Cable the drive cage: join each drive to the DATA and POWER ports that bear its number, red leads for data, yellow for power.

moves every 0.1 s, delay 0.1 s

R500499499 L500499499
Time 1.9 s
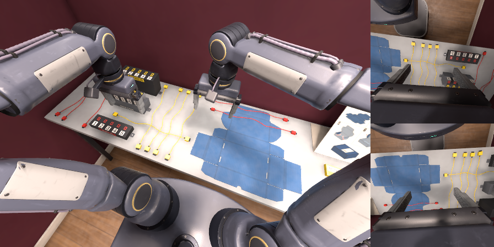C556 R525603332500600500405500531110e577539274 L449604337500600500405500531110e428535262

B500502500
B501508500
R500500498 B501517499
L499500499 B502527498
B503535498
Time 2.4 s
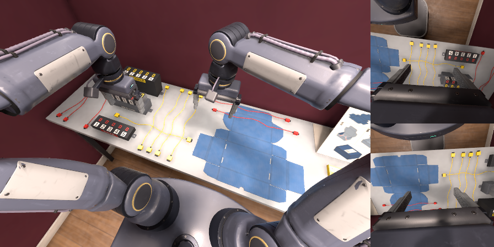C556 R525603332500600500405500531110e578539274 L449604337500600500405500531110e429535262

B504543498
B504549498
B504555497
B505560497
B505565497
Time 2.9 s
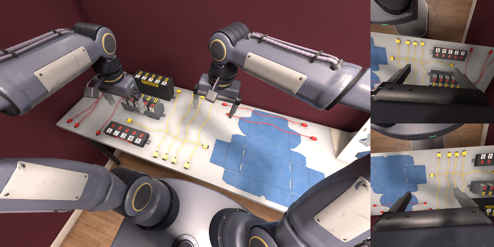C556 R525603332500600500405500531110e580539273 L449604337500600500405500531110e431535261

B506569497
B506570496
B506572496
B505571496
B505571497
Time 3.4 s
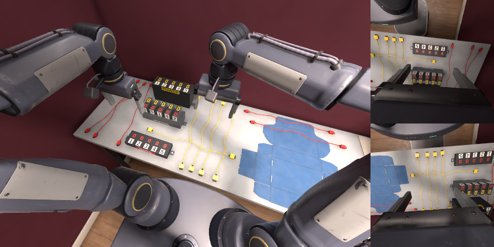C556 R525603332500600500405500531110e581539272 L449604337500600500405500531110e432535260

B506569497
B506566497
B505560497
B504556497
B504549497
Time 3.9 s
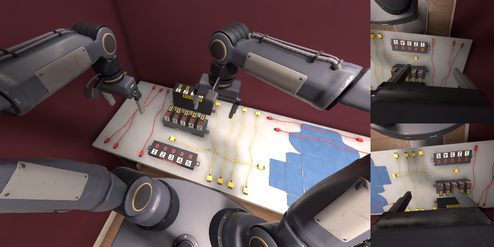C556 R525603332500600500405500531110e580539273 L450604337500600500405500531110e431535261

R502499498 B504543498
B503535498
B502527499
B501519499
B501510499
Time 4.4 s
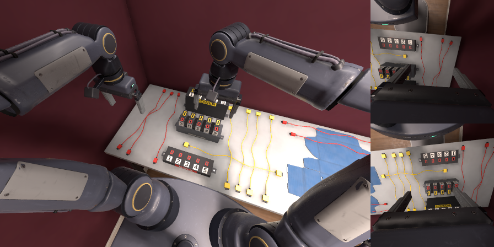C556 R525603332500600500405500531110e579539273 L450604337500600500405500531110e430535261

hold
hold
hold
hold
hold
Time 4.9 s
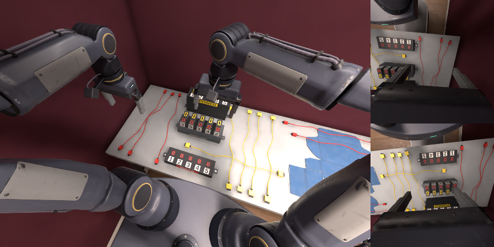C556 R525603332500600500405500531110e577539274 L449604337500600500405500531110e428535262

hold
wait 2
R501502498499502500500
R502509496497506499500
R503518493493511498500
R504526489490517498500e492502508
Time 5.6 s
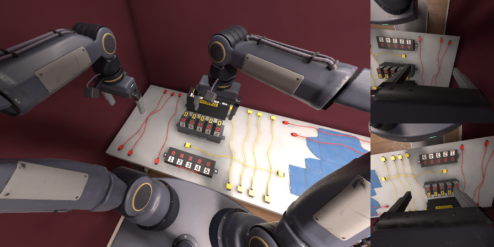C556 R525605331501600497407502537110e577539275 L449604337500600500405500531110e428535262

R506533486488523496500e489502509
R508539482485529493500e487504513
R510543478483534490500e485506516
R512544474483538487500e483506516
R514544470482542483500e480507516
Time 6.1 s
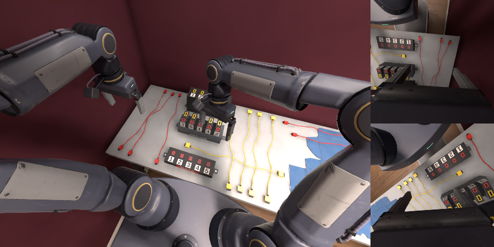C556 R529625323504595469438527574110e571541281 L449604337500600500405500531110e428535262

R516541468482544480500e478508516
R518539465482546475500e476509517
R518534466484546472500e476509516
R518530466485546469500e474510514
R518524470487544468500e474510512
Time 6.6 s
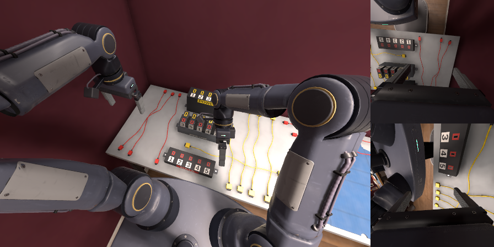C556 R538646306503578437526560576110e559546289 L449604337500600500405500531110e428535262

R518520472489542467500e475510510
R517516476491538468500e477509509
R515513479492535470500e478509507
R513509483494530473500e480508505
R512507486495525477500e483507504
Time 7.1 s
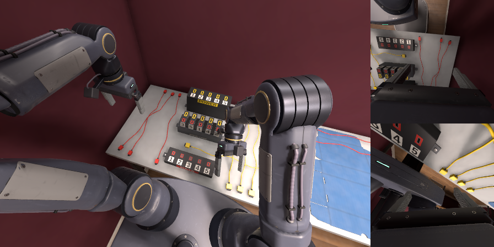C556 R547655293493566425592533521110e546551295 L449604337500600500405500531110e428535262

R509505490496520482500e487506504
R507503493497514487500e490505502
R504501496499507493500e494502501
R502500497500502497500e498500500
hold
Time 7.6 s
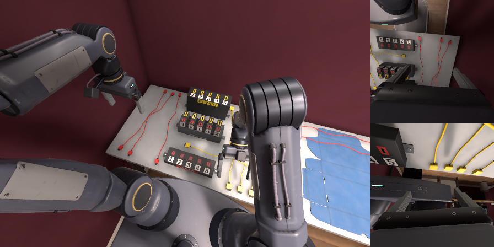C556 R550658290489564424599508493110e540554296 L449604337500600500405500531110e428535262

R500500499
hold
R501500499500500500460 L501499499500500500460
R504499497500501500460e498501500 L506499500499500498460
R507498495499501500460e497502501 L512498503497499494460
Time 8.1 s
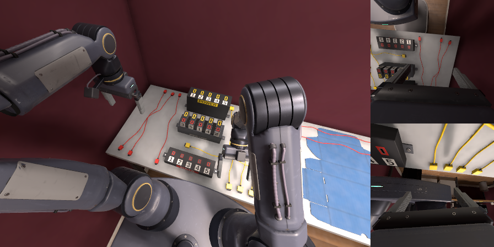C556 R550658289490564424599508493110e540553296 L450604337500600500405501531110e428535262

R512498491497501501460e495505503 L523499512494495489460
R517499488496502501460e495508506 L535500522491491484460
R520500487495503501460e496511509 L546500532488484480460
R521500485494504501500e503511511 L554499540487478478466
R520500484494504501500e509509511 L556500547486474479500
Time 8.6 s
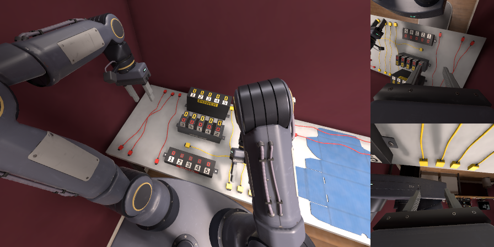C556 R558657285486559420599508488054e538556298 L466604348528595487405529512047e433533277

R517501485495503501500e512507510 L554503550485473482500
R512503488496501500500 L550510550485473487500
R508504492498501500500 L545518547486475494500
R502507497500500500500 L544528543487478502500
R496509503501499500500 L542537536489482510500
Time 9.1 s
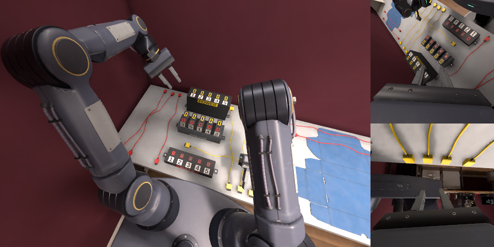C556 R565659279481553417598508483036e542561303 L492610374555582484421545459035e445539307

R490511508503498499500 L541545529493484518500
R486513511505497499500 L541550525497485525500
R483515513506496499500 L542547521503488529500
R480515514506496499500 L542543518508489531500
R480513513506497499500 L540531515513491529500
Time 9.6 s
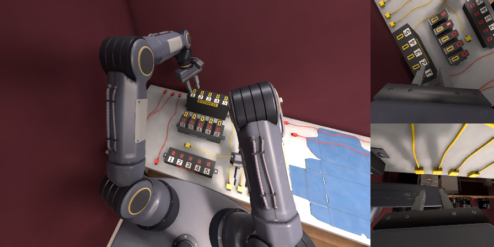C556 R558666284487559420599508489036e538563304 L514634389524596488424511436035e469550326

R481511510505498500500 L537520512517494525500
R486507507504499500500 L527507508515498518500
R491503504502499500500 L515497505511500511500
R495501502 L507495503507500506500
R498501500501500500500
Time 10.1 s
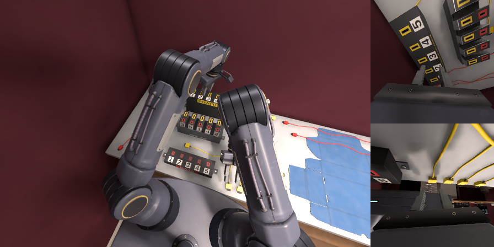C556 R550670289490564424599508493036e532564303 L528641394490599510427500432035e496558323

hold
L500499499
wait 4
R500499499 L499499498
hold
L500498498
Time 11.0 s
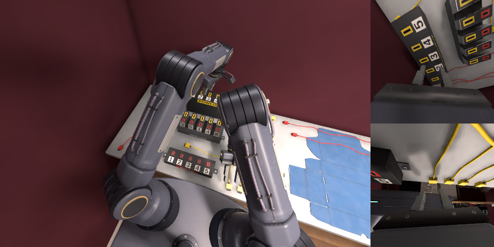C556 R550670289489564424599508493036e532564303 L528641394489599512427500432035e498558322

hold
L500499499
R499501498
R500509495
R500517493
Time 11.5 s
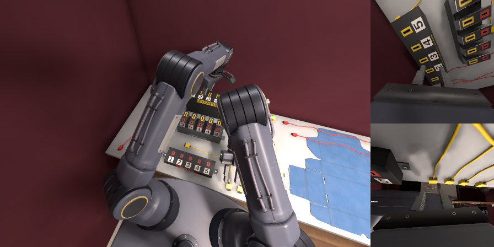C556 R550671288489564424599508493036e531564303 L528641394489599512427500432035e498558322

R500519493
R499517495
R500511497500500500500
R500506498500499500464
R500502499
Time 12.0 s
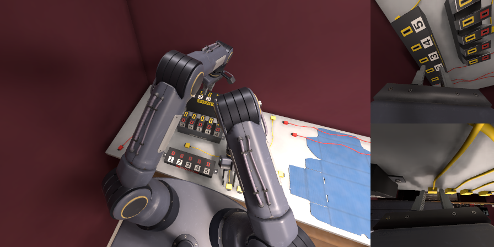C556 R550679286490564424599508493036e531571307 L528641394489599512427500432035e498558322

hold
hold
hold
hold
R500499499
R501492499502500500500 L501499498501503501500
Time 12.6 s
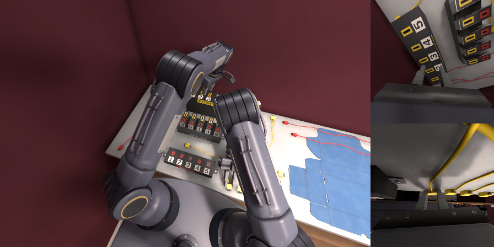C556 R550679286490564424599508494023e531571307 L528641394489599512427500432035e498558322

R505484499505500500500 L504499497502506502500
R519476497510497501500 L516499494504508504500
R535472494514494501500 L528499490507509506500
R548472492515491502500 L540499486510510508500
R554475491514490502500 L545499484512509509500
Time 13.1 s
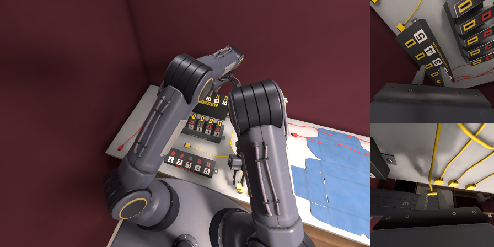C556 R560669285493576435599510501023e535558299 L537641392484597521419499442035e503558319

R559478491514490502500 L549500483513509508500
R560481490513490502500 L548500483513509507500
R561487490513489503500 L549505483513509507500
R561493490513489503500 L549514484514509507500
R555498491513489504500e547489477 L541529487515508506500
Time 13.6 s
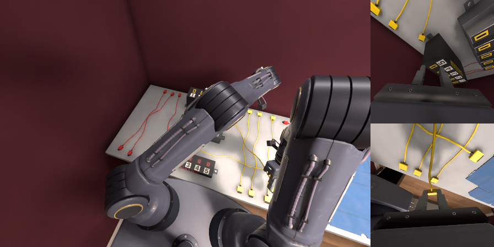C556 R591660281497589455597514522023e554542285 L562642384476586545410498455035e521566306

R548499493513489504500e546491475 L533542489516509505500
R534499495511489504500e534494478 L520550493516508505500
R518499497507489503500e519497484 L508549498515506505500
R507499500504491501500 L500539500511503503500
R501499500501494500500 L499524500506501501500
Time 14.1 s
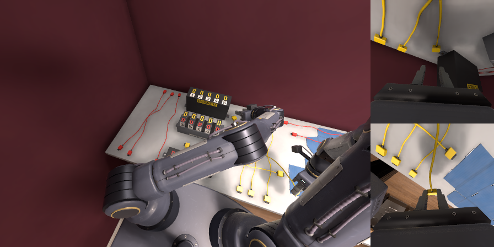C556 R610659278498596472589515543023e573537273 L575665380475567570406499467035e537587294

R499499500500497500500 L499512500503500500500
L499505500502500500500
R499500499500500500500 L499501499
hold
hold
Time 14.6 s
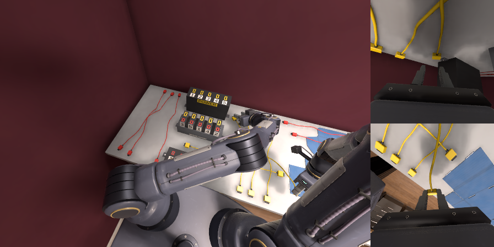C556 R610659278498596472587515547023e574537272 L575670381475564573405500467035e540594291

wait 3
R498498500 L498499500
hold
L498498500
hold
hold
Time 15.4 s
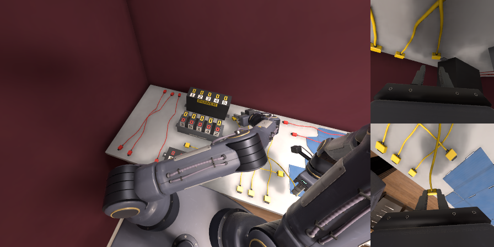C556 R610659279499596472587515546023e573537272 L575670381475564573405500467035e540593291

L497500499
L494501499499499500500
L493504499499498500500
L494508498500498500500
L496512498
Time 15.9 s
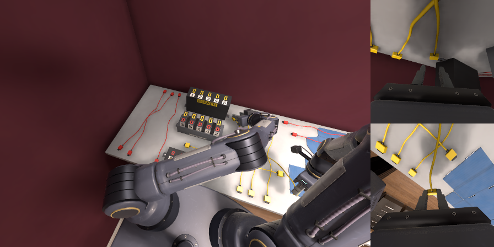C556 R610659279498596472587515546023e574537272 L573672381474564572406500466035e540593292

L498513499
L499513500
L499512500
L499508499
L498506499500500500465
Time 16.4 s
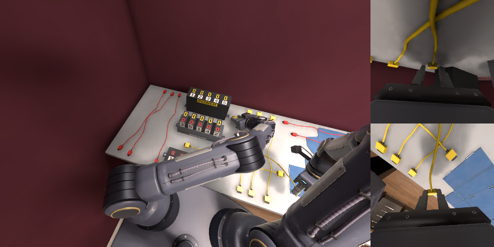C556 R610659279498596472587515546023e573537272 L572678380473564572406500465035e541598292

hold
hold
hold
hold
hold
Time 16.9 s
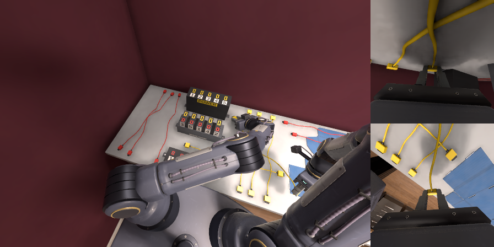C556 R610659279498596472587515546023e573537272 L572680380473564572406499465023e541599292

R498498500 L499497499
R499493501500499500500 L499489498499500499500
R501487506502497500500 L498478497497500498500
R506479522506493501500 L496463491491499496500
R512473539510490502500 L494452485486498494500
R516472552514489504500 L493451480482496492500
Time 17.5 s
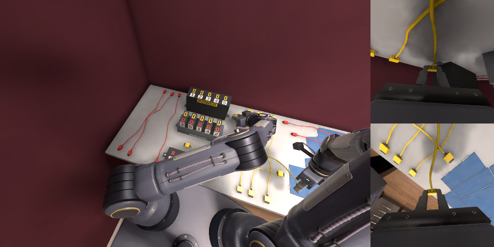C556 R611654283499597476585513551023e573535267 L572671379475569568406500465023e538589292

R518475559516489505500 L490457478479494491500
R519478562516489506500 L487461478479492491500
R517479564516489506500 L484463478480491490500
R512482566516489507500 L481468478480490489500
R505485568516489507500 L477474479480489488500
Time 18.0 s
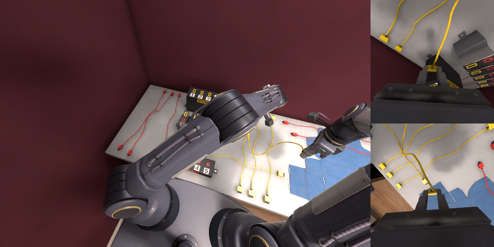C556 R620641314492600501572505570023e580537267 L567649368483591538411502455023e522563299

R496491569515489508500 L475484481482488488500
R487495569513490508500 L474492483483489488500
R479498567512490509500 L473497484484490488500
R472499564511490509500 L472499486485490488500
R464500558510490509500 L473499486486491488500
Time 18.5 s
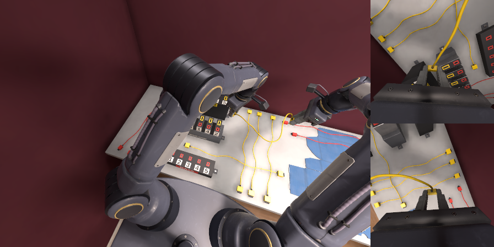C556 R617637350475594522556496582023e588547281 L555641358501600505422504437023e502549306

R455500554509490510500 L473499486486491488500
R449500547509489511500 L472499487486491487500
R444500541508489512500 L472499488486490486500
R438501534506490512500 L472499491486490485500
R434503527504491510500 L473499494487490484500
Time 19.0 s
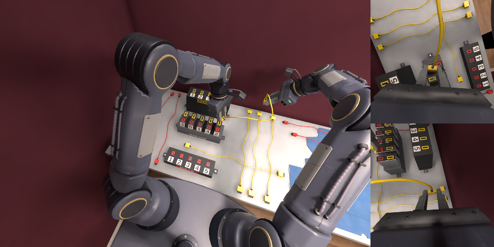C556 R594637377453583529540491591023e589559294 L541641351525595483435503424023e482543312

R433505523501493507500 L474501498488489485500
R434505521499496504500 L475503500489489486500
R433506521498498503500 L476505504492489488500
R434505521498499502500e466512520 L477506505494489491500
R435506520498500501500 L481508505496490496500
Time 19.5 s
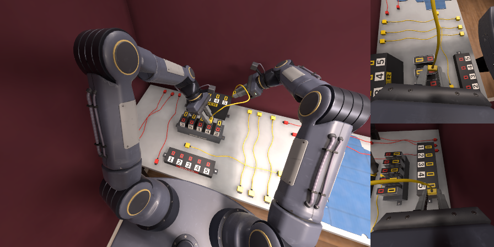C556 R559639390440576524531495595023e579566304 L528642350554580473453502412023e463543317

R435505520498500500500 L483509505498490499500
R441504519498500501500 L486510504499492500500
R447502517498500501500 L488510503500494500500
R462501512 L493509502
R477499506 L497505500500499500500
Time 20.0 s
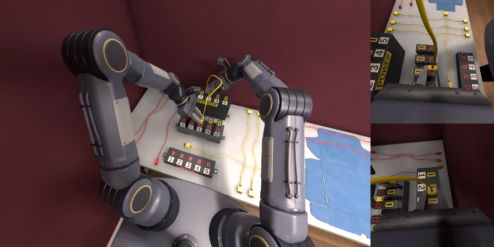C556 R527642400439577520531499595023e562575313 L519647353561577479467500405023e457545319

R489498502 L500502499
R496499500
hold
R500499499
hold
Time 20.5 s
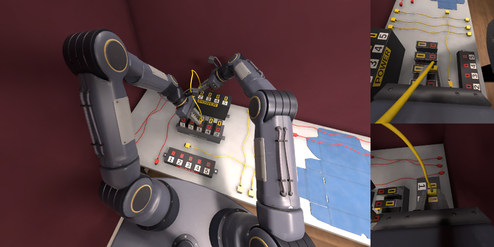C556 R520643403439577520531500595023e558578315 L518649353561576480468500405023e457545320

hold
hold
hold
R502499498 L501500499
L502500498
R502499498
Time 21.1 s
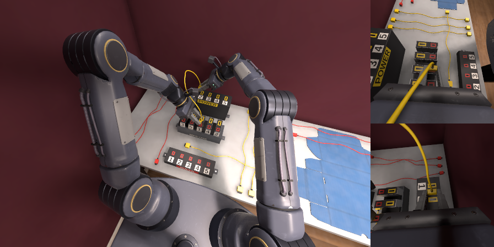C556 R520642403439577520531500595023e558577315 L518649353561576480468500405023e457545320

hold
hold
hold
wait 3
R494499500500501500500 L503500507
R488500502 L506501515
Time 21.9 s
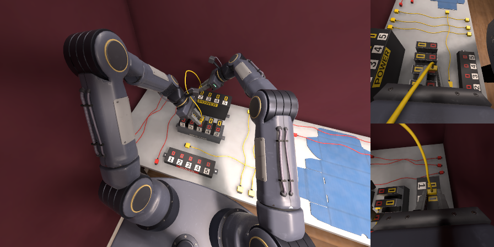C556 R521642402439577520531500595023e558577314 L519649353561576480468500405023e457545320

R485501504499501500500 L507502519500499500500
R486501504500501500500 L507501517
R490500502500501501500 L505501512
R494501500500501501500 L503502506
R498502499 L502503502
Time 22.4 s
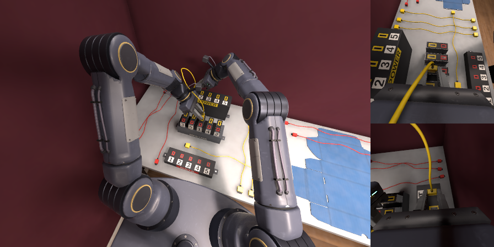C556 R514643404439577521533501595023e554580316 L522650362561576480469500405023e461549325

R500502499 L501503500
R501503499 L501503499
R501505499 L500504499
R500507499500500499500 L501507498500500501500
R499510499 L502510498501500502500
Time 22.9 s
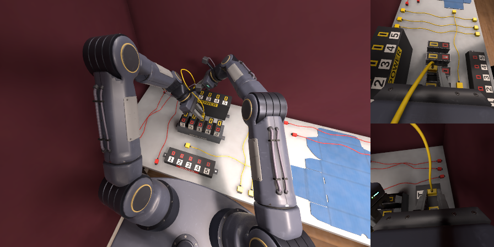C556 R514645405439576521533500594023e554581316 L522652363562576480469500405023e461550326

R498513499499500498500 L502513498501500503500
R497516499498500497500 L503517498500500504500
R497518499 L503518498
R497519499 L504518498500500503500
R497519499
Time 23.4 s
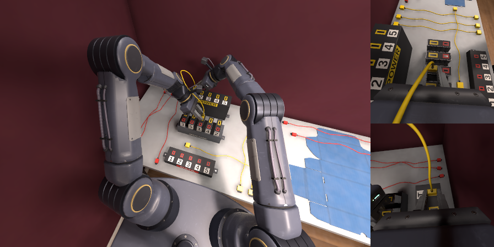C556 R514645406440577522533499594023e554582318 L522654364560577481469500405023e463551329

L503514498
R498512499498500499500 L502509498500500501500
R500507499499500500500 L501504499500500500500
R500502498499500501500 L501501499500500500500
R501499498500500501500 L500498499500500500500
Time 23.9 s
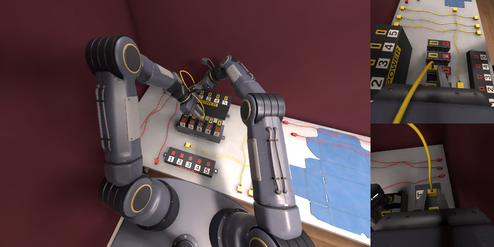C556 R514646405440577521533500594023e554582317 L522653363561577480469500405023e462551327

hold
R501498498
L500497499
hold
hold
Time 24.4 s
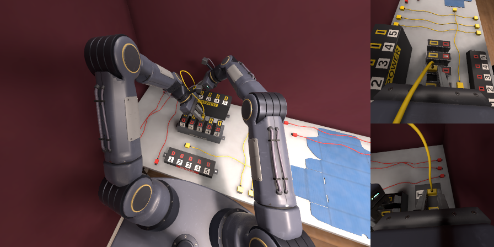C556 R514646404439576521533500594023e554581316 L522653362561577480469500405023e461551326

hold
hold
R501497498
hold
hold
R501497498500500500510 L500497499500500499510
R501497498500500500508 L500497499500500499508
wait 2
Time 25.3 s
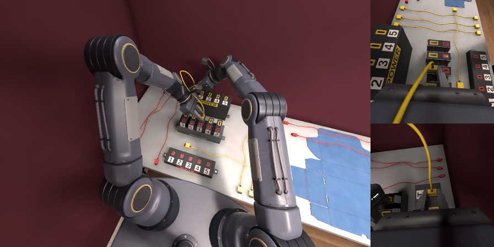C556 R514646404440577521533500594023e554581316 L522653362561577480469500405027e461550326

L500500498
hold
hold
hold
R503499498 L499498499
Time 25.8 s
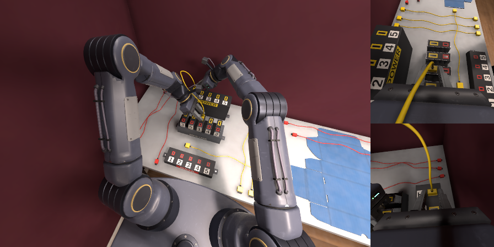C556 R514645405439577521533500594031e554581316 L522653363561577480469500405031e461550326

R508496496 L498496499
R517492492 L497492500
R528488489 L495488501
R541486485 L494486501
R553485481 L493486499
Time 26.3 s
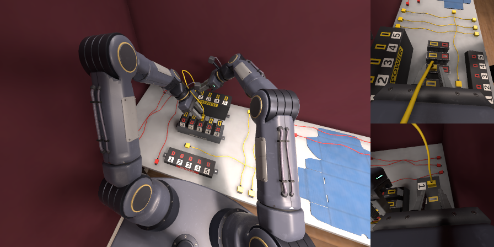C556 R523642402439577521533500594031e558576314 L520649363561576480469500405031e460549325

R561487478 L493488496501500500500
R563490477500500499500 L494491492502500500500
R564494476499500497500e526488487 L495494489
R564496476498500494500e521492489 L496497488502500499500
R564498477497499491504e518495491 L496498487502500499504
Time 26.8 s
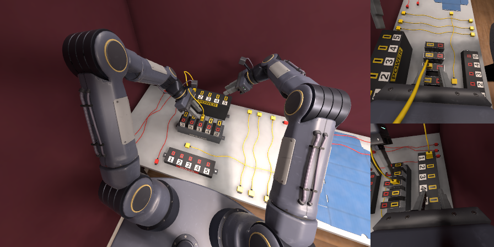C556 R555637391442578521533500594031e574566306 L517645360561577482469502405031e457545320

R564498477496499489500e515496492 L496498486502500500500
R565497475496500486500e511494492 L497497487
R564498471495500484500 L498497488502500501500
R561498467494500483500 L499497490503500502500
R558499464494500483500 L501497491503500502500
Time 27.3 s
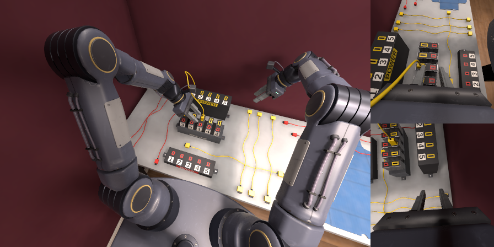C556 R589636378461591514533499595035e581562300 L515644354561578485470506405035e454542315

R555499459494500482500 L502497492502500503500
R552499454494500482500 L502497491502500504500
R543499449494500481500 L503497488502500504500
R536500442493500479500 L504497485502500504500
R521504438491499476500 L503498483501500505500
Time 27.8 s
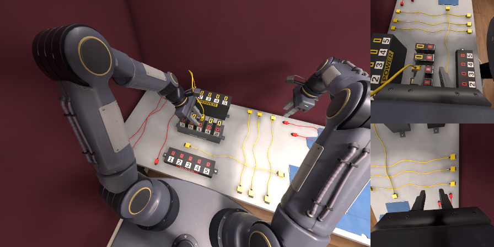C556 R616636354494600504532498595035e581552291 L517642349556582488469508405035e454539310

R505511438490499474500 L503500482500499506500
R493520439490500473500 L504502482500499507500
R486529444491500474500e442495504 L504503482500500507500
R483536447491500475500 L504504482500500506500
R482539448490500474500 L504505482499500506500
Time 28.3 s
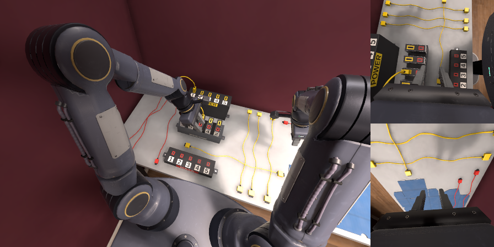C556 R617647323538592488531499595035e561541283 L519643340547588489469504405035e457536305

R484538453491500476500 L504504483499500506500
R486539458492500477500 L503504484500500507500
R490536467494500481500 L503504487500500506500
R495528480496500488500 L502503491500500504500
R498519489497500494500 L501502493500500503500
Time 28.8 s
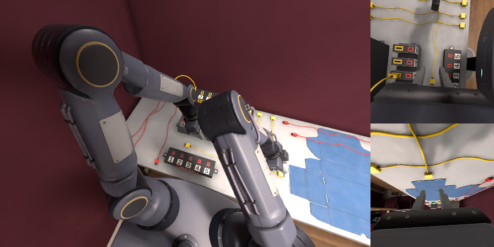C556 R610666302570567477531500595035e522565299 L521646333537592488469500405035e462534301

R499510495
R499505498
R499501499500500500500
hold
hold
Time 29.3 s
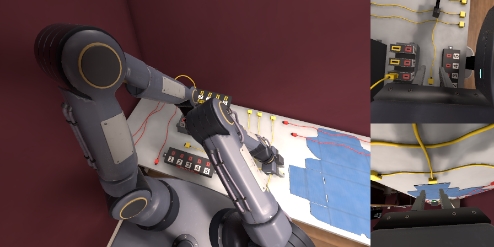C556 R610670301573564476531500595035e516575302 L521646332535593488469500405035e464534301

hold
hold
hold
R500500500
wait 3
R504510499
R507519499501499500500
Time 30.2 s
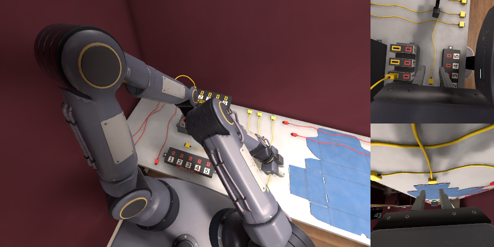C556 R610670301573564476531501595035e516575302 L521646332535593488469500405035e464534301

R508520498 L501500499
R505516499
R502511499
R501507499500500500465
hold
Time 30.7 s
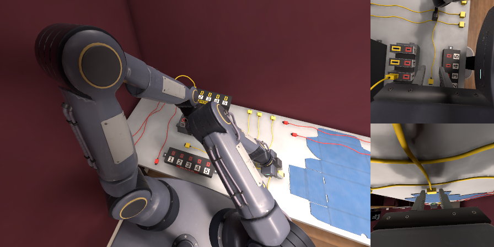C556 R613679301573564477530500595035e517584307 L522646332535593488469500405035e464534301

hold
hold
L500499499
hold
R500500500 L500499499501500501500
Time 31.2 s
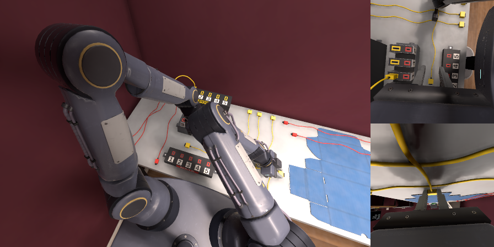C556 R613680301573564477530500595023e517585307 L522646332535593488469500405035e464534301

R500496500501500501500 L502500498501500503500
R501489499501500504500 L504500497503500507500
R506480497503500510500 L508502496505500515500
R513473495504500515500 L513504494508500522500
R524470491505500518500 L518509493510500526500
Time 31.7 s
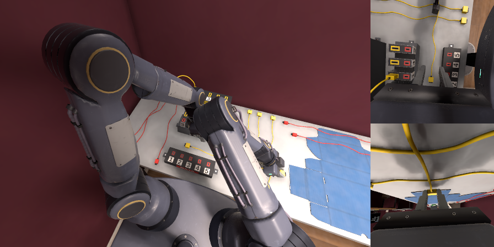C556 R614675301569569478530500595023e523575306 L523647331524597492469500405035e470534298

R532470487506501519500e584434463 L519515492511500526500
R535474486506501520500e590444451 L519521492511499527500e578526467
R537478486506501521500e591457441 L519525491511499528500
R537486486506501520500e584475441 L519526491510500527500
R535493487506501519500e573491447 L518527492509500528500
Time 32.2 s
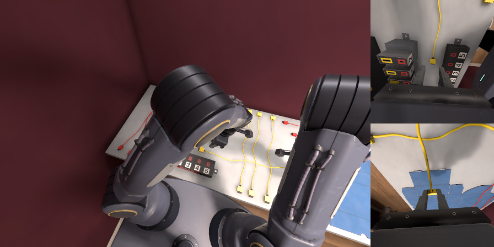C556 R629662295539591486531502595023e566543285 L533656328476597509469502405035e507544283

R528497490506500517500e554501461 L515527493509500529500
R520498492505500515500e538505474 L512526494509500529500
R510498495503500509500e521504487 L506520496507500523500
L501513498505500515500
R498499500 L498506500503500509500
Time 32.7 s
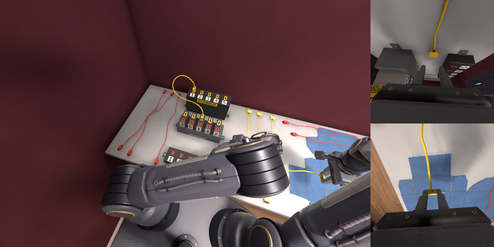C556 R642660291512599494531502595023e591542267 L540669325433571523469501405035e535574274

L499502500
L499500499500500501500
L499500499
hold
hold
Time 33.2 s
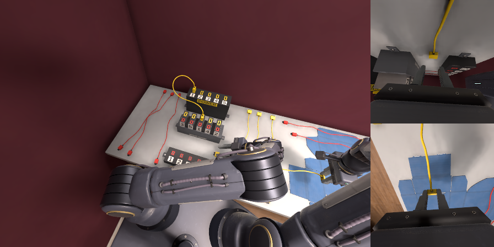C556 R642660291512599494531502595023e592542267 L540671325427564524469500405035e538580273

hold
hold
L498499500
R498498500
L498500500
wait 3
L501499498500499500500
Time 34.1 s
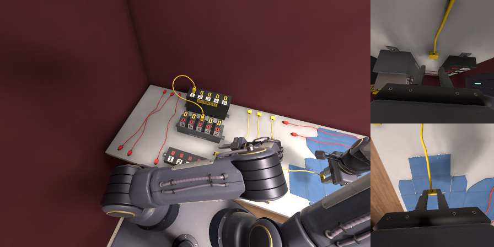C556 R642660291512599494531502595023e592542267 L540671325427564524469500405035e538580273

L504500497
L506504497500499500500
L505508497500499499500
L502511498500499499500
L500512499
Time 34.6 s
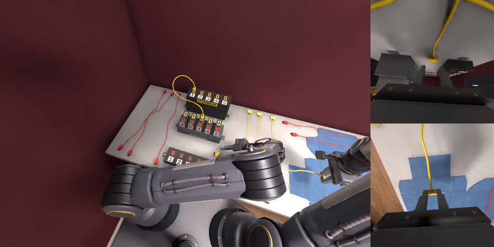C556 R642660291512599494531502595023e592542267 L542673324427564523470500405035e539582274

L499512500
L499512499
L499508499
L499504500500500500465
L499502500
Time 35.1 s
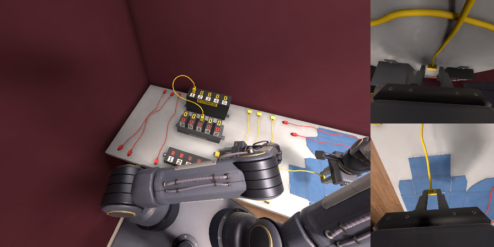C556 R642660291512599494531502595023e592542267 L543679324427564523471500404035e541587275

hold
hold
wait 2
R498498500 L499498499
R499493501501500501500 L499489499500500499500
R499486504501500502500 L499478499499500497500
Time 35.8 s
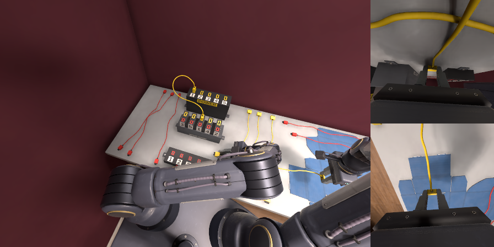C556 R642660291512599494531502595023e592542267 L543679324427564523471500404023e541587275

R500477518503501506500 L499462500497500490500
R499470535506501511500 L500451501494500483500
R494468549508500513500 L500449502492500479500
R488472557508499513500 L500455504492500478500
R482475561508499512500 L499460506493500479500
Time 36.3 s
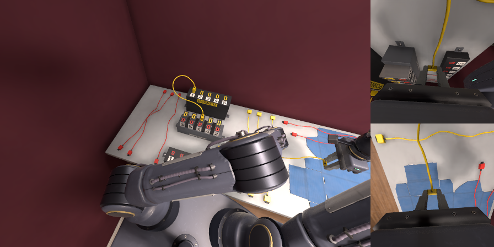C556 R641648305498600501531499595023e593542265 L543660324443580517470499405023e529563275

R476477563508500512500 L499463508493499479500
R470482560508500511500 L499471509493499481500
R466486558507499511500 L500478510493500482500
R463491558507499510500 L499487510493500482500
R461494557506500510500 L498493511494500482500
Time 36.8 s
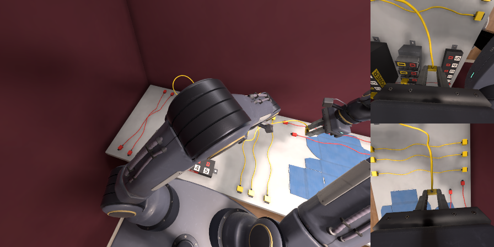C556 R629637336477596514531494595023e595547275 L543643328476597506470498404023e507543282

R460497556506500510500 L498496511494500482500
R459498556506499510500 L498498511494500482500
R455499553505499511500 L497499512494500482500
R452499549505499512500 L498499512494499481500
R447499543505499512500 L498499512493499479500
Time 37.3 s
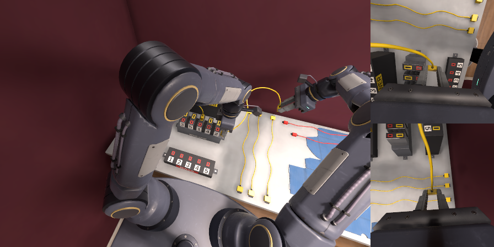C556 R607636366459588522531491595023e594557289 L543641335509599495470498405023e491537293

R442500537504499512500 L497500513493500478500
R438502530503499510500 L497500514493500478500
R436504524501499508500 L497500513494500479500
R435505521499500505500 L496502511495500481500
R436507520498500503500 L496505510496500484500
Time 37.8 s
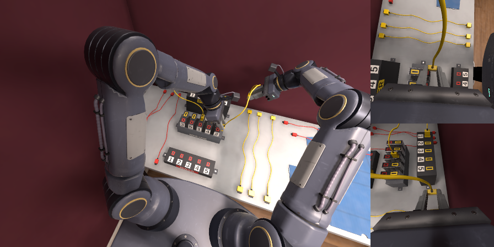C556 R576637385442577525531492595023e588564299 L542641342546587484470498405023e473539308

R435508520498500502500 L496507508497500489500
R436508520497500501500 L495510506498500493500
R441507518497500501500 L495512503500500496500
R449505516498500501500 L496513502
R464502511 L498510500
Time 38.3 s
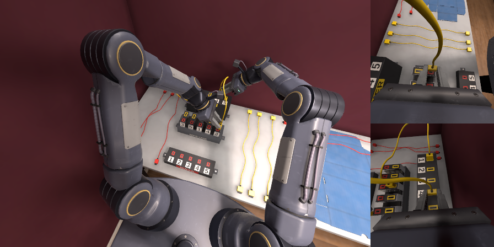C556 R543641395439577521531499595023e573570309 L540646346561576480470500405023e466544318

R478500506 L499507499
R489499502500501500500
R496499501 L500501499
R499499500
hold
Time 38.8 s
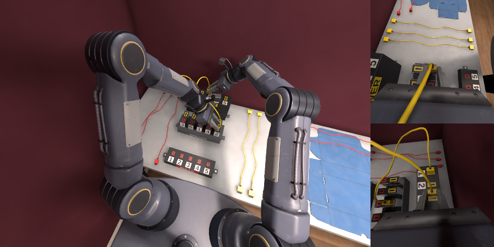C556 R531642399439577521532500595023e567573312 L539649346561576480470500405023e467546320

hold
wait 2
R501499498
R502499497 L501499498
hold
hold
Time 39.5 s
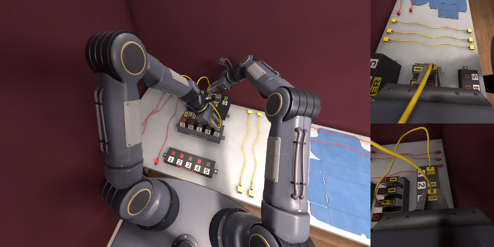C556 R532642399439577521532500595023e567573312 L540649346561576480470500405023e467546320

hold
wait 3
R493500501 L502497508
R486501504500499500500 L505495516500501500500
R482502505499499499500 L506496520
R484501504 L506500518
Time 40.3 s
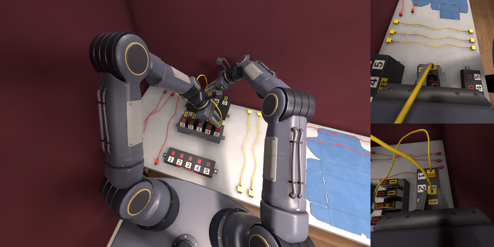C556 R528643400439577520531500595023e565575313 L541648351561576480469500405023e468546321

R489501502 L504501513
R493502500 L502502507
R497503499 L501502502
R499502499 L501503500
R501503499 L500504499
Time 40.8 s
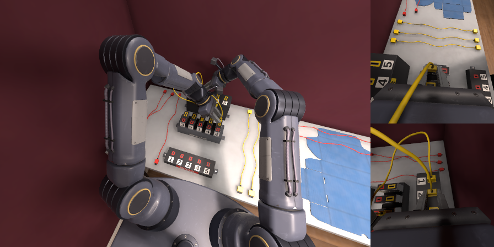C556 R524644401440577519531500595023e562577314 L542649356561576480469500405023e470549324

R501504499 L500505499
R499507499500500499500 L500507499500500501500
R498511499499500498500 L501510498500500502500
R497513499499500498500 L502513498501500503500
R497516500499500498500 L502516498
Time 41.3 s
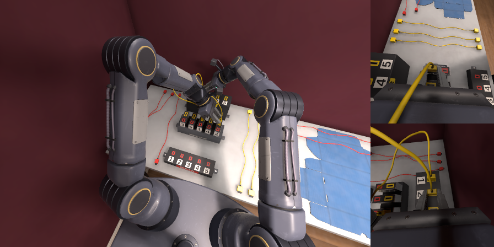C556 R524645402440578520531500595023e562578316 L543651357561577480469500405023e471550326

R497518500498500497500 L503514498500500503500
R496519500 L503515498
R496520500
R496519500 L503514498
R498515499498499500500 L502510498500500501500
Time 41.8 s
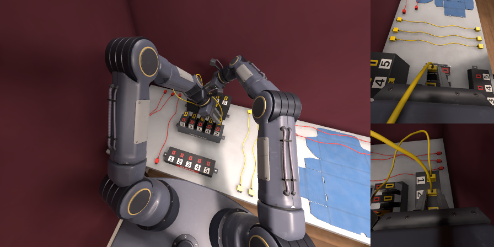C556 R524645403441579520531499595023e561579317 L543652358561577481469500405023e472551328

R499510499499499501500 L501505498499500500500
R499507499499500501500 L500502499
R500505499 L500500499499501500500
hold
hold
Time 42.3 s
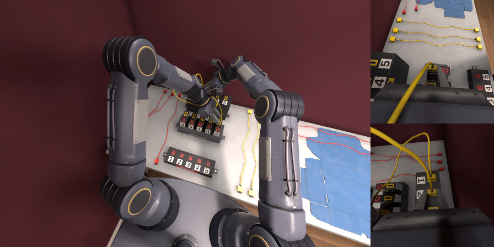C556 R524645402439577520530500595023e562578315 L542651357561576479469500405023e471551326

hold
R499507499
R498509499
R498512500496501499500
R497516501494500498500
R497518500500500496500
R496519499506501495500
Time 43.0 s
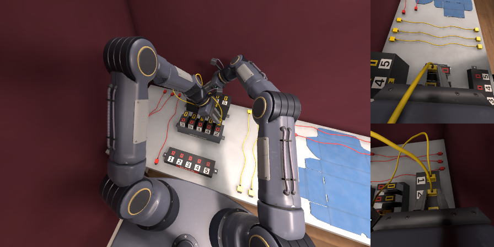C556 R524645402439578517530503595023e561581317 L542652357561577480469500405023e471551327

R497518500501501497500
R497518501493500500500
R497517500497500499500
R497517499505500496500
R497516500501500497500
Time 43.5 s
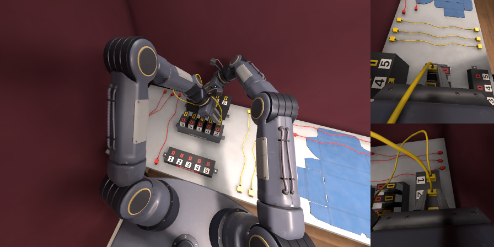C556 R524646402440578518531502595023e561580317 L542652357561577480469500405023e471551327

R497515501493500500500
R497515500495500500500
R497513499502501498500
R498509499503501498500
R499505499501500500500
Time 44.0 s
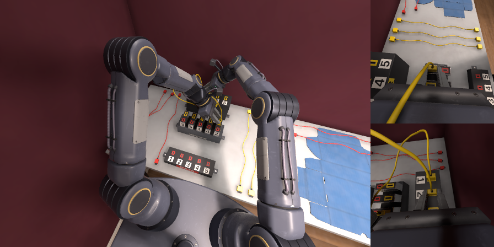C556 R524646402441578518531501595023e561580316 L542652357561577480469500405023e471551327

R500503499500500501500
R500501499500500501500
hold
hold
R500499499 L499499499
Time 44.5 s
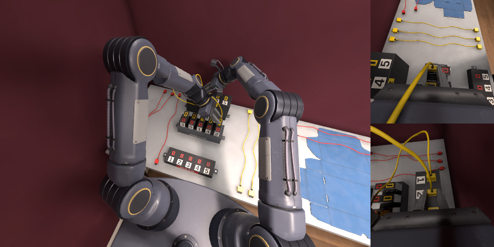C556 R524646402440577519531501595023e562579315 L542651356561576479468499405023e471551326

R500498499 L499498499
hold
hold
R500498499501500500510 L500498499500500500510
R500498499501500500508 L500498499500500500509
hold
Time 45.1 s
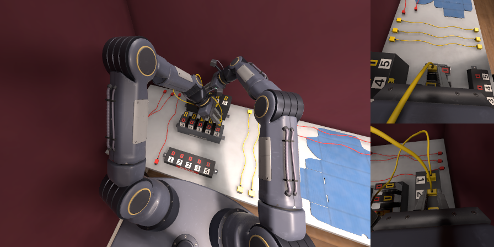C556 R524646401440578519530500595023e562578315 L542651356561576479469499405023e471551325

hold
hold
hold
R502497498 L498497499
R504492497 L496492500
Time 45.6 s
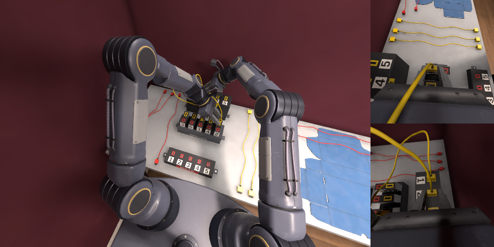C556 R524646401440577519531500595031e562578315 L542651356561576479469499405032e471550325

R509484495 L491485497
R514478494 L484479492
R521477485e508480489 L477479482
R527481472 L472484472
R526484457 L471490467
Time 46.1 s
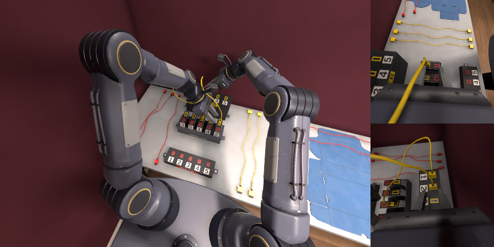C556 R531637397440577519531500595031e565572311 L534643351561576479469500405032e465545319

R519486443 L474493468
R511488435 L477494470
R506489432 L478493470
R502489431499499500500 L479493468
R497489430 L480494466
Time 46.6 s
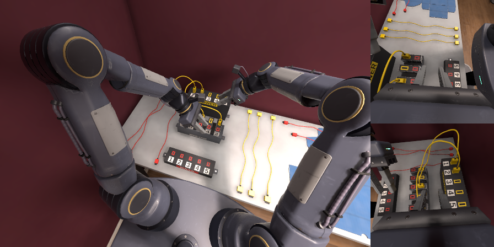C556 R539630367440577520531499595031e574548289 L521639335561576480469500405032e453537307

R491489432 L482494465
R486490436 L485494466
R485493447499499499500 L489495470
R488495462 L493497478
R492497478 L496499487
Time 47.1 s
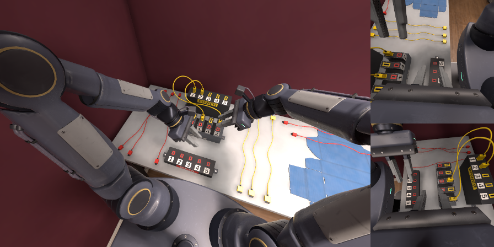C556 R534626335440578519530500595031e578535263 L514636319561576480469500405032e443533293

R497498491500499500500
hold
R500500499 L500499499
hold
R500498498500500500504 L500499498501501500504
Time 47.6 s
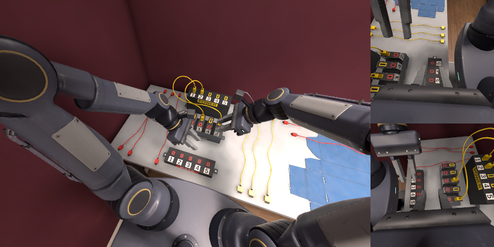C556 R533625331440578518529500596031e578533258 L513636317561576479469499405032e441533290

R502496497501500500500 L499500498502503500500
R505495497502500500500 L498502498505505500500
R509495497503499498500 L498504499508508501500
R514496496504498496500 L497506500511512502500
R519498495506496493500 L496508501515516503500
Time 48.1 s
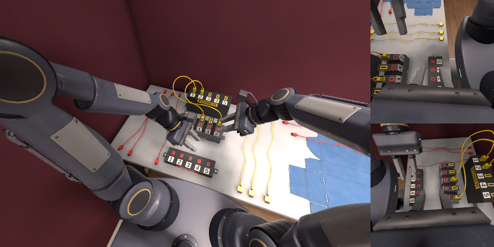C556 R536623331441578520528496596035e579533255 L512637316558579480460507409036e441533290

R526501494507495490500 L495510501518521503500
R533503493507494487500 L494512503521525503500
R540505492507492483500 L493513505524530504500
R546507492507491480500 L494512508527534504500
R551507492506490478500 L497510509528537504500
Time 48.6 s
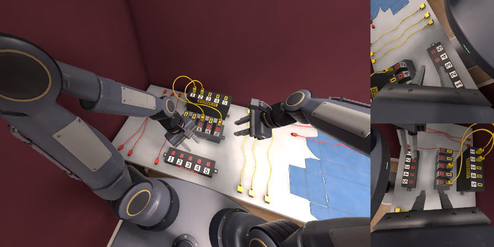C556 R553625328458587525514479597035e581532247 L509643318546588488424532444036e442533291

R554506493505490477500 L499509510528538504500
R558503494505489475500 L501507511528539504500
R558501493505489474500 L504505511527540503500
R557498493504489474500 L507502510527541503500
R556496494502489475500 L509500509527542503500
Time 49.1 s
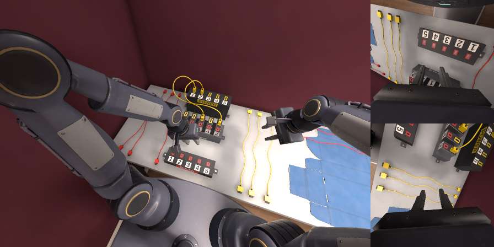C556 R582627324492595529483470594035e582532240 L510647325537593505410535526036e445533294

R554494497501490475500 L511498509527541504500
R553492498500490475500 L514497509527541504500
R549489501500490475500 L516496507526541503500
R547487503499489475500 L517495505526543503500
R542487507498489476500 L517494504527543503500
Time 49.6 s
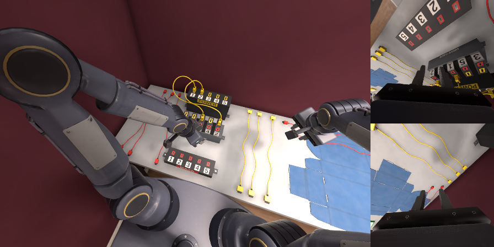C556 R610623324528590533454483587035e583532237 L517646329542589520457500590036e449533295

R538487511498490476500 L518493503527542503500
R532486517498489477500 L518492500527542503500
R526487522498488478500 L517492499526541503500
R521489527497488478500 L516493497527541504500
R516492533497487479500 L516493496527542504500
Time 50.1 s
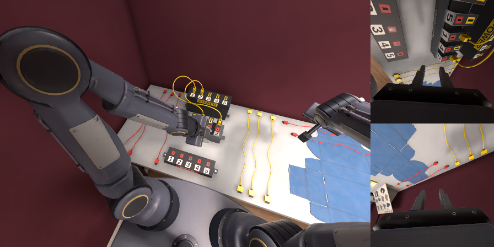C556 R628617333555574538435509576035e582532244 L527643330554580524531454583036e452533296

R509497538497486481500e487503538 L515493493527542503500
R501502541497485483500e486505542 L511494493527541503500
R493510545497484485500 L510495490527541503500
R488519547496483488500 L508496490527540503500
R481530549495482490500 L506498489527541503500
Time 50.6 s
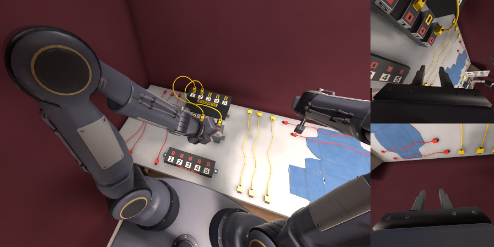C556 R629619355564558551424535555035e576535264 L534640327565574516573433510036e456533296

R474539548495481493500 L504499488527541503500
R468551544495481497500 L501500487527542502500
R465559538495483501500 L499501486526541502500
R463564532496485505500 L496502485525541501500
R462564525498488508500e517537535 L494503484524541501500
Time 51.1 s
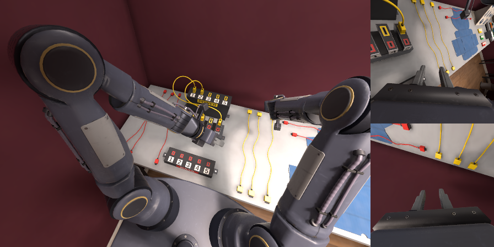C556 R614644378549559564414545525035e574547289 L535640320569573501552452429036e456533297

R463559518499492512500e518536528 L492504485522539500500
R465553512501496514500e520535522 L491504486520536500500
R470543509502500515500 L490503489517532500500
R475533507503503516500 L490502491514527499500
R482521506504505515500 L490502493511522499500
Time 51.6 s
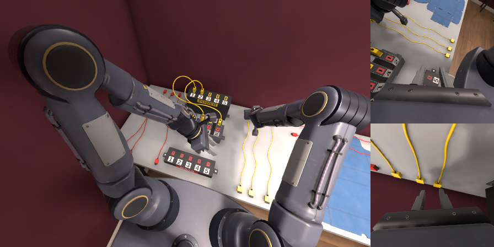C556 R597672386529568568405524517035e583565303 L531642314563576484493485401036e456533298

R490509506506506513500 L492501495509517499500
R498497506507506511500 L495499497507512498500
R507486506507507509500 L498497499505507498500
R510483505505506506500 L499497500
R507488502503503503500 L500497500501501499500
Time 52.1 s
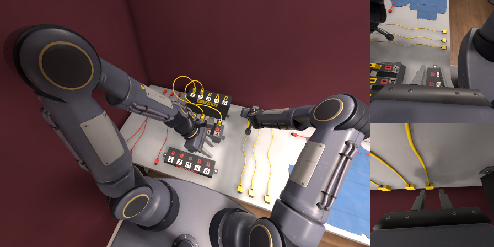C556 R595673390524566572404502530035e593572303 L528642312561577480469499405036e454534298

R502494501
hold
hold
hold
R500491499501500500507
R500482499501501500500e491486496
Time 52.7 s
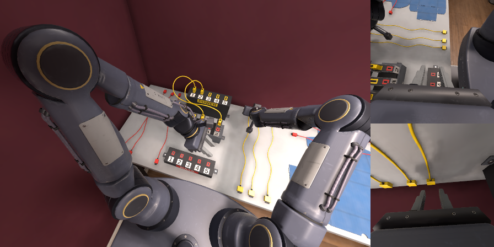C556 R596671390523565572405500531035e594571301 L528642312561576480469500405036e454534298

R500471498500504501500
R499465497500508501500
R499464497500514501500
R498469497501518501500
R496470498501522501500
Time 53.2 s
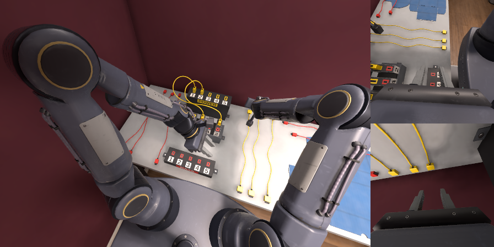C556 R596655390533565569411498545042e584560298 L528642312561576480469500405036e454534299

R495472497501524502500
R490470497500525504500
R485468496498527506500
R479469497495528511500
R475471498493527516500
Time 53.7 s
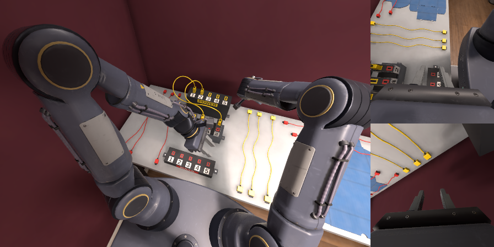C556 R591639388555569548440493579042e571554297 L528642312561576480469500405036e454534298

R472475499492525521500
R469479500493524525500
R467484501495524527500
R467488502497523527500
R466492503500523526500
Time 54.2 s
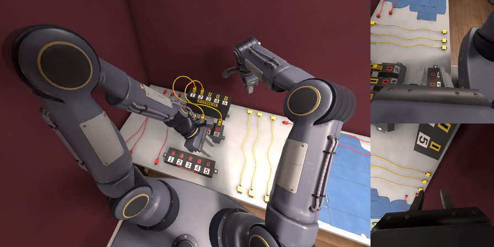C556 R575628389535592516485489598042e570560303 L528642312561576480469500405036e454534298

R466496504502523526500
R464499505504521528500
R462499506506517530500
R460499508508510531500e527504495
R457499510509503533500e531508496
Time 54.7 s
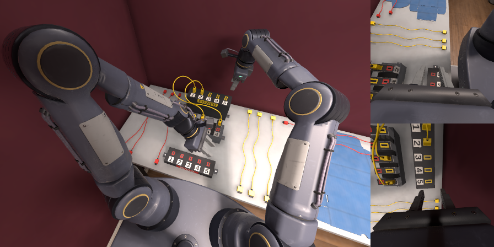C556 R556627392490598516527488596042e573565306 L528642312561576480469500405036e454534298

R455500512509499534500e530516500
R453502514508497532500
R451508516504498524500 L500500499
R450515516500499515500
R457521512497499507500
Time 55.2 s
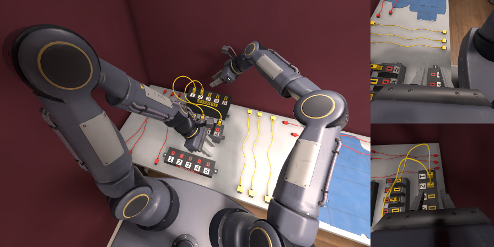C556 R531629399442578524531494595042e584574308 L528642312561576480469500405036e454534298

R470523508496500503500
R482518505
R490510502499500500500
R496504500
R498502499
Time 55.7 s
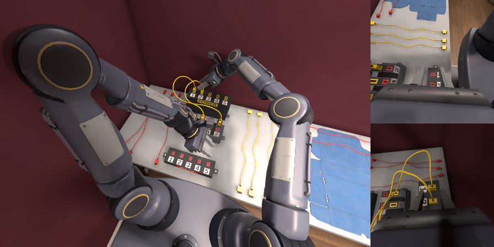C556 R519638403439577520531500595042e575584315 L528642312561576480469500405036e454534298

hold
R500500499
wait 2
R496506501
R491513502
R489516502
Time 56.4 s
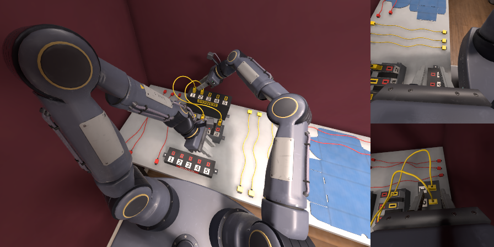C556 R518639404439577520531500595042e574585316 L528642312561576480469500405036e454534298

R490514502
R493510501
R495507500500500501460
R498502500500500501460
R499500499500500500460
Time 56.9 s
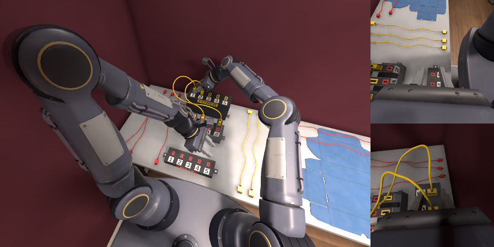C556 R514646405439576520531500595042e570590318 L528642312561576480469500405036e454534298

hold
hold
R501499499500500500473
hold
hold
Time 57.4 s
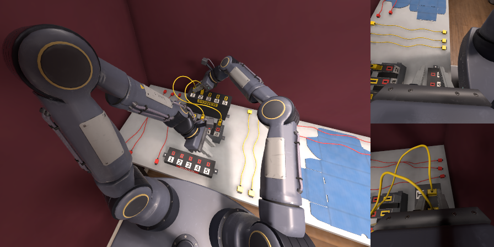C556 R513646405439576520531500595023e570590318 L528642312561576480469500405036e454534298

hold
R500502499500500499500
R499505500499500499500
R499509500497500499500
R498512501495500499500
R498514500501500497500
R497515499507500495500
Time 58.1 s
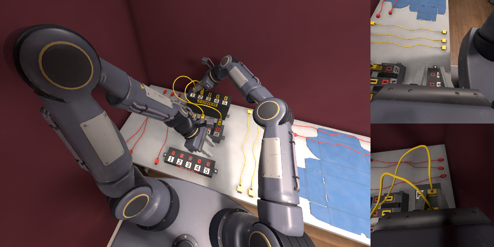C556 R513646406438577517531504595023e567593320 L528642313561576480469500405036e454534299

R498515500501500497500
R498514501493500499500
R497514500498500497500
R497514500504501496500
R497514500500501498500
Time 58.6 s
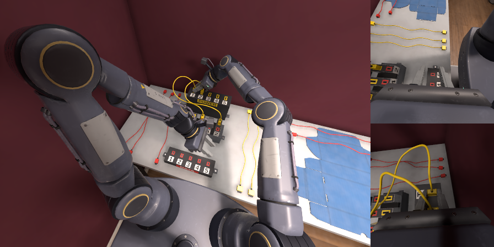C556 R513647406440577519530501595023e567592320 L528642313561576480469500405036e454534300

R498514501494500499500
R497514501496500498500
R497513500501500497500
R498509499503500498500
R500504499501500500500
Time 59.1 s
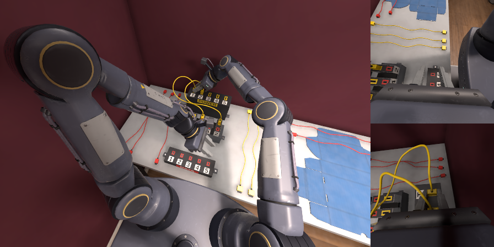C556 R513647406440578519531501595023e567592320 L528642313561576480469500405036e454534300

R500501499500500501500
R500500499
R500499499
hold
hold
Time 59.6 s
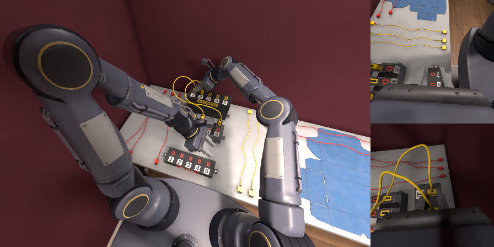C556 R513647405439577519531500595023e569590318 L528642312561576480469500405036e454534298

R500498499
R500497499
hold
hold
hold
R501497499
R501495499
hold
hold
R501495499501500501517
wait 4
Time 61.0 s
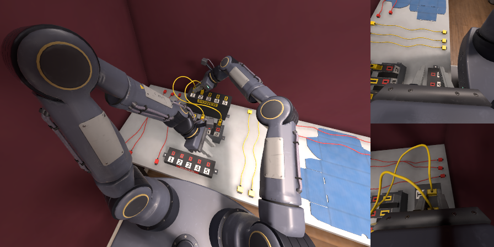C556 R513646405439577520531500595028e569590318 L528642312561576480469500405036e454534298

hold
R502500498
R505494496
R512485494
R519477492
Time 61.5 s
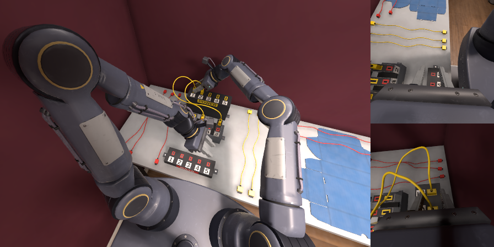C556 R514645405439576520531500595040e570589318 L528642312561576480469500405036e454534298

R528472490502500499500
R538469486503500499500e532477482
R550475482502500494500e531475479
R558487480499501485500e519474480
R557498479495500476500
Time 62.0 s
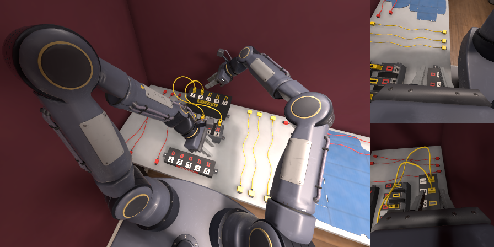C556 R532631399442578523531496595040e583577310 L528642312561576480469500405036e454534298

R555501480493498471500
R551501482493494469500
R549500485494488469500
R545501487495482471500
R541505489496479474500
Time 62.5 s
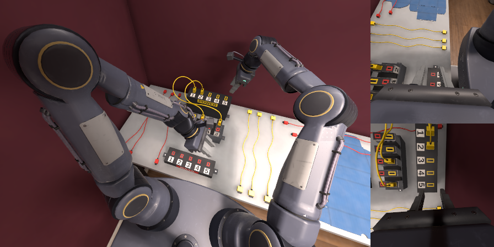C556 R560631390485598512519491598040e580567306 L528642312561576480469500405036e454534298

R540508490499477474495
R540512491501476474500
R538515493503475475500e504487488
R535519495505476476500e506488488
R532522497507477477500
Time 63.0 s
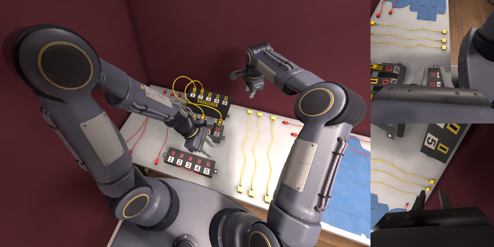C556 R582637386526595514474493596035e578562302 L528642312561576480469500405036e454534298

R527523498509477477500
R520521500511477480500
R514519501511479483500
R509517502509481487500
R505517502507482490500
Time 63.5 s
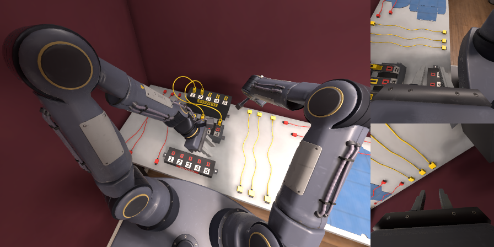C556 R595648386548576545436495576035e576556298 L528642312561576480469500405036e454534299

R503515503506484494500
R501514503504486496500
R501513503503486497500
R501514503502485497500
R501518503501484498500
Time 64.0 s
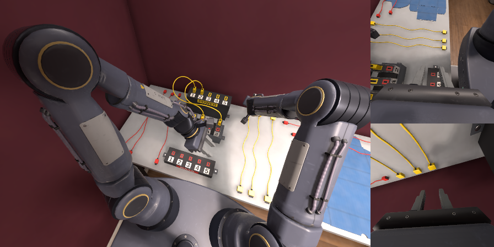C556 R596657388540565564416498554035e575558300 L528642312561576480469500405036e454534298

R500522504500483499500
R500522504500486499500
R501520503500492499500
R500513502
R500507500501499500500
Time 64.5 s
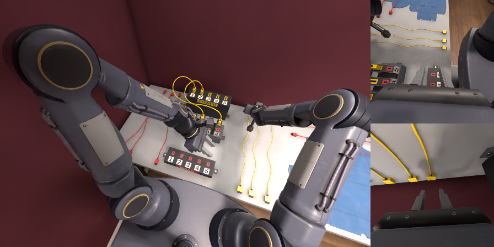C556 R597668390525565572405500532035e589567301 L528642312561576480469500405036e454534298

R499502500501499500500
R500500499
hold
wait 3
R499500500
hold
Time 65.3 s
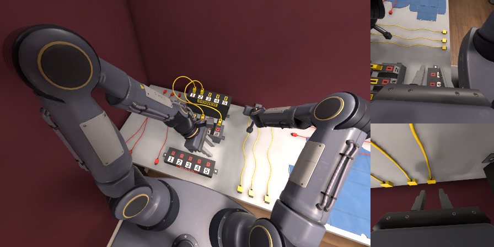C556 R597670390524564573405500531035e591569302 L528642312561576480469500405036e454534298

hold
hold
R501509502
R502519505e500517510
R502522505499499500500e500519511
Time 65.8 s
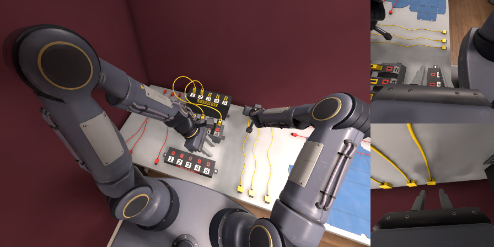C556 R597673391524564573405500531035e592571303 L528642312561576480469500405036e454534299

R500516504e502515508
R501510501500500499500
R500506499500500499465
R499502499500500500500
R499501499
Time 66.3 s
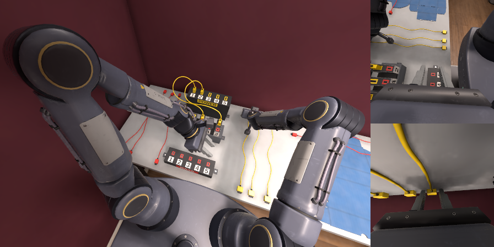C556 R598680393524564573405501531035e592577306 L528642312561576480469500405036e454534299

hold
hold
hold
hold
R501499498 L501499498501497502500
R501498498 L502499498501493504500
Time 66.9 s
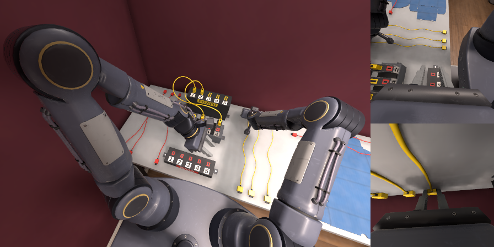C556 R597680393523564573405500531023e592578306 L528642312561576480469500405036e454534299

R501495499 L504500496501489507500
R500492499 L506501495500487509500
R500492499 L507500495499487510500
R500492499 L507500495498487510500
R499492499 L508501494497487511500
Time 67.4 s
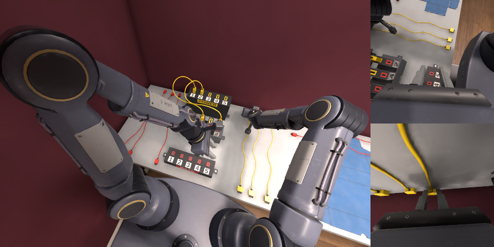C556 R598677393524565573405500531023e592576305 L531642311553584490487497401036e457531292

R499490499 L509503492496487513500e534496474
R500488499500502500500 L512505490493485515500e546499468
R500485498500504500500 L515507487491482517500e555503465
R499484496498507500500 L518510485489481518500e561510467
R499484494496510501500 L520513484488481518500
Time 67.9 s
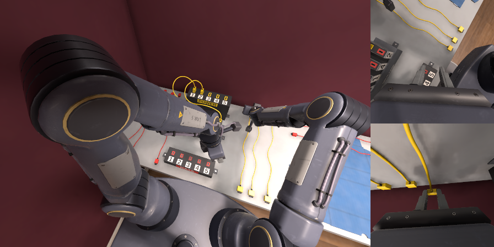C556 R597672393525565572406500533023e589571304 L536644307533594492515487402036e477530278

R498485494495511502500 L518514485488482516500
R499487494495509502500 L514512487490485512500
R498489494495508502500 L511510490492489509500
R498489494496507502500 L510510490493490509500
R497488494496508502500 L512511490493489510500
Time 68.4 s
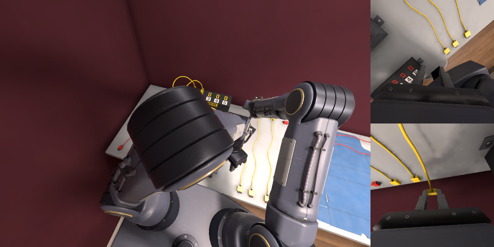C556 R597665390534571561412501548023e569562305 L545651300511597480547477415036e501538271

R499487491494509503500 L515513488492487512500
R497485489493511505500 L518516485490483516500
R498483487492513506500 L522520482487479520500
R496483486491513506500 L522522481485477522500
R496485486491511507500 L519521483484477522500
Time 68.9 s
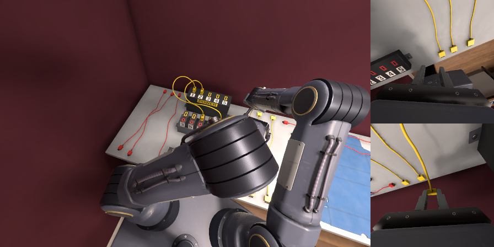C556 R596658386539579547422501563023e573558300 L554659293493593464575481436036e519552271

R495487486490507508500 L516520485482479522500
R496490487491503508500 L512518487481483521500
R496495490492500507500 L507514492483490516500
R497497493494500505500 L502509496487496510500
R498498496496500503500 L500504497493499504500
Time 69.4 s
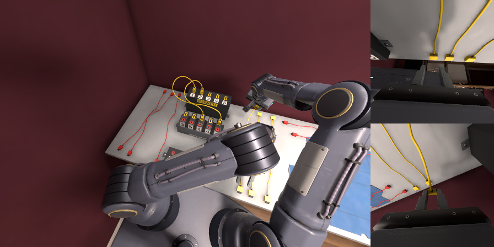C556 R594652379532590529429503571023e581557296 L562669287477571433594499467036e534575285

R498499498 L499502498497499501500
hold
hold
R499499499
hold
hold
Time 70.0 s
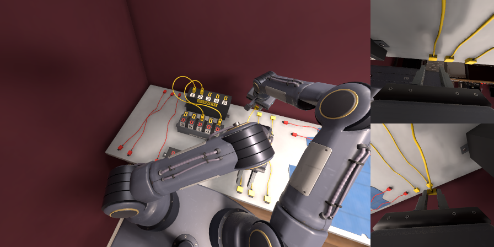C556 R594652378529592525429503570023e582557296 L563671286476565428595500469036e536579288

hold
hold
R498499500 L498499500
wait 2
R499499499
hold
L498505498
L497514495500501500500
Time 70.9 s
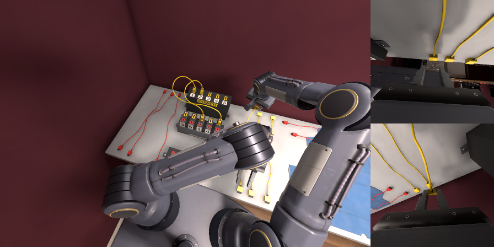C556 R594652378529592525429503570023e582557296 L562671286476565428595500469036e536579288

L497519493
L498518494
L498513496499500500500
L499508498
L499504500500500500465
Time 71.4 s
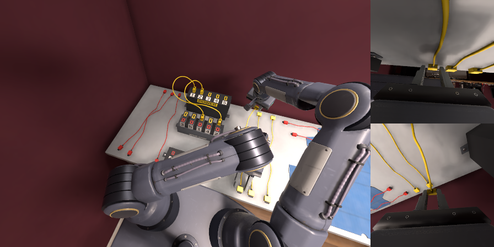C556 R594652378529592525429503570023e582557296 L561679284475564427595500468036e538584288

L499501500
hold
hold
hold
hold
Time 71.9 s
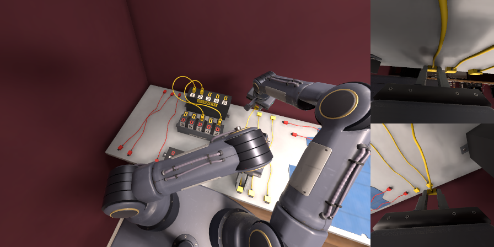C556 R594652378529592525429503570023e582557296 L562679284475564427595500468023e538585289

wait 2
R499497499500501500500 L498495500501500500500
R499492499500503500500 L499486501502500499500
R499485499500508502500 L500471505505501497500
R498478499499515504500 L499456512511502493500
R498475500497521510500 L496447523517504488500
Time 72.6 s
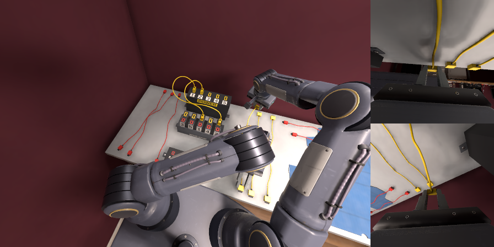C556 R594649378530592524433502574023e582556296 L562674285476567429595500467023e536579287

R498475500495523517500 L491447532520509484500
R498477500494522522500 L485451541521514482500
R495479501496520523500 L480455546520518481500e463457485
R491484503498519523500 L474465548517519480500
R486488504499520524500 L467474552516520478500
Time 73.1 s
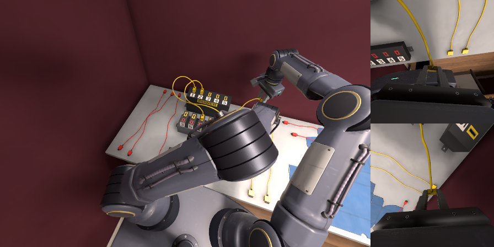C556 R593637378506599508466494594023e586560297 L556648302489591460585487449023e519552276

R480493507501519524500 L465486552515520478500
R474495509502518524500 L464493552514519478500
R471498509502517522500 L466498548513518479500
R470499510502516520500 L468500545512516480500
R470499510503514519500 L470499541511515482500
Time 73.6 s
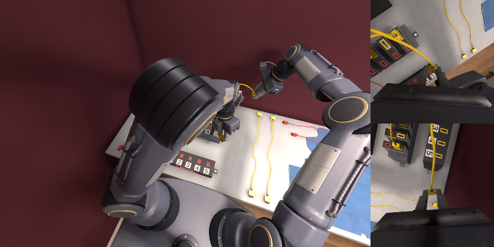C556 R583634382467594513504488599023e593566297 L539641329518597484554477419023e495537284

R471500509503512518500 L471499537510515483500
R474501508503510516500 L472499532509514483500
R475503507502507512500 L473499527508513484500
R476505507501505509500 L472500523508513485500
R476507507500503507500 L471502520508514485500
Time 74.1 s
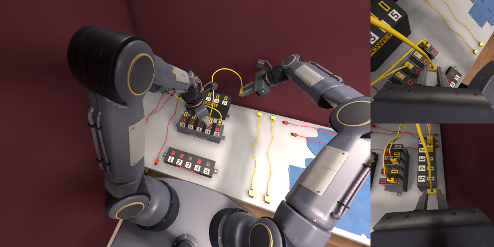C556 R569635387445580525528489595023e598568296 L524641348545589493524480405023e473535300

R474508507498501504500 L469504517507516486500
R470510508497500502500 L465506515507519488500
R466511510496500501500 L462510513507522490500
R462513512495500502500e481518521 L463513512508524493500
R466510510496500502500e483517519 L471514509507520497500
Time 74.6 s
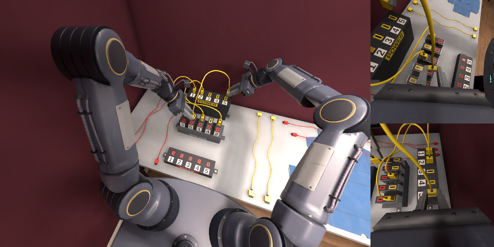C556 R554640392440576524531495595023e593572303 L507644357562577487489491401023e459540313

R475505507498500501500e486511513 L482512505505513499500
R486499503 L492508501
R493499501500500500500 L497504499502502500500
R498499500 L499501499
hold
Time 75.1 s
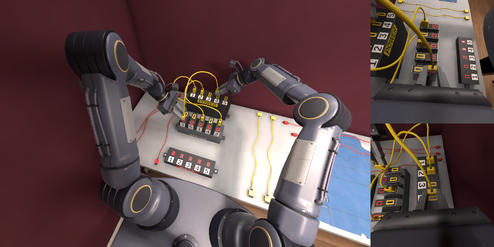C556 R542643395439576520531500595023e587577308 L498649360561577480469499405023e458545320

hold
hold
hold
L501499499
R501499498 L502499499
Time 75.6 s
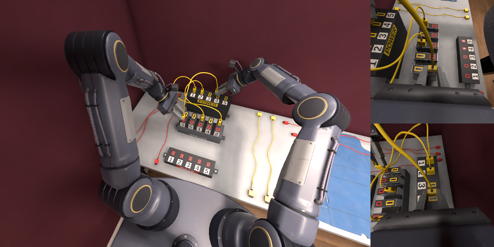C556 R542643396439576520531500595023e586577308 L498649360561577480469500405023e458545320

R502499498
hold
hold
hold
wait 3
R493500501 L503499507
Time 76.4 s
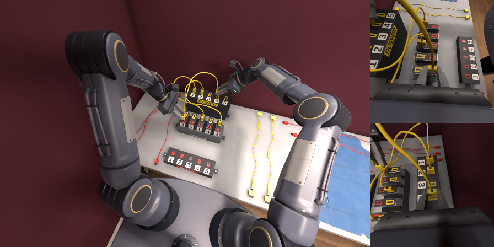C556 R542643395439576520531500595023e587577308 L498649360561577480469500405023e458545320

R486501503 L505500514
R483502504499500501500 L506501518
R485502504 L506501517500500499500
R489501502 L505501512
R493501501 L502502506
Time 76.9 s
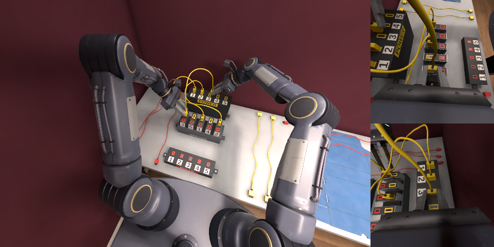C556 R536644398438576520531501595023e583579310 L501650368561576480469500405023e460548324

R497502499 L501502501
R500503499 L501503499
R501504499 L500503499
R501505499 L500504499
R499507499500500499500 L501507499500500501500
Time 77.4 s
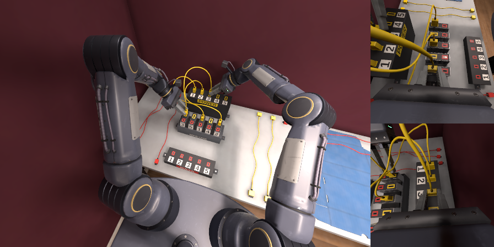C556 R535645398438576520531501595023e582580311 L501651369562576480469500405023e461550326

R498510499 L502510499500500502500
R498513499496500499500 L502513499498500503500
R497516500494500499500 L503516498497500504500
R496518499500500497500 L503516497502500502500
R496519499505500495500 L503514496507500501500e503499498
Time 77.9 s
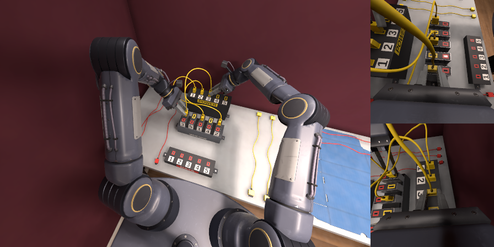C556 R535646399438577518531503595023e581582314 L501654371560577479469498405023e462552330

R496515500501500497500 L503514497501500503500
R497514500494499500500 L503514498495501505500
R496514500497499498500 L503514497499501503500
R496513499503500496500 L503513497505501501500
R496513500499500498500 L503513497501500502500
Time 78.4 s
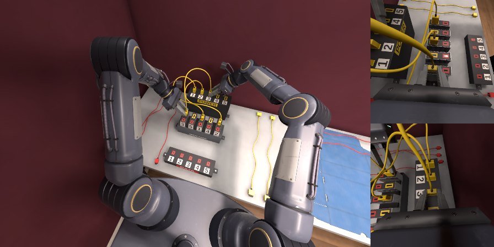C556 R535647399440577520531500595023e581582314 L501654371561577481469501405023e463552329

R497513500493500500500 L503513498495501504500
R497513500496500499500 L503513498497501504500
R497512499501500498500 L503511497502500502500
R498508499 L502507498502500501500
R499503499500500500500 L501503498501500500500
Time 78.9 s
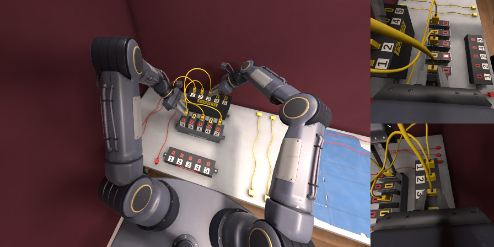C556 R535647399439577521532500595023e581581313 L501654370560577480469500405023e463552329

R499500499500500501500 L500500498500500499500
R500498498 L500497498
R500497498
R500497498500500500500
L500497499500500499500
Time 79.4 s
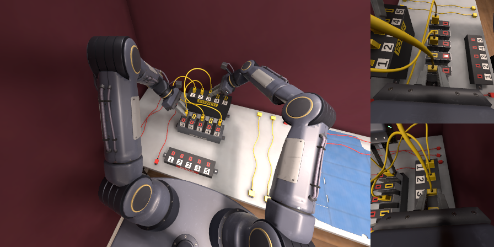C556 R534647398439576520531500595023e582580311 L501654369561577480469500405023e462551327

hold
hold
R500497498500500501510 L500497499500500499510
R500497498500500501508 L500497498500500499508
hold
hold
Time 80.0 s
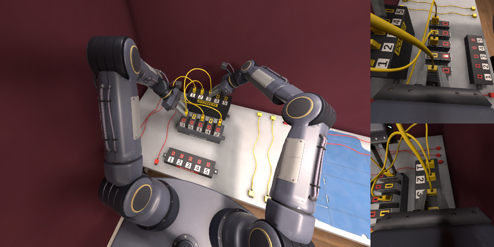C556 R534647397439576520532501595023e582580311 L501654369561577480469500405023e462551326

hold
R501502499
R501501499 L499500500
R503495498 L497495500
R507489496501500500500 L494489500
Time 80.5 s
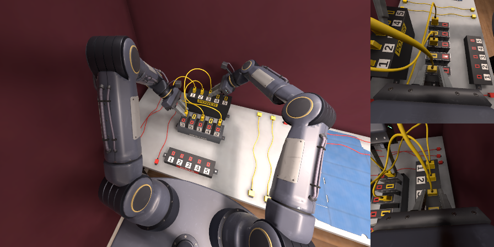C556 R534646398438576520531501595031e582580311 L501653369562576480469500405031e461551327

R515482494503500499500 L491483499499500501500
R525478491507499497500 L489480497
R540480486512492495500 L490485489498500501500
R553487481515485492504 L491492481497499501504
R558492480515479488500e528495481 L495497478496497501500
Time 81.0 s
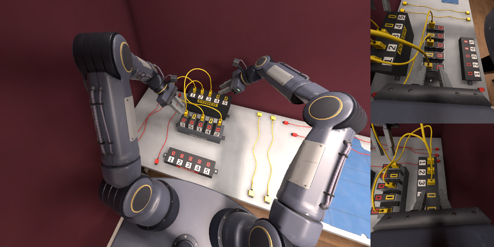C556 R549637394441576526524486596031e589572304 L496645367561576478469498405031e459547322

R554494481514476484500e520497485 L500498480496495501500
R554496483513476480500e514494486 L505499482497493502500
R555498484513478478500e511490485 L509499482499491504500
R559499485514478476500e511489482 L514499479500490506500
R560500486514479476500 L518499475500490508500
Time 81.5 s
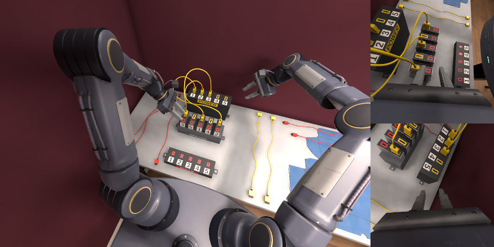C556 R578635385458587525476462589035e600567295 L498645357560578482481492402035e457542315

R557502488513479476500 L520500473501490510500
R552504491512479475500 L521501472502490511500
R542512495511479475500 L521504472502490511500
R530521499511480475500 L519505474503491510500
R519529502512480475500 L518507474503491510500
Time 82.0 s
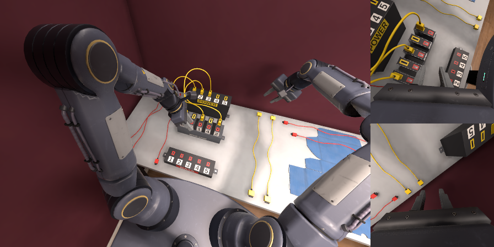C556 R605639381487593535428466561035e604562286 L509646343547588494501493400035e460534302

R510531504513482476500 L517506476502492509500
R504531505514487479500 L515506477502492508500e529496479
R501529506514491481500 L514506479502493508500e534497476
R500525504512495485500 L512505482501495507500e533500477
R499520503511498489500 L509504486500497505500e529502480
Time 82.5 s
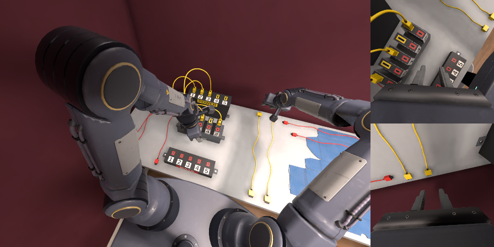C556 R609656384511582556407489534035e601561287 L518649331532595503516498401035e473532290

R499517502509500491500 L506503490500498504500e522502484
R499516501508500493500 L505502491500499504500e518502488
R500516502508501493500 L505502491500499505500e517502489
R502518501508501492500 L506503490500499506500
R502515502507500493500 L505504491500500505500
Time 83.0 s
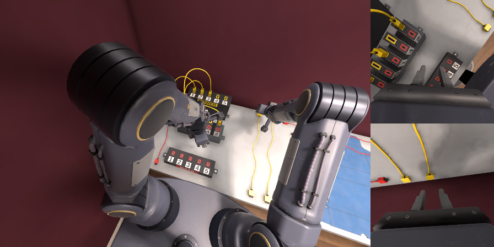C556 R609666385521570568405497532035e576561302 L521651326523597504519499402035e484532281

R503512500505500496500e472522518 L504503492500500504500
R502507500e485514510 L503501495
R500504499501501499500e492508505 L501500497500500501500
hold
R499500499
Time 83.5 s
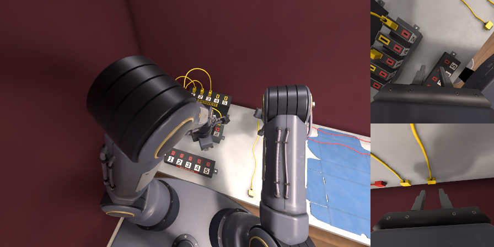C556 R610671386525565572406500533035e561570311 L523652324518598504519500402035e490534277

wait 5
R499499500
hold
hold
hold
R501508502
R502517505500499499500
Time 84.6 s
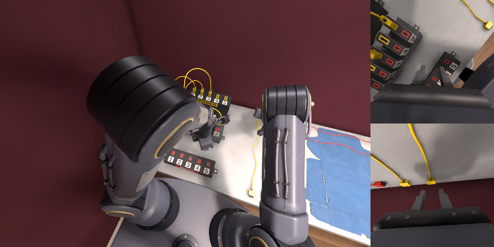C556 R610671386525565572406500533035e561570311 L523652324518598504519500402035e490534277

R502520505 L499500500
R501516503
R500510501501500500500
R500505500501500500465
R500501499
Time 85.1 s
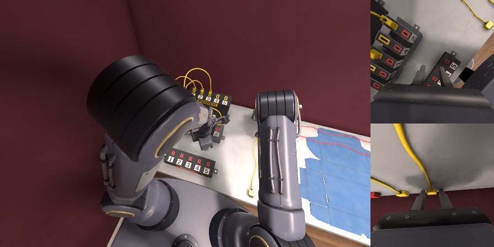C556 R611679388525564573405500532035e561578315 L523652324518598504519500402035e490534277

hold
hold
hold
R499497499 L501499498499496501500
R499493499499500500500 L503499496499492503500
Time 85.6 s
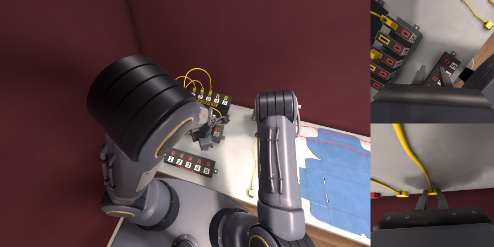C556 R611679388525564573405500532023e561579315 L523652324518598504520500402035e490534277

R499488499497500502500 L510500491497487506500
R499484499496500503500 L518500484495482510500
R500480498493502504500 L529502476492479515500
R499477496491505506500 L537505470489479517500
R499474493491510507500 L542510465486479517500
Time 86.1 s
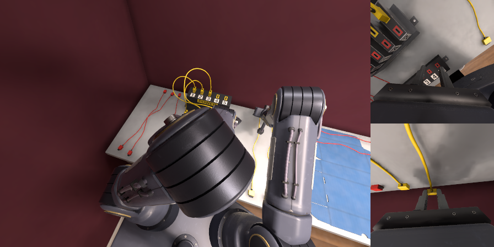C556 R611672388523571567406499534023e568570310 L533653316500600496548497412035e505541266

R497473490491513507500 L545514462485478516500
R494473487490515507500 L546517460484477516500
R495474484490516508500 L546518461483478516500
R494475483491517509500 L546518461482478515500
R493476483492517510500 L546518461482477514500
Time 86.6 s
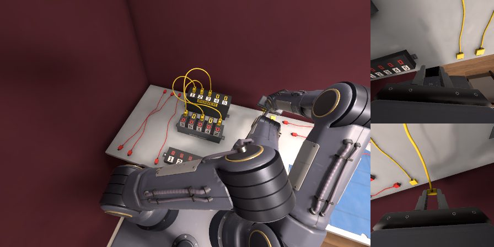C556 R609658381527584547419494558023e581558297 L557661297477590464579496439035e528562265

R493481483492517510500 L538517466481479513500
R494485484492517511500 L531517472479482512500
R495491488494513509500 L519513482482488509500
R496496492497508506500 L508508491488494505500
R497499494498504503500 L502503496493497502500
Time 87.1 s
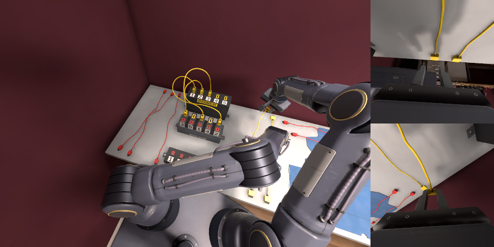C556 R606651374522593529439490578023e583553292 L573670282474568431594501465035e539584280

R499499497499502502500
L500500500
hold
L499500500500500500500
R498499499
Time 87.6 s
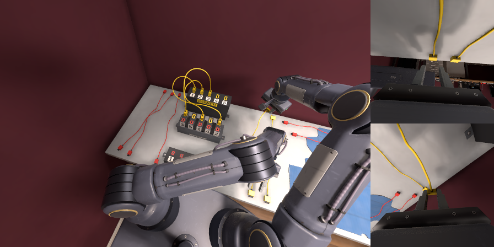C556 R606651373520594527441489580023e584554292 L574670282475564428594500467035e540587283

L499501499
L498508496
L498517494
L498519494
L498516496
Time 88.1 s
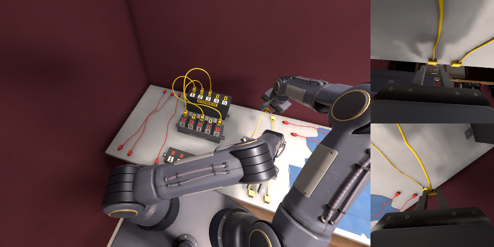C556 R606651373520594527441489580023e584553292 L574675280474564428594500467035e540589283

L498511498
L498506499499500500465
L499502500
hold
hold
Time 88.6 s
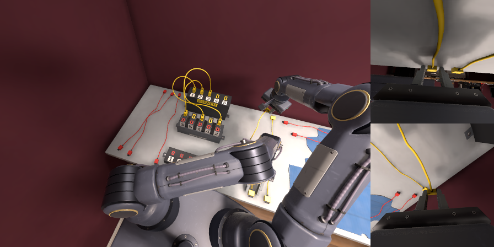C556 R606651373520594527441489580023e584553292 L573679280474563427594500467035e541593284

L499500499501500499500
hold
L499499499
R499495500500501500500 L499491501
R499491500500504501500 L500479504502500499500
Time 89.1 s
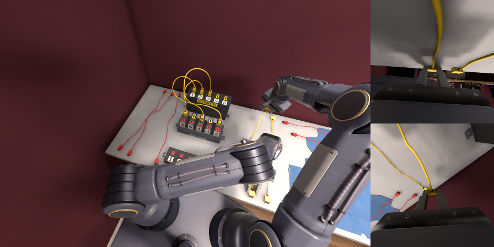C556 R606651373520594527441489580023e584553292 L573679280475564427594500467023e541592283

R498485500498509504500 L501462512507501496500
R498481499496513509500 L502449521513503493500
R499479500494516515500 L499445531520508489500
R499480500494517520500 L495447540523513485500e479455474
R498483501495515522500 L490454544523518483500e478460477
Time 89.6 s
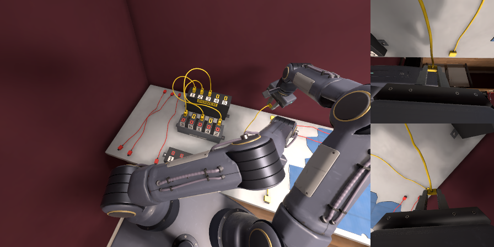C556 R606642373509598517462487591023e585554292 L574657291480581445591496460023e536575277

R497484502497514522500 L485459548522521482500
R492489503498514521500 L479471549520523481500
R487493505499514521500 L476482549518523480500
R481496507499514520500 L475491549517522479500
R475498509500514520500 L475497548515521478500
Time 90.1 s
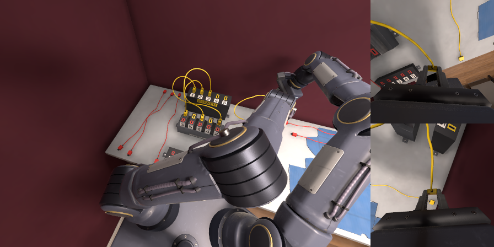C556 R603637375474595515493483598023e594562294 L565641316499599484566489426023e522554269

R470499510500513519500 L476500544513520478500
R468499511500512518500 L477499540512519479500
R469500510500510516500e508508501 L479499533510517481500
R470500509500509514500 L480499527508516483500
R472502508500508511500 L480499522507515483500
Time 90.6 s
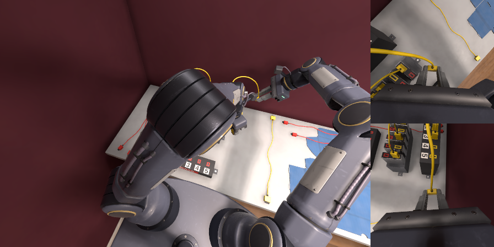C556 R588637381449583522519486597023e598566295 L553641337533594499532488406023e503541281

R473503508499507509500 L479499519506514483500
R473504507499504506500 L478500515505514485500
R473505507498503504500 L478502513504515486500
R469506509497502502500 L475505510504518487500
R465507511497501502500 L472508509503521488500
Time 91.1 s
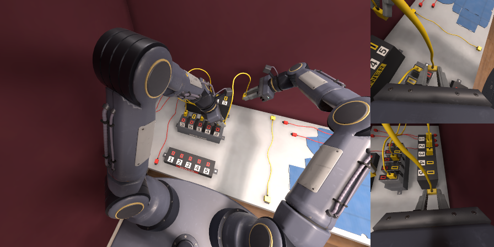C556 R574639385441577525530492595023e597568297 L542642346557582496504492400023e482537300

R458508513496500502500 L471512509503523492500
R456508513496500501500 L473515508504522496500
R463505510497500501500 L480513504503515499500e502511517
R477501506 L489510501502507500500
R489499502499500500500 L497505500
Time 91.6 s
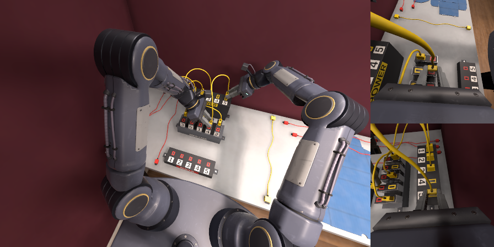C556 R554643391439577520531499595023e588572304 L530648350561576480470499405023e474543314

R495499500 L499502500
hold
hold
R500499499
hold
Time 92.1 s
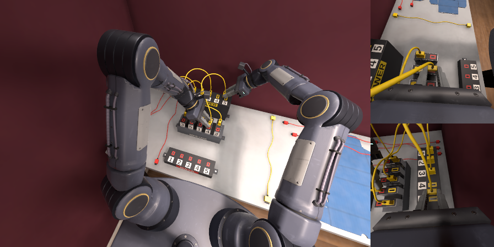C556 R552643392439577520531500595023e586572306 L529650350561577480469499405023e475543316

hold
hold
hold
hold
hold
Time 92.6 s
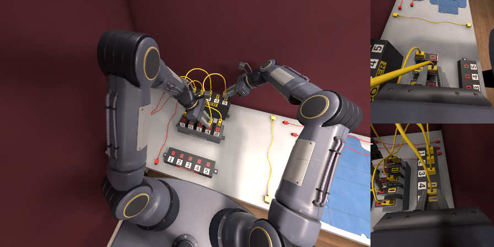C556 R552643392439577520531500595023e586572306 L529649350561577480469499405023e475543316

hold
R494499501 L503500506501501500500
R488500504 L506500514
R485501505500500501500 L507500518
R486501504 L506501517
R489500502 L504501512501500500500
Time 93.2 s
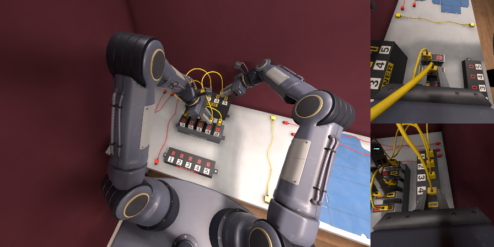C556 R547643394439577520531500595023e584573307 L531650356561577480468500405023e477546318

R493501501 L502502507
R498503500 L501502503
R500503499 L501503500
R500503499 L500504499
R500504499 L500505498
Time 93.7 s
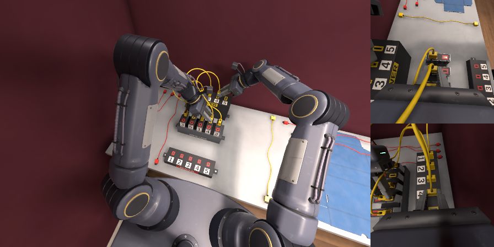C556 R545645395439576520531500595023e583574308 L532651359561577480468501405023e479548320

R499507499 L501507498
R498510499499500499500 L501510498500500501500
R498513500496500499500 L502513498498500503500
R497516500495500499500 L503515498496500505500
R497518500500500497500 L503515497502501503500
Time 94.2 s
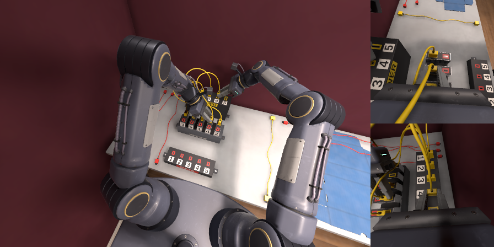C556 R545646396438577518531502595023e583576311 L533653360560577480469499405023e480549323

R496519499505500495500 L503515496507501501500
R496518500500500497500 L503515497501501502500
R497514501493500500500 L503515497495501504500
R497514500497500499500 L503514497499501503500
R496514500504500497500 L503514497506500501500
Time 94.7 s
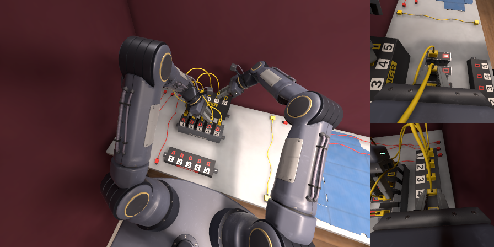C556 R545647396439577519531501595023e582577312 L533654361560578479468499405023e480550324

R497514500500500498500 L503514497502500503500
R497513501493500499500 L503514498495501505500
R497513501495500499500 L503514498497501503500
R497512500501500498500 L503512497502500501500
R498508499 L502508498
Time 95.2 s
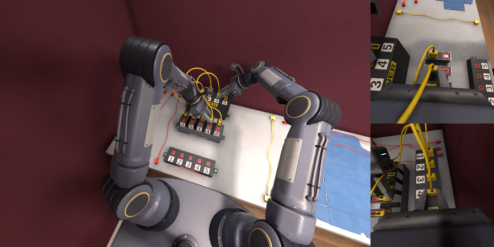C556 R545647396440577519531501595023e582577312 L533654361560578480468500405023e481550324

R499503499500500500500 L501503498501500500500
R499500499500500501500 L500500498500500499500
R500498499 L500498498
hold
hold
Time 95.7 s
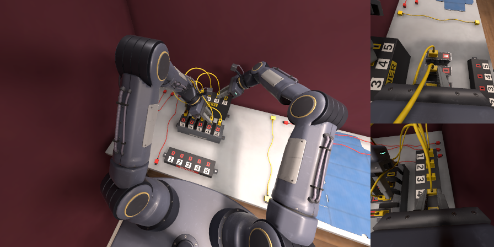C556 R545647395439577520531500595023e583575309 L532653359560577480469500405023e479549322

hold
hold
R500498499500500501510 L500498498500501499510
R500498499500500501508 L500498498500501499508
hold
hold
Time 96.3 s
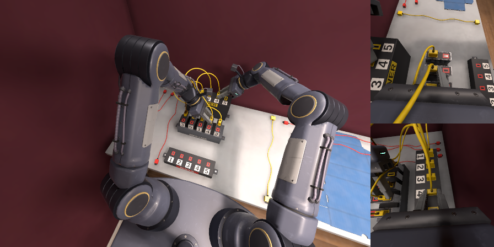C556 R545647394438576519531501595023e583575309 L532654359560577480468501405023e479549321

R500498499501500500500 L499499499
R500500498
hold
R504498498 L498497500
R509494496 L497493500
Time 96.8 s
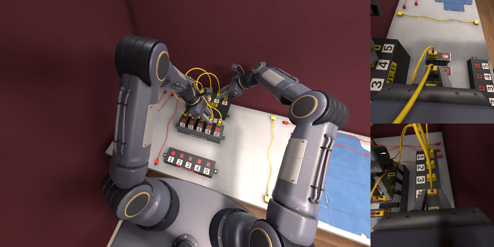C556 R545646394438576520531500595031e583575309 L532653359561577480468501405031e479549322

R520488492 L495489501
R531485488501500499500 L493485501
R545483484504500498500 L491484498
R555485480507498497500 L490486493499500500500
R561489478509494493500 L492490488499499501500
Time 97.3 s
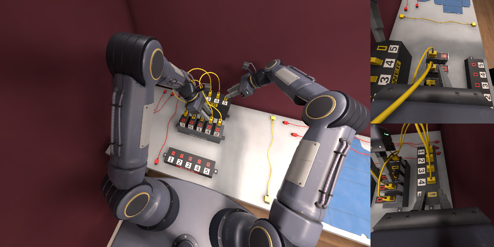C556 R558641390440577522531497595031e589570303 L529647359561577480468501405031e476546319

R565494478510489488504 L493494484500499501504
R565497478510483483500 L495496480501497503500
R565498479511479478500 L496497480501494506500
R565498480512478476500 L501496481502490510500e508486471
R566498481513478475500 L505495482502487513500
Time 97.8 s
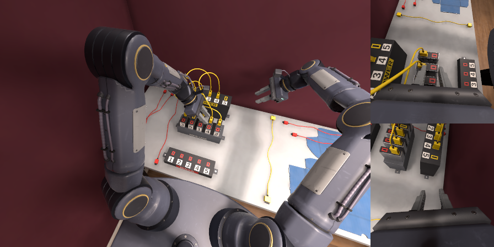C556 R592637380453585525505475597035e600565292 L526644351558580483473499404031e472540311

R561499484512479475500 L509495479502486515500
R555500488512478475500 L511496475502485516500
R541503494511478475500 L512499472501485516500
R529507499510478474500 L512501470500484516500
R515516504510478473500 L511504470500484516500
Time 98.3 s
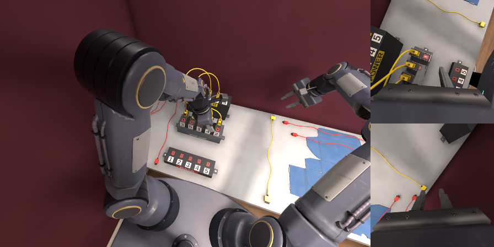C556 R622638373483593532454463581035e604561284 L531642340537593498498498400035e482534291

R507524506510478473500e498495497 L511506470499485515500
R503531507511479474500e500499500 L511508472498486514500e544516458
R502534508513480475500e500503503 L510509474498486514500e544522459
R501534507514484477500 L510509475498487513500e537523466
R500531506515488480500 L508508477497488512500e529520476
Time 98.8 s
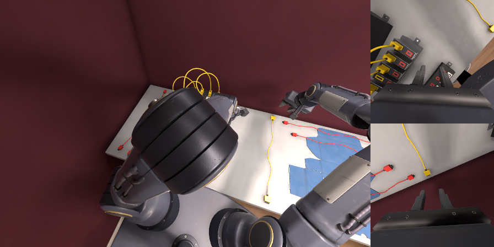C556 R628651377510586549414482549035e604559283 L537646325510599502525499403035e503540268

R499530505514492484500 L506507480496489511500e524519485
R499530504513496487500 L505507482496489510500e522518490
R500524503510499490500 L504506486496491508500e517515494
R500517502507500494500 L503505490497493506500
R500511500504500497500 L501503493498496504500
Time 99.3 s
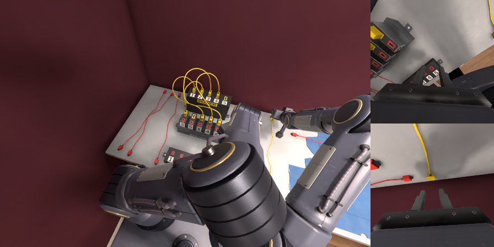C556 R628668379524568570406498534035e594565296 L541650316491599496544501410035e515549259

R500505500 L500501496499498502500
L500500498499499500500
hold
L499499500
R499499499
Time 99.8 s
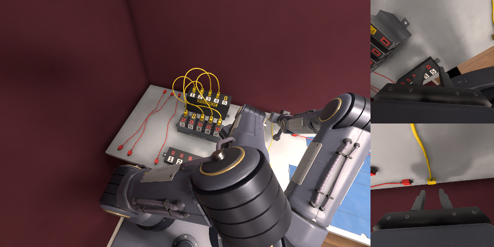C556 R628671380526565572406500534035e593567299 L542651314487599493548500413035e518551259

hold
hold
R500508502
R501516505501501499500
R501519505
R499515503
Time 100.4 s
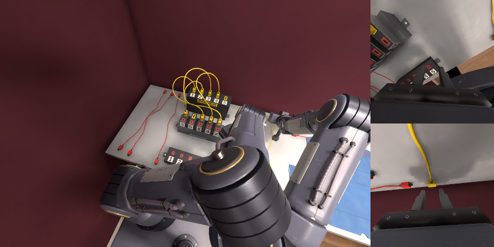C556 R629674381526564572406500535035e592570302 L542651314487599493548500412035e517551260

R500509500
R499505499500500500465
R499502500
R499500500
hold
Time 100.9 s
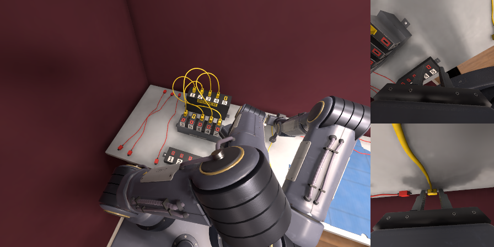C556 R629679381527564572406500535026e592575304 L542651314487599493548500412035e517551259

R498499500 L499500499
R498496500499500500500 L503500496499497501500
R498492500498500501500 L508500492497492503500
R499485499494500504500 L519501484494487507500
R499479498490501506500 L529504476491484510500
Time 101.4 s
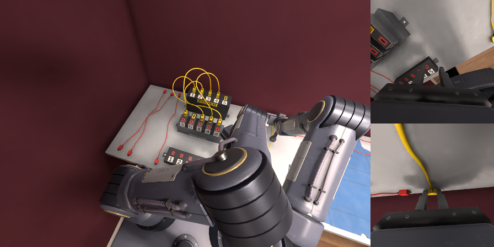C556 R629678382527565571406500535023e592573304 L544651312486598490553499415035e519553259

R499474496488504508500 L539509468488483511500
R497475493487508509500 L543514465487483510500
R495473489486511510500 L545518463486483509500
R493473486486512511500 L545520463486483509500
R492474484487513512500 L545520463487483509500
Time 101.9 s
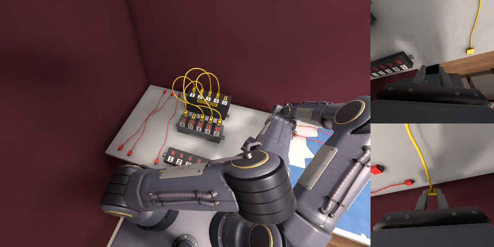C556 R628666379522582553411495545023e596564294 L564657297474590464576496435035e532568266

R492476484488513512500 L545520463487483509500
R492479483488514514500 L541521466485483510500
R492482483487515515500 L535521470484484510500
R494489486490511513500 L522516480487490508500
R495495491494507509500 L510510489491495504500
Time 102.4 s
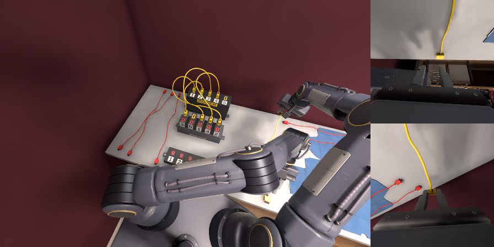C556 R624654370511595528427488568023e595559290 L587668279474572436592499461035e542592279

R497498494497504505500 L503505495495498502500
R497499497498502502500
hold
hold
hold
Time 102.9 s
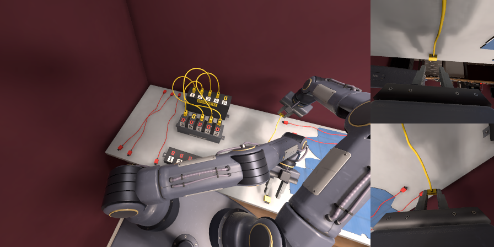C556 R623653368504598521434486574023e597560290 L590671276473565429594500465035e543600284

hold
hold
L498499500
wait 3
L497509496
L496518494499500500500
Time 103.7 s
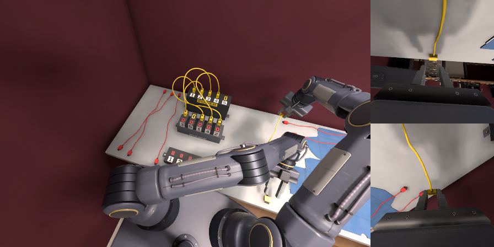C556 R623653368504598521434487574023e597560290 L590671276473565429594500465035e543600284

L496520493
L498515496
L498510497
L498506499500500500465
L499502499
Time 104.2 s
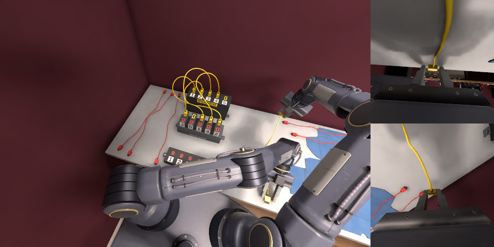C556 R623653368504598521434487574023e597560290 L589679274473564428594500465035e543605283

hold
hold
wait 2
R499498500 L499499500
R499495500500502500500 L499491501
R499490499500505500500 L498479503501500499500
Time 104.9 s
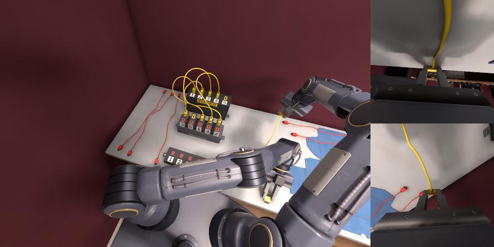C556 R623653368504598521434487574023e597560290 L589679274473564428594500465023e543605284

R499484499501511501500 L495463511505501497500
R499479500501517504500 L491453521510503494500
R499477501500520508500 L485448532516507490500
R498479501498519512500 L480452539520511488500
R496482501498517515500 L475456543521516486500
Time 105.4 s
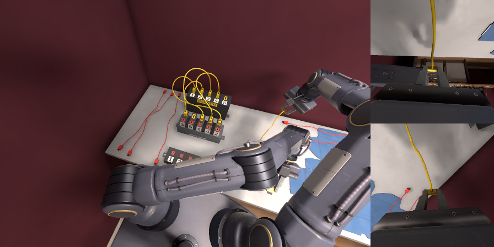C556 R623645368502598521453483587023e595557289 L586661283476575439592497461023e540585278

R493484502498515517500 L470461546520519485500
R489486504499515518500 L464468549519520484500
R483489507500515518500 L461477551518521483500
R478494508501514517500 L461487550517521482500e471465489
R474497509501514516500 L461494549515520481500e470467497
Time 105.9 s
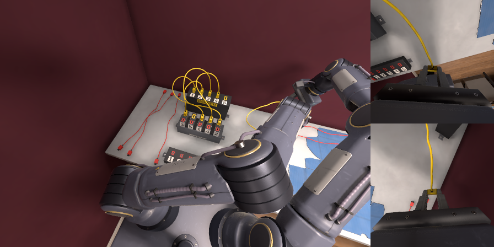C556 R619638370478596520487477596023e599561290 L570643307488596475573491432023e526560267

R470498510501513515500 L462498547513519481500e469469508
R468498511500513515500 L463499546512518481500e466470519
R468499511500512515500 L465500542511517481500e464472527
R470499509500510514500 L468500536509516482500
R472499508500508513500 L470499532508515483500
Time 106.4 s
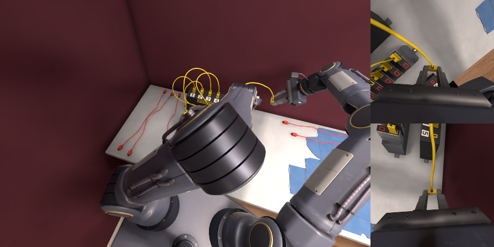C556 R604637376458586528517477596023e600562290 L550641332518598497542490410023e509543273

R473500508500505511500 L470499528506514484500
R475502507499503509500 L471499523505514485500
R475502507498502508500 L470500521505514485500
R475503507498501506500 L469501518504514485500
R474503508497500504500 L468502516503515485500
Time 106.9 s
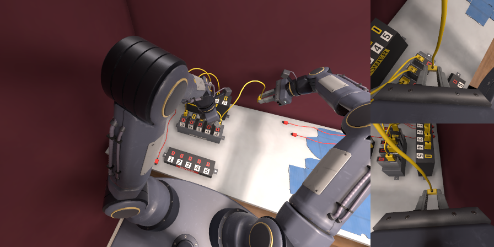C556 R591638380445577531530484594023e600565292 L535641346546589500515492401023e486536293

R469505509496500503500 L464504515502518487500
R464506511494500503500 L459508515502520489500
R457508512493500503500 L457512513502521492500e488517536
R455507513493500502500 L460515512503520495500e494518532
R465504510495500501500 L473513507503513498500
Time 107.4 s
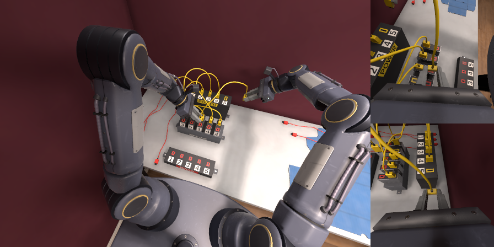C556 R574641385440576524531494595023e594568299 L516645354562577486481497402023e471540312

R478501506497500501500 L486510503
R490499502 L495505500
R496499500 L498503500
R499499499
L500499499500501500500
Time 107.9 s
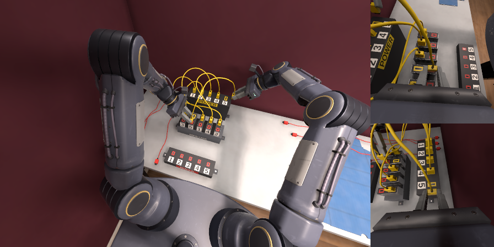C556 R563643389439577520531500595023e588571304 L508650356561576480470500405023e469544318

hold
hold
L500500499
hold
hold
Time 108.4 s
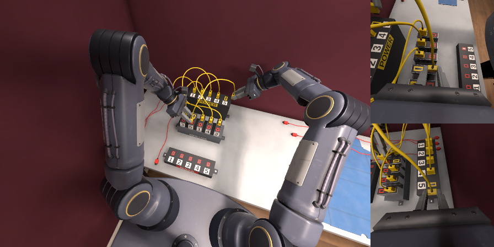C556 R563643389439577520531500595023e588571304 L508650356561576480469500405023e469544318

L501500498
hold
hold
hold
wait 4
R493499501 L503498508
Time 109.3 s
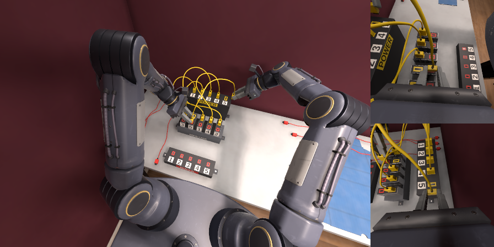C556 R563643389439577520531500595023e588571304 L508650356561576480469500405023e470544318

R487500503 L505498516
R484500504 L506500520
R485501504 L506501518
R488501502 L505501513501500500500
R494502501 L503502507
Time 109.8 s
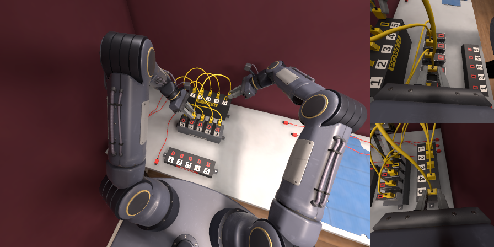C556 R557643391439577520531500595023e586571305 L511650364561576480469499405023e472548322

R497502499 L502502502
R499503499 L501503500
R500503499 L500503499
R500504499 L499505499
R499507499499500499500 L500507498
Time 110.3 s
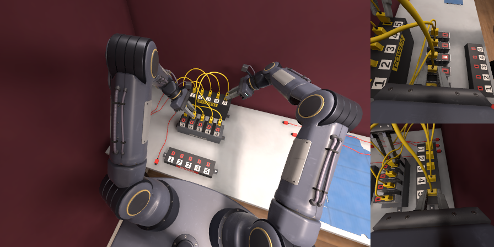C556 R555645391439577520531500595023e585572306 L511652366561577480469500405023e473549324

R498510500 L501510498500500502500
R498513500496500499500 L502513498498500504500
R497516501495500499500 L502516499496500505500
R496517500500500497500 L502516498501500502500
R496517499505500495500 L502514497507500500500
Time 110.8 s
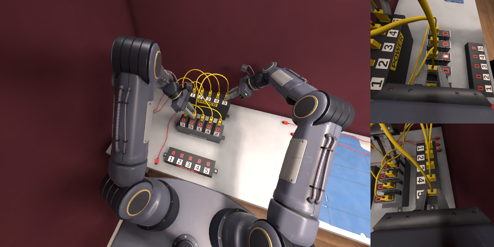C556 R556646392439577518531503595023e584575309 L512654367560577478469498405023e475551327

R496517500500500497500 L503514498502499503500
R497516501493500501500 L503514498495500505500
R497515500497500500500 L503514498499501503500
R496514499504500497500 L502514497505500501500
R496514500500500498500 L503514498502500502500
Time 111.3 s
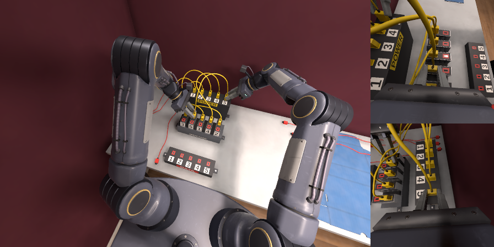C556 R556647393440577519531501595023e584574309 L512654367560577480469500405023e474551327

R496514500493499500500 L503513498495500505500
R496513500495499499500 L503513498497500504500
R497512500500500498500 L502512498502500502500
R497508499 L501508498502500500500
R498504499500500500500 L500503498
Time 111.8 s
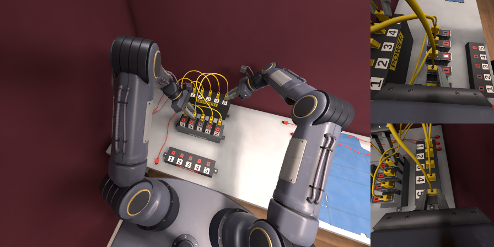C556 R556647392440578519531500595023e584574309 L512654367560577480469500405023e474551327

R499500499500500501500 L500500499500500500500
R500498499 L500498499e503500499
R500498499501500501500 L499497499500500499500e503500500
hold
hold
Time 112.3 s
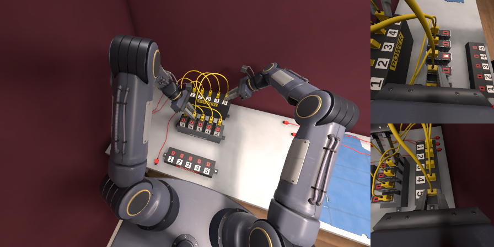C556 R555646391439577519531501595023e585572306 L511653366561577480469500405023e474550324

hold
R500498499500500500510 L499497499500500500510
R500498499500500500508 L499497499500500500508
hold
hold
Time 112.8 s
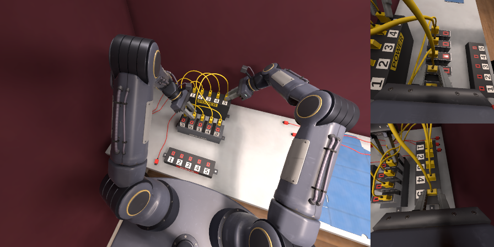C556 R555646391439577520531500595032e585573306 L511653366561577480469500405033e474550324

R500500498
R502495498 L498496500
R506489497 L494489499
R511481495 L488481495
R517477490 L481478488
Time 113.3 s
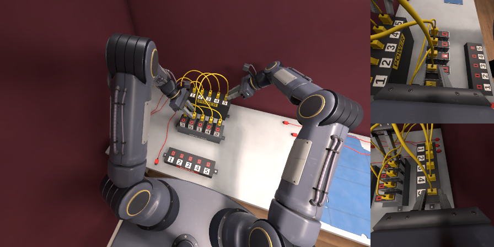C556 R557643391439577520531501595031e585571306 L510650366561577480469500405031e473549323

R524478478 L475481477500500499500
R529484463 L471486467
R523487448 L473490466
R515488437 L475491468
R507489433 L478492470
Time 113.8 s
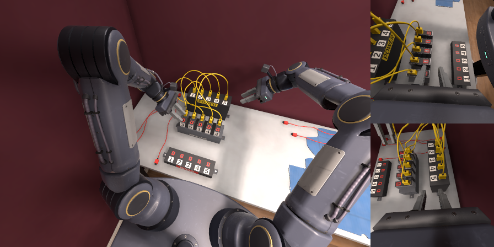C556 R569634373439577520531500595031e592559293 L497642352562576480469500405031e462540312

R504490431 L478493469499501499500
R499490431 L480493467
R494490432 L482492466
R488491434 L485492466500500499500
R484492439 L488494467
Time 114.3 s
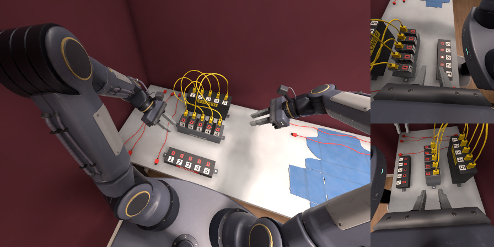C556 R569629338439577520532500595031e594542264 L486638336563575480469500405031e450534299

R485494454 L491496474
R490496470 L494497483
R495498486 L498498493499501500500
hold
hold
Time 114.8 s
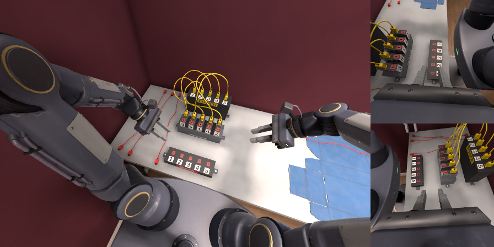C556 R564626321439577520531500595031e590535247 L483636327563575479468500405031e442533289

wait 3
L499499499
hold
L499499499
hold
hold
B500498500
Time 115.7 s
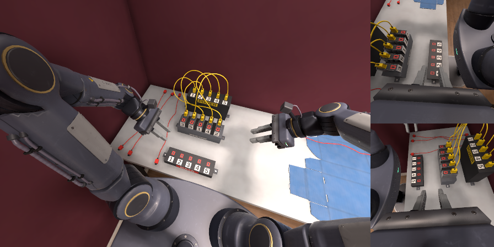C556 R564626321439577520531500595031e590535247 L483636327563575479468500405031e442533289

B500493500
B500486500
B500477500
B500470500
B500462500
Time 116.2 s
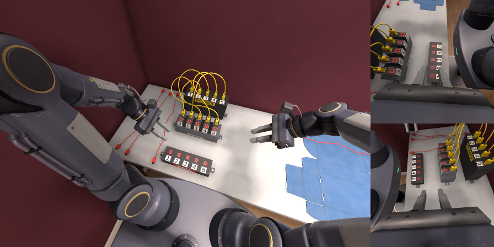C556 R564626321439577520531500595031e591535246 L483636327563574479468500405031e442533289

B501456500
B501450501
B500445501
B500439500
B500435500
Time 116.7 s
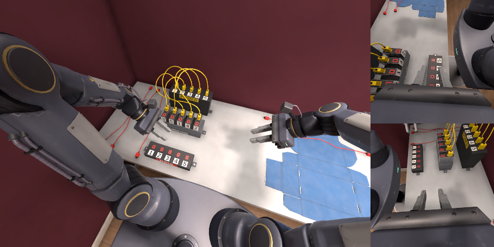C556 R564626321439577519531501595031e590535246 L483636327563574478468500405031e442533288

B501431500
B500430500
B500428500
B500428501
B501427501
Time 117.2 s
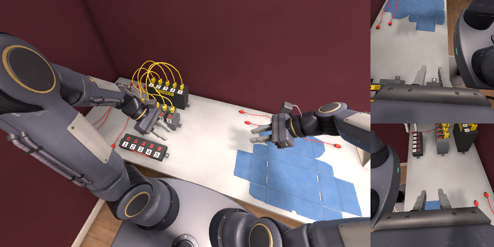C556 R564626321439577520531501595031e590535247 L483636327563575479468500405031e442533289

B501427500
B501429500
B500432500
B500437500
B500440500
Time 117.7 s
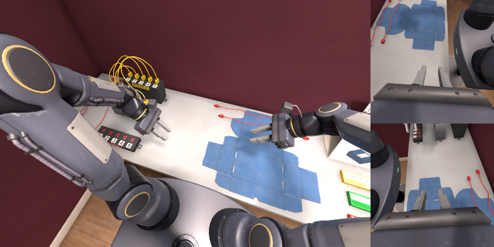C556 R564627321439577520531501595031e589536247 L483636327563575479468500405031e441533289

B501445500
B501451500
B500457500
B500464501
B500472501
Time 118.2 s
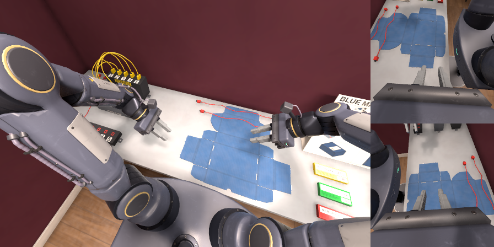C556 R564626321439577520531501595031e589536247 L483636327563575479468500405031e441533289

B500479500
B500487500
hold
hold
hold
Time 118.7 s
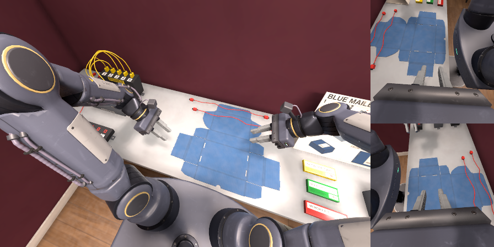C556 R564626321439577520531500595031e589535247 L483636327563575479468500405031e441533289

R500499499500500500496 L501499499499498500496
R502499498500500499500 L503499499498495500500
R503500499499500498500 L505500501496491500500
R502502501499500498500 L506501504493486501500
R504505503498500497500 L508501510491481501500
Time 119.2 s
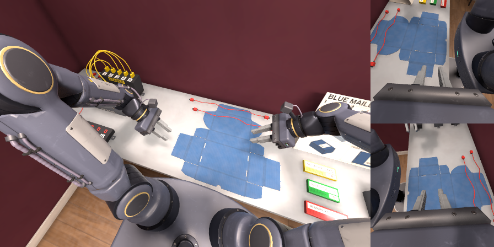C556 R565626321440578519531501595030e590535247 L484636327565574481475497403027e441533288

R506507504497500496500 L508501514489477501500
R508508506496500495500 L509502521487472502500
R509510507495499495500 L509503528485467502500
R511512509495499494500 L508503537484462501500
R512514510495500492500 L506503542483459500500
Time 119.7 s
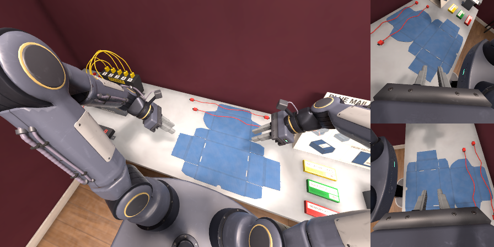C556 R568630324446583514531504595027e591537253 L489637337568573495521475405027e445533292

R513514510495500491500 L505503546483457498500
R513514510495500491500 L504503549483457497500e524503518
R514514511495500491500 L502504549483457495500
R514514512495500491500 L501504549483457494500
R514514512495501490500 L498504549484456492500
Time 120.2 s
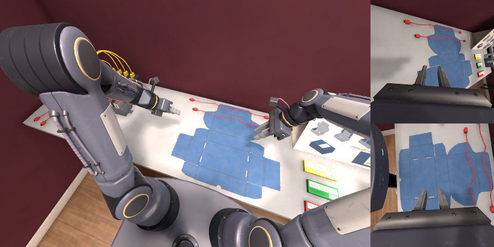C556 R575638330459591505531509595027e590539263 L491640361564573523574449457027e455534300

R514514512495501490500 L497504548485456490500
R514513512496500490500 L495505547486457488500
R515513512496500489500 L494504547487457487500e523511518
R516514512495500489500 L491503547489457486500e522512517
R516514511495500489500 L489502544491457485500e519512516
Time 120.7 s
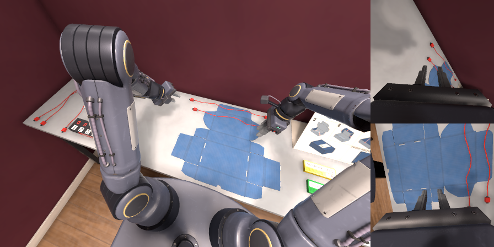C556 R583646337476597497534511593027e587543275 L489643387549573548566433535027e467539310

R517513510496500489500 L487502543492458484500
R517513511496500488500 L486500543494457483500
R517514510496500488500 L484499541496458482500
R518514510496500487500 L482498539497457481500e509513515
R519513510496500487500 L481496536498458481500e508512514
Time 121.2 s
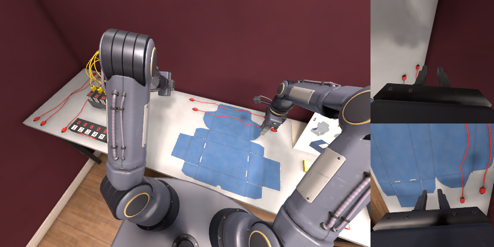C556 R592654343497599489536512592027e582549287 L482644411524569568499430572027e474545318

R518512510496500487500 L481495532499459481500
R519513509495499487500 L480495529500458479500
R519512508495499487500 L480496524500458479500
R520512509496499486500 L482496519500458479500
R518510509496499486500 L484497512500459479500
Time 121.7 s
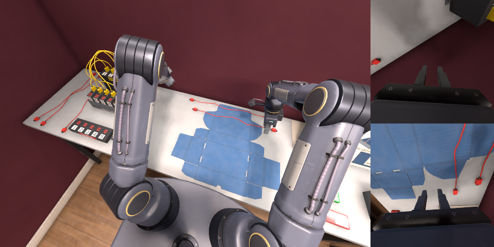C556 R602661348520596480538511592027e575557299 L472642427494568573427447543027e476551325

R518510509496498486500 L489499507499459478500e504512511
R519509509496498486500 L492502502498459478500e501513511
R518508510497498485500 L497503497497460477500
R516507510497498485500 L503505492496461478500
R514506510497497485500 L507505487494461478500
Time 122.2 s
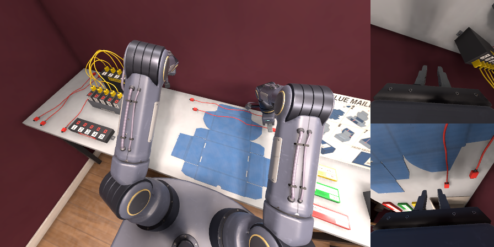C556 R612666354544586475538508592027e567568309 L466643431472577558404483477027e478556330

R513505510497497486500 L510505482493463479500
R512503510498497487500 L511503479492466480500
R510503508499498489500 L512501477491470483500
R508502506499498491500 L509498477490474486500
R506502505499498492500 L507496478491478489500
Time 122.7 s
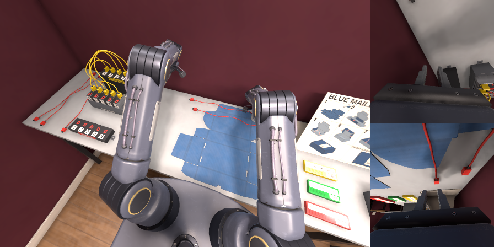C556 R619669360565572474535503594027e559580315 L472645422476593528437507422027e478560333

R505502503499498494500 L503494480491481492500
R505502501500499496500 L499493482492485494500
R505501499500500497500 L495493486494489496500
L493492490497493498500
R501500499 L495494494499496499500
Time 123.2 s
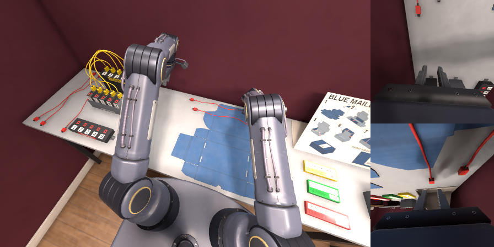C556 R621670361572564474533500594027e557585317 L473643413484598507466501406027e475560334

R501500499501500500500 L497497497
hold
hold
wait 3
L501499498
R501500498
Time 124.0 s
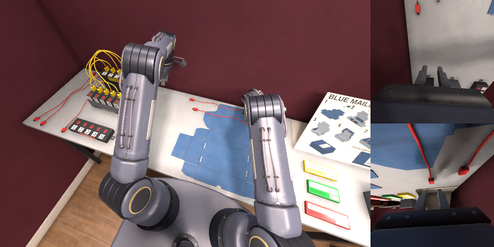C556 R622670361572564474534500594027e557585318 L471641411485599505470501405027e474559333

L501498499
hold
R500499499
R500500499
R503508498
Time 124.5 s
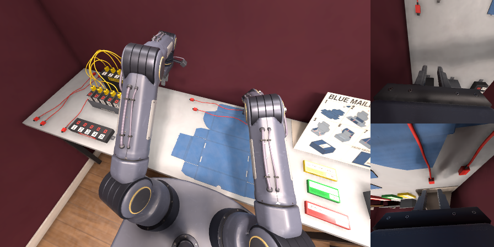C556 R622670361572564474534500594027e557585318 L472641411485599506469501405027e475559333

R506517497
R506520497
R505516497500500501500
R502510498
R500506499500500500473
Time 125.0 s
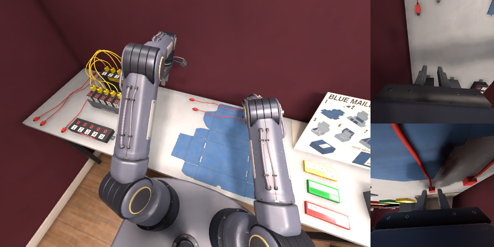C556 R624678360572564474534500594027e558590319 L472641411485599505469501405027e475559333

hold
hold
hold
hold
hold
R501499498 L501499498500500501500
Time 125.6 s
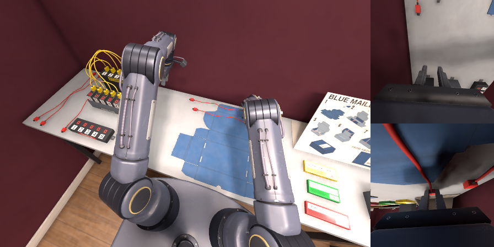C556 R624679361572564474534500594015e558592319 L472641411485599506469501405027e475559333

R500495498501500502500 L508499496501500504500
R500489499502500505500 L518500493502500508500
R499481500504499510500 L533506487502500513500
R498475500506500515500 L544512483503500518500
R493472501508500518500 L550521481504500519500
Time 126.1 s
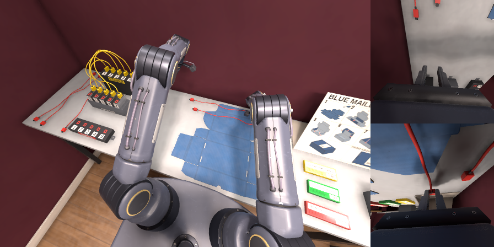C556 R624674361565572477533500594015e561585317 L481643408471595507469498405027e483560331

R489471502508500519500 L551528481504500518500
R485472503507500518500 L548532481505500517500
R483472504507500518500 L549534482506500517500
R482475504507500519500 L546536483507500517500
R481478505508499519500 L540536485508501517500
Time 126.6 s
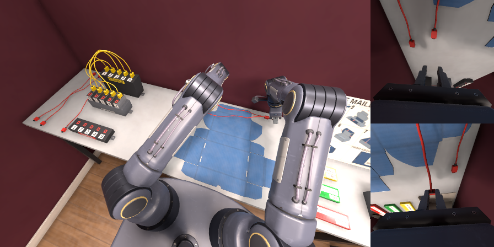C556 R617659363537592489533498594015e572566306 L508659399441580515471496404027e512576325

R485486503507499516500e524489484 L526528490507501514500
R489493502505500512500 L512518494505500510500
R493497501502500508500 L503509498503500506500
R495499501501500504500 L500505499
hold
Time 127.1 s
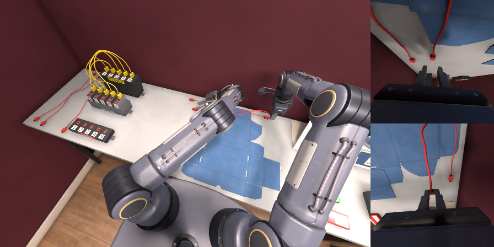C556 R611655364515599497533498594015e582560299 L518670396427564522470500404027e525598321

hold
R499499499
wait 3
L498500499
R498499499
L498499500
hold
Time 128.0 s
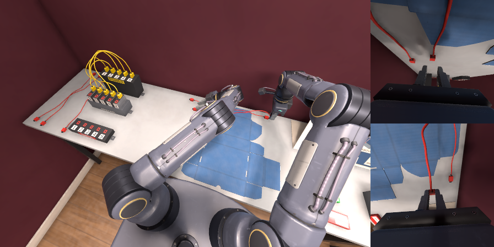C556 R610655364515599497533498594015e582560299 L518671396427564522470499404027e525598321

hold
hold
L495509500
L492517501501500500500
R499499500 L492519502
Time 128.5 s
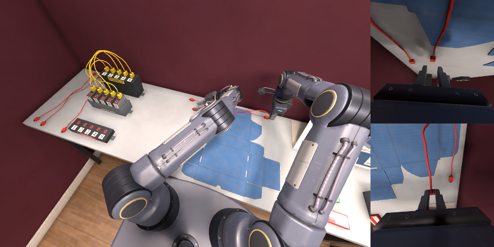C556 R610655364515599497533498594015e582560299 L516673396427564522470499404027e525599322

L495515501501501500500
L497511500
L498505499500500500473
L499501500
hold
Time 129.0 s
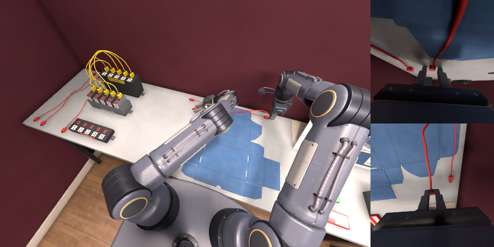C556 R610655364515599497533498594015e582560299 L515680397427564523470500405027e525603323

L499500499
hold
hold
R499498499 L499498499
R499495498 L499491499500500499500
R498491496501500501500 L499481499499500496500
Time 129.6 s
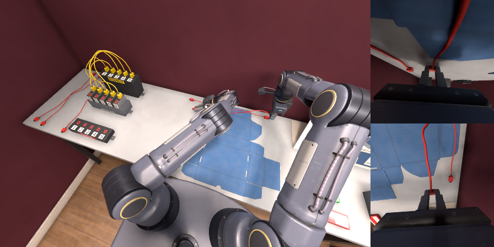C556 R610655364515599497533498594015e582560299 L515679397427564523470500405015e525603323

R495485490502500505500 L500466499497500488500
R492480482502499509500 L501454498494500480500
R489478472503499513500 L503449497493501473500
R486478464504500516500 L504451495492501469500
R481478460504500518500 L504452488492501467500
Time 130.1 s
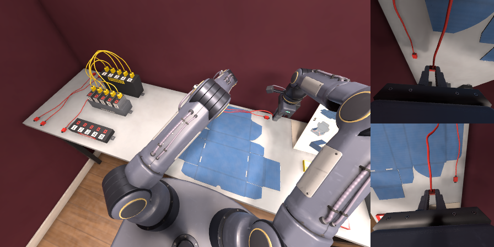C556 R607646355500600502532499595015e586553289 L516659396452586518469502405015e517578322

R476480461503500518500 L504455479492501467500
R468485463503500517500 L503465466492501468500
R460490465504500517500 L501476455491502468500
R453494469504500517500 L498488444491502468500
R448497473504500517500 L497495438491502468500
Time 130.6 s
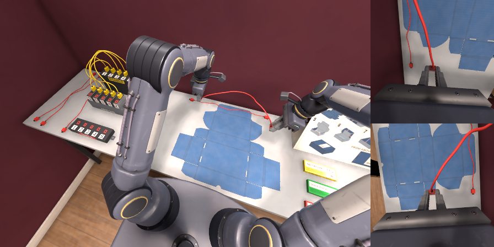C556 R591638336469595509532502595015e592542268 L518641380508600505469507405015e486547316

R445498481504500516500 L496499434490502470500
R445499489505500516500 L495499433489503471500
R448500499505500515500 L495499434490503475500
R451502506505500513500 L495499435492502480500
R453504511504500509500 L495501434493501488500
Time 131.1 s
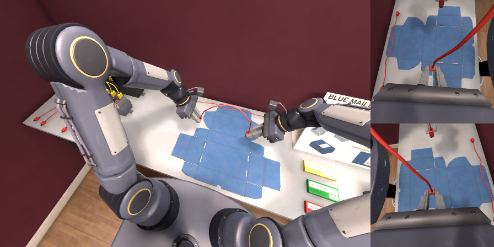C556 R564638330444581516532503595015e593540260 L517640346555582489469508405015e454538308

R453506514503500506500 L494503433495501494500
R450507516502500503500 L494505434496501498500
R448508517502500500500 L494507438496500500500
R451507516502500499500 L496509450497500501500
R456505514502501499500 L498509463497501501500
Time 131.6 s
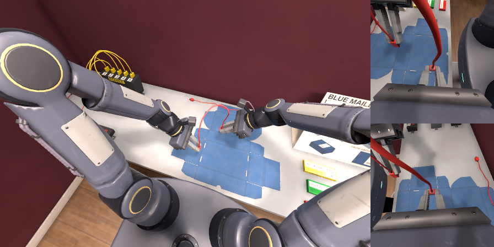C556 R538642338439577519531502595015e591543271 L515643313562576482469503405015e443534296

R467502511 L500507479498501501500
R478500507501500500500 L501506491
R490499503
hold
hold
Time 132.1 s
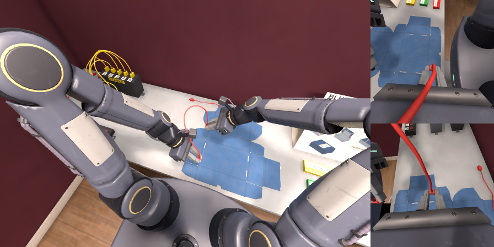C556 R525643343439577520531500595015e585544279 L515646306561577480469501405015e443534296

hold
hold
hold
R501500499 L501500499
hold
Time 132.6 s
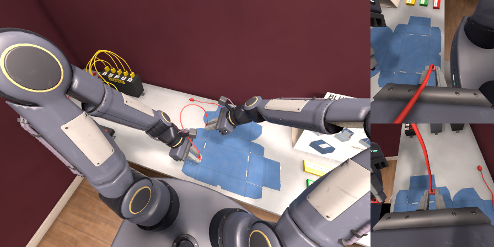C556 R525643343439577520531500595015e585544279 L515646306561577480469501405015e443534296

hold
hold
B500502500
B500509500
B500519500
B500530500
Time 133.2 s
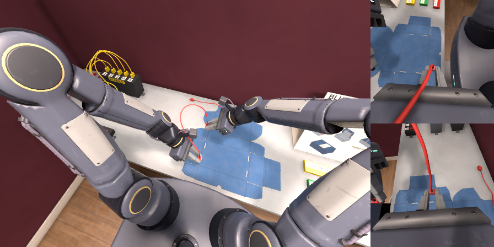C556 R525643343439576520531500595015e584544279 L515646306561577480469501405015e443534297

B500540500
B499548500
B499555500
B499562500
B500567500
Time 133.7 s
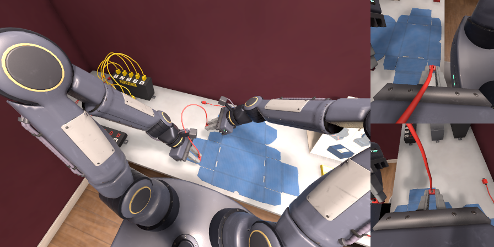C556 R525643343439577520531500595015e584544279 L515646306561577480469501405015e443534296

B500568500
B499570499
B499569499
B499566500
B499563500
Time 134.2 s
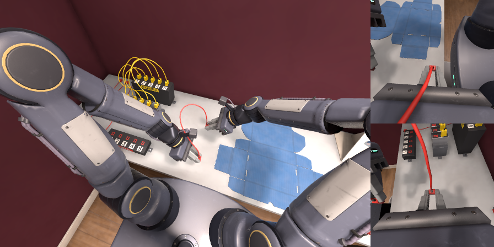C556 R525643342439577520531500595015e585544279 L515646306561577480469501405015e444534296

B499558500
B500551500
B500542500
B500533500
B500523500
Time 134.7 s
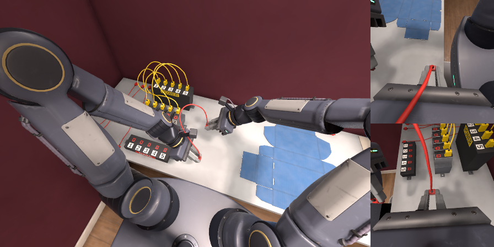C556 R526643342439577520531500595015e585544279 L515646306561577480469501405015e444534296

B500513500
hold
hold
hold
hold
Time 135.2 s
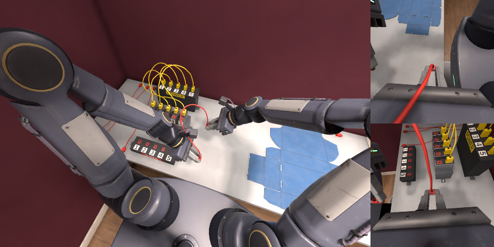C556 R526643342439577520531500595015e585544279 L515646306561577480469501405015e444534296

hold
R495499501 L492499501
R489499503 L483499505
R477499507 L468500510
R467499512 L454500515
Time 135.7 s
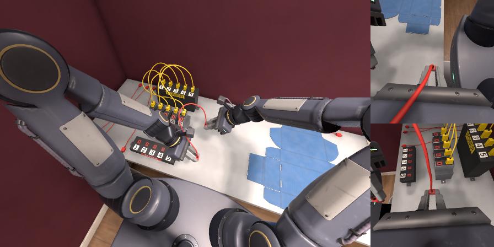C556 R523643343439577520531500595015e583544280 L511646307561577480469501405015e442534295

R457500516 L443500518
R451500518 L437503520
R450503517 L438514518
R452507516 L444526515
R457511514 L459538510
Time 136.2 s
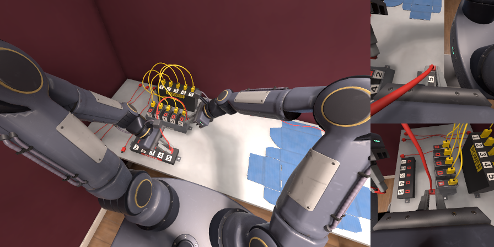C556 R501644352439577520531500595015e569547291 L483648316562576481469501405015e436535291

R463512512 L473545505
R475510508 L487537501
R487505503 L496523499500500501500
R496501500 L501510498
R499500499 L501504498
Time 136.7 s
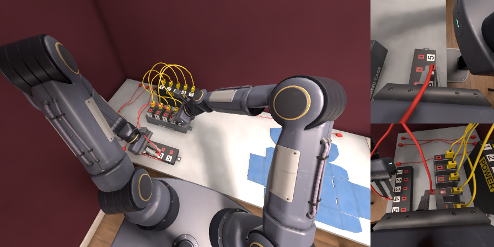C556 R484649357439577520531500595015e557553298 L470666318561576480469500405015e435545312

hold
hold
hold
L501500499
R501499502 L502500504
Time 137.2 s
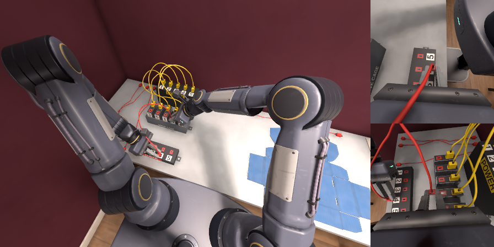C556 R484649357439577520531500595015e556553298 L470667318561577480469500405015e434546313

R503499509500500499500 L505501511500500501500
R505499514500500498500 L507501517501500502500
R506500515500500498500 L507501519501500503500
R505501512 L506501516
R504502507500500499500 L505502509
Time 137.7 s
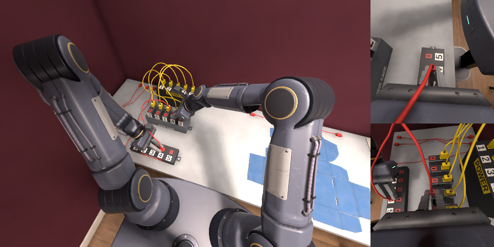C556 R485650363441578520531500595015e554555300 L472668326559579480468500405015e437547316

R502502503 L502503504
R501502500 L501503501
R501503499 L500503499
R501504499 L500503499
R499505499 L501506498501500501500
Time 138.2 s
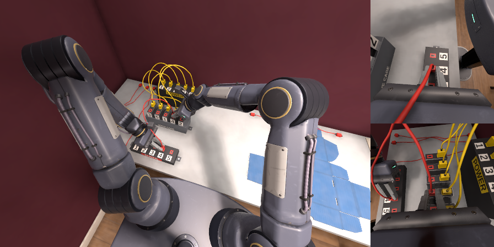C556 R486651365441579520531499595015e554557301 L473670328559578480468500405015e437548318

R499508499500500499500 L501509498501500502500
R498511500498500499500 L502511499499500503500
R498514500495500499500 L503513499496500504500
R497514500497500498500 L503512499499500503500
R497513499505500496500 L503514498506500502500
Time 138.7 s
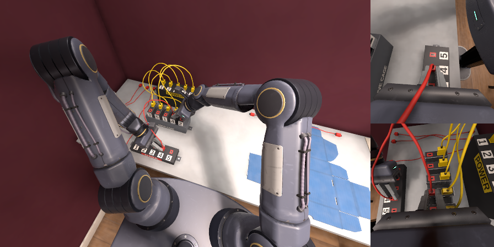C556 R486653366442579518531502595015e552559304 L473672329557579479468497405015e438550322

R496514499504500497500 L503515498
R497514500496500500500 L504515498497500504500
L504515498496500505500
R497514499502500497500 L504514498504500502500
R497514500503500496500
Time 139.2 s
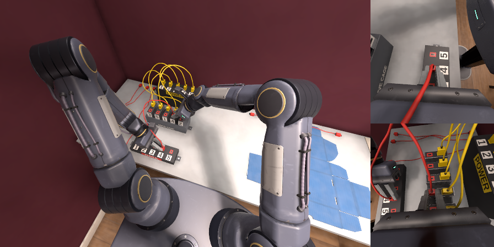C556 R486653366442579519531500595015e552559304 L473672329557579480468499405015e437550322

R497514500495500499500 L504514498497500504500
L504514499495500505500
R497513500499500498500 L504514498500500503500
R497511499502500497500 L503511498503500501500
R498506499501500499500 L502506498501500501500
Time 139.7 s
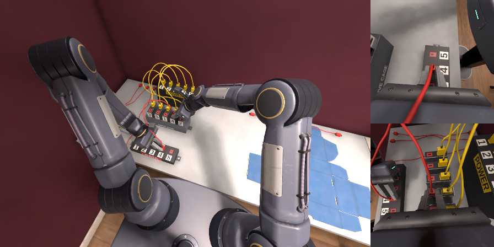C556 R486653366442579520532499595015e552558304 L473672329558579481469500405015e437550322

R499502499500499500500 L501502499500500501500
R500500499500499501500 L501500499499500500500
R500498499 L500498499
L500498499500500499500
hold
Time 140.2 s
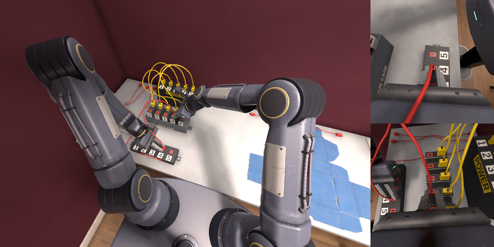C556 R486653365441579519531500595015e554558302 L473672328558579480469499405015e437549320

hold
hold
R500498499501500501510 L500498499500500500510
R500498499501500501508 L500498499500500500508
hold
hold
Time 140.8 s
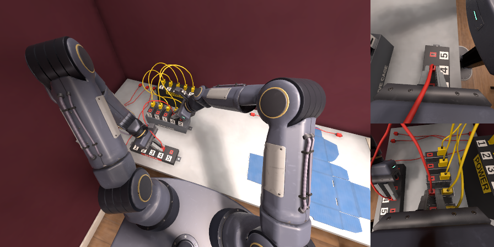C556 R486653365442579520531499595015e553557302 L473672328558579481469500405015e437549320

hold
hold
R503499498 L500498500
R504494497 L498494500
R507486494 L493486499
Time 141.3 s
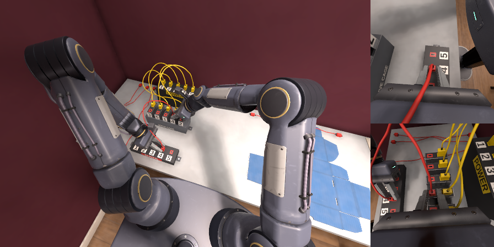C556 R486653365441578520531499595023e554557302 L473671328558579481469500405023e437549319

R511479489 L486479498
R517478480 L475477495
R523486468 L460483489
R531491464 L448486492
R539493469 L444486501
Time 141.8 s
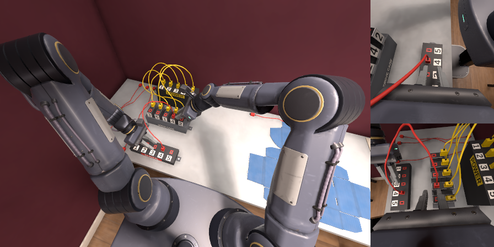C556 R493644357441578520531499595023e560549293 L462662326558579481469500405023e435543309

R545492476 L442485510
R549491481499500500500 L441484515
R550491484 L443483517
R551491485 L442482518
R549490485 L444480517
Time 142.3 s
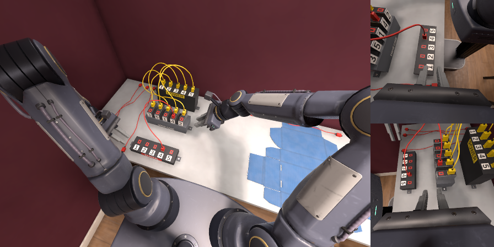C556 R516640345441578520531499595023e577542280 L431654331559579481469500405023e429545308

R544488487 L450478515
R533488491 L464477510
R517489497 L483478504
R506492500 L496484500
R501496500
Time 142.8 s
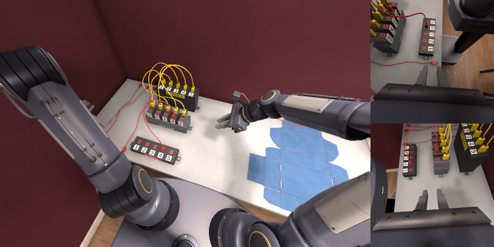C556 R536634340441578520531499595023e585539269 L409643338558579481469500405023e425549312

hold
hold
hold
R503501500500500499504 L503493504502503500504
R508503501499500496500 L506486510504507501500
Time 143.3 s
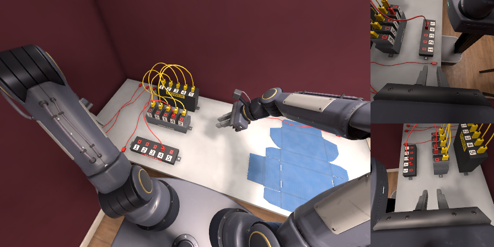C556 R536633340441579520531499595023e584539269 L409641338558579480468500405023e425548311

R516510505497500492500 L510477521506512504500
R523517509496500488500 L513469529506515507500
R533523512494500484500 L514460535505517512500
R540525513493500480500 L514455537505516516500
R544524512493501477500e482508524 L515452537506513519500
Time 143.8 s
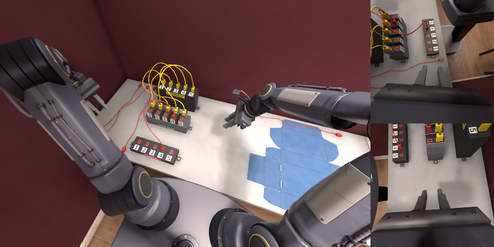C556 R548642345459590513531500595027e580540275 L414625353541588475446502416027e431544308

R545522512494501476500 L515452537508509520500
R548521512494501474500 L517454538509505519500
R549521512494501472500 L519460540510502518500
R550522512494501470500 L523468543510499517500
R549522512494501470500 L526477544511496515500
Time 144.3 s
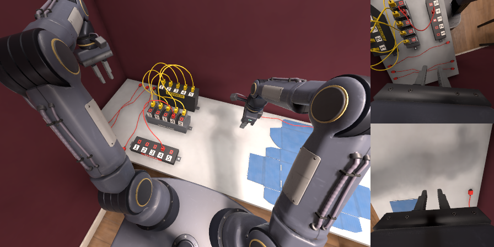C556 R572654353504600502532497595027e568546288 L423602374505599486437493423027e440540306

R548521513494499469500 L530486547512493513500
R546520513495497467500 L534493550512491511500
R541518515496496467500 L538500550512490508500
R537516517497494468500 L542504550513490506500
R530514517499493472500 L542507543512492502500
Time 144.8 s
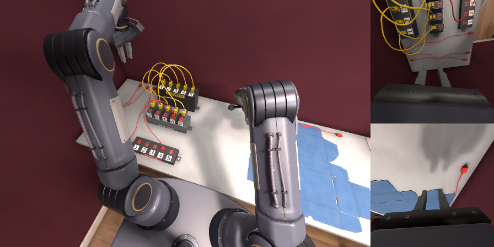C556 R596664360558581495524489596027e547562305 L440597400485599506451498413027e452543317

R522512515501493477500 L538509535510493499500
R512509512503494486500 L524506523508494495500
R506508509504496493500 L513503514506496494500
R503504504 L504499505503498496500
L502499501501499498500
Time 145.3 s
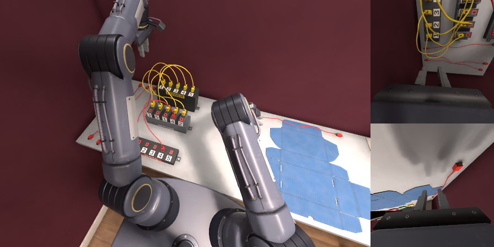C556 R604670368579561504511480597027e532581312 L453601415488598518461512409027e459550325

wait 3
R500499499
hold
L500499497
hold
hold
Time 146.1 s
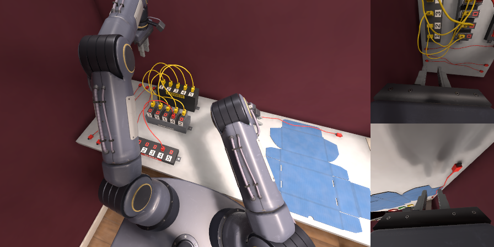C556 R604670368579561504511480597027e532582312 L453601415489598518461513409027e459550326

hold
B500498500
B500491500
B500481500
B500471500
B500461500
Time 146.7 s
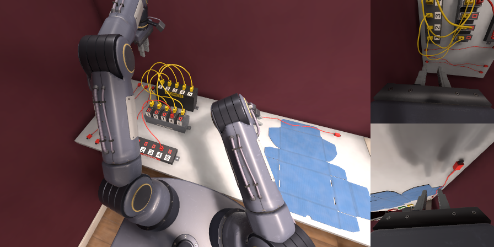C556 R605669368579561504511480597027e533582312 L454601415489598518461513409027e460550325

B500453500
B500446500
B500440500
B500436500
B500432500
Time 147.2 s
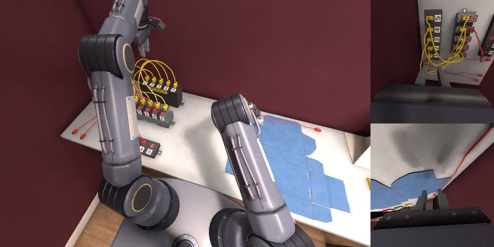C556 R604670368579561504511480597027e533582312 L454601415489598518461513409027e459550325

B500430500
B501430500
B501430500
B500433500
B500438499
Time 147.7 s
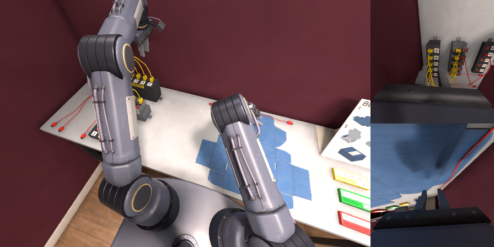C556 R604670368579561504511480597027e532582312 L453601415489598518461513409027e459550326

B500443500
B500451500
B500458500
B500468500
B500478500
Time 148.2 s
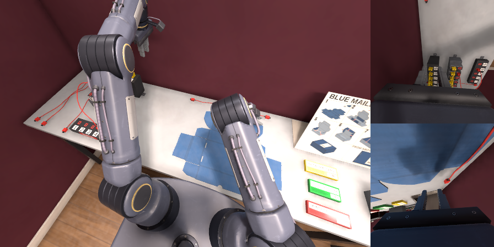C556 R604670368579562504511480597027e531582313 L453600415489598519461513409027e458550326

B500488500
hold
hold
hold
hold
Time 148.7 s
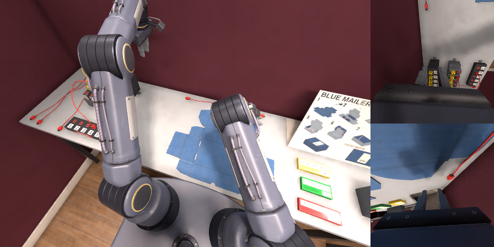C556 R604670368579561504511480597027e532582312 L453601415489598518461513409027e459550325

hold
hold
hold
R500495493499502500506 L502512492494497498504
R501491487497505499500 L502528485488493495500
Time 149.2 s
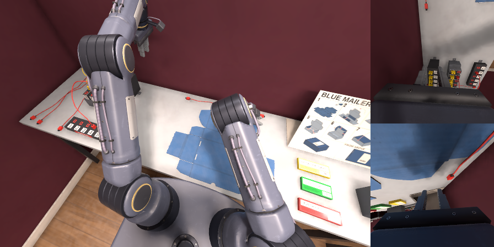C556 R604670368579561503511480597027e532582312 L453601415489598518462513408027e459550326

R501488486495506497500 L501547482483490494500
R502488488493506496500 L500558484481489494500
R503494502494503497500 L503559497487492497500
R505503517496499499500 L506554514496497501500
R509513535500495501500 L512542535508506505500
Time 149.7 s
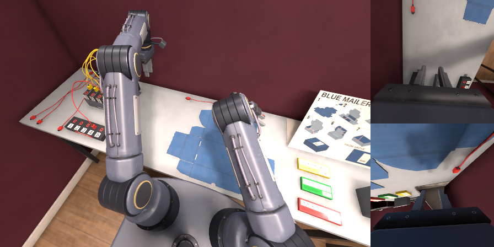C556 R605665365581557492518489598033e533582313 L454628410497599490477490403031e459561336

R513517547503493503500 L517534551516511507500
R516511543506494503500 L517520549518511505500
R516502532508497503500 L513508538516508503500
R511497518507499502500 L507499522512505501500
R506497508504499501500 L503498510
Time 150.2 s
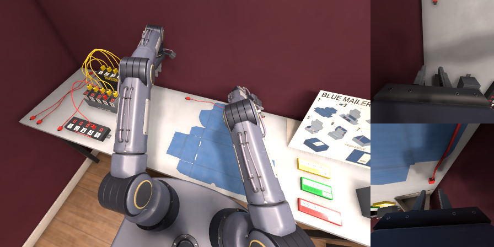C556 R611670385579561502511482598033e543593319 L461641432489598515463510408031e465575344

L501498503
L501498500501500500500
L501498499
hold
R501501499
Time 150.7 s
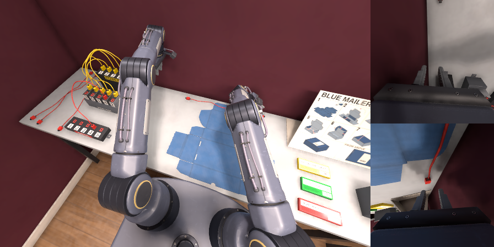C556 R612670386579561504510480597033e545594319 L461641434489598519462513408031e465575344

R503509498
R506517498500499500500
R506519498
R504516498
R502510498
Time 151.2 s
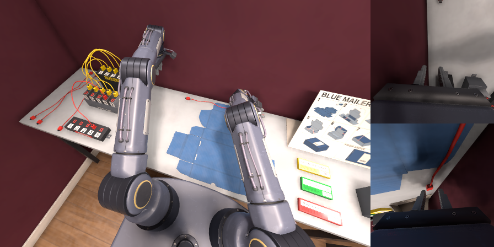C556 R614676386579561505510480598033e546597320 L461641434489598519462513408031e465575344

R501506498
R499502495497504501500
R497503490493508502500
R496503487491511503500
R496502486491511504500
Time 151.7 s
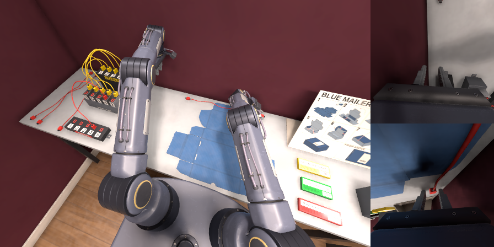C556 R614679384578562495516486598032e548602321 L461641434489598519462513408031e465575344

R496502486492512504500
R496502487492511504468
R498501491495507503500
hold
hold
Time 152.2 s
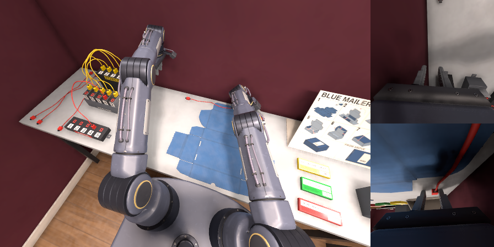C556 R612679379573564476532499595032e555611322 L461641434489598519462513408031e465575344

R500500498
hold
hold
R501496499501500502500 L502499498501500501500
R501491499503500505500 L506499496503501502500
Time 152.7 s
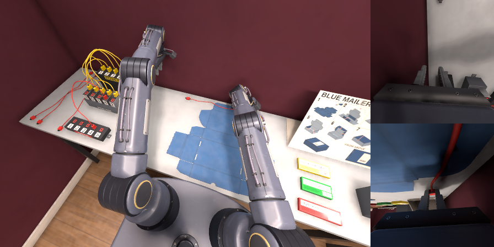C556 R612679379573564475533500594015e556612322 L461641434489598519462513408031e465575345

R500483499506500510500 L516499493508500505500
R498479498508500515500 L527501489512499508500
R495476498509499518500 L540507485513499511500
R491476499510499519500 L548515483513498513500
R487477500510499519500 L549523483511497514500
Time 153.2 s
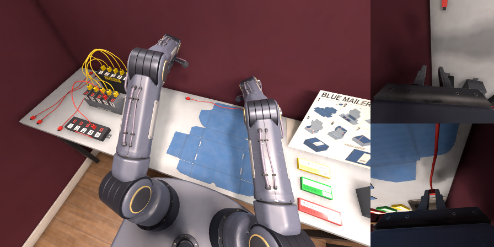C556 R610670379555582484533496594015e558592320 L474643430476591534460523411031e476564337

R485478499509499518500 L547528483508497514500
R485478499509499517500 L546531483505498515500
R485479499509498517500 L545532483503498516500
R484482498509498519500 L541534485502497518500
R483485498509498519500 L535534487501497520500
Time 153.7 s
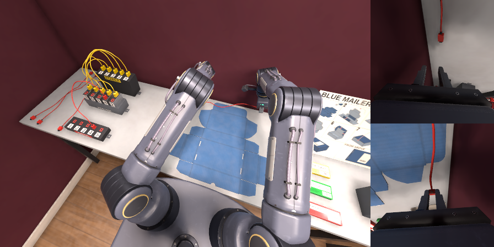C556 R602659379526597501532491594015e567571311 L499659422451576542458521412031e507575330

R487491499508498515500 L522526491501498516500
R491495500506498511500 L510518494502499511500
R494498499503499506500 L501509498
R496499499501500503500 L500504499500500503500
L499500500500500501500
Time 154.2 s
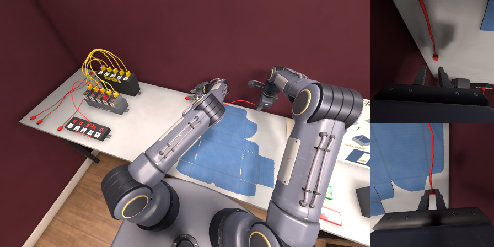C556 R597656379505599511532488594015e576564304 L507670419435563542457514411031e519598328

hold
hold
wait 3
L498499499
R498498500 L498499500
L498499500
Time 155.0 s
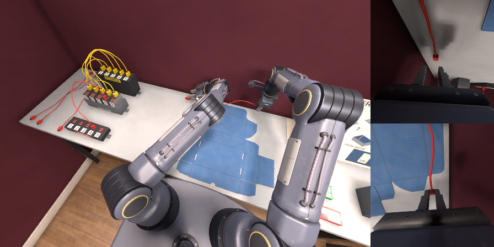C556 R597656379505599511532488594015e576564304 L507670419434563542456513411031e519599329

hold
hold
hold
L496509500501500499500
L492518501
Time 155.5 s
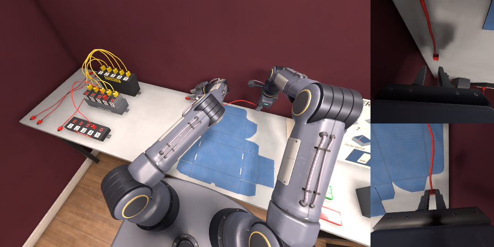C556 R597656379505599511532488594015e576564304 L507670419434563542456514411031e519599329

L492520501501500500500
L495515500502500500500
L497510499
L498505499500499500500
L498503495496494501500
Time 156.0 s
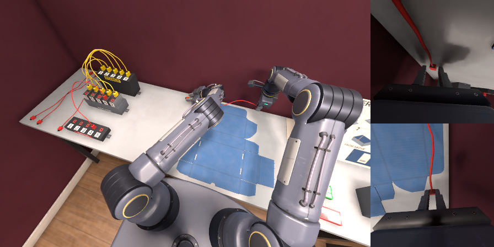C556 R597656379505599511532488594015e576564304 L504679420434562543457516411031e519603330

L497502489492490502500
R499500499 L495502486490488502500
L495502486490488502470
L496501489493492501500
L498501493496496500500
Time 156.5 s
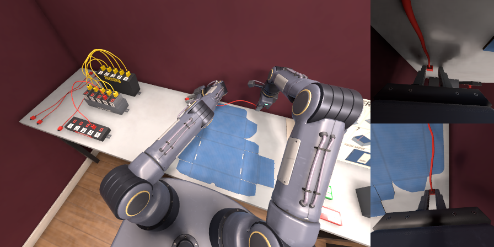C556 R597656379505599511532488594015e576564304 L503680415426564523472502404030e513613335

hold
hold
hold
L498499499
R499496499501500502500 L498493498500500498500
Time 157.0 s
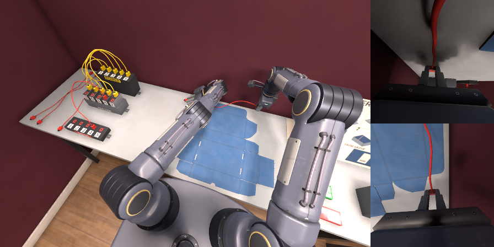C556 R597656379505599511532488594015e576564304 L503680414426564520474500403015e511617337

R499491498501499504500 L498485498499500496500
R497486492501499507500 L499473496497500488500
R495484487502499509500 L498466493494500479500
R492482480502499510500 L496463486492500471500
R490481475502499510500 L494463478491500468500
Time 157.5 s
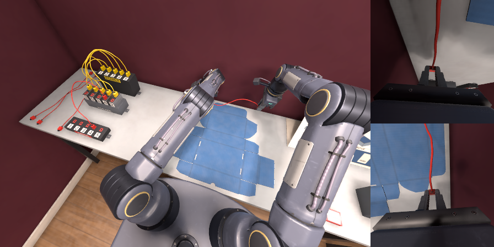C556 R595651376494599514532489594015e580560299 L502669413442580516474500403015e510597335

R488481469502499510500 L493463470491500467500
R487482465502499510500 L493463462491500467500
R484482464502498510500 L492463454491500467500
R482483464502499510500 L492464448490500467500
R479486464502499511500 L492470444490500467500
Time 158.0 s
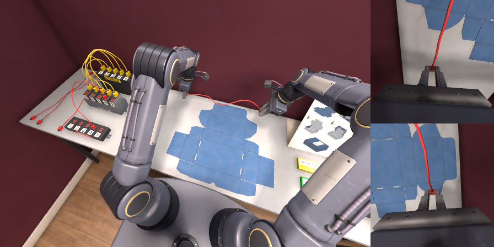C556 R589641359476596517532491594015e586548284 L499650394498600502474502404015e484556328

R476489465501499511500 L494476441490500467500
R473492466501499511500 L497484439490500468500
R470495468502499510500 L499491439490500470500
R467498470502499510500 L500496437492501475500
R464499471502499511500 L500498434494501481500
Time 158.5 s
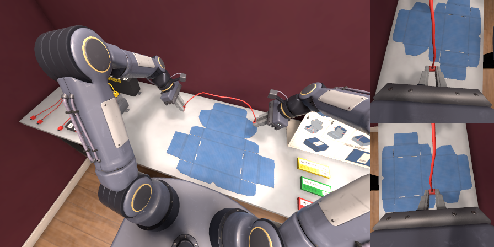C556 R575637341458588520532494595015e590541268 L498640363552585487474501403015e451542314

R464499477502499511500 L500499435496501490500
R464499484501499511500 L500500433
R466501493501499510500 L500500434499501500500
R465503500501500508500 L503501433499502500500
R462507507501500505500 L510503438499502500500
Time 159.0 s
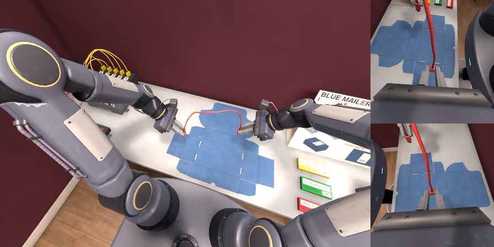C556 R556637333442578521531498595015e591539262 L499640329562577484473501404015e439535296

R457511512500500503500 L516505444499502500500
R453513515 L521508461499503500500
R457511514500500500500 L521510480
R466507511 L516510491500502500500
R478502506500500500500 L509507496500501500500
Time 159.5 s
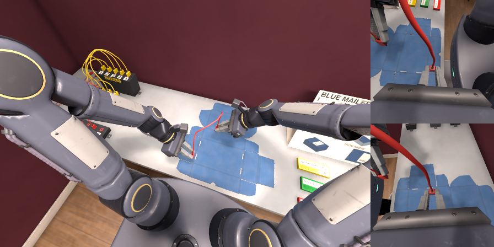C556 R534643340439577520531500595015e587543274 L509644308561576480469500405015e439534291

R489499502 L503504497
hold
L500499499
hold
hold
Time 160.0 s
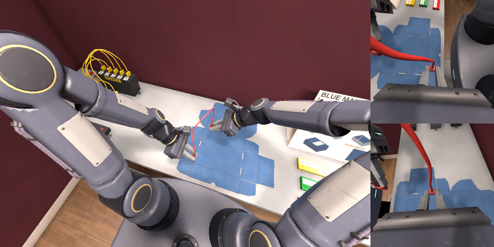C556 R530644341439576520531500595015e585543277 L510646308561576480469500405015e441535295

hold
L500500499
hold
R501499499
hold
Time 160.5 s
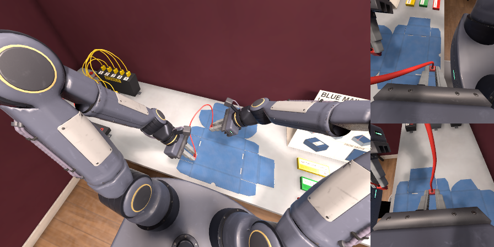C556 R530643341439576520531499595015e585543277 L510646308561576480469500405015e441535295

hold
hold
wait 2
B500502500
B500509500
B500519500
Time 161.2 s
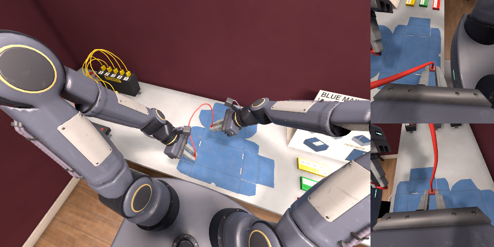C556 R530643341439576520531499595015e585543277 L510646308561577480469500405015e440535295

B500529500
B500538500
B500547500
B500554500
B500560500
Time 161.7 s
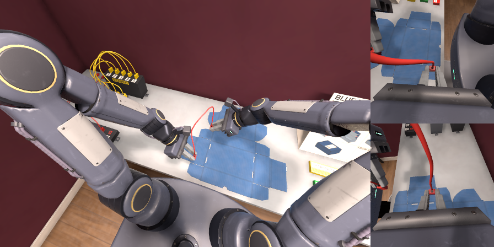C556 R530643341439576520531499595015e584543277 L510646308561577480469500405015e440535295

B500564500
B501568500
B501570500
B500570500
B500570500
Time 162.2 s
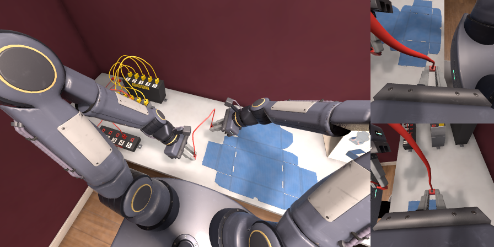C556 R531643341439577520531499595015e585543277 L510646308561576480469500405015e441535295

B500567500
B500564500
B500558500
B500551500
B500542500
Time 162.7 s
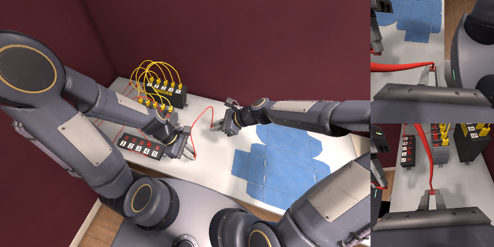C556 R531643341439577520531499595015e585543277 L510646308561576480469500405015e441535295

B500533500
B500525500
B500515500
hold
hold
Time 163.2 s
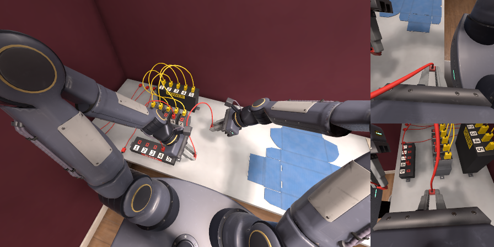C556 R531643341439577520531499595015e586543277 L511646308561576480469500405015e442535295

hold
hold
hold
hold
hold
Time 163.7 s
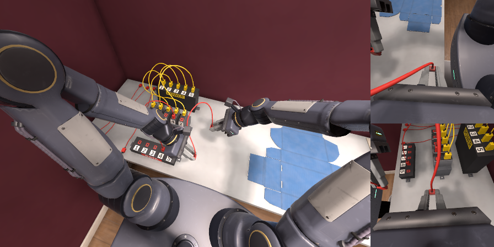C556 R530643341439576520531499595015e585543277 L510646308561576480469500405015e441535295

hold
hold
hold
hold
hold
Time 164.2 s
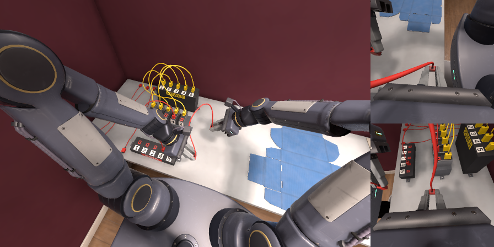C556 R530643341439577520531499595015e585543277 L510646308561576480469500405015e441535295

R497499500 L492500502
R492499502 L482500505
R485499504 L467499510
R479500506 L454499515
R472500508 L442500519
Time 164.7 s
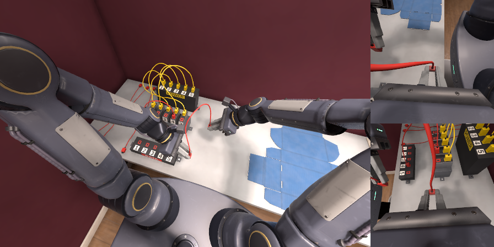C556 R527643342439577520531499595015e583543278 L503646310561576480469500405015e438534292

R468500510 L436500521
R466499510 L433501521
R467500510 L433505519
R467503510 L436515517
R467507511 L441527515
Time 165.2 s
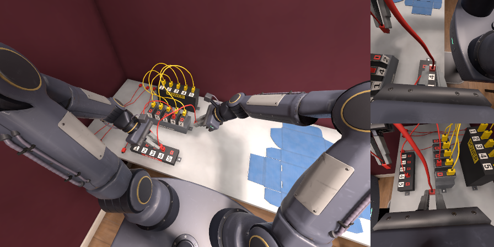C556 R511644348439577520531500595015e574545286 L471646321562576480469500405015e434535291

R469510510 L456538510
R472511509500501500500 L470543505
R481508505 L485534501
R489505502 L495523498
R497502500 L501511498
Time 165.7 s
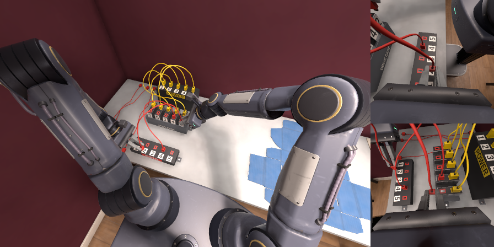C556 R496649352439577520532500595015e564550293 L450664325562576480469500405015e430547312

R499501499 L501504498
L500501499
hold
hold
L501499499
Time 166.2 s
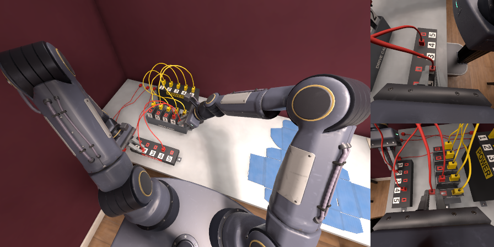C556 R494650353439577521532500595015e563550295 L449668325561576480469500405015e429549314

hold
hold
L502499499
hold
hold
L501499499
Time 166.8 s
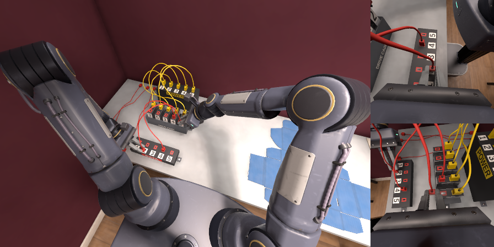C556 R495650353439577521532500595015e563550295 L450668325561576480469500405015e429549314

hold
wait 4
R503498506 L503497507
R506497512 L506496514
R507499515500499499500 L507497518
R506500514 L507500517499500501500
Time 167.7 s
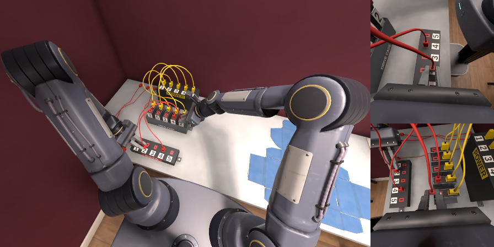C556 R496649357439577521532500595015e563551295 L451667329561577480469500405015e430549315

R504501510 L505501512
R503502505 L503502506500500500500
R501502501 L501502502
R500502499 L501503500
R501503499 L501504499
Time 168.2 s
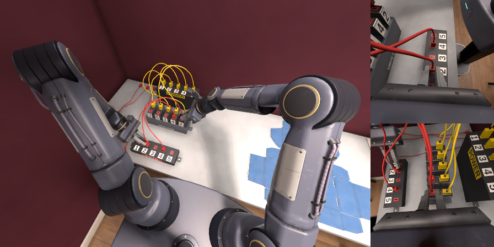C556 R497650361440577520531499595015e562553298 L453668334561577479469499405015e431551318

R501505499 L500504499
R500507499500500499500 L501506498
R499509499499500498500 L502510498500500502500
R498512500496500499500 L503512498498500504500
R498515500495500499500 L503512498497500504500
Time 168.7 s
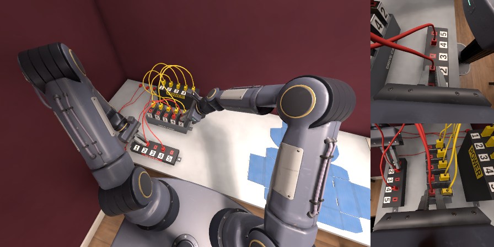C556 R497652361441578520531500595015e561554299 L453670335560577479469499405015e430552321

R498513500501500497500 L503513497502500502500
R497514499506500495500 L503514497507500501500
R497514500500500497500 L503514497502500503500
R498514501493500500500 L504514498494501505500
R498514500498500498500 L504514497498501503500
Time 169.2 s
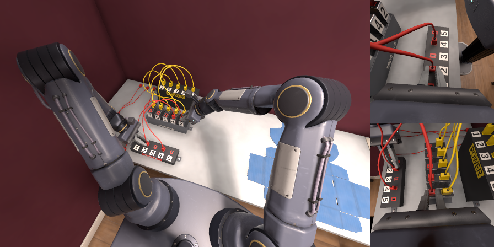C556 R497653362441578520531500595015e560555301 L453671335560578481469500405015e430552321

R497513499504500496500 L503513497506500501500
R497513500500500497500 L503513497501500502500
R497513501493500499500 L503513498494501505500
R498513500495500499500 L504512498496501504500
R498512500501500497500 L503511498502500502500
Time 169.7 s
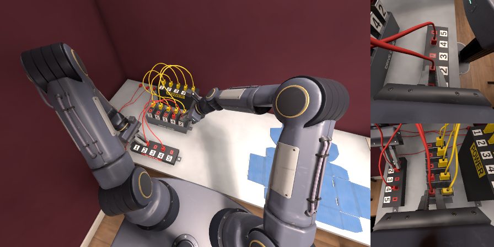C556 R497653362440578518531502595015e560555301 L453671335559578478468497405015e431553322

R499508499503500498500 L502507498503500500500
R499504499501500500500 L501503498500500500500
R500501499 L501501498
R500500499 L501499498500500500500
R500500499500500500500
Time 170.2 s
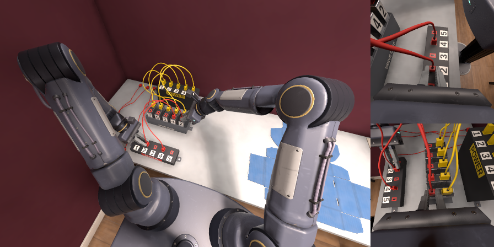C556 R497653361441578520531499595015e561554299 L453671334560577480469499405015e430552320

hold
hold
R500499499
R500498499 L501498498
R500497499
hold
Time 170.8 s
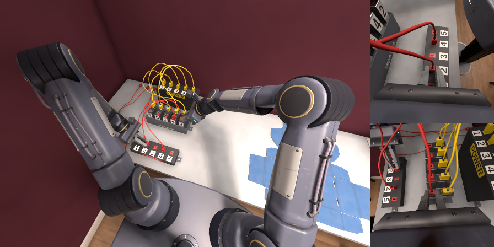C556 R497653360441578520531500595015e561554299 L453671334560578480469500405015e430552319

hold
R500497499500500501510 L501498498499501499510
R500497499500500501508 L501498498499501499508
hold
L500498499500500500500
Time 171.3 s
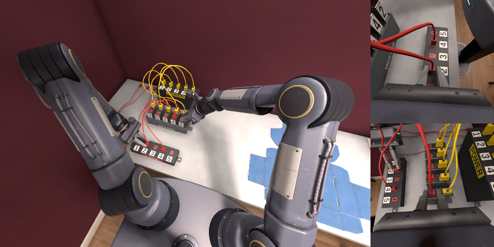C556 R497652361441578520531500595025e561554298 L453670333560577479468499405025e430552320

R503499498 L498497501
R505493498 L496492501
R508485493 L491485498
R512479484 L483477494
R520478472 L470475491
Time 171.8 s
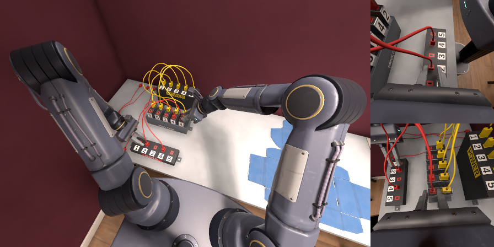C556 R499648359440578520531500595023e562552296 L450666333560577479468499405023e431550317

R532484462 L455478488
R546487461 L443478494
R556487470 L441476506
R561485479 L442472515
R558485484 L447471516
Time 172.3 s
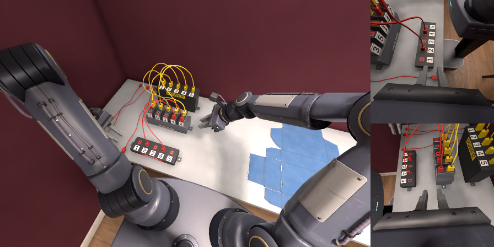C556 R521639343440578520532499595023e576541279 L424653333560577479468499405023e426547311

R547485488 L458470512
R526486494 L478473505
R510490500 L494481501
L500492499
R501499500
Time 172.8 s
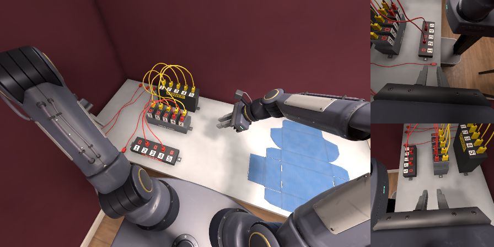C556 R537633340440578520531500595023e583538268 L409640337560577479468499405023e424549310

hold
hold
R500499497501498499504 L501497500501499500504
R500499495502496499500 L500494503503499501500
R499499492504491499500 L499492508505500502500
R498499491506486499500 L498491515507501504500
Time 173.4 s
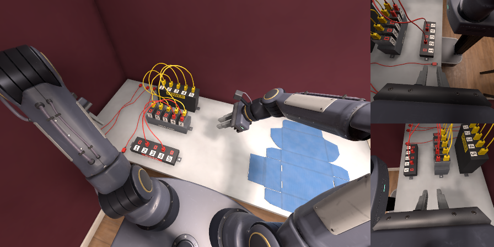C556 R536633339441578519527498596025e583538268 L409639338560578482469501405024e424548309

R496498489509481499500 L499489524510502506500
R496497487511476498500 L500486533513503508500
R496495485514471498500 L503482541516504509500
R495493483516467499500 L506479547518505510500
R495492482517466500500 L512474553520506511500
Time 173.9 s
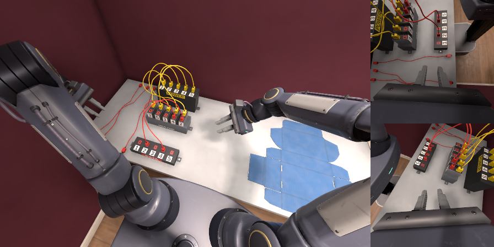C556 R534631333437577508485478596027e586539267 L409632355548588497463517409027e427544306

R496492481518465500500 L517469557522507511500
R498492482519465501500 L521465555522507510500
R499491482519465502500 L525462554522507509500
R501490482519465502500 L529460551521507508500
R502489483520465503500 L532461547520507507500
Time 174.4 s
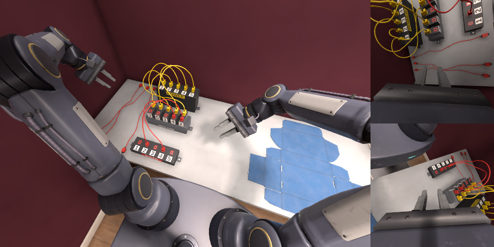C556 R532627324436576493434450556027e589540265 L419615385533591527447541426027e432540302

R503488483521465503500 L535463543520508507500
R504488484521465503500 L539467539518508506500
R505487484521465503500 L543471535517508506500
R506486486522465503500 L546476531515509506500
R507485487522465502500 L548482527513510507500
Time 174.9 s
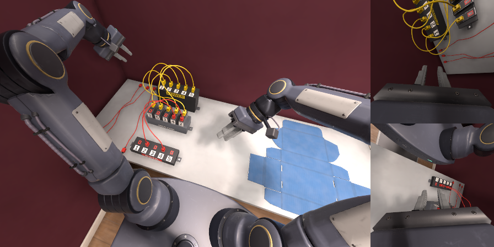C556 R534621316440578482423437486027e592539261 L439598407528582550432554451027e436538300

R508484487522464502500 L552487524512510508500
R510484487521464502500 L555493520511511508500
R511484487522464501500 L559498517510512509500
R511484488521464500500 L560503513509513510500
R512483489521464499500 L563506509509513511500
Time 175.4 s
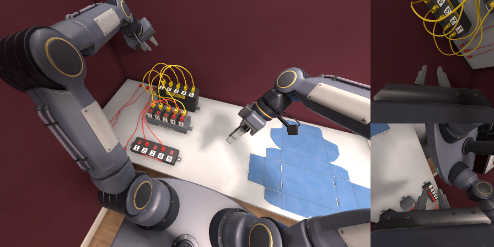C556 R539613310451584479456455422027e592537253 L467594419527575560416549477027e443538305

R513483490520464498500 L565507505509514512500
R513484490518464497500 L565507501509515512500
R513485490517464496500 L567506496509515512500
R513485491516465495500 L567504492509515512500
R513487492513469494500 L561502488509514512500
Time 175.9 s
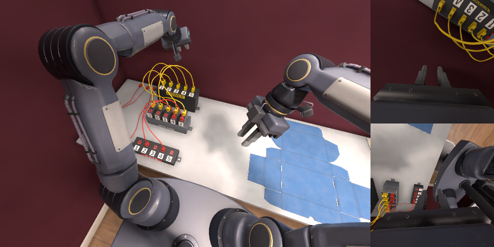C556 R546604305469593482516487402027e589535243 L502598420528571564405530507027e456539311

R511489494510473494500 L554502486508512511500
R509491497508479494500 L541499485507510510500
R508493498507484495500 L527494487506507509500
R506493499506490496500 L514482489507504507500
R505495500504495497500 L505472492508501505500
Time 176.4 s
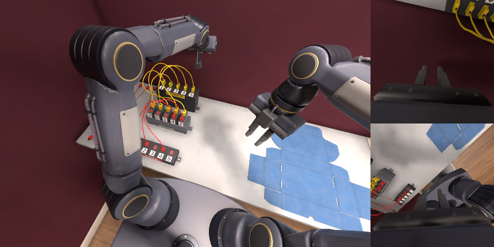C556 R552599303484598489554499416027e587534237 L524597414526568568404509528027e469539309

R503496500 L500477496506499502500
hold
R500500500
hold
R499500499501500500500
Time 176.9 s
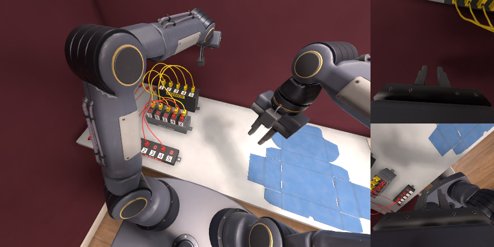C556 R553598304486599491556500417027e587534236 L525590413524564573404505528027e470537305

hold
L499499498
L498499498
hold
hold
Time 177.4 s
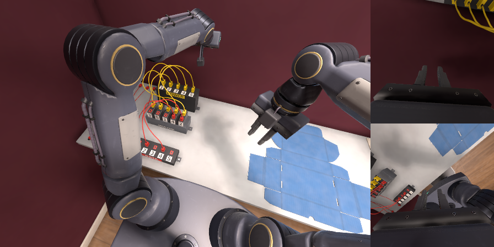C556 R553598304486599491556500417027e586534235 L525590413524564573404505528027e470536305

hold
B500503500
B500510500
B500521500
B500533500
B500544500
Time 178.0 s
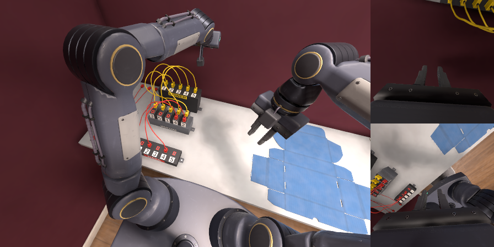C556 R552598304486599491556501417027e587534235 L524590413524564573404504528027e471536305

B500552500
B499558500
B499565500
B499567500
B500569500
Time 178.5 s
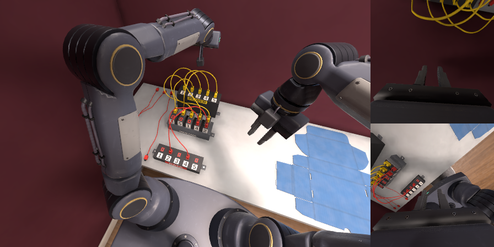C556 R552598304486599491556501417027e589534234 L524590413524564573404504528027e473536304

B500566500
B500565500
B499559500
B499552500
B499545500
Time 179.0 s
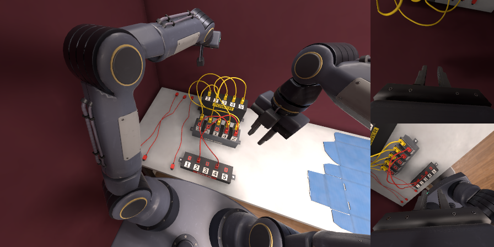C556 R553598304487599491556500417027e590534234 L525590413524564573404505528027e473536304

B500534500
B500524500
B500513500
hold
hold
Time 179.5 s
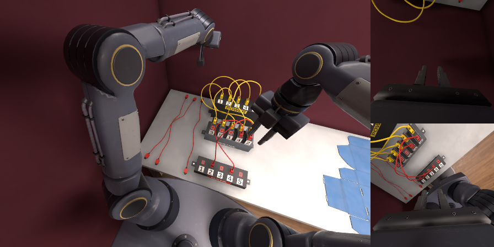C556 R553598304487599491556500417027e587534235 L525590413524564573404505528027e471536304

hold
hold
L498500500
R500498500501501501500 L494504501500499499500
R502496502502503501500 L489512504500498498500
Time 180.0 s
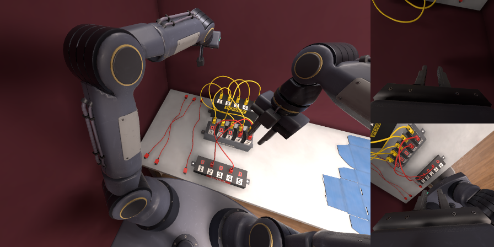C556 R553598304486599491556501417027e586534235 L525590413524564573404505528027e470536305

R503494507502506502500 L481526510499497497500
R504493511503508504500 L473540515498496496500
R506493514503510505500 L467549517499494494500
R507492515503510505500 L462552516500493492500
R508493514503510504500 L461550513501493493500
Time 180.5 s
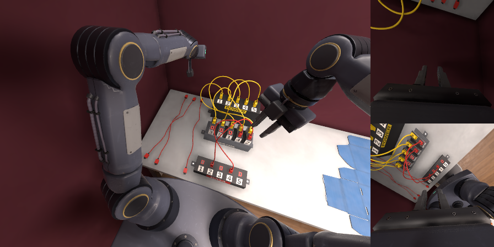C556 R555595309479598498544508410027e586534234 L512609420523563574403513520027e469539310

R507493513503509503500 L462549509501493494500
R505495509502507503500 L470548504501494496500
R503497506501504502500 L478551500500495498500
R500501500500500500500 L495550496
R497503496499497499500 L508552492499501502500
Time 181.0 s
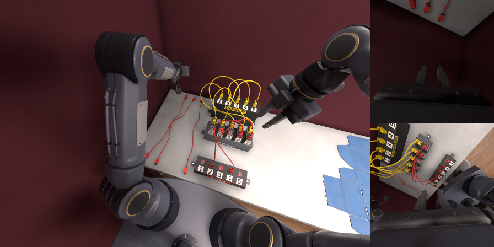C556 R558593315474597504532513406027e587534235 L496636423520561577403521509027e471546321

R495506491497494498500 L521552488498505505500
R493508487496492496500 L530555484497507507500
R492509484496491495500 L538551482498508507500
R492508483496490495500 L541543482500509507500
R492508484496489495500 L542531484501509506500
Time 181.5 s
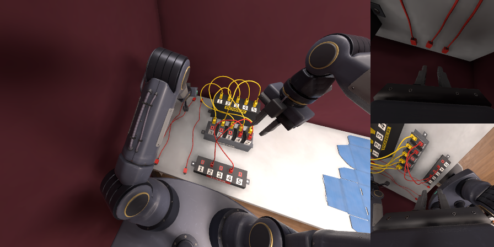C556 R555597310480598496544505410027e587534236 L510664417522565572403512519027e490560328

R494506486497490496500 L539517489503507504500
R497502490499494498500 L528505494503504502500
R498499493500496499500 L517501496502502502500
R499498496 L506498499
L502499500
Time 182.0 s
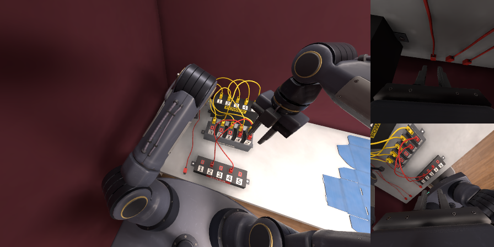C556 R553599304486599490556500417027e587534236 L526670413525564573404505528027e507569325

R499499499501500500500 L500499500
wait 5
R499500499
hold
hold
hold
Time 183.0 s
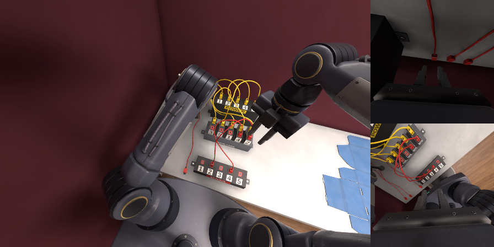C556 R553599304486599491556500417027e586534236 L526670413525564573404505528027e508569325

L500509502500501499500e503509505
L500518505e502517511
L499520505500501499500e500518512
L500515503e500514509
L500510501e501510506
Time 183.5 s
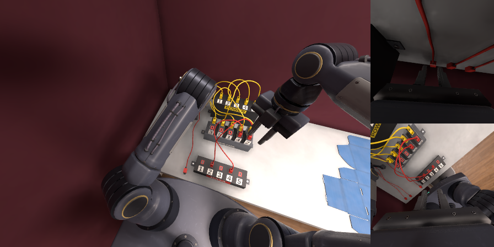C556 R553599304486599491556500417027e586534236 L526677415526564572405506529027e508574328

L499505500e504507501
L495503500501496503500e516509491
L492501501501492506473
L493501500501493505500
L496500500
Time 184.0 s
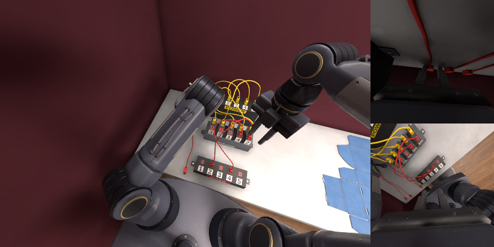C556 R553599304486599491556500417027e586534236 L524679416518564574403501523027e514579326

hold
hold
hold
R498499499499499500500 L499499499
R492499499498496502500 L499496499498500501500
R484501500496491504500 L499492499495500501500
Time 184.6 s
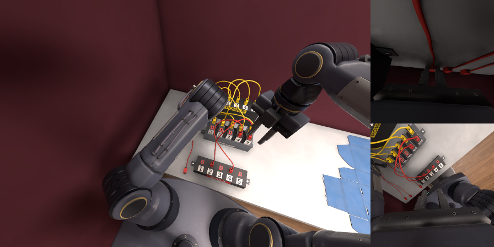C556 R553599304486599491556500417027e586534236 L524679416517564575402500522015e516580324

R468507501491484507500 L498484499489500501500
R454516502486480510500 L497479498483499501500
R450532502485481510500 L493476497482496500500
R454546502487484508500 L488477495483494500500
R458555500489486507500 L486479493485492500500
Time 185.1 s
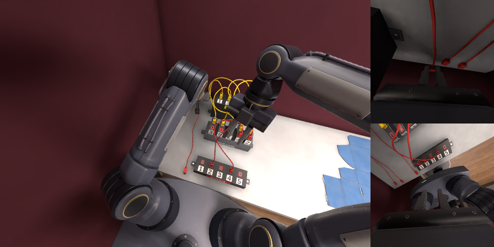C556 R536606305479592468577495436027e590538259 L523672415514579560402503519015e500567329

R461558500490487507500 L484482492486491500500
R463559501491487507500 L484483491486490499500
R464558502491488507500 L484484492487490499500
R465558501491488506500 L484485492487490498500
R467561500490487507500 L483486492486490498500
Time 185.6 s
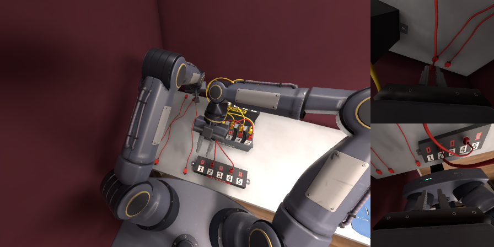C556 R515636306479581445591495458027e584556294 L515662411507592539400507501015e487560330

R473561500490489507500 L483488491486490497500
R478560499489491506500 L484490491487489496500
R486547498491495505500 L487494493490490497500
R494531498494498503500 L491498495494493498500
R499515499 L496499496498496499500
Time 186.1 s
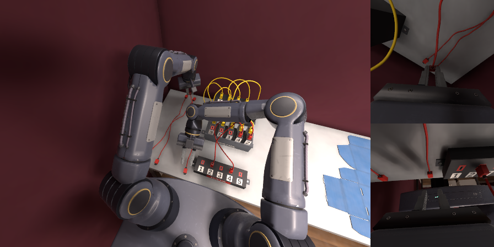C556 R502666305483566427597499476027e571586316 L507657407507598519403511480015e480559332

R500507499499500501500 L498499497499498500500
R500502499
hold
hold
hold
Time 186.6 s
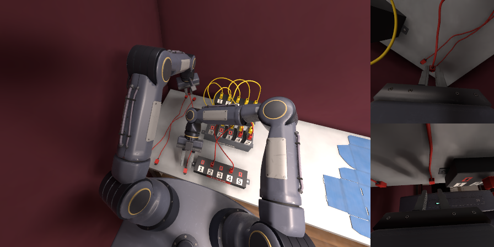C556 R502671306482564425597500476027e570591318 L505657406507598516403511476015e479559332

hold
hold
R501499499 L501499499
L502499499
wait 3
R500509496500499500500
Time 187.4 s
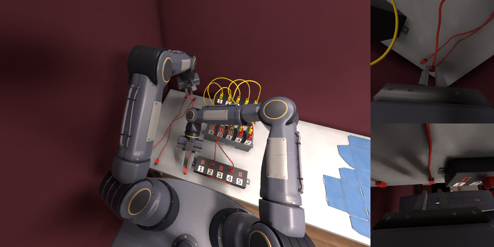C556 R502670306482564425597500476027e570591318 L506657407507598516403511477015e479560332

R499518493
R499519493501499500500
R500516495501499500500
R500511497
R500506498500500500473
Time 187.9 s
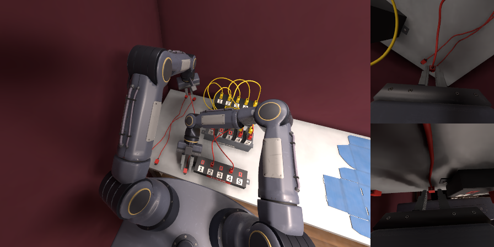C556 R502678303483564425598500478027e569595319 L506657407507598516403511477015e479560332

R500502499
hold
hold
L500499499
hold
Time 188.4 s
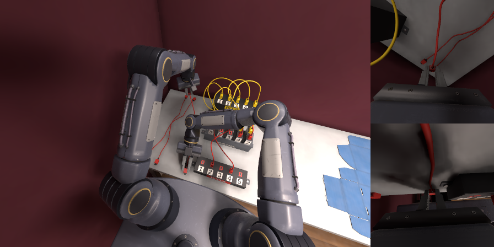C556 R501679303483564425598500478015e569596320 L506657407507598516403511477015e479560332

R501498499 L500498498
R501490499 L499493496497497500500
R500479499501501498500 L497486490493494499500
R500467499504505493500 L492478474486488498500
R501459500508509487500 L488474459481483497500
R503462500513515483500 L488476451481482496500
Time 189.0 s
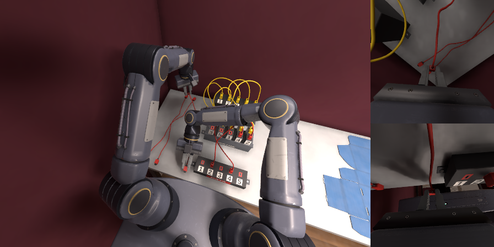C556 R502669303484568429596494473015e570588317 L503651399508600503407509463015e477557331

R505468500517519480500 L491479450483483495500
R507475500518521478500 L497483449485484495500
R507481500517521476500 L502487449485484494500
R509488500515521474500 L509492447486484493500
R511494500514521473500 L515495445486484492500
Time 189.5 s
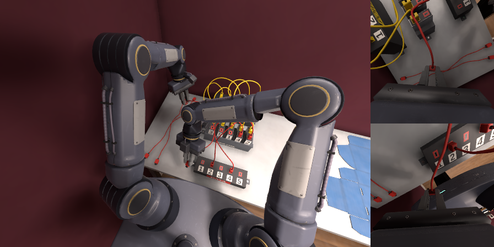C556 R505655304496590457573474437015e565559302 L501642374521595479424502435015e469547322

R511498499513520474500 L522498445487484491500
R512499499513520473500 L528499447487483489500
R512499498513520473500 L533500456489482488500
R511499498513520473500 L536501467490482488500
R511500498513521473500 L538504476493483490500
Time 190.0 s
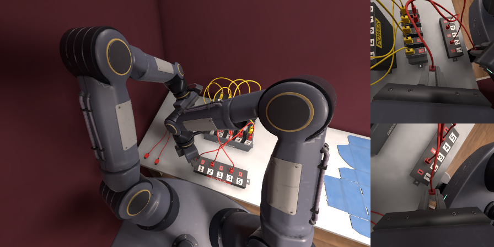C556 R511654304529593475529467410015e547548291 L516641348547583470448498415015e462541314

R511502498512521474500 L539507483496485493500
R512507497511523475500 L543510485499488496500
R511513496511523477500 L545512485501491498500
R510519496512519484500 L547512484502495499500
R509524496514514490500 L548512483502498499500
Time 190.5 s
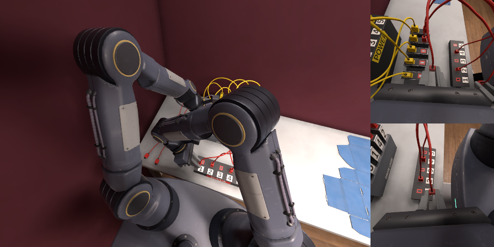C556 R516658303558578476479486403015e526552288 L538646339560577478468498405015e466542315

R507521497510508495500e482508498 L538508486502499499500
R503515498505503498500 L523502491
R500509499 L512499496
R500504499501500500500 L506499498
R500501499
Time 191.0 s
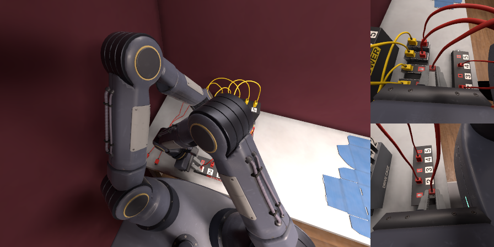C556 R518667303561576479469500405015e517557288 L552650335561577480469500405015e476544317

hold
hold
hold
hold
hold
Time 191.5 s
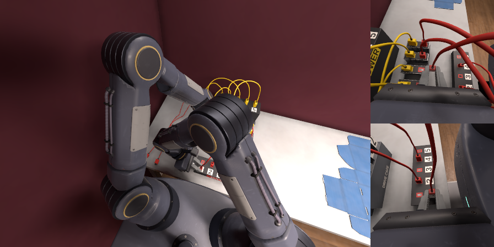C556 R518668303561576480469500405015e517558288 L552650335561577480469500405015e476544317

hold
hold
R504499507 L502500505
R507499516501500500500 L504500512
R508500520 L506501515
R507501518 L505501514
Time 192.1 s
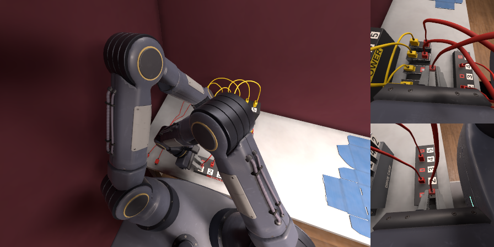C556 R520667306561577480469500405015e518558290 L553650338561577480469500405015e477545318

R505502512 L504502510
R503502506 L502502505
R501502502 L501502501
R501503500 L501503500
R501504499 L500504499
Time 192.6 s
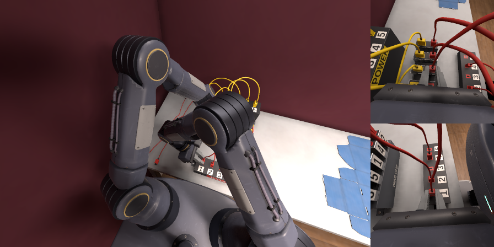C556 R522669312561577480469500405015e519560292 L554651342561577480469500405015e479547320

R501505499 L500505499
R501507499500500501500 L501507499500500501500
R502509499500500502500 L502510498500500502500
R503512499498500504500 L502513498498500504500
R503514499497500504500 L503514498497500504500
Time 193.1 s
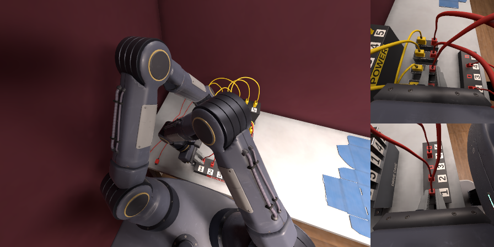C556 R522671313561577480469500405015e519561294 L555653343561577480469500405015e480549322

R503512498503500502500 L503513498502500503500
R503514497508500501500 L503515497507500501500
R504514498502500504500 L503515498502500503500
R504514499495501506500 L503515498495500505500
R504514498499501504500 L503515498500501504500
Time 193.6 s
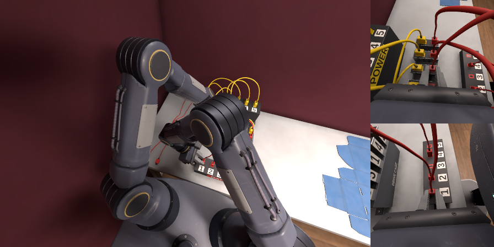C556 R523672313561577482469502405015e519562294 L556654343561577481470501405015e481549323

R504513498506500501500 L503515497506500502500
R504513498502500503500 L503515498501500503500
R504513499495500505500 L503514498495500505500
R504513498497500504500 L503514498497500505500
R504512498503500502500 L503513497503500503500
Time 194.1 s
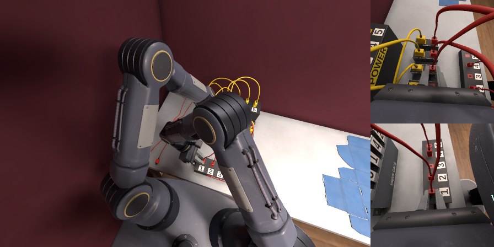C556 R522672313560577479469499405015e520562295 L556654343561577479469499405015e482550323

R503507498503500501500 L502509498503500501500
R502503499500500501500 L501504498500500500500
R501500499500500500500 L501502498
R501497499500500499500 L500499498500500500500
hold
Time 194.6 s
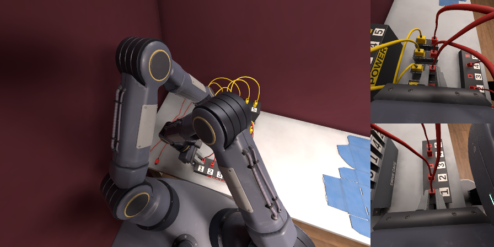C556 R522671312561577480469500405015e519562294 L555653343561577480469500405015e480549322

hold
L501502498500500501500
L502505498
L502508498498500503500
L503512498497500504500
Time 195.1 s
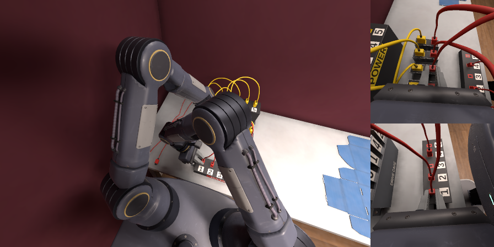C556 R522672312560577481469500405015e519561293 L555654342561577480469500405015e480549322

L503514497502500503500
L503515497507500501500
L503515498502500503500
L503515498495500505500
L503515498500500503500
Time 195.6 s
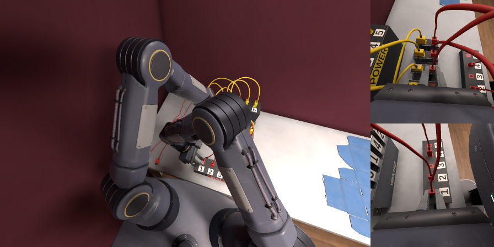C556 R522672313561577481469501405015e519562294 L556654343561577481469501405015e481549322

L503515497506499501500
L503515498502499503500
L503515498495500505500
L503515498498500504500e515507501
L503514497503500502500
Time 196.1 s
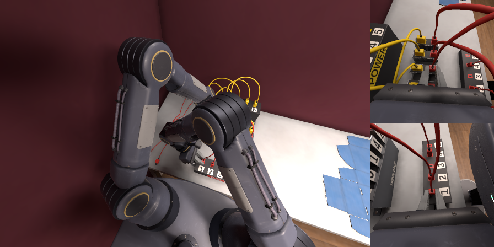C556 R522672313561577481469501405015e519562294 L555654343560577479469498405015e482549322

L502509498503500501500
L501505498500500501500
L500503498500500501500
L500501499500500500500
hold
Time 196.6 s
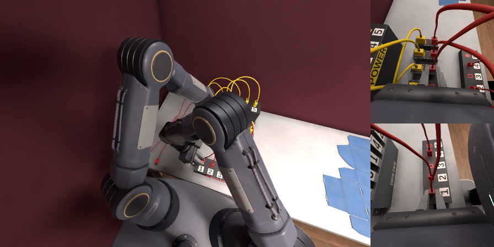C556 R522671312560577481469500405015e519561293 L555653342561577480469500405015e481549321

hold
L500499498
L500498498
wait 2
R501497499500500499510 L500498499499500500510
R501497499500500499508 L500498499499500500508
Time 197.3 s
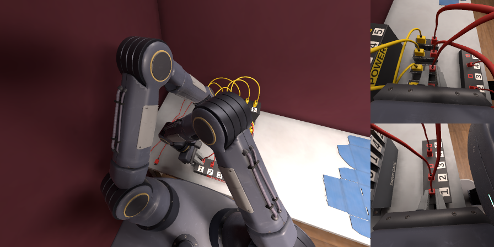C556 R522671312560577481469500405015e519561293 L555654342561577480469500405015e480548321

hold
hold
hold
hold
R499498500 L498497500
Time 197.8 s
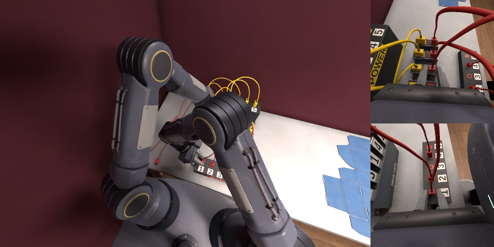C556 R522671312561577480469501405023e519561293 L555653342561577479469499405023e481548321

R497493500 L494493501
R494488500 L485488503501500500500
R491484501499500500500 L473483507
R490482498498500501500 L459482508502501499500
R491483491496500501500 L445485506502504499500
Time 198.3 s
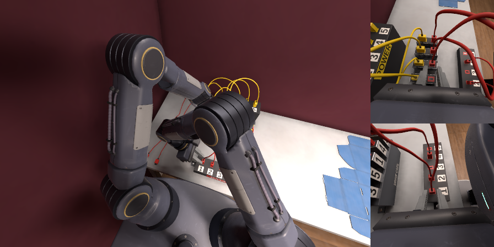C556 R519666313561577480469500405023e519559292 L548649344561577480469500405023e475545319

R492485484495500502504 L437490503504511501504
R493484481495498503500 L435493501506521504500
R494482482495496505500 L436496504509527508500
R494482488496493507500 L442498511513530512500
R495483495498491509500 L451499522517529515500
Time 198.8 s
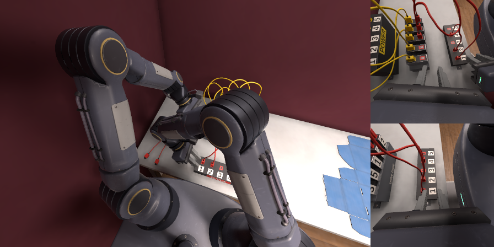C556 R515657306558578476472491404027e523554288 L516643347552581473445507417027e460540313

R495483499499490510500 L456499534519528515500
R495483502499490511500 L463499543521527514500
R494483504500490512500 L469500551523527513500
R493484505501490512500 L479501554524527511500
R493485505501490512500 L488502555524527509500
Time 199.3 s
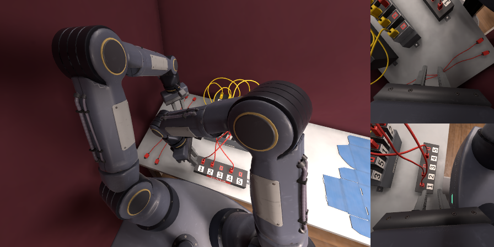C556 R512649306546587483492485401027e534545283 L494643365518598487410511457027e460540313

R493487505502490512500 L497505553525527507500
R493490504503490512500 L506511550525527504500
R493493505503490512500 L513518549526527502500
R492497505503489512500 L517524547527525500500
R492499505503489513500 L518527546527521499500
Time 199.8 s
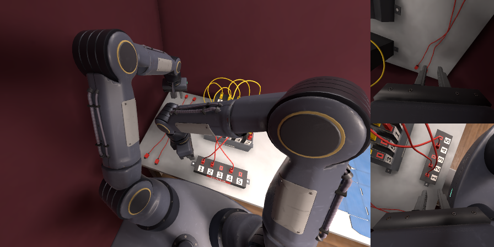C556 R508643309528596493514489402027e544540279 L492648393510596525401508509027e463545320

R492500504503488513500 L519528546527516497500
R493499505502488513500 L518528542526509495500
R494499504500489514500 L515530536525504494500
R495499503499490512500 L512527526521501494500
R497500502499493509500 L508521515515500496500
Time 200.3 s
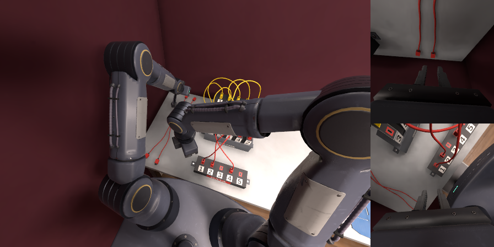C556 R503642312505600500536498407027e555538278 L499663416524575561406501535027e469558334

R497500500499496506500 L505513507509500497500
R499500499499498503500 L503507502
L502503500502500499500
hold
R500499499
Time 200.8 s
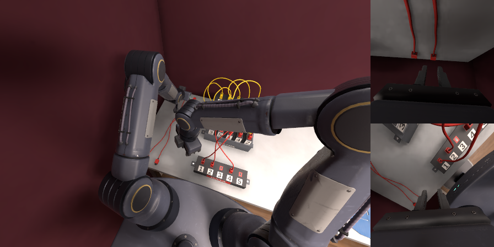C556 R502643313495600498543500410027e559539279 L501670421527564572406500535027e474566339

L500499499
hold
L500504501
L501513503
L502519504
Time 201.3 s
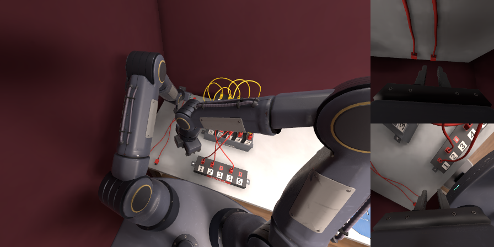C556 R502642313495600498543500410027e559539279 L501672422527564572406500535027e474567339

L502518504499499500500
L501513502
L500508500
L500503499501500500473
hold
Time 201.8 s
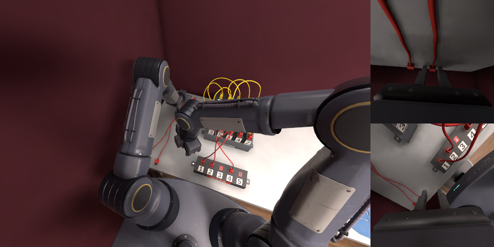C556 R502643313495600498543500410027e559539279 L502679423526565572406500534027e476573343

hold
hold
hold
hold
R500500499500497501500 L500497499499500501500
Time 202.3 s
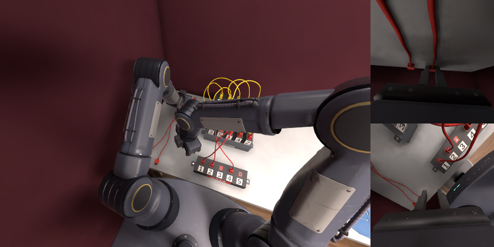C556 R502643313495600498543500410027e559539279 L502680423526564572406500534015e476574343

R498500499499492502500 L500493499497500501500
R491500500497486506500 L500486499493500502500
R481500502494480511500 L500479498487499504500
R469507503489476516500 L498474495483496506500
R459517504485475518500 L496470490480492506500
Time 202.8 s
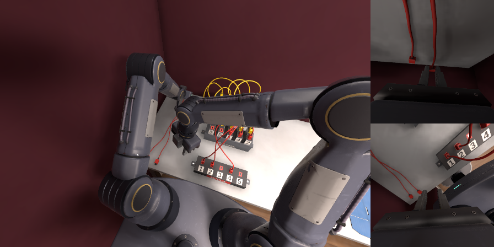C556 R496643314485598489563501422027e562542284 L502673423522575563406501533015e473569341

R454528505482475518500e488559561 L494469486479488505500
R453537505480474516500 L492469482479486504500
R456542504478475514500 L492471480479485504500
R462541503478478511500 L492477481479486503500
R474535501480484508500 L495485484481488501500
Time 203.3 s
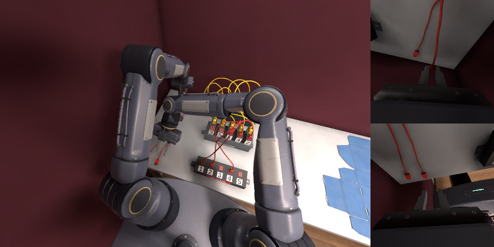C556 R473660316474579445591501458027e553575313 L498658415505594533401502510015e475559333

R486526499485492506500 L496493488486490500500
R495515498491497504500 L498497491492493500500
R499507498495499502500 L500498495496496500500
R499502499
hold
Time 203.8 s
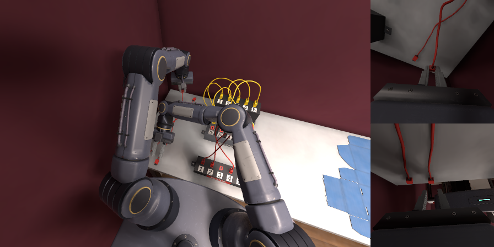C556 R467670316476564427595500470027e541601320 L496655410502599516400503497015e476560334

hold
hold
R500509496
R498518494
R498520494500499499500
R499516496
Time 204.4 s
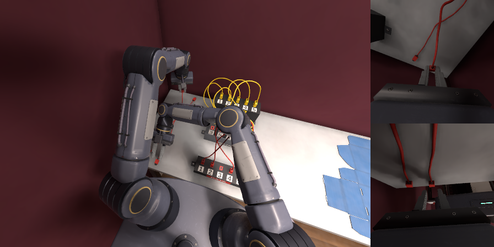C556 R467674315476564427595500469027e540603320 L496655410502599516400503497015e476561334

R500511497
R501506498501500500473 L501499498
hold
hold
hold
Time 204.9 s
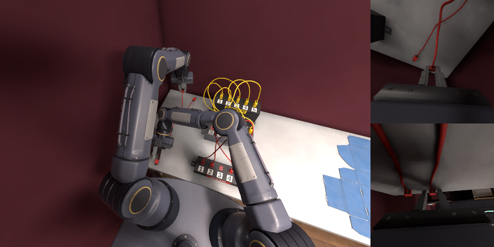C556 R466680314477564427595500470027e539606320 L496656410502599516400503497015e476560334

R501501498500500500500
hold
R501499498 L500498499500499501500
R501491498 L499495497497497500500
R501481498500500499500 L498491492493494500500
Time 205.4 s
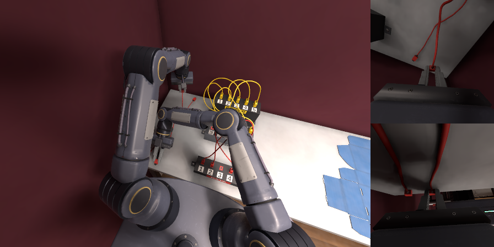C556 R466679314477564427595500470015e539606320 L496655410501599516400502495015e476561334

R503468499500503496500 L494486478488487499500
R506460498501508493500 L491482464483481499500
R513459497506515488500 L489481454482478497500
R522464495512520484500 L491483449482478496500
R529471492515521481500 L496486449484480496500
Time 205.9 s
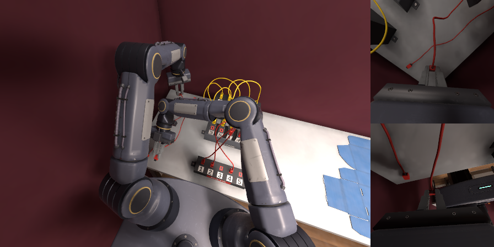C556 R470662314476572435589490455015e545590318 L492648395504600491406501467015e473557331

R535477491516521478500 L501489450486482495500
R542485489514520476500 L507493451487482494500
R548490487513520475500 L511495450487482493500
R553495485512519474500 L517497449488482492500
R555498484511519474500 L521498449489482491500
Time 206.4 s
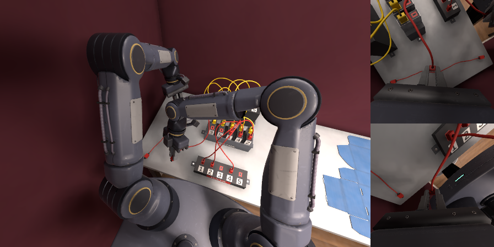C556 R491653309491593465557476421015e553557301 L495644369522593471423499437015e466547323

R556500484511519473500 L526499454489481490500
R557500484510519472500 L529499460490481489500
R555499484509519473500 L531500470492481490500
R555499483508520472500e482489479 L533502478494481490500
R556502482507520471500e478494486 L536504483496483492500
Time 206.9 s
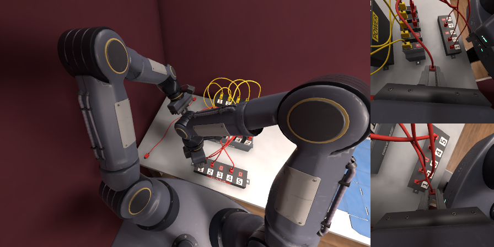C556 R521653301527594480513476404015e550542284 L510644349549581468449497414015e460542316

R555505482506520472500 L536506486498485495500
R556510482506519475500 L539508487500489497500
R557516481506517479500 L542509486501492499500
R553522481508512485500 L543509485502495499500e523502502
R543524484508505492500 L539507485e523503502
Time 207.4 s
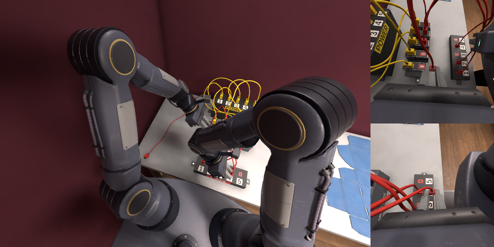C556 R550659292558578475471491405015e541542281 L531648342560577479468498405015e463542316

R527520490506501497500 L529504489e517503502
R513515495504500499500 L518501493e510502502
R505509498 L509499496e505501501
R501504499 L503499498e502501500
L501499499e501501500
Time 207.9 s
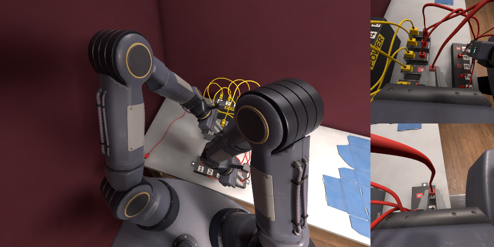C556 R560667289561576480469500405015e535546285 L542650338561577480469500405015e471543316

R500500499 Le500500501
hold
hold
hold
hold
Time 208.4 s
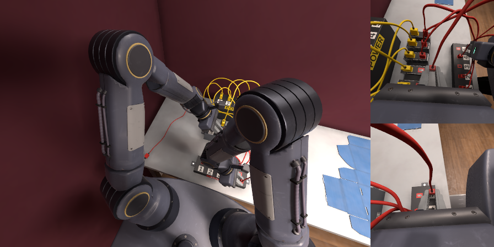C556 R560667289561576480469500405015e535546286 L542650338561577480469500405015e471543316

hold
hold
R503499508 L502500506
R506499516 L504500512
R507500520499501500500 L505500515
R506501518 L504501514
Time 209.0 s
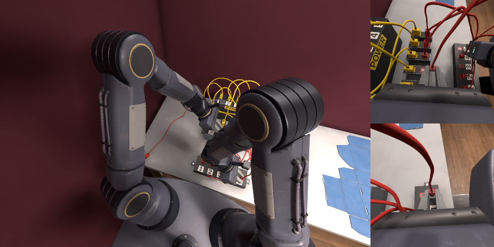C556 R562667292561577480469500405015e537547287 L543650341561577480469500405015e472544318

R504502513 L503502510
R502502507 L502502506
R501503502 L501502502
R501503500 L500503499
R500504500 L500503499
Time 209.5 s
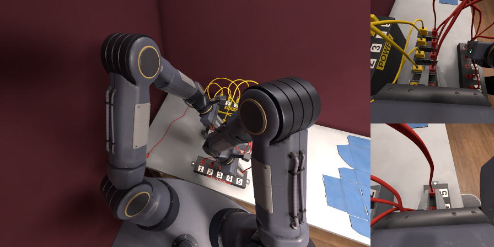C556 R563668298561576479468499405015e538549290 L544651346561577480469500405015e474546320

R500505499 L500504499
R501507499 L501507499
R502510498500500502500 L502510498500500502500
R503513499498500504500 L502513498498500504500
R503514499497500505500 L503515498497500505500
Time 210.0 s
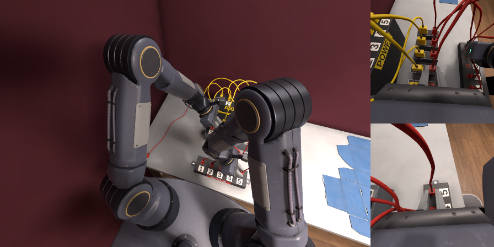C556 R564670299561576479468499405015e538551292 L545653346561577480469500405015e475547322

R503513498503500502500 L503514498502500502500
R503514497508500501500 L503515497507500501500
R503515498502500504500 L503515498502500503500
R504514499495500506500 L503515498495500506500
R504514498500500504500 L503515497499500505500
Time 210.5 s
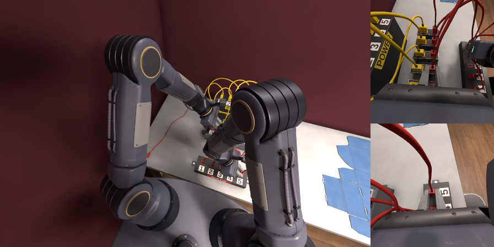C556 R565671299562576480468501405015e538551293 L545654347562576481469501405015e476548323

R504514498506500502500 L503515497506500502500
R504514498501500503500 L503515498502500503500
R504514499495500506500 L503515498495500506500
R504513498497500505500 L503514498497500505500
R504512498503500502500 L503513498502500502500
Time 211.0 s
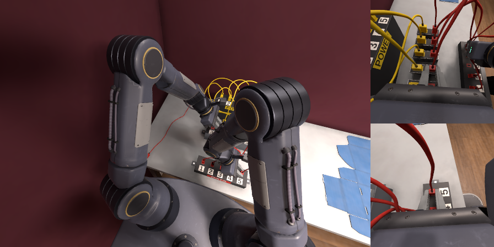C556 R564671299560577478468498405015e539551294 L545654347560577479469499405015e477548323

R503508498503500501500 L502509498
R502503499500500501500 L501505498501500501500
R501500499499500500500 L501502498500500501500
R500498499 L500499498500500500500
R501497499500500499500
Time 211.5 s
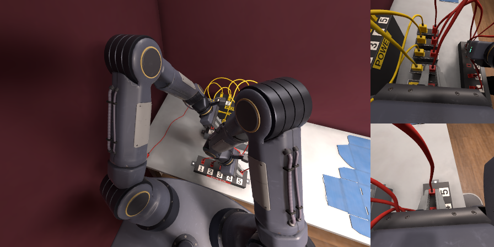C556 R563671299561577479468500405015e538551292 L544653346561577480469500405015e475547322

hold
hold
R500497499500500499510 L501499498499500499510
R500497499500500498508 L500499499499500499508
L500499499500500500500
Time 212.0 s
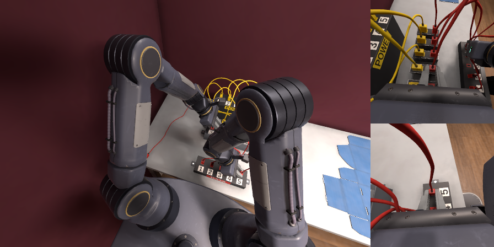C556 R563671298560577479468499405015e538551292 L544654346561577480469499405015e474547321

hold
R500501499
L500501499
R499499500 L498498500
R497494500 L494493501
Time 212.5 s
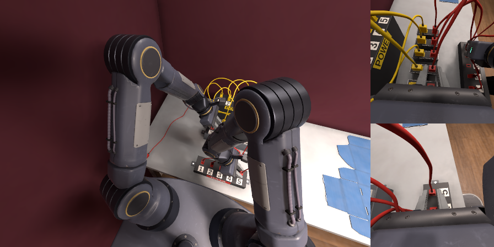C556 R563671298561576479468500405023e537551292 L544653346561577480469500405023e475547321

R494488501 L485487503
R491482501499500501500 L474482506501500500500
R489481496498500501500 L461481505502504500500
R489482486497500501500 L449484500504510501500
R489484480497499502504 L446490496506518504504
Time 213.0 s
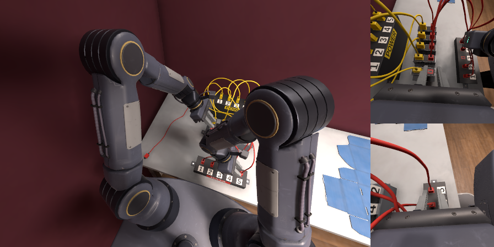C556 R559663298561576478468498405023e539546287 L531646348560577479466502406023e467543317

R488485482498498504500 L451494495508526508500
R488487489499496506500 L461497501511530512500
R486487496499495508500 L468498510515530514500
R483487502500494509500 L473499521518529514500
R478487507501493510500 L477499530520529513500
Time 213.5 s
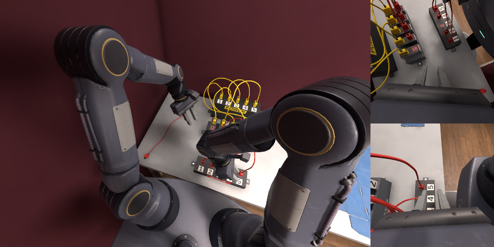C556 R552655292554581479475492404027e545539278 L508643350533591474426508434027e461540312

R474487510501492510500 L482500537520528511500
R471487513501492510500 L488500543521527509500
R469488514502493510500 L494501545522527507500
R468490514502493510500 L500502545522528506500
R467491514502492510500e499499496 L505505545523528504500
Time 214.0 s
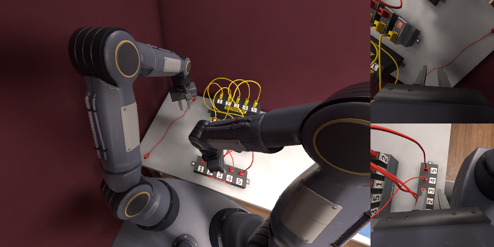C556 R537649298541591488490491401027e551536272 L501644371509600500402509482027e466540313

R467493514502493510500 L510511543523528501500
R467495514503493510500 L513517541523527499500
R467498515503492511500 L515522542523527497500
R466500515503491511500 L516526542524525495500
R465500515502491511500 L516528544525521492500
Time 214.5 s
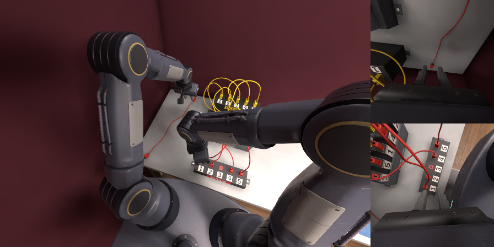C556 R520646307524597496506495400027e550536272 L506652395517592534406505535027e468546320

R463500515502491512500 L516531543525516490500
R466500515501490513500 L514532538524509489500
R472499512500491512500 L511529527520503490500
R481499508500493508500 L507522515513500492500
R488499504500495505500 L503514507507500495500
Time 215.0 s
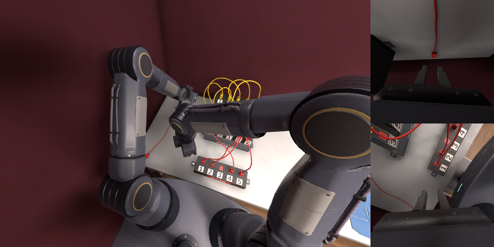C556 R503646314504600500523499403027e550538278 L513667414539568562416499554027e465562337

R494500501500498503500 L501507503503500497500
R498500500
R500500499
L501500499
hold
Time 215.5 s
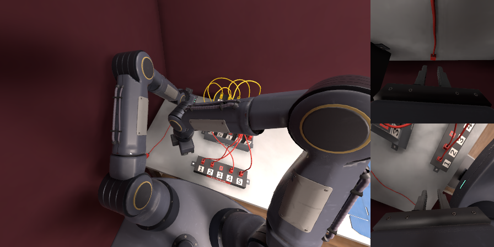C556 R500646315500600500526500403027e551539280 L513670415541564564416500554027e465568341

hold
L502509501
L503518504501499500500
L503520504
L503515502
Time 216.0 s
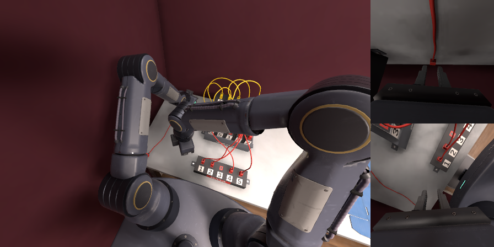C556 R500646315500600500526500403027e551539280 L514676417541564565415500553027e466571343

L501510501
L500505500500500500473
hold
hold
hold
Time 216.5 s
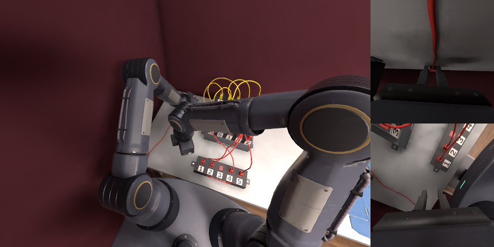C556 R500646315500600500526500403027e551539280 L515680417541564565415500553015e468575345

hold
hold
R500499499500499500500 L500500499500500501500
R500499499500495500500 L500497499499500501500
R498500500500491502500 L500492499497500502500
R488500501499486507500 L500483499493500505500
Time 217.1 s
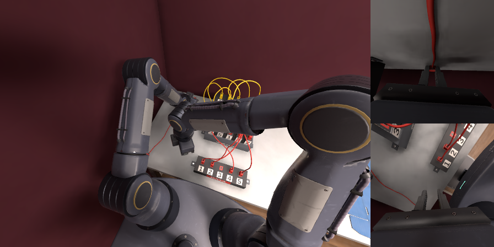C556 R500646315501600500528500404027e551540280 L514679417540565565415500553015e468575345

R476500503497481513500 L499477498489499508500
R462502507493479518500 L495473496486495510500
R450507510489479521500 L492472493484492511500
R446516510487480520500 L489472491484490510500
R447525509486480519500 L486473490485490509500
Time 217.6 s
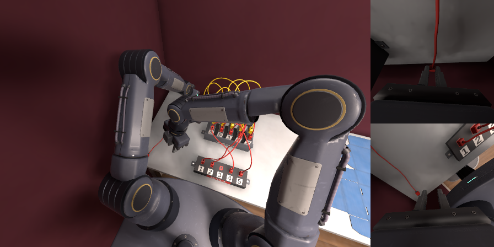C556 R484648318478597487558502418027e555549293 L512668416527581551412499548015e472564338

R448531508484481517500 L485475489485489508500
R453531508483483515500 L485478489485490508500
R461532506482485513500 L486482489484490507500
R471530503483488511500 L487487490485490506500
R483524500486493509500 L491493492488492504500
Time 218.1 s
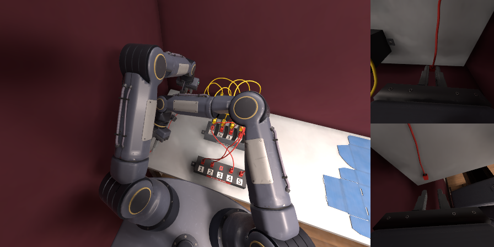C556 R459663323463578450581501441027e544586317 L505656411507595529405497532015e476558332

R494516499490497506500 L495497494492495503500
R499507499495500504500 L497499496495497502500
R500503498498500502500
hold
hold
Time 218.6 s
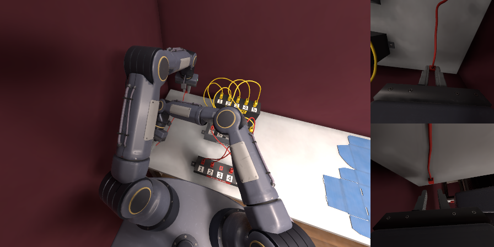C556 R454670323459564435585500447027e538603320 L502655408500599516403496523015e477560334

hold
R498509497
R496518494
R496521493500499500500
R498516496
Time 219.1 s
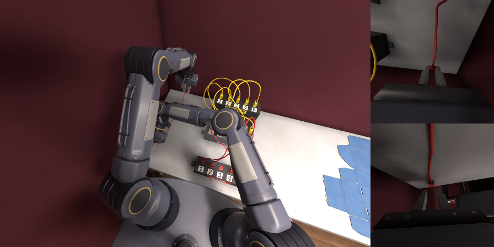C556 R453674322459564435585500447027e537606320 L502655409500599516403496523015e477560334

R499511497
R500506498500500500473
hold
hold
hold
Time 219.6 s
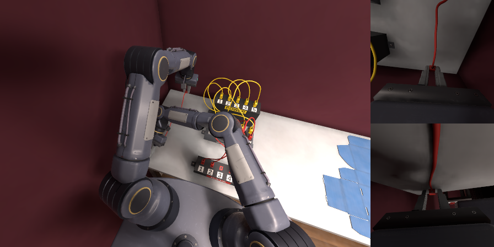C556 R453679321460564435585500448026e535609319 L502655409500599516403496523015e477560334

hold
hold
R500500499 L500499498499499500500
R501492499 L499495496497496501500
R501481499500500499500 L498491492494492501500
R502469498500503496500 L495487479489484502500
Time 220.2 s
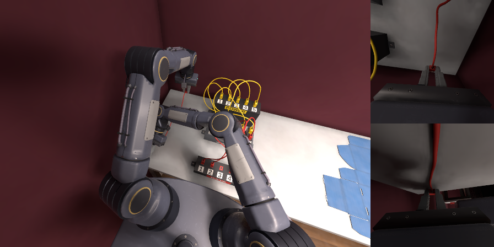C556 R453677321460564435585500447015e536609319 L501654408499599513402496520015e477561334

R504463497501505493500 L491485467484476502500
R511461496505511487500 L488484455482472501500
R519464494509516481500 L487485449482472499500
R529470491513519475500 L491487446483473497500
R536477489513519473500 L496489447484474496500
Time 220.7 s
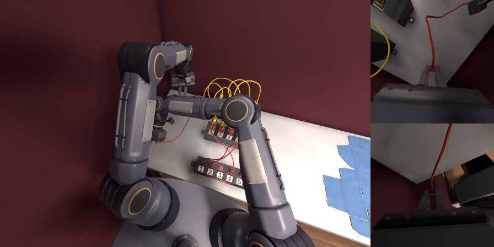C556 R458660320465578448572487432015e541586316 L496647388500599484403496477015e475556330

R545484487512519471500 L501492445484474495500e488483485
R552492485510518470500 L507496446485474493500
R557496483510518469500e488457461 L513498446486473491500
R559499481509517468500 L517498448487473489500
R558499481508517469500 L521498458489474488500
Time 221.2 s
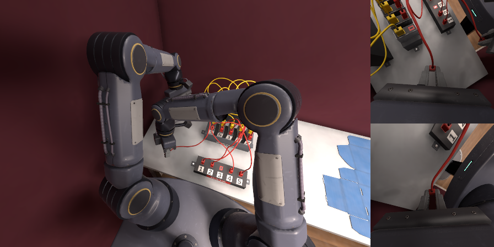C556 R484654313500597474533476409015e541555297 L499644360526590464424495435015e467546321

R559500481507518469500 L525500468490473488500
R559501481507518468500 L529503478493474489500
R559502480506518468500 L531505485497476491500
R560507479505519470500 L533506488500481495500
R560514479505518473500 L534507488501487497500
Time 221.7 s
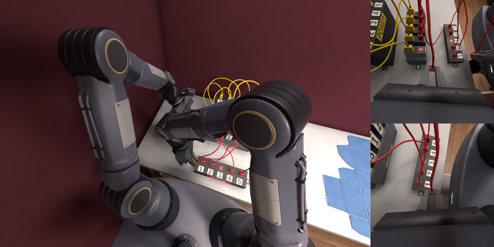C556 R515655303545587479489482402015e533546285 L514646347557577473460497408015e460542316

R557521480507514481500 L536509487501493499500
R548524484509508490500 L534508488502497499500
R532521488507503495500 L527504490
R515516493504501498500 L517501493
R505509497 L508500496
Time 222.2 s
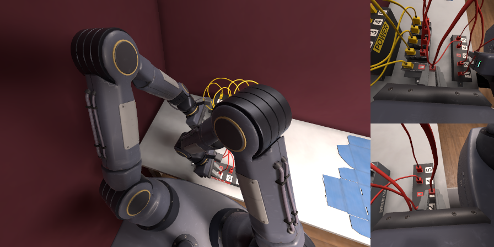C556 R539665296561576479469499405015e526549285 L530650342561577480469500405015e464542316

R502504499 L504499498
hold
L501499499
hold
hold
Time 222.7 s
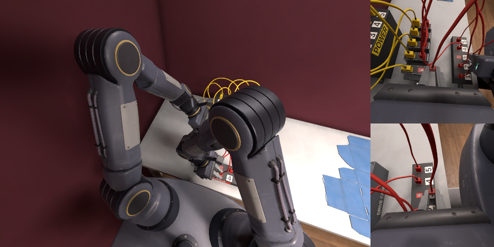C556 R540667295561577480468500405015e525550286 L532650342561577480469500405015e466542316

hold
hold
R503500508e498502501 L502500505
R506501516e500504505 L504500512
R507502520e503506509 L505501515
R507502518e504506509 L505501515
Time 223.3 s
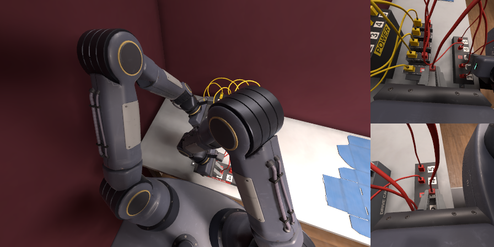C556 R540667299561577480468500405015e525551287 L532650344561577480469500405015e467543318

R505502513e503505507 L503502510
R502502507e501504505 L502502505500499500500
R501502503501500500500e500503504 L501502501
R501503500 L501503500
R501504499 L500504499
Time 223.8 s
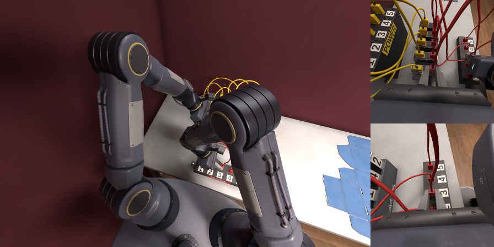C556 R542669305561577480468500405015e526553290 L534651349561577480470499405015e469545320

R500505499 L500505499
R501507499 L501507499
R501510499500500502500 L502510498500500502500
R502512499498500504500 L502513498498500504500
R503514499497500504500 L503515498497500505500
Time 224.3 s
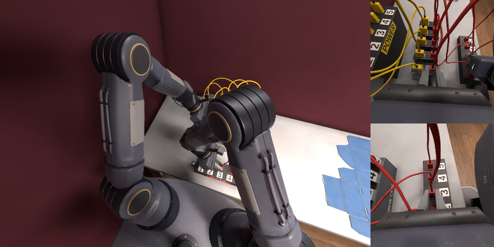C556 R543671306561576480468501405015e526555291 L534653350562576480470500405015e470547322

R503513498502500502500 L503513498502500503500
R503514497507499502500 L503515497507500501500
R503515498502499504500 L503515498502500503500
R503515499496500505500 L503515498495500506500
R503514498500501504500 L503515498499500504500
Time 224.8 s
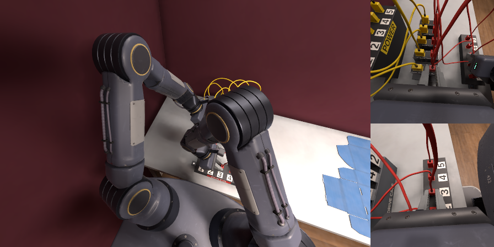C556 R544672306561577482469502405015e526555292 L535654350562577482470501405015e471547323

R503514498506500502500 L503515497506500502500
R503514498501500503500 L503515498502500504500
R504514499495500505500 L503514498495500506500
R504514498497500504500 L503514498497500504500
R503512498503500502500 L503513498502500502500
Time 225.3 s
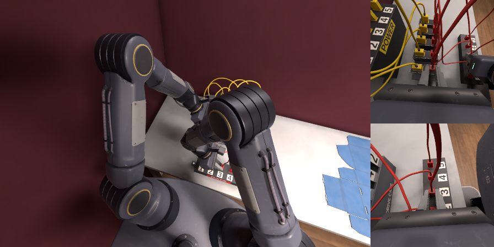C556 R543672306561577479469499405015e527555293 L535654350560577480470499405015e471547323

R502508498503500501500 L502509498
R501504499501500501500 L501504498500500501500
R501501499500500500500 L501501498
R500498499 L500499498500500500500
R500498499500500500500
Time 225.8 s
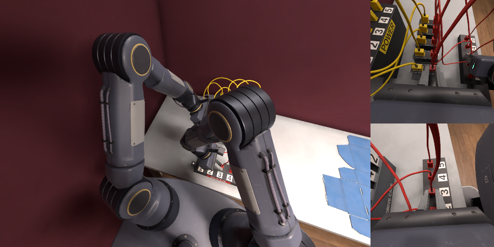C556 R543671306561577480469501405015e526555291 L534653349561577480470500405015e469547322

hold
R500498499500500499500
hold
hold
L501502498
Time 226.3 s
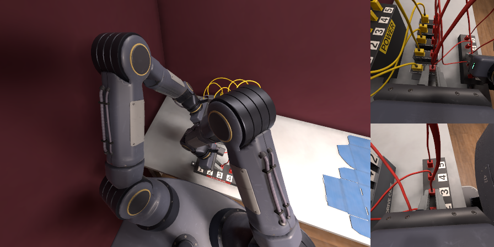C556 R542672305561577480469500405015e525555291 L534654349561577481470500405015e469547321

L501505498499500501500
L502508498497500503500
L503512498497500504500
L503514498502500503500
L503515497507500501500
L503515498502500503500
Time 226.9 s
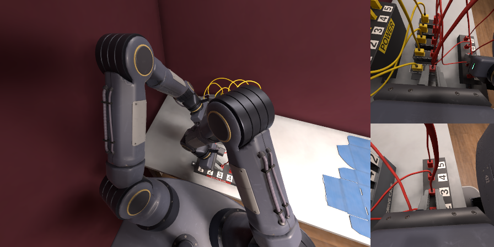C556 R543672306561577481469501405015e526555292 L534654350560577480470499405015e470547323

L503515498495500505500
L503515497500500504500
L503515497506500502500
L503515497502500503500
L503515498495500505500
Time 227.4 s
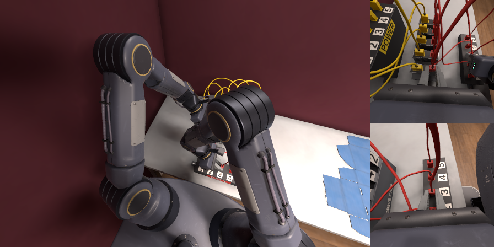C556 R543672306561577481469501405015e526555292 L534654350561577482470501405015e470547322

L503515498497500504500
L503513497502500502500
L502509498503499501500
L501505498
L501503498500500501500
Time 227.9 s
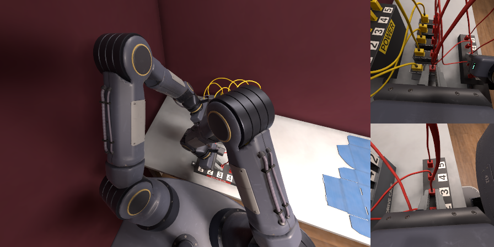C556 R543672306561577481469501405015e526555292 L534654350561577480469500405015e470547323

L500501499500500500500
hold
hold
L500499499500500500500
L500498499
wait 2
R500498499500500499510 L500498499500500500510
R500498499500500499508 L500498499500500500508
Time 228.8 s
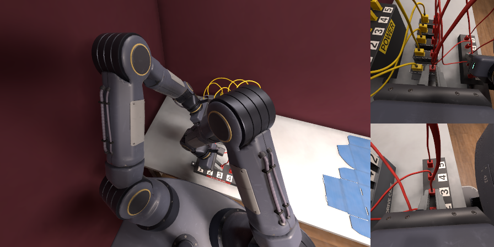C556 R542672305561577480469501405015e525555291 L534654349561577480470500405015e469547322

hold
hold
hold
hold
R499498499 L499497499
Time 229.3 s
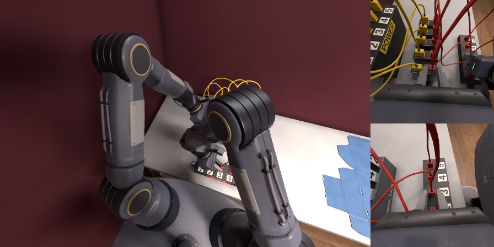C556 R542671305561576480469501405023e525555291 L534653349561577480470500405023e469547322

R497493500 L497493499
R492486500 L492486499
R486479498 L486479497
R474477493 L479478491
R459482487 L471484483
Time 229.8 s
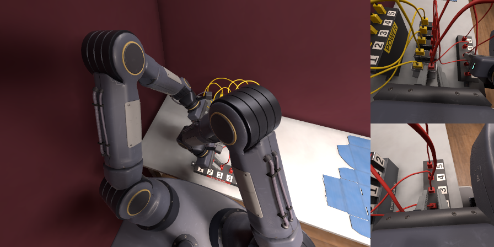C556 R539666305561576480469501405023e526552288 L530648349561577480470500405023e466544318

R448486491500500501500 L465488487500500501500
R443485503 L464488499501500503500
R444483515500501502537 L466486511501501504537
R443482521501502502500 L467485517501502505500
R447480521501502503500 L469484518502502506500
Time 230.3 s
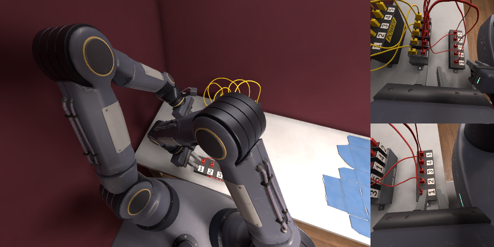C556 R512657305560577480468501405023e518553284 L513640347559579481469500405023e455538309

R450478520501501503500 L472482519502502507500
R465478516501501503500 L482483516503502508500e504497494
R482479511501502503500 L492484514503502508500
R497484505501502503500 L500488508502502506500
L502494503501501503500
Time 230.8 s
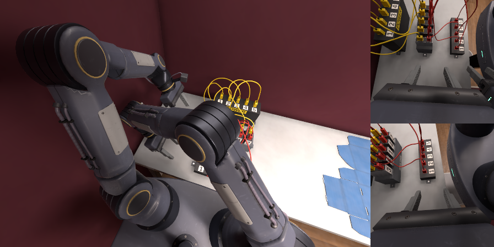C556 R491645315556581480465500406060e512559285 L501632356548586482466499406060e455536305

hold
hold
hold
hold
hold
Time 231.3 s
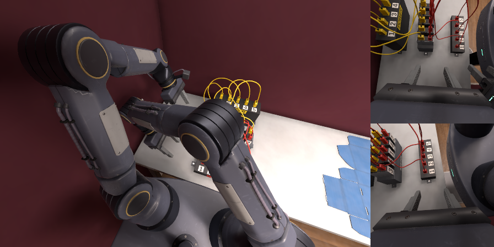C556 R491644315554581480465500406060e513558285 L501630357545587482465499406060e456536305

L501499498
hold
hold
hold
hold
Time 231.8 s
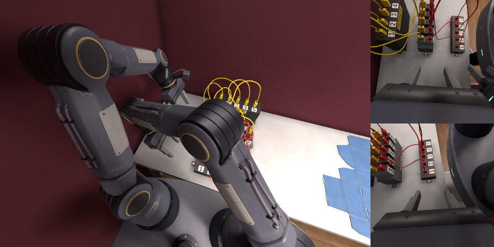C556 R491644315554581480465500406060e513558285 L501630357545587482465499406060e456536305

done
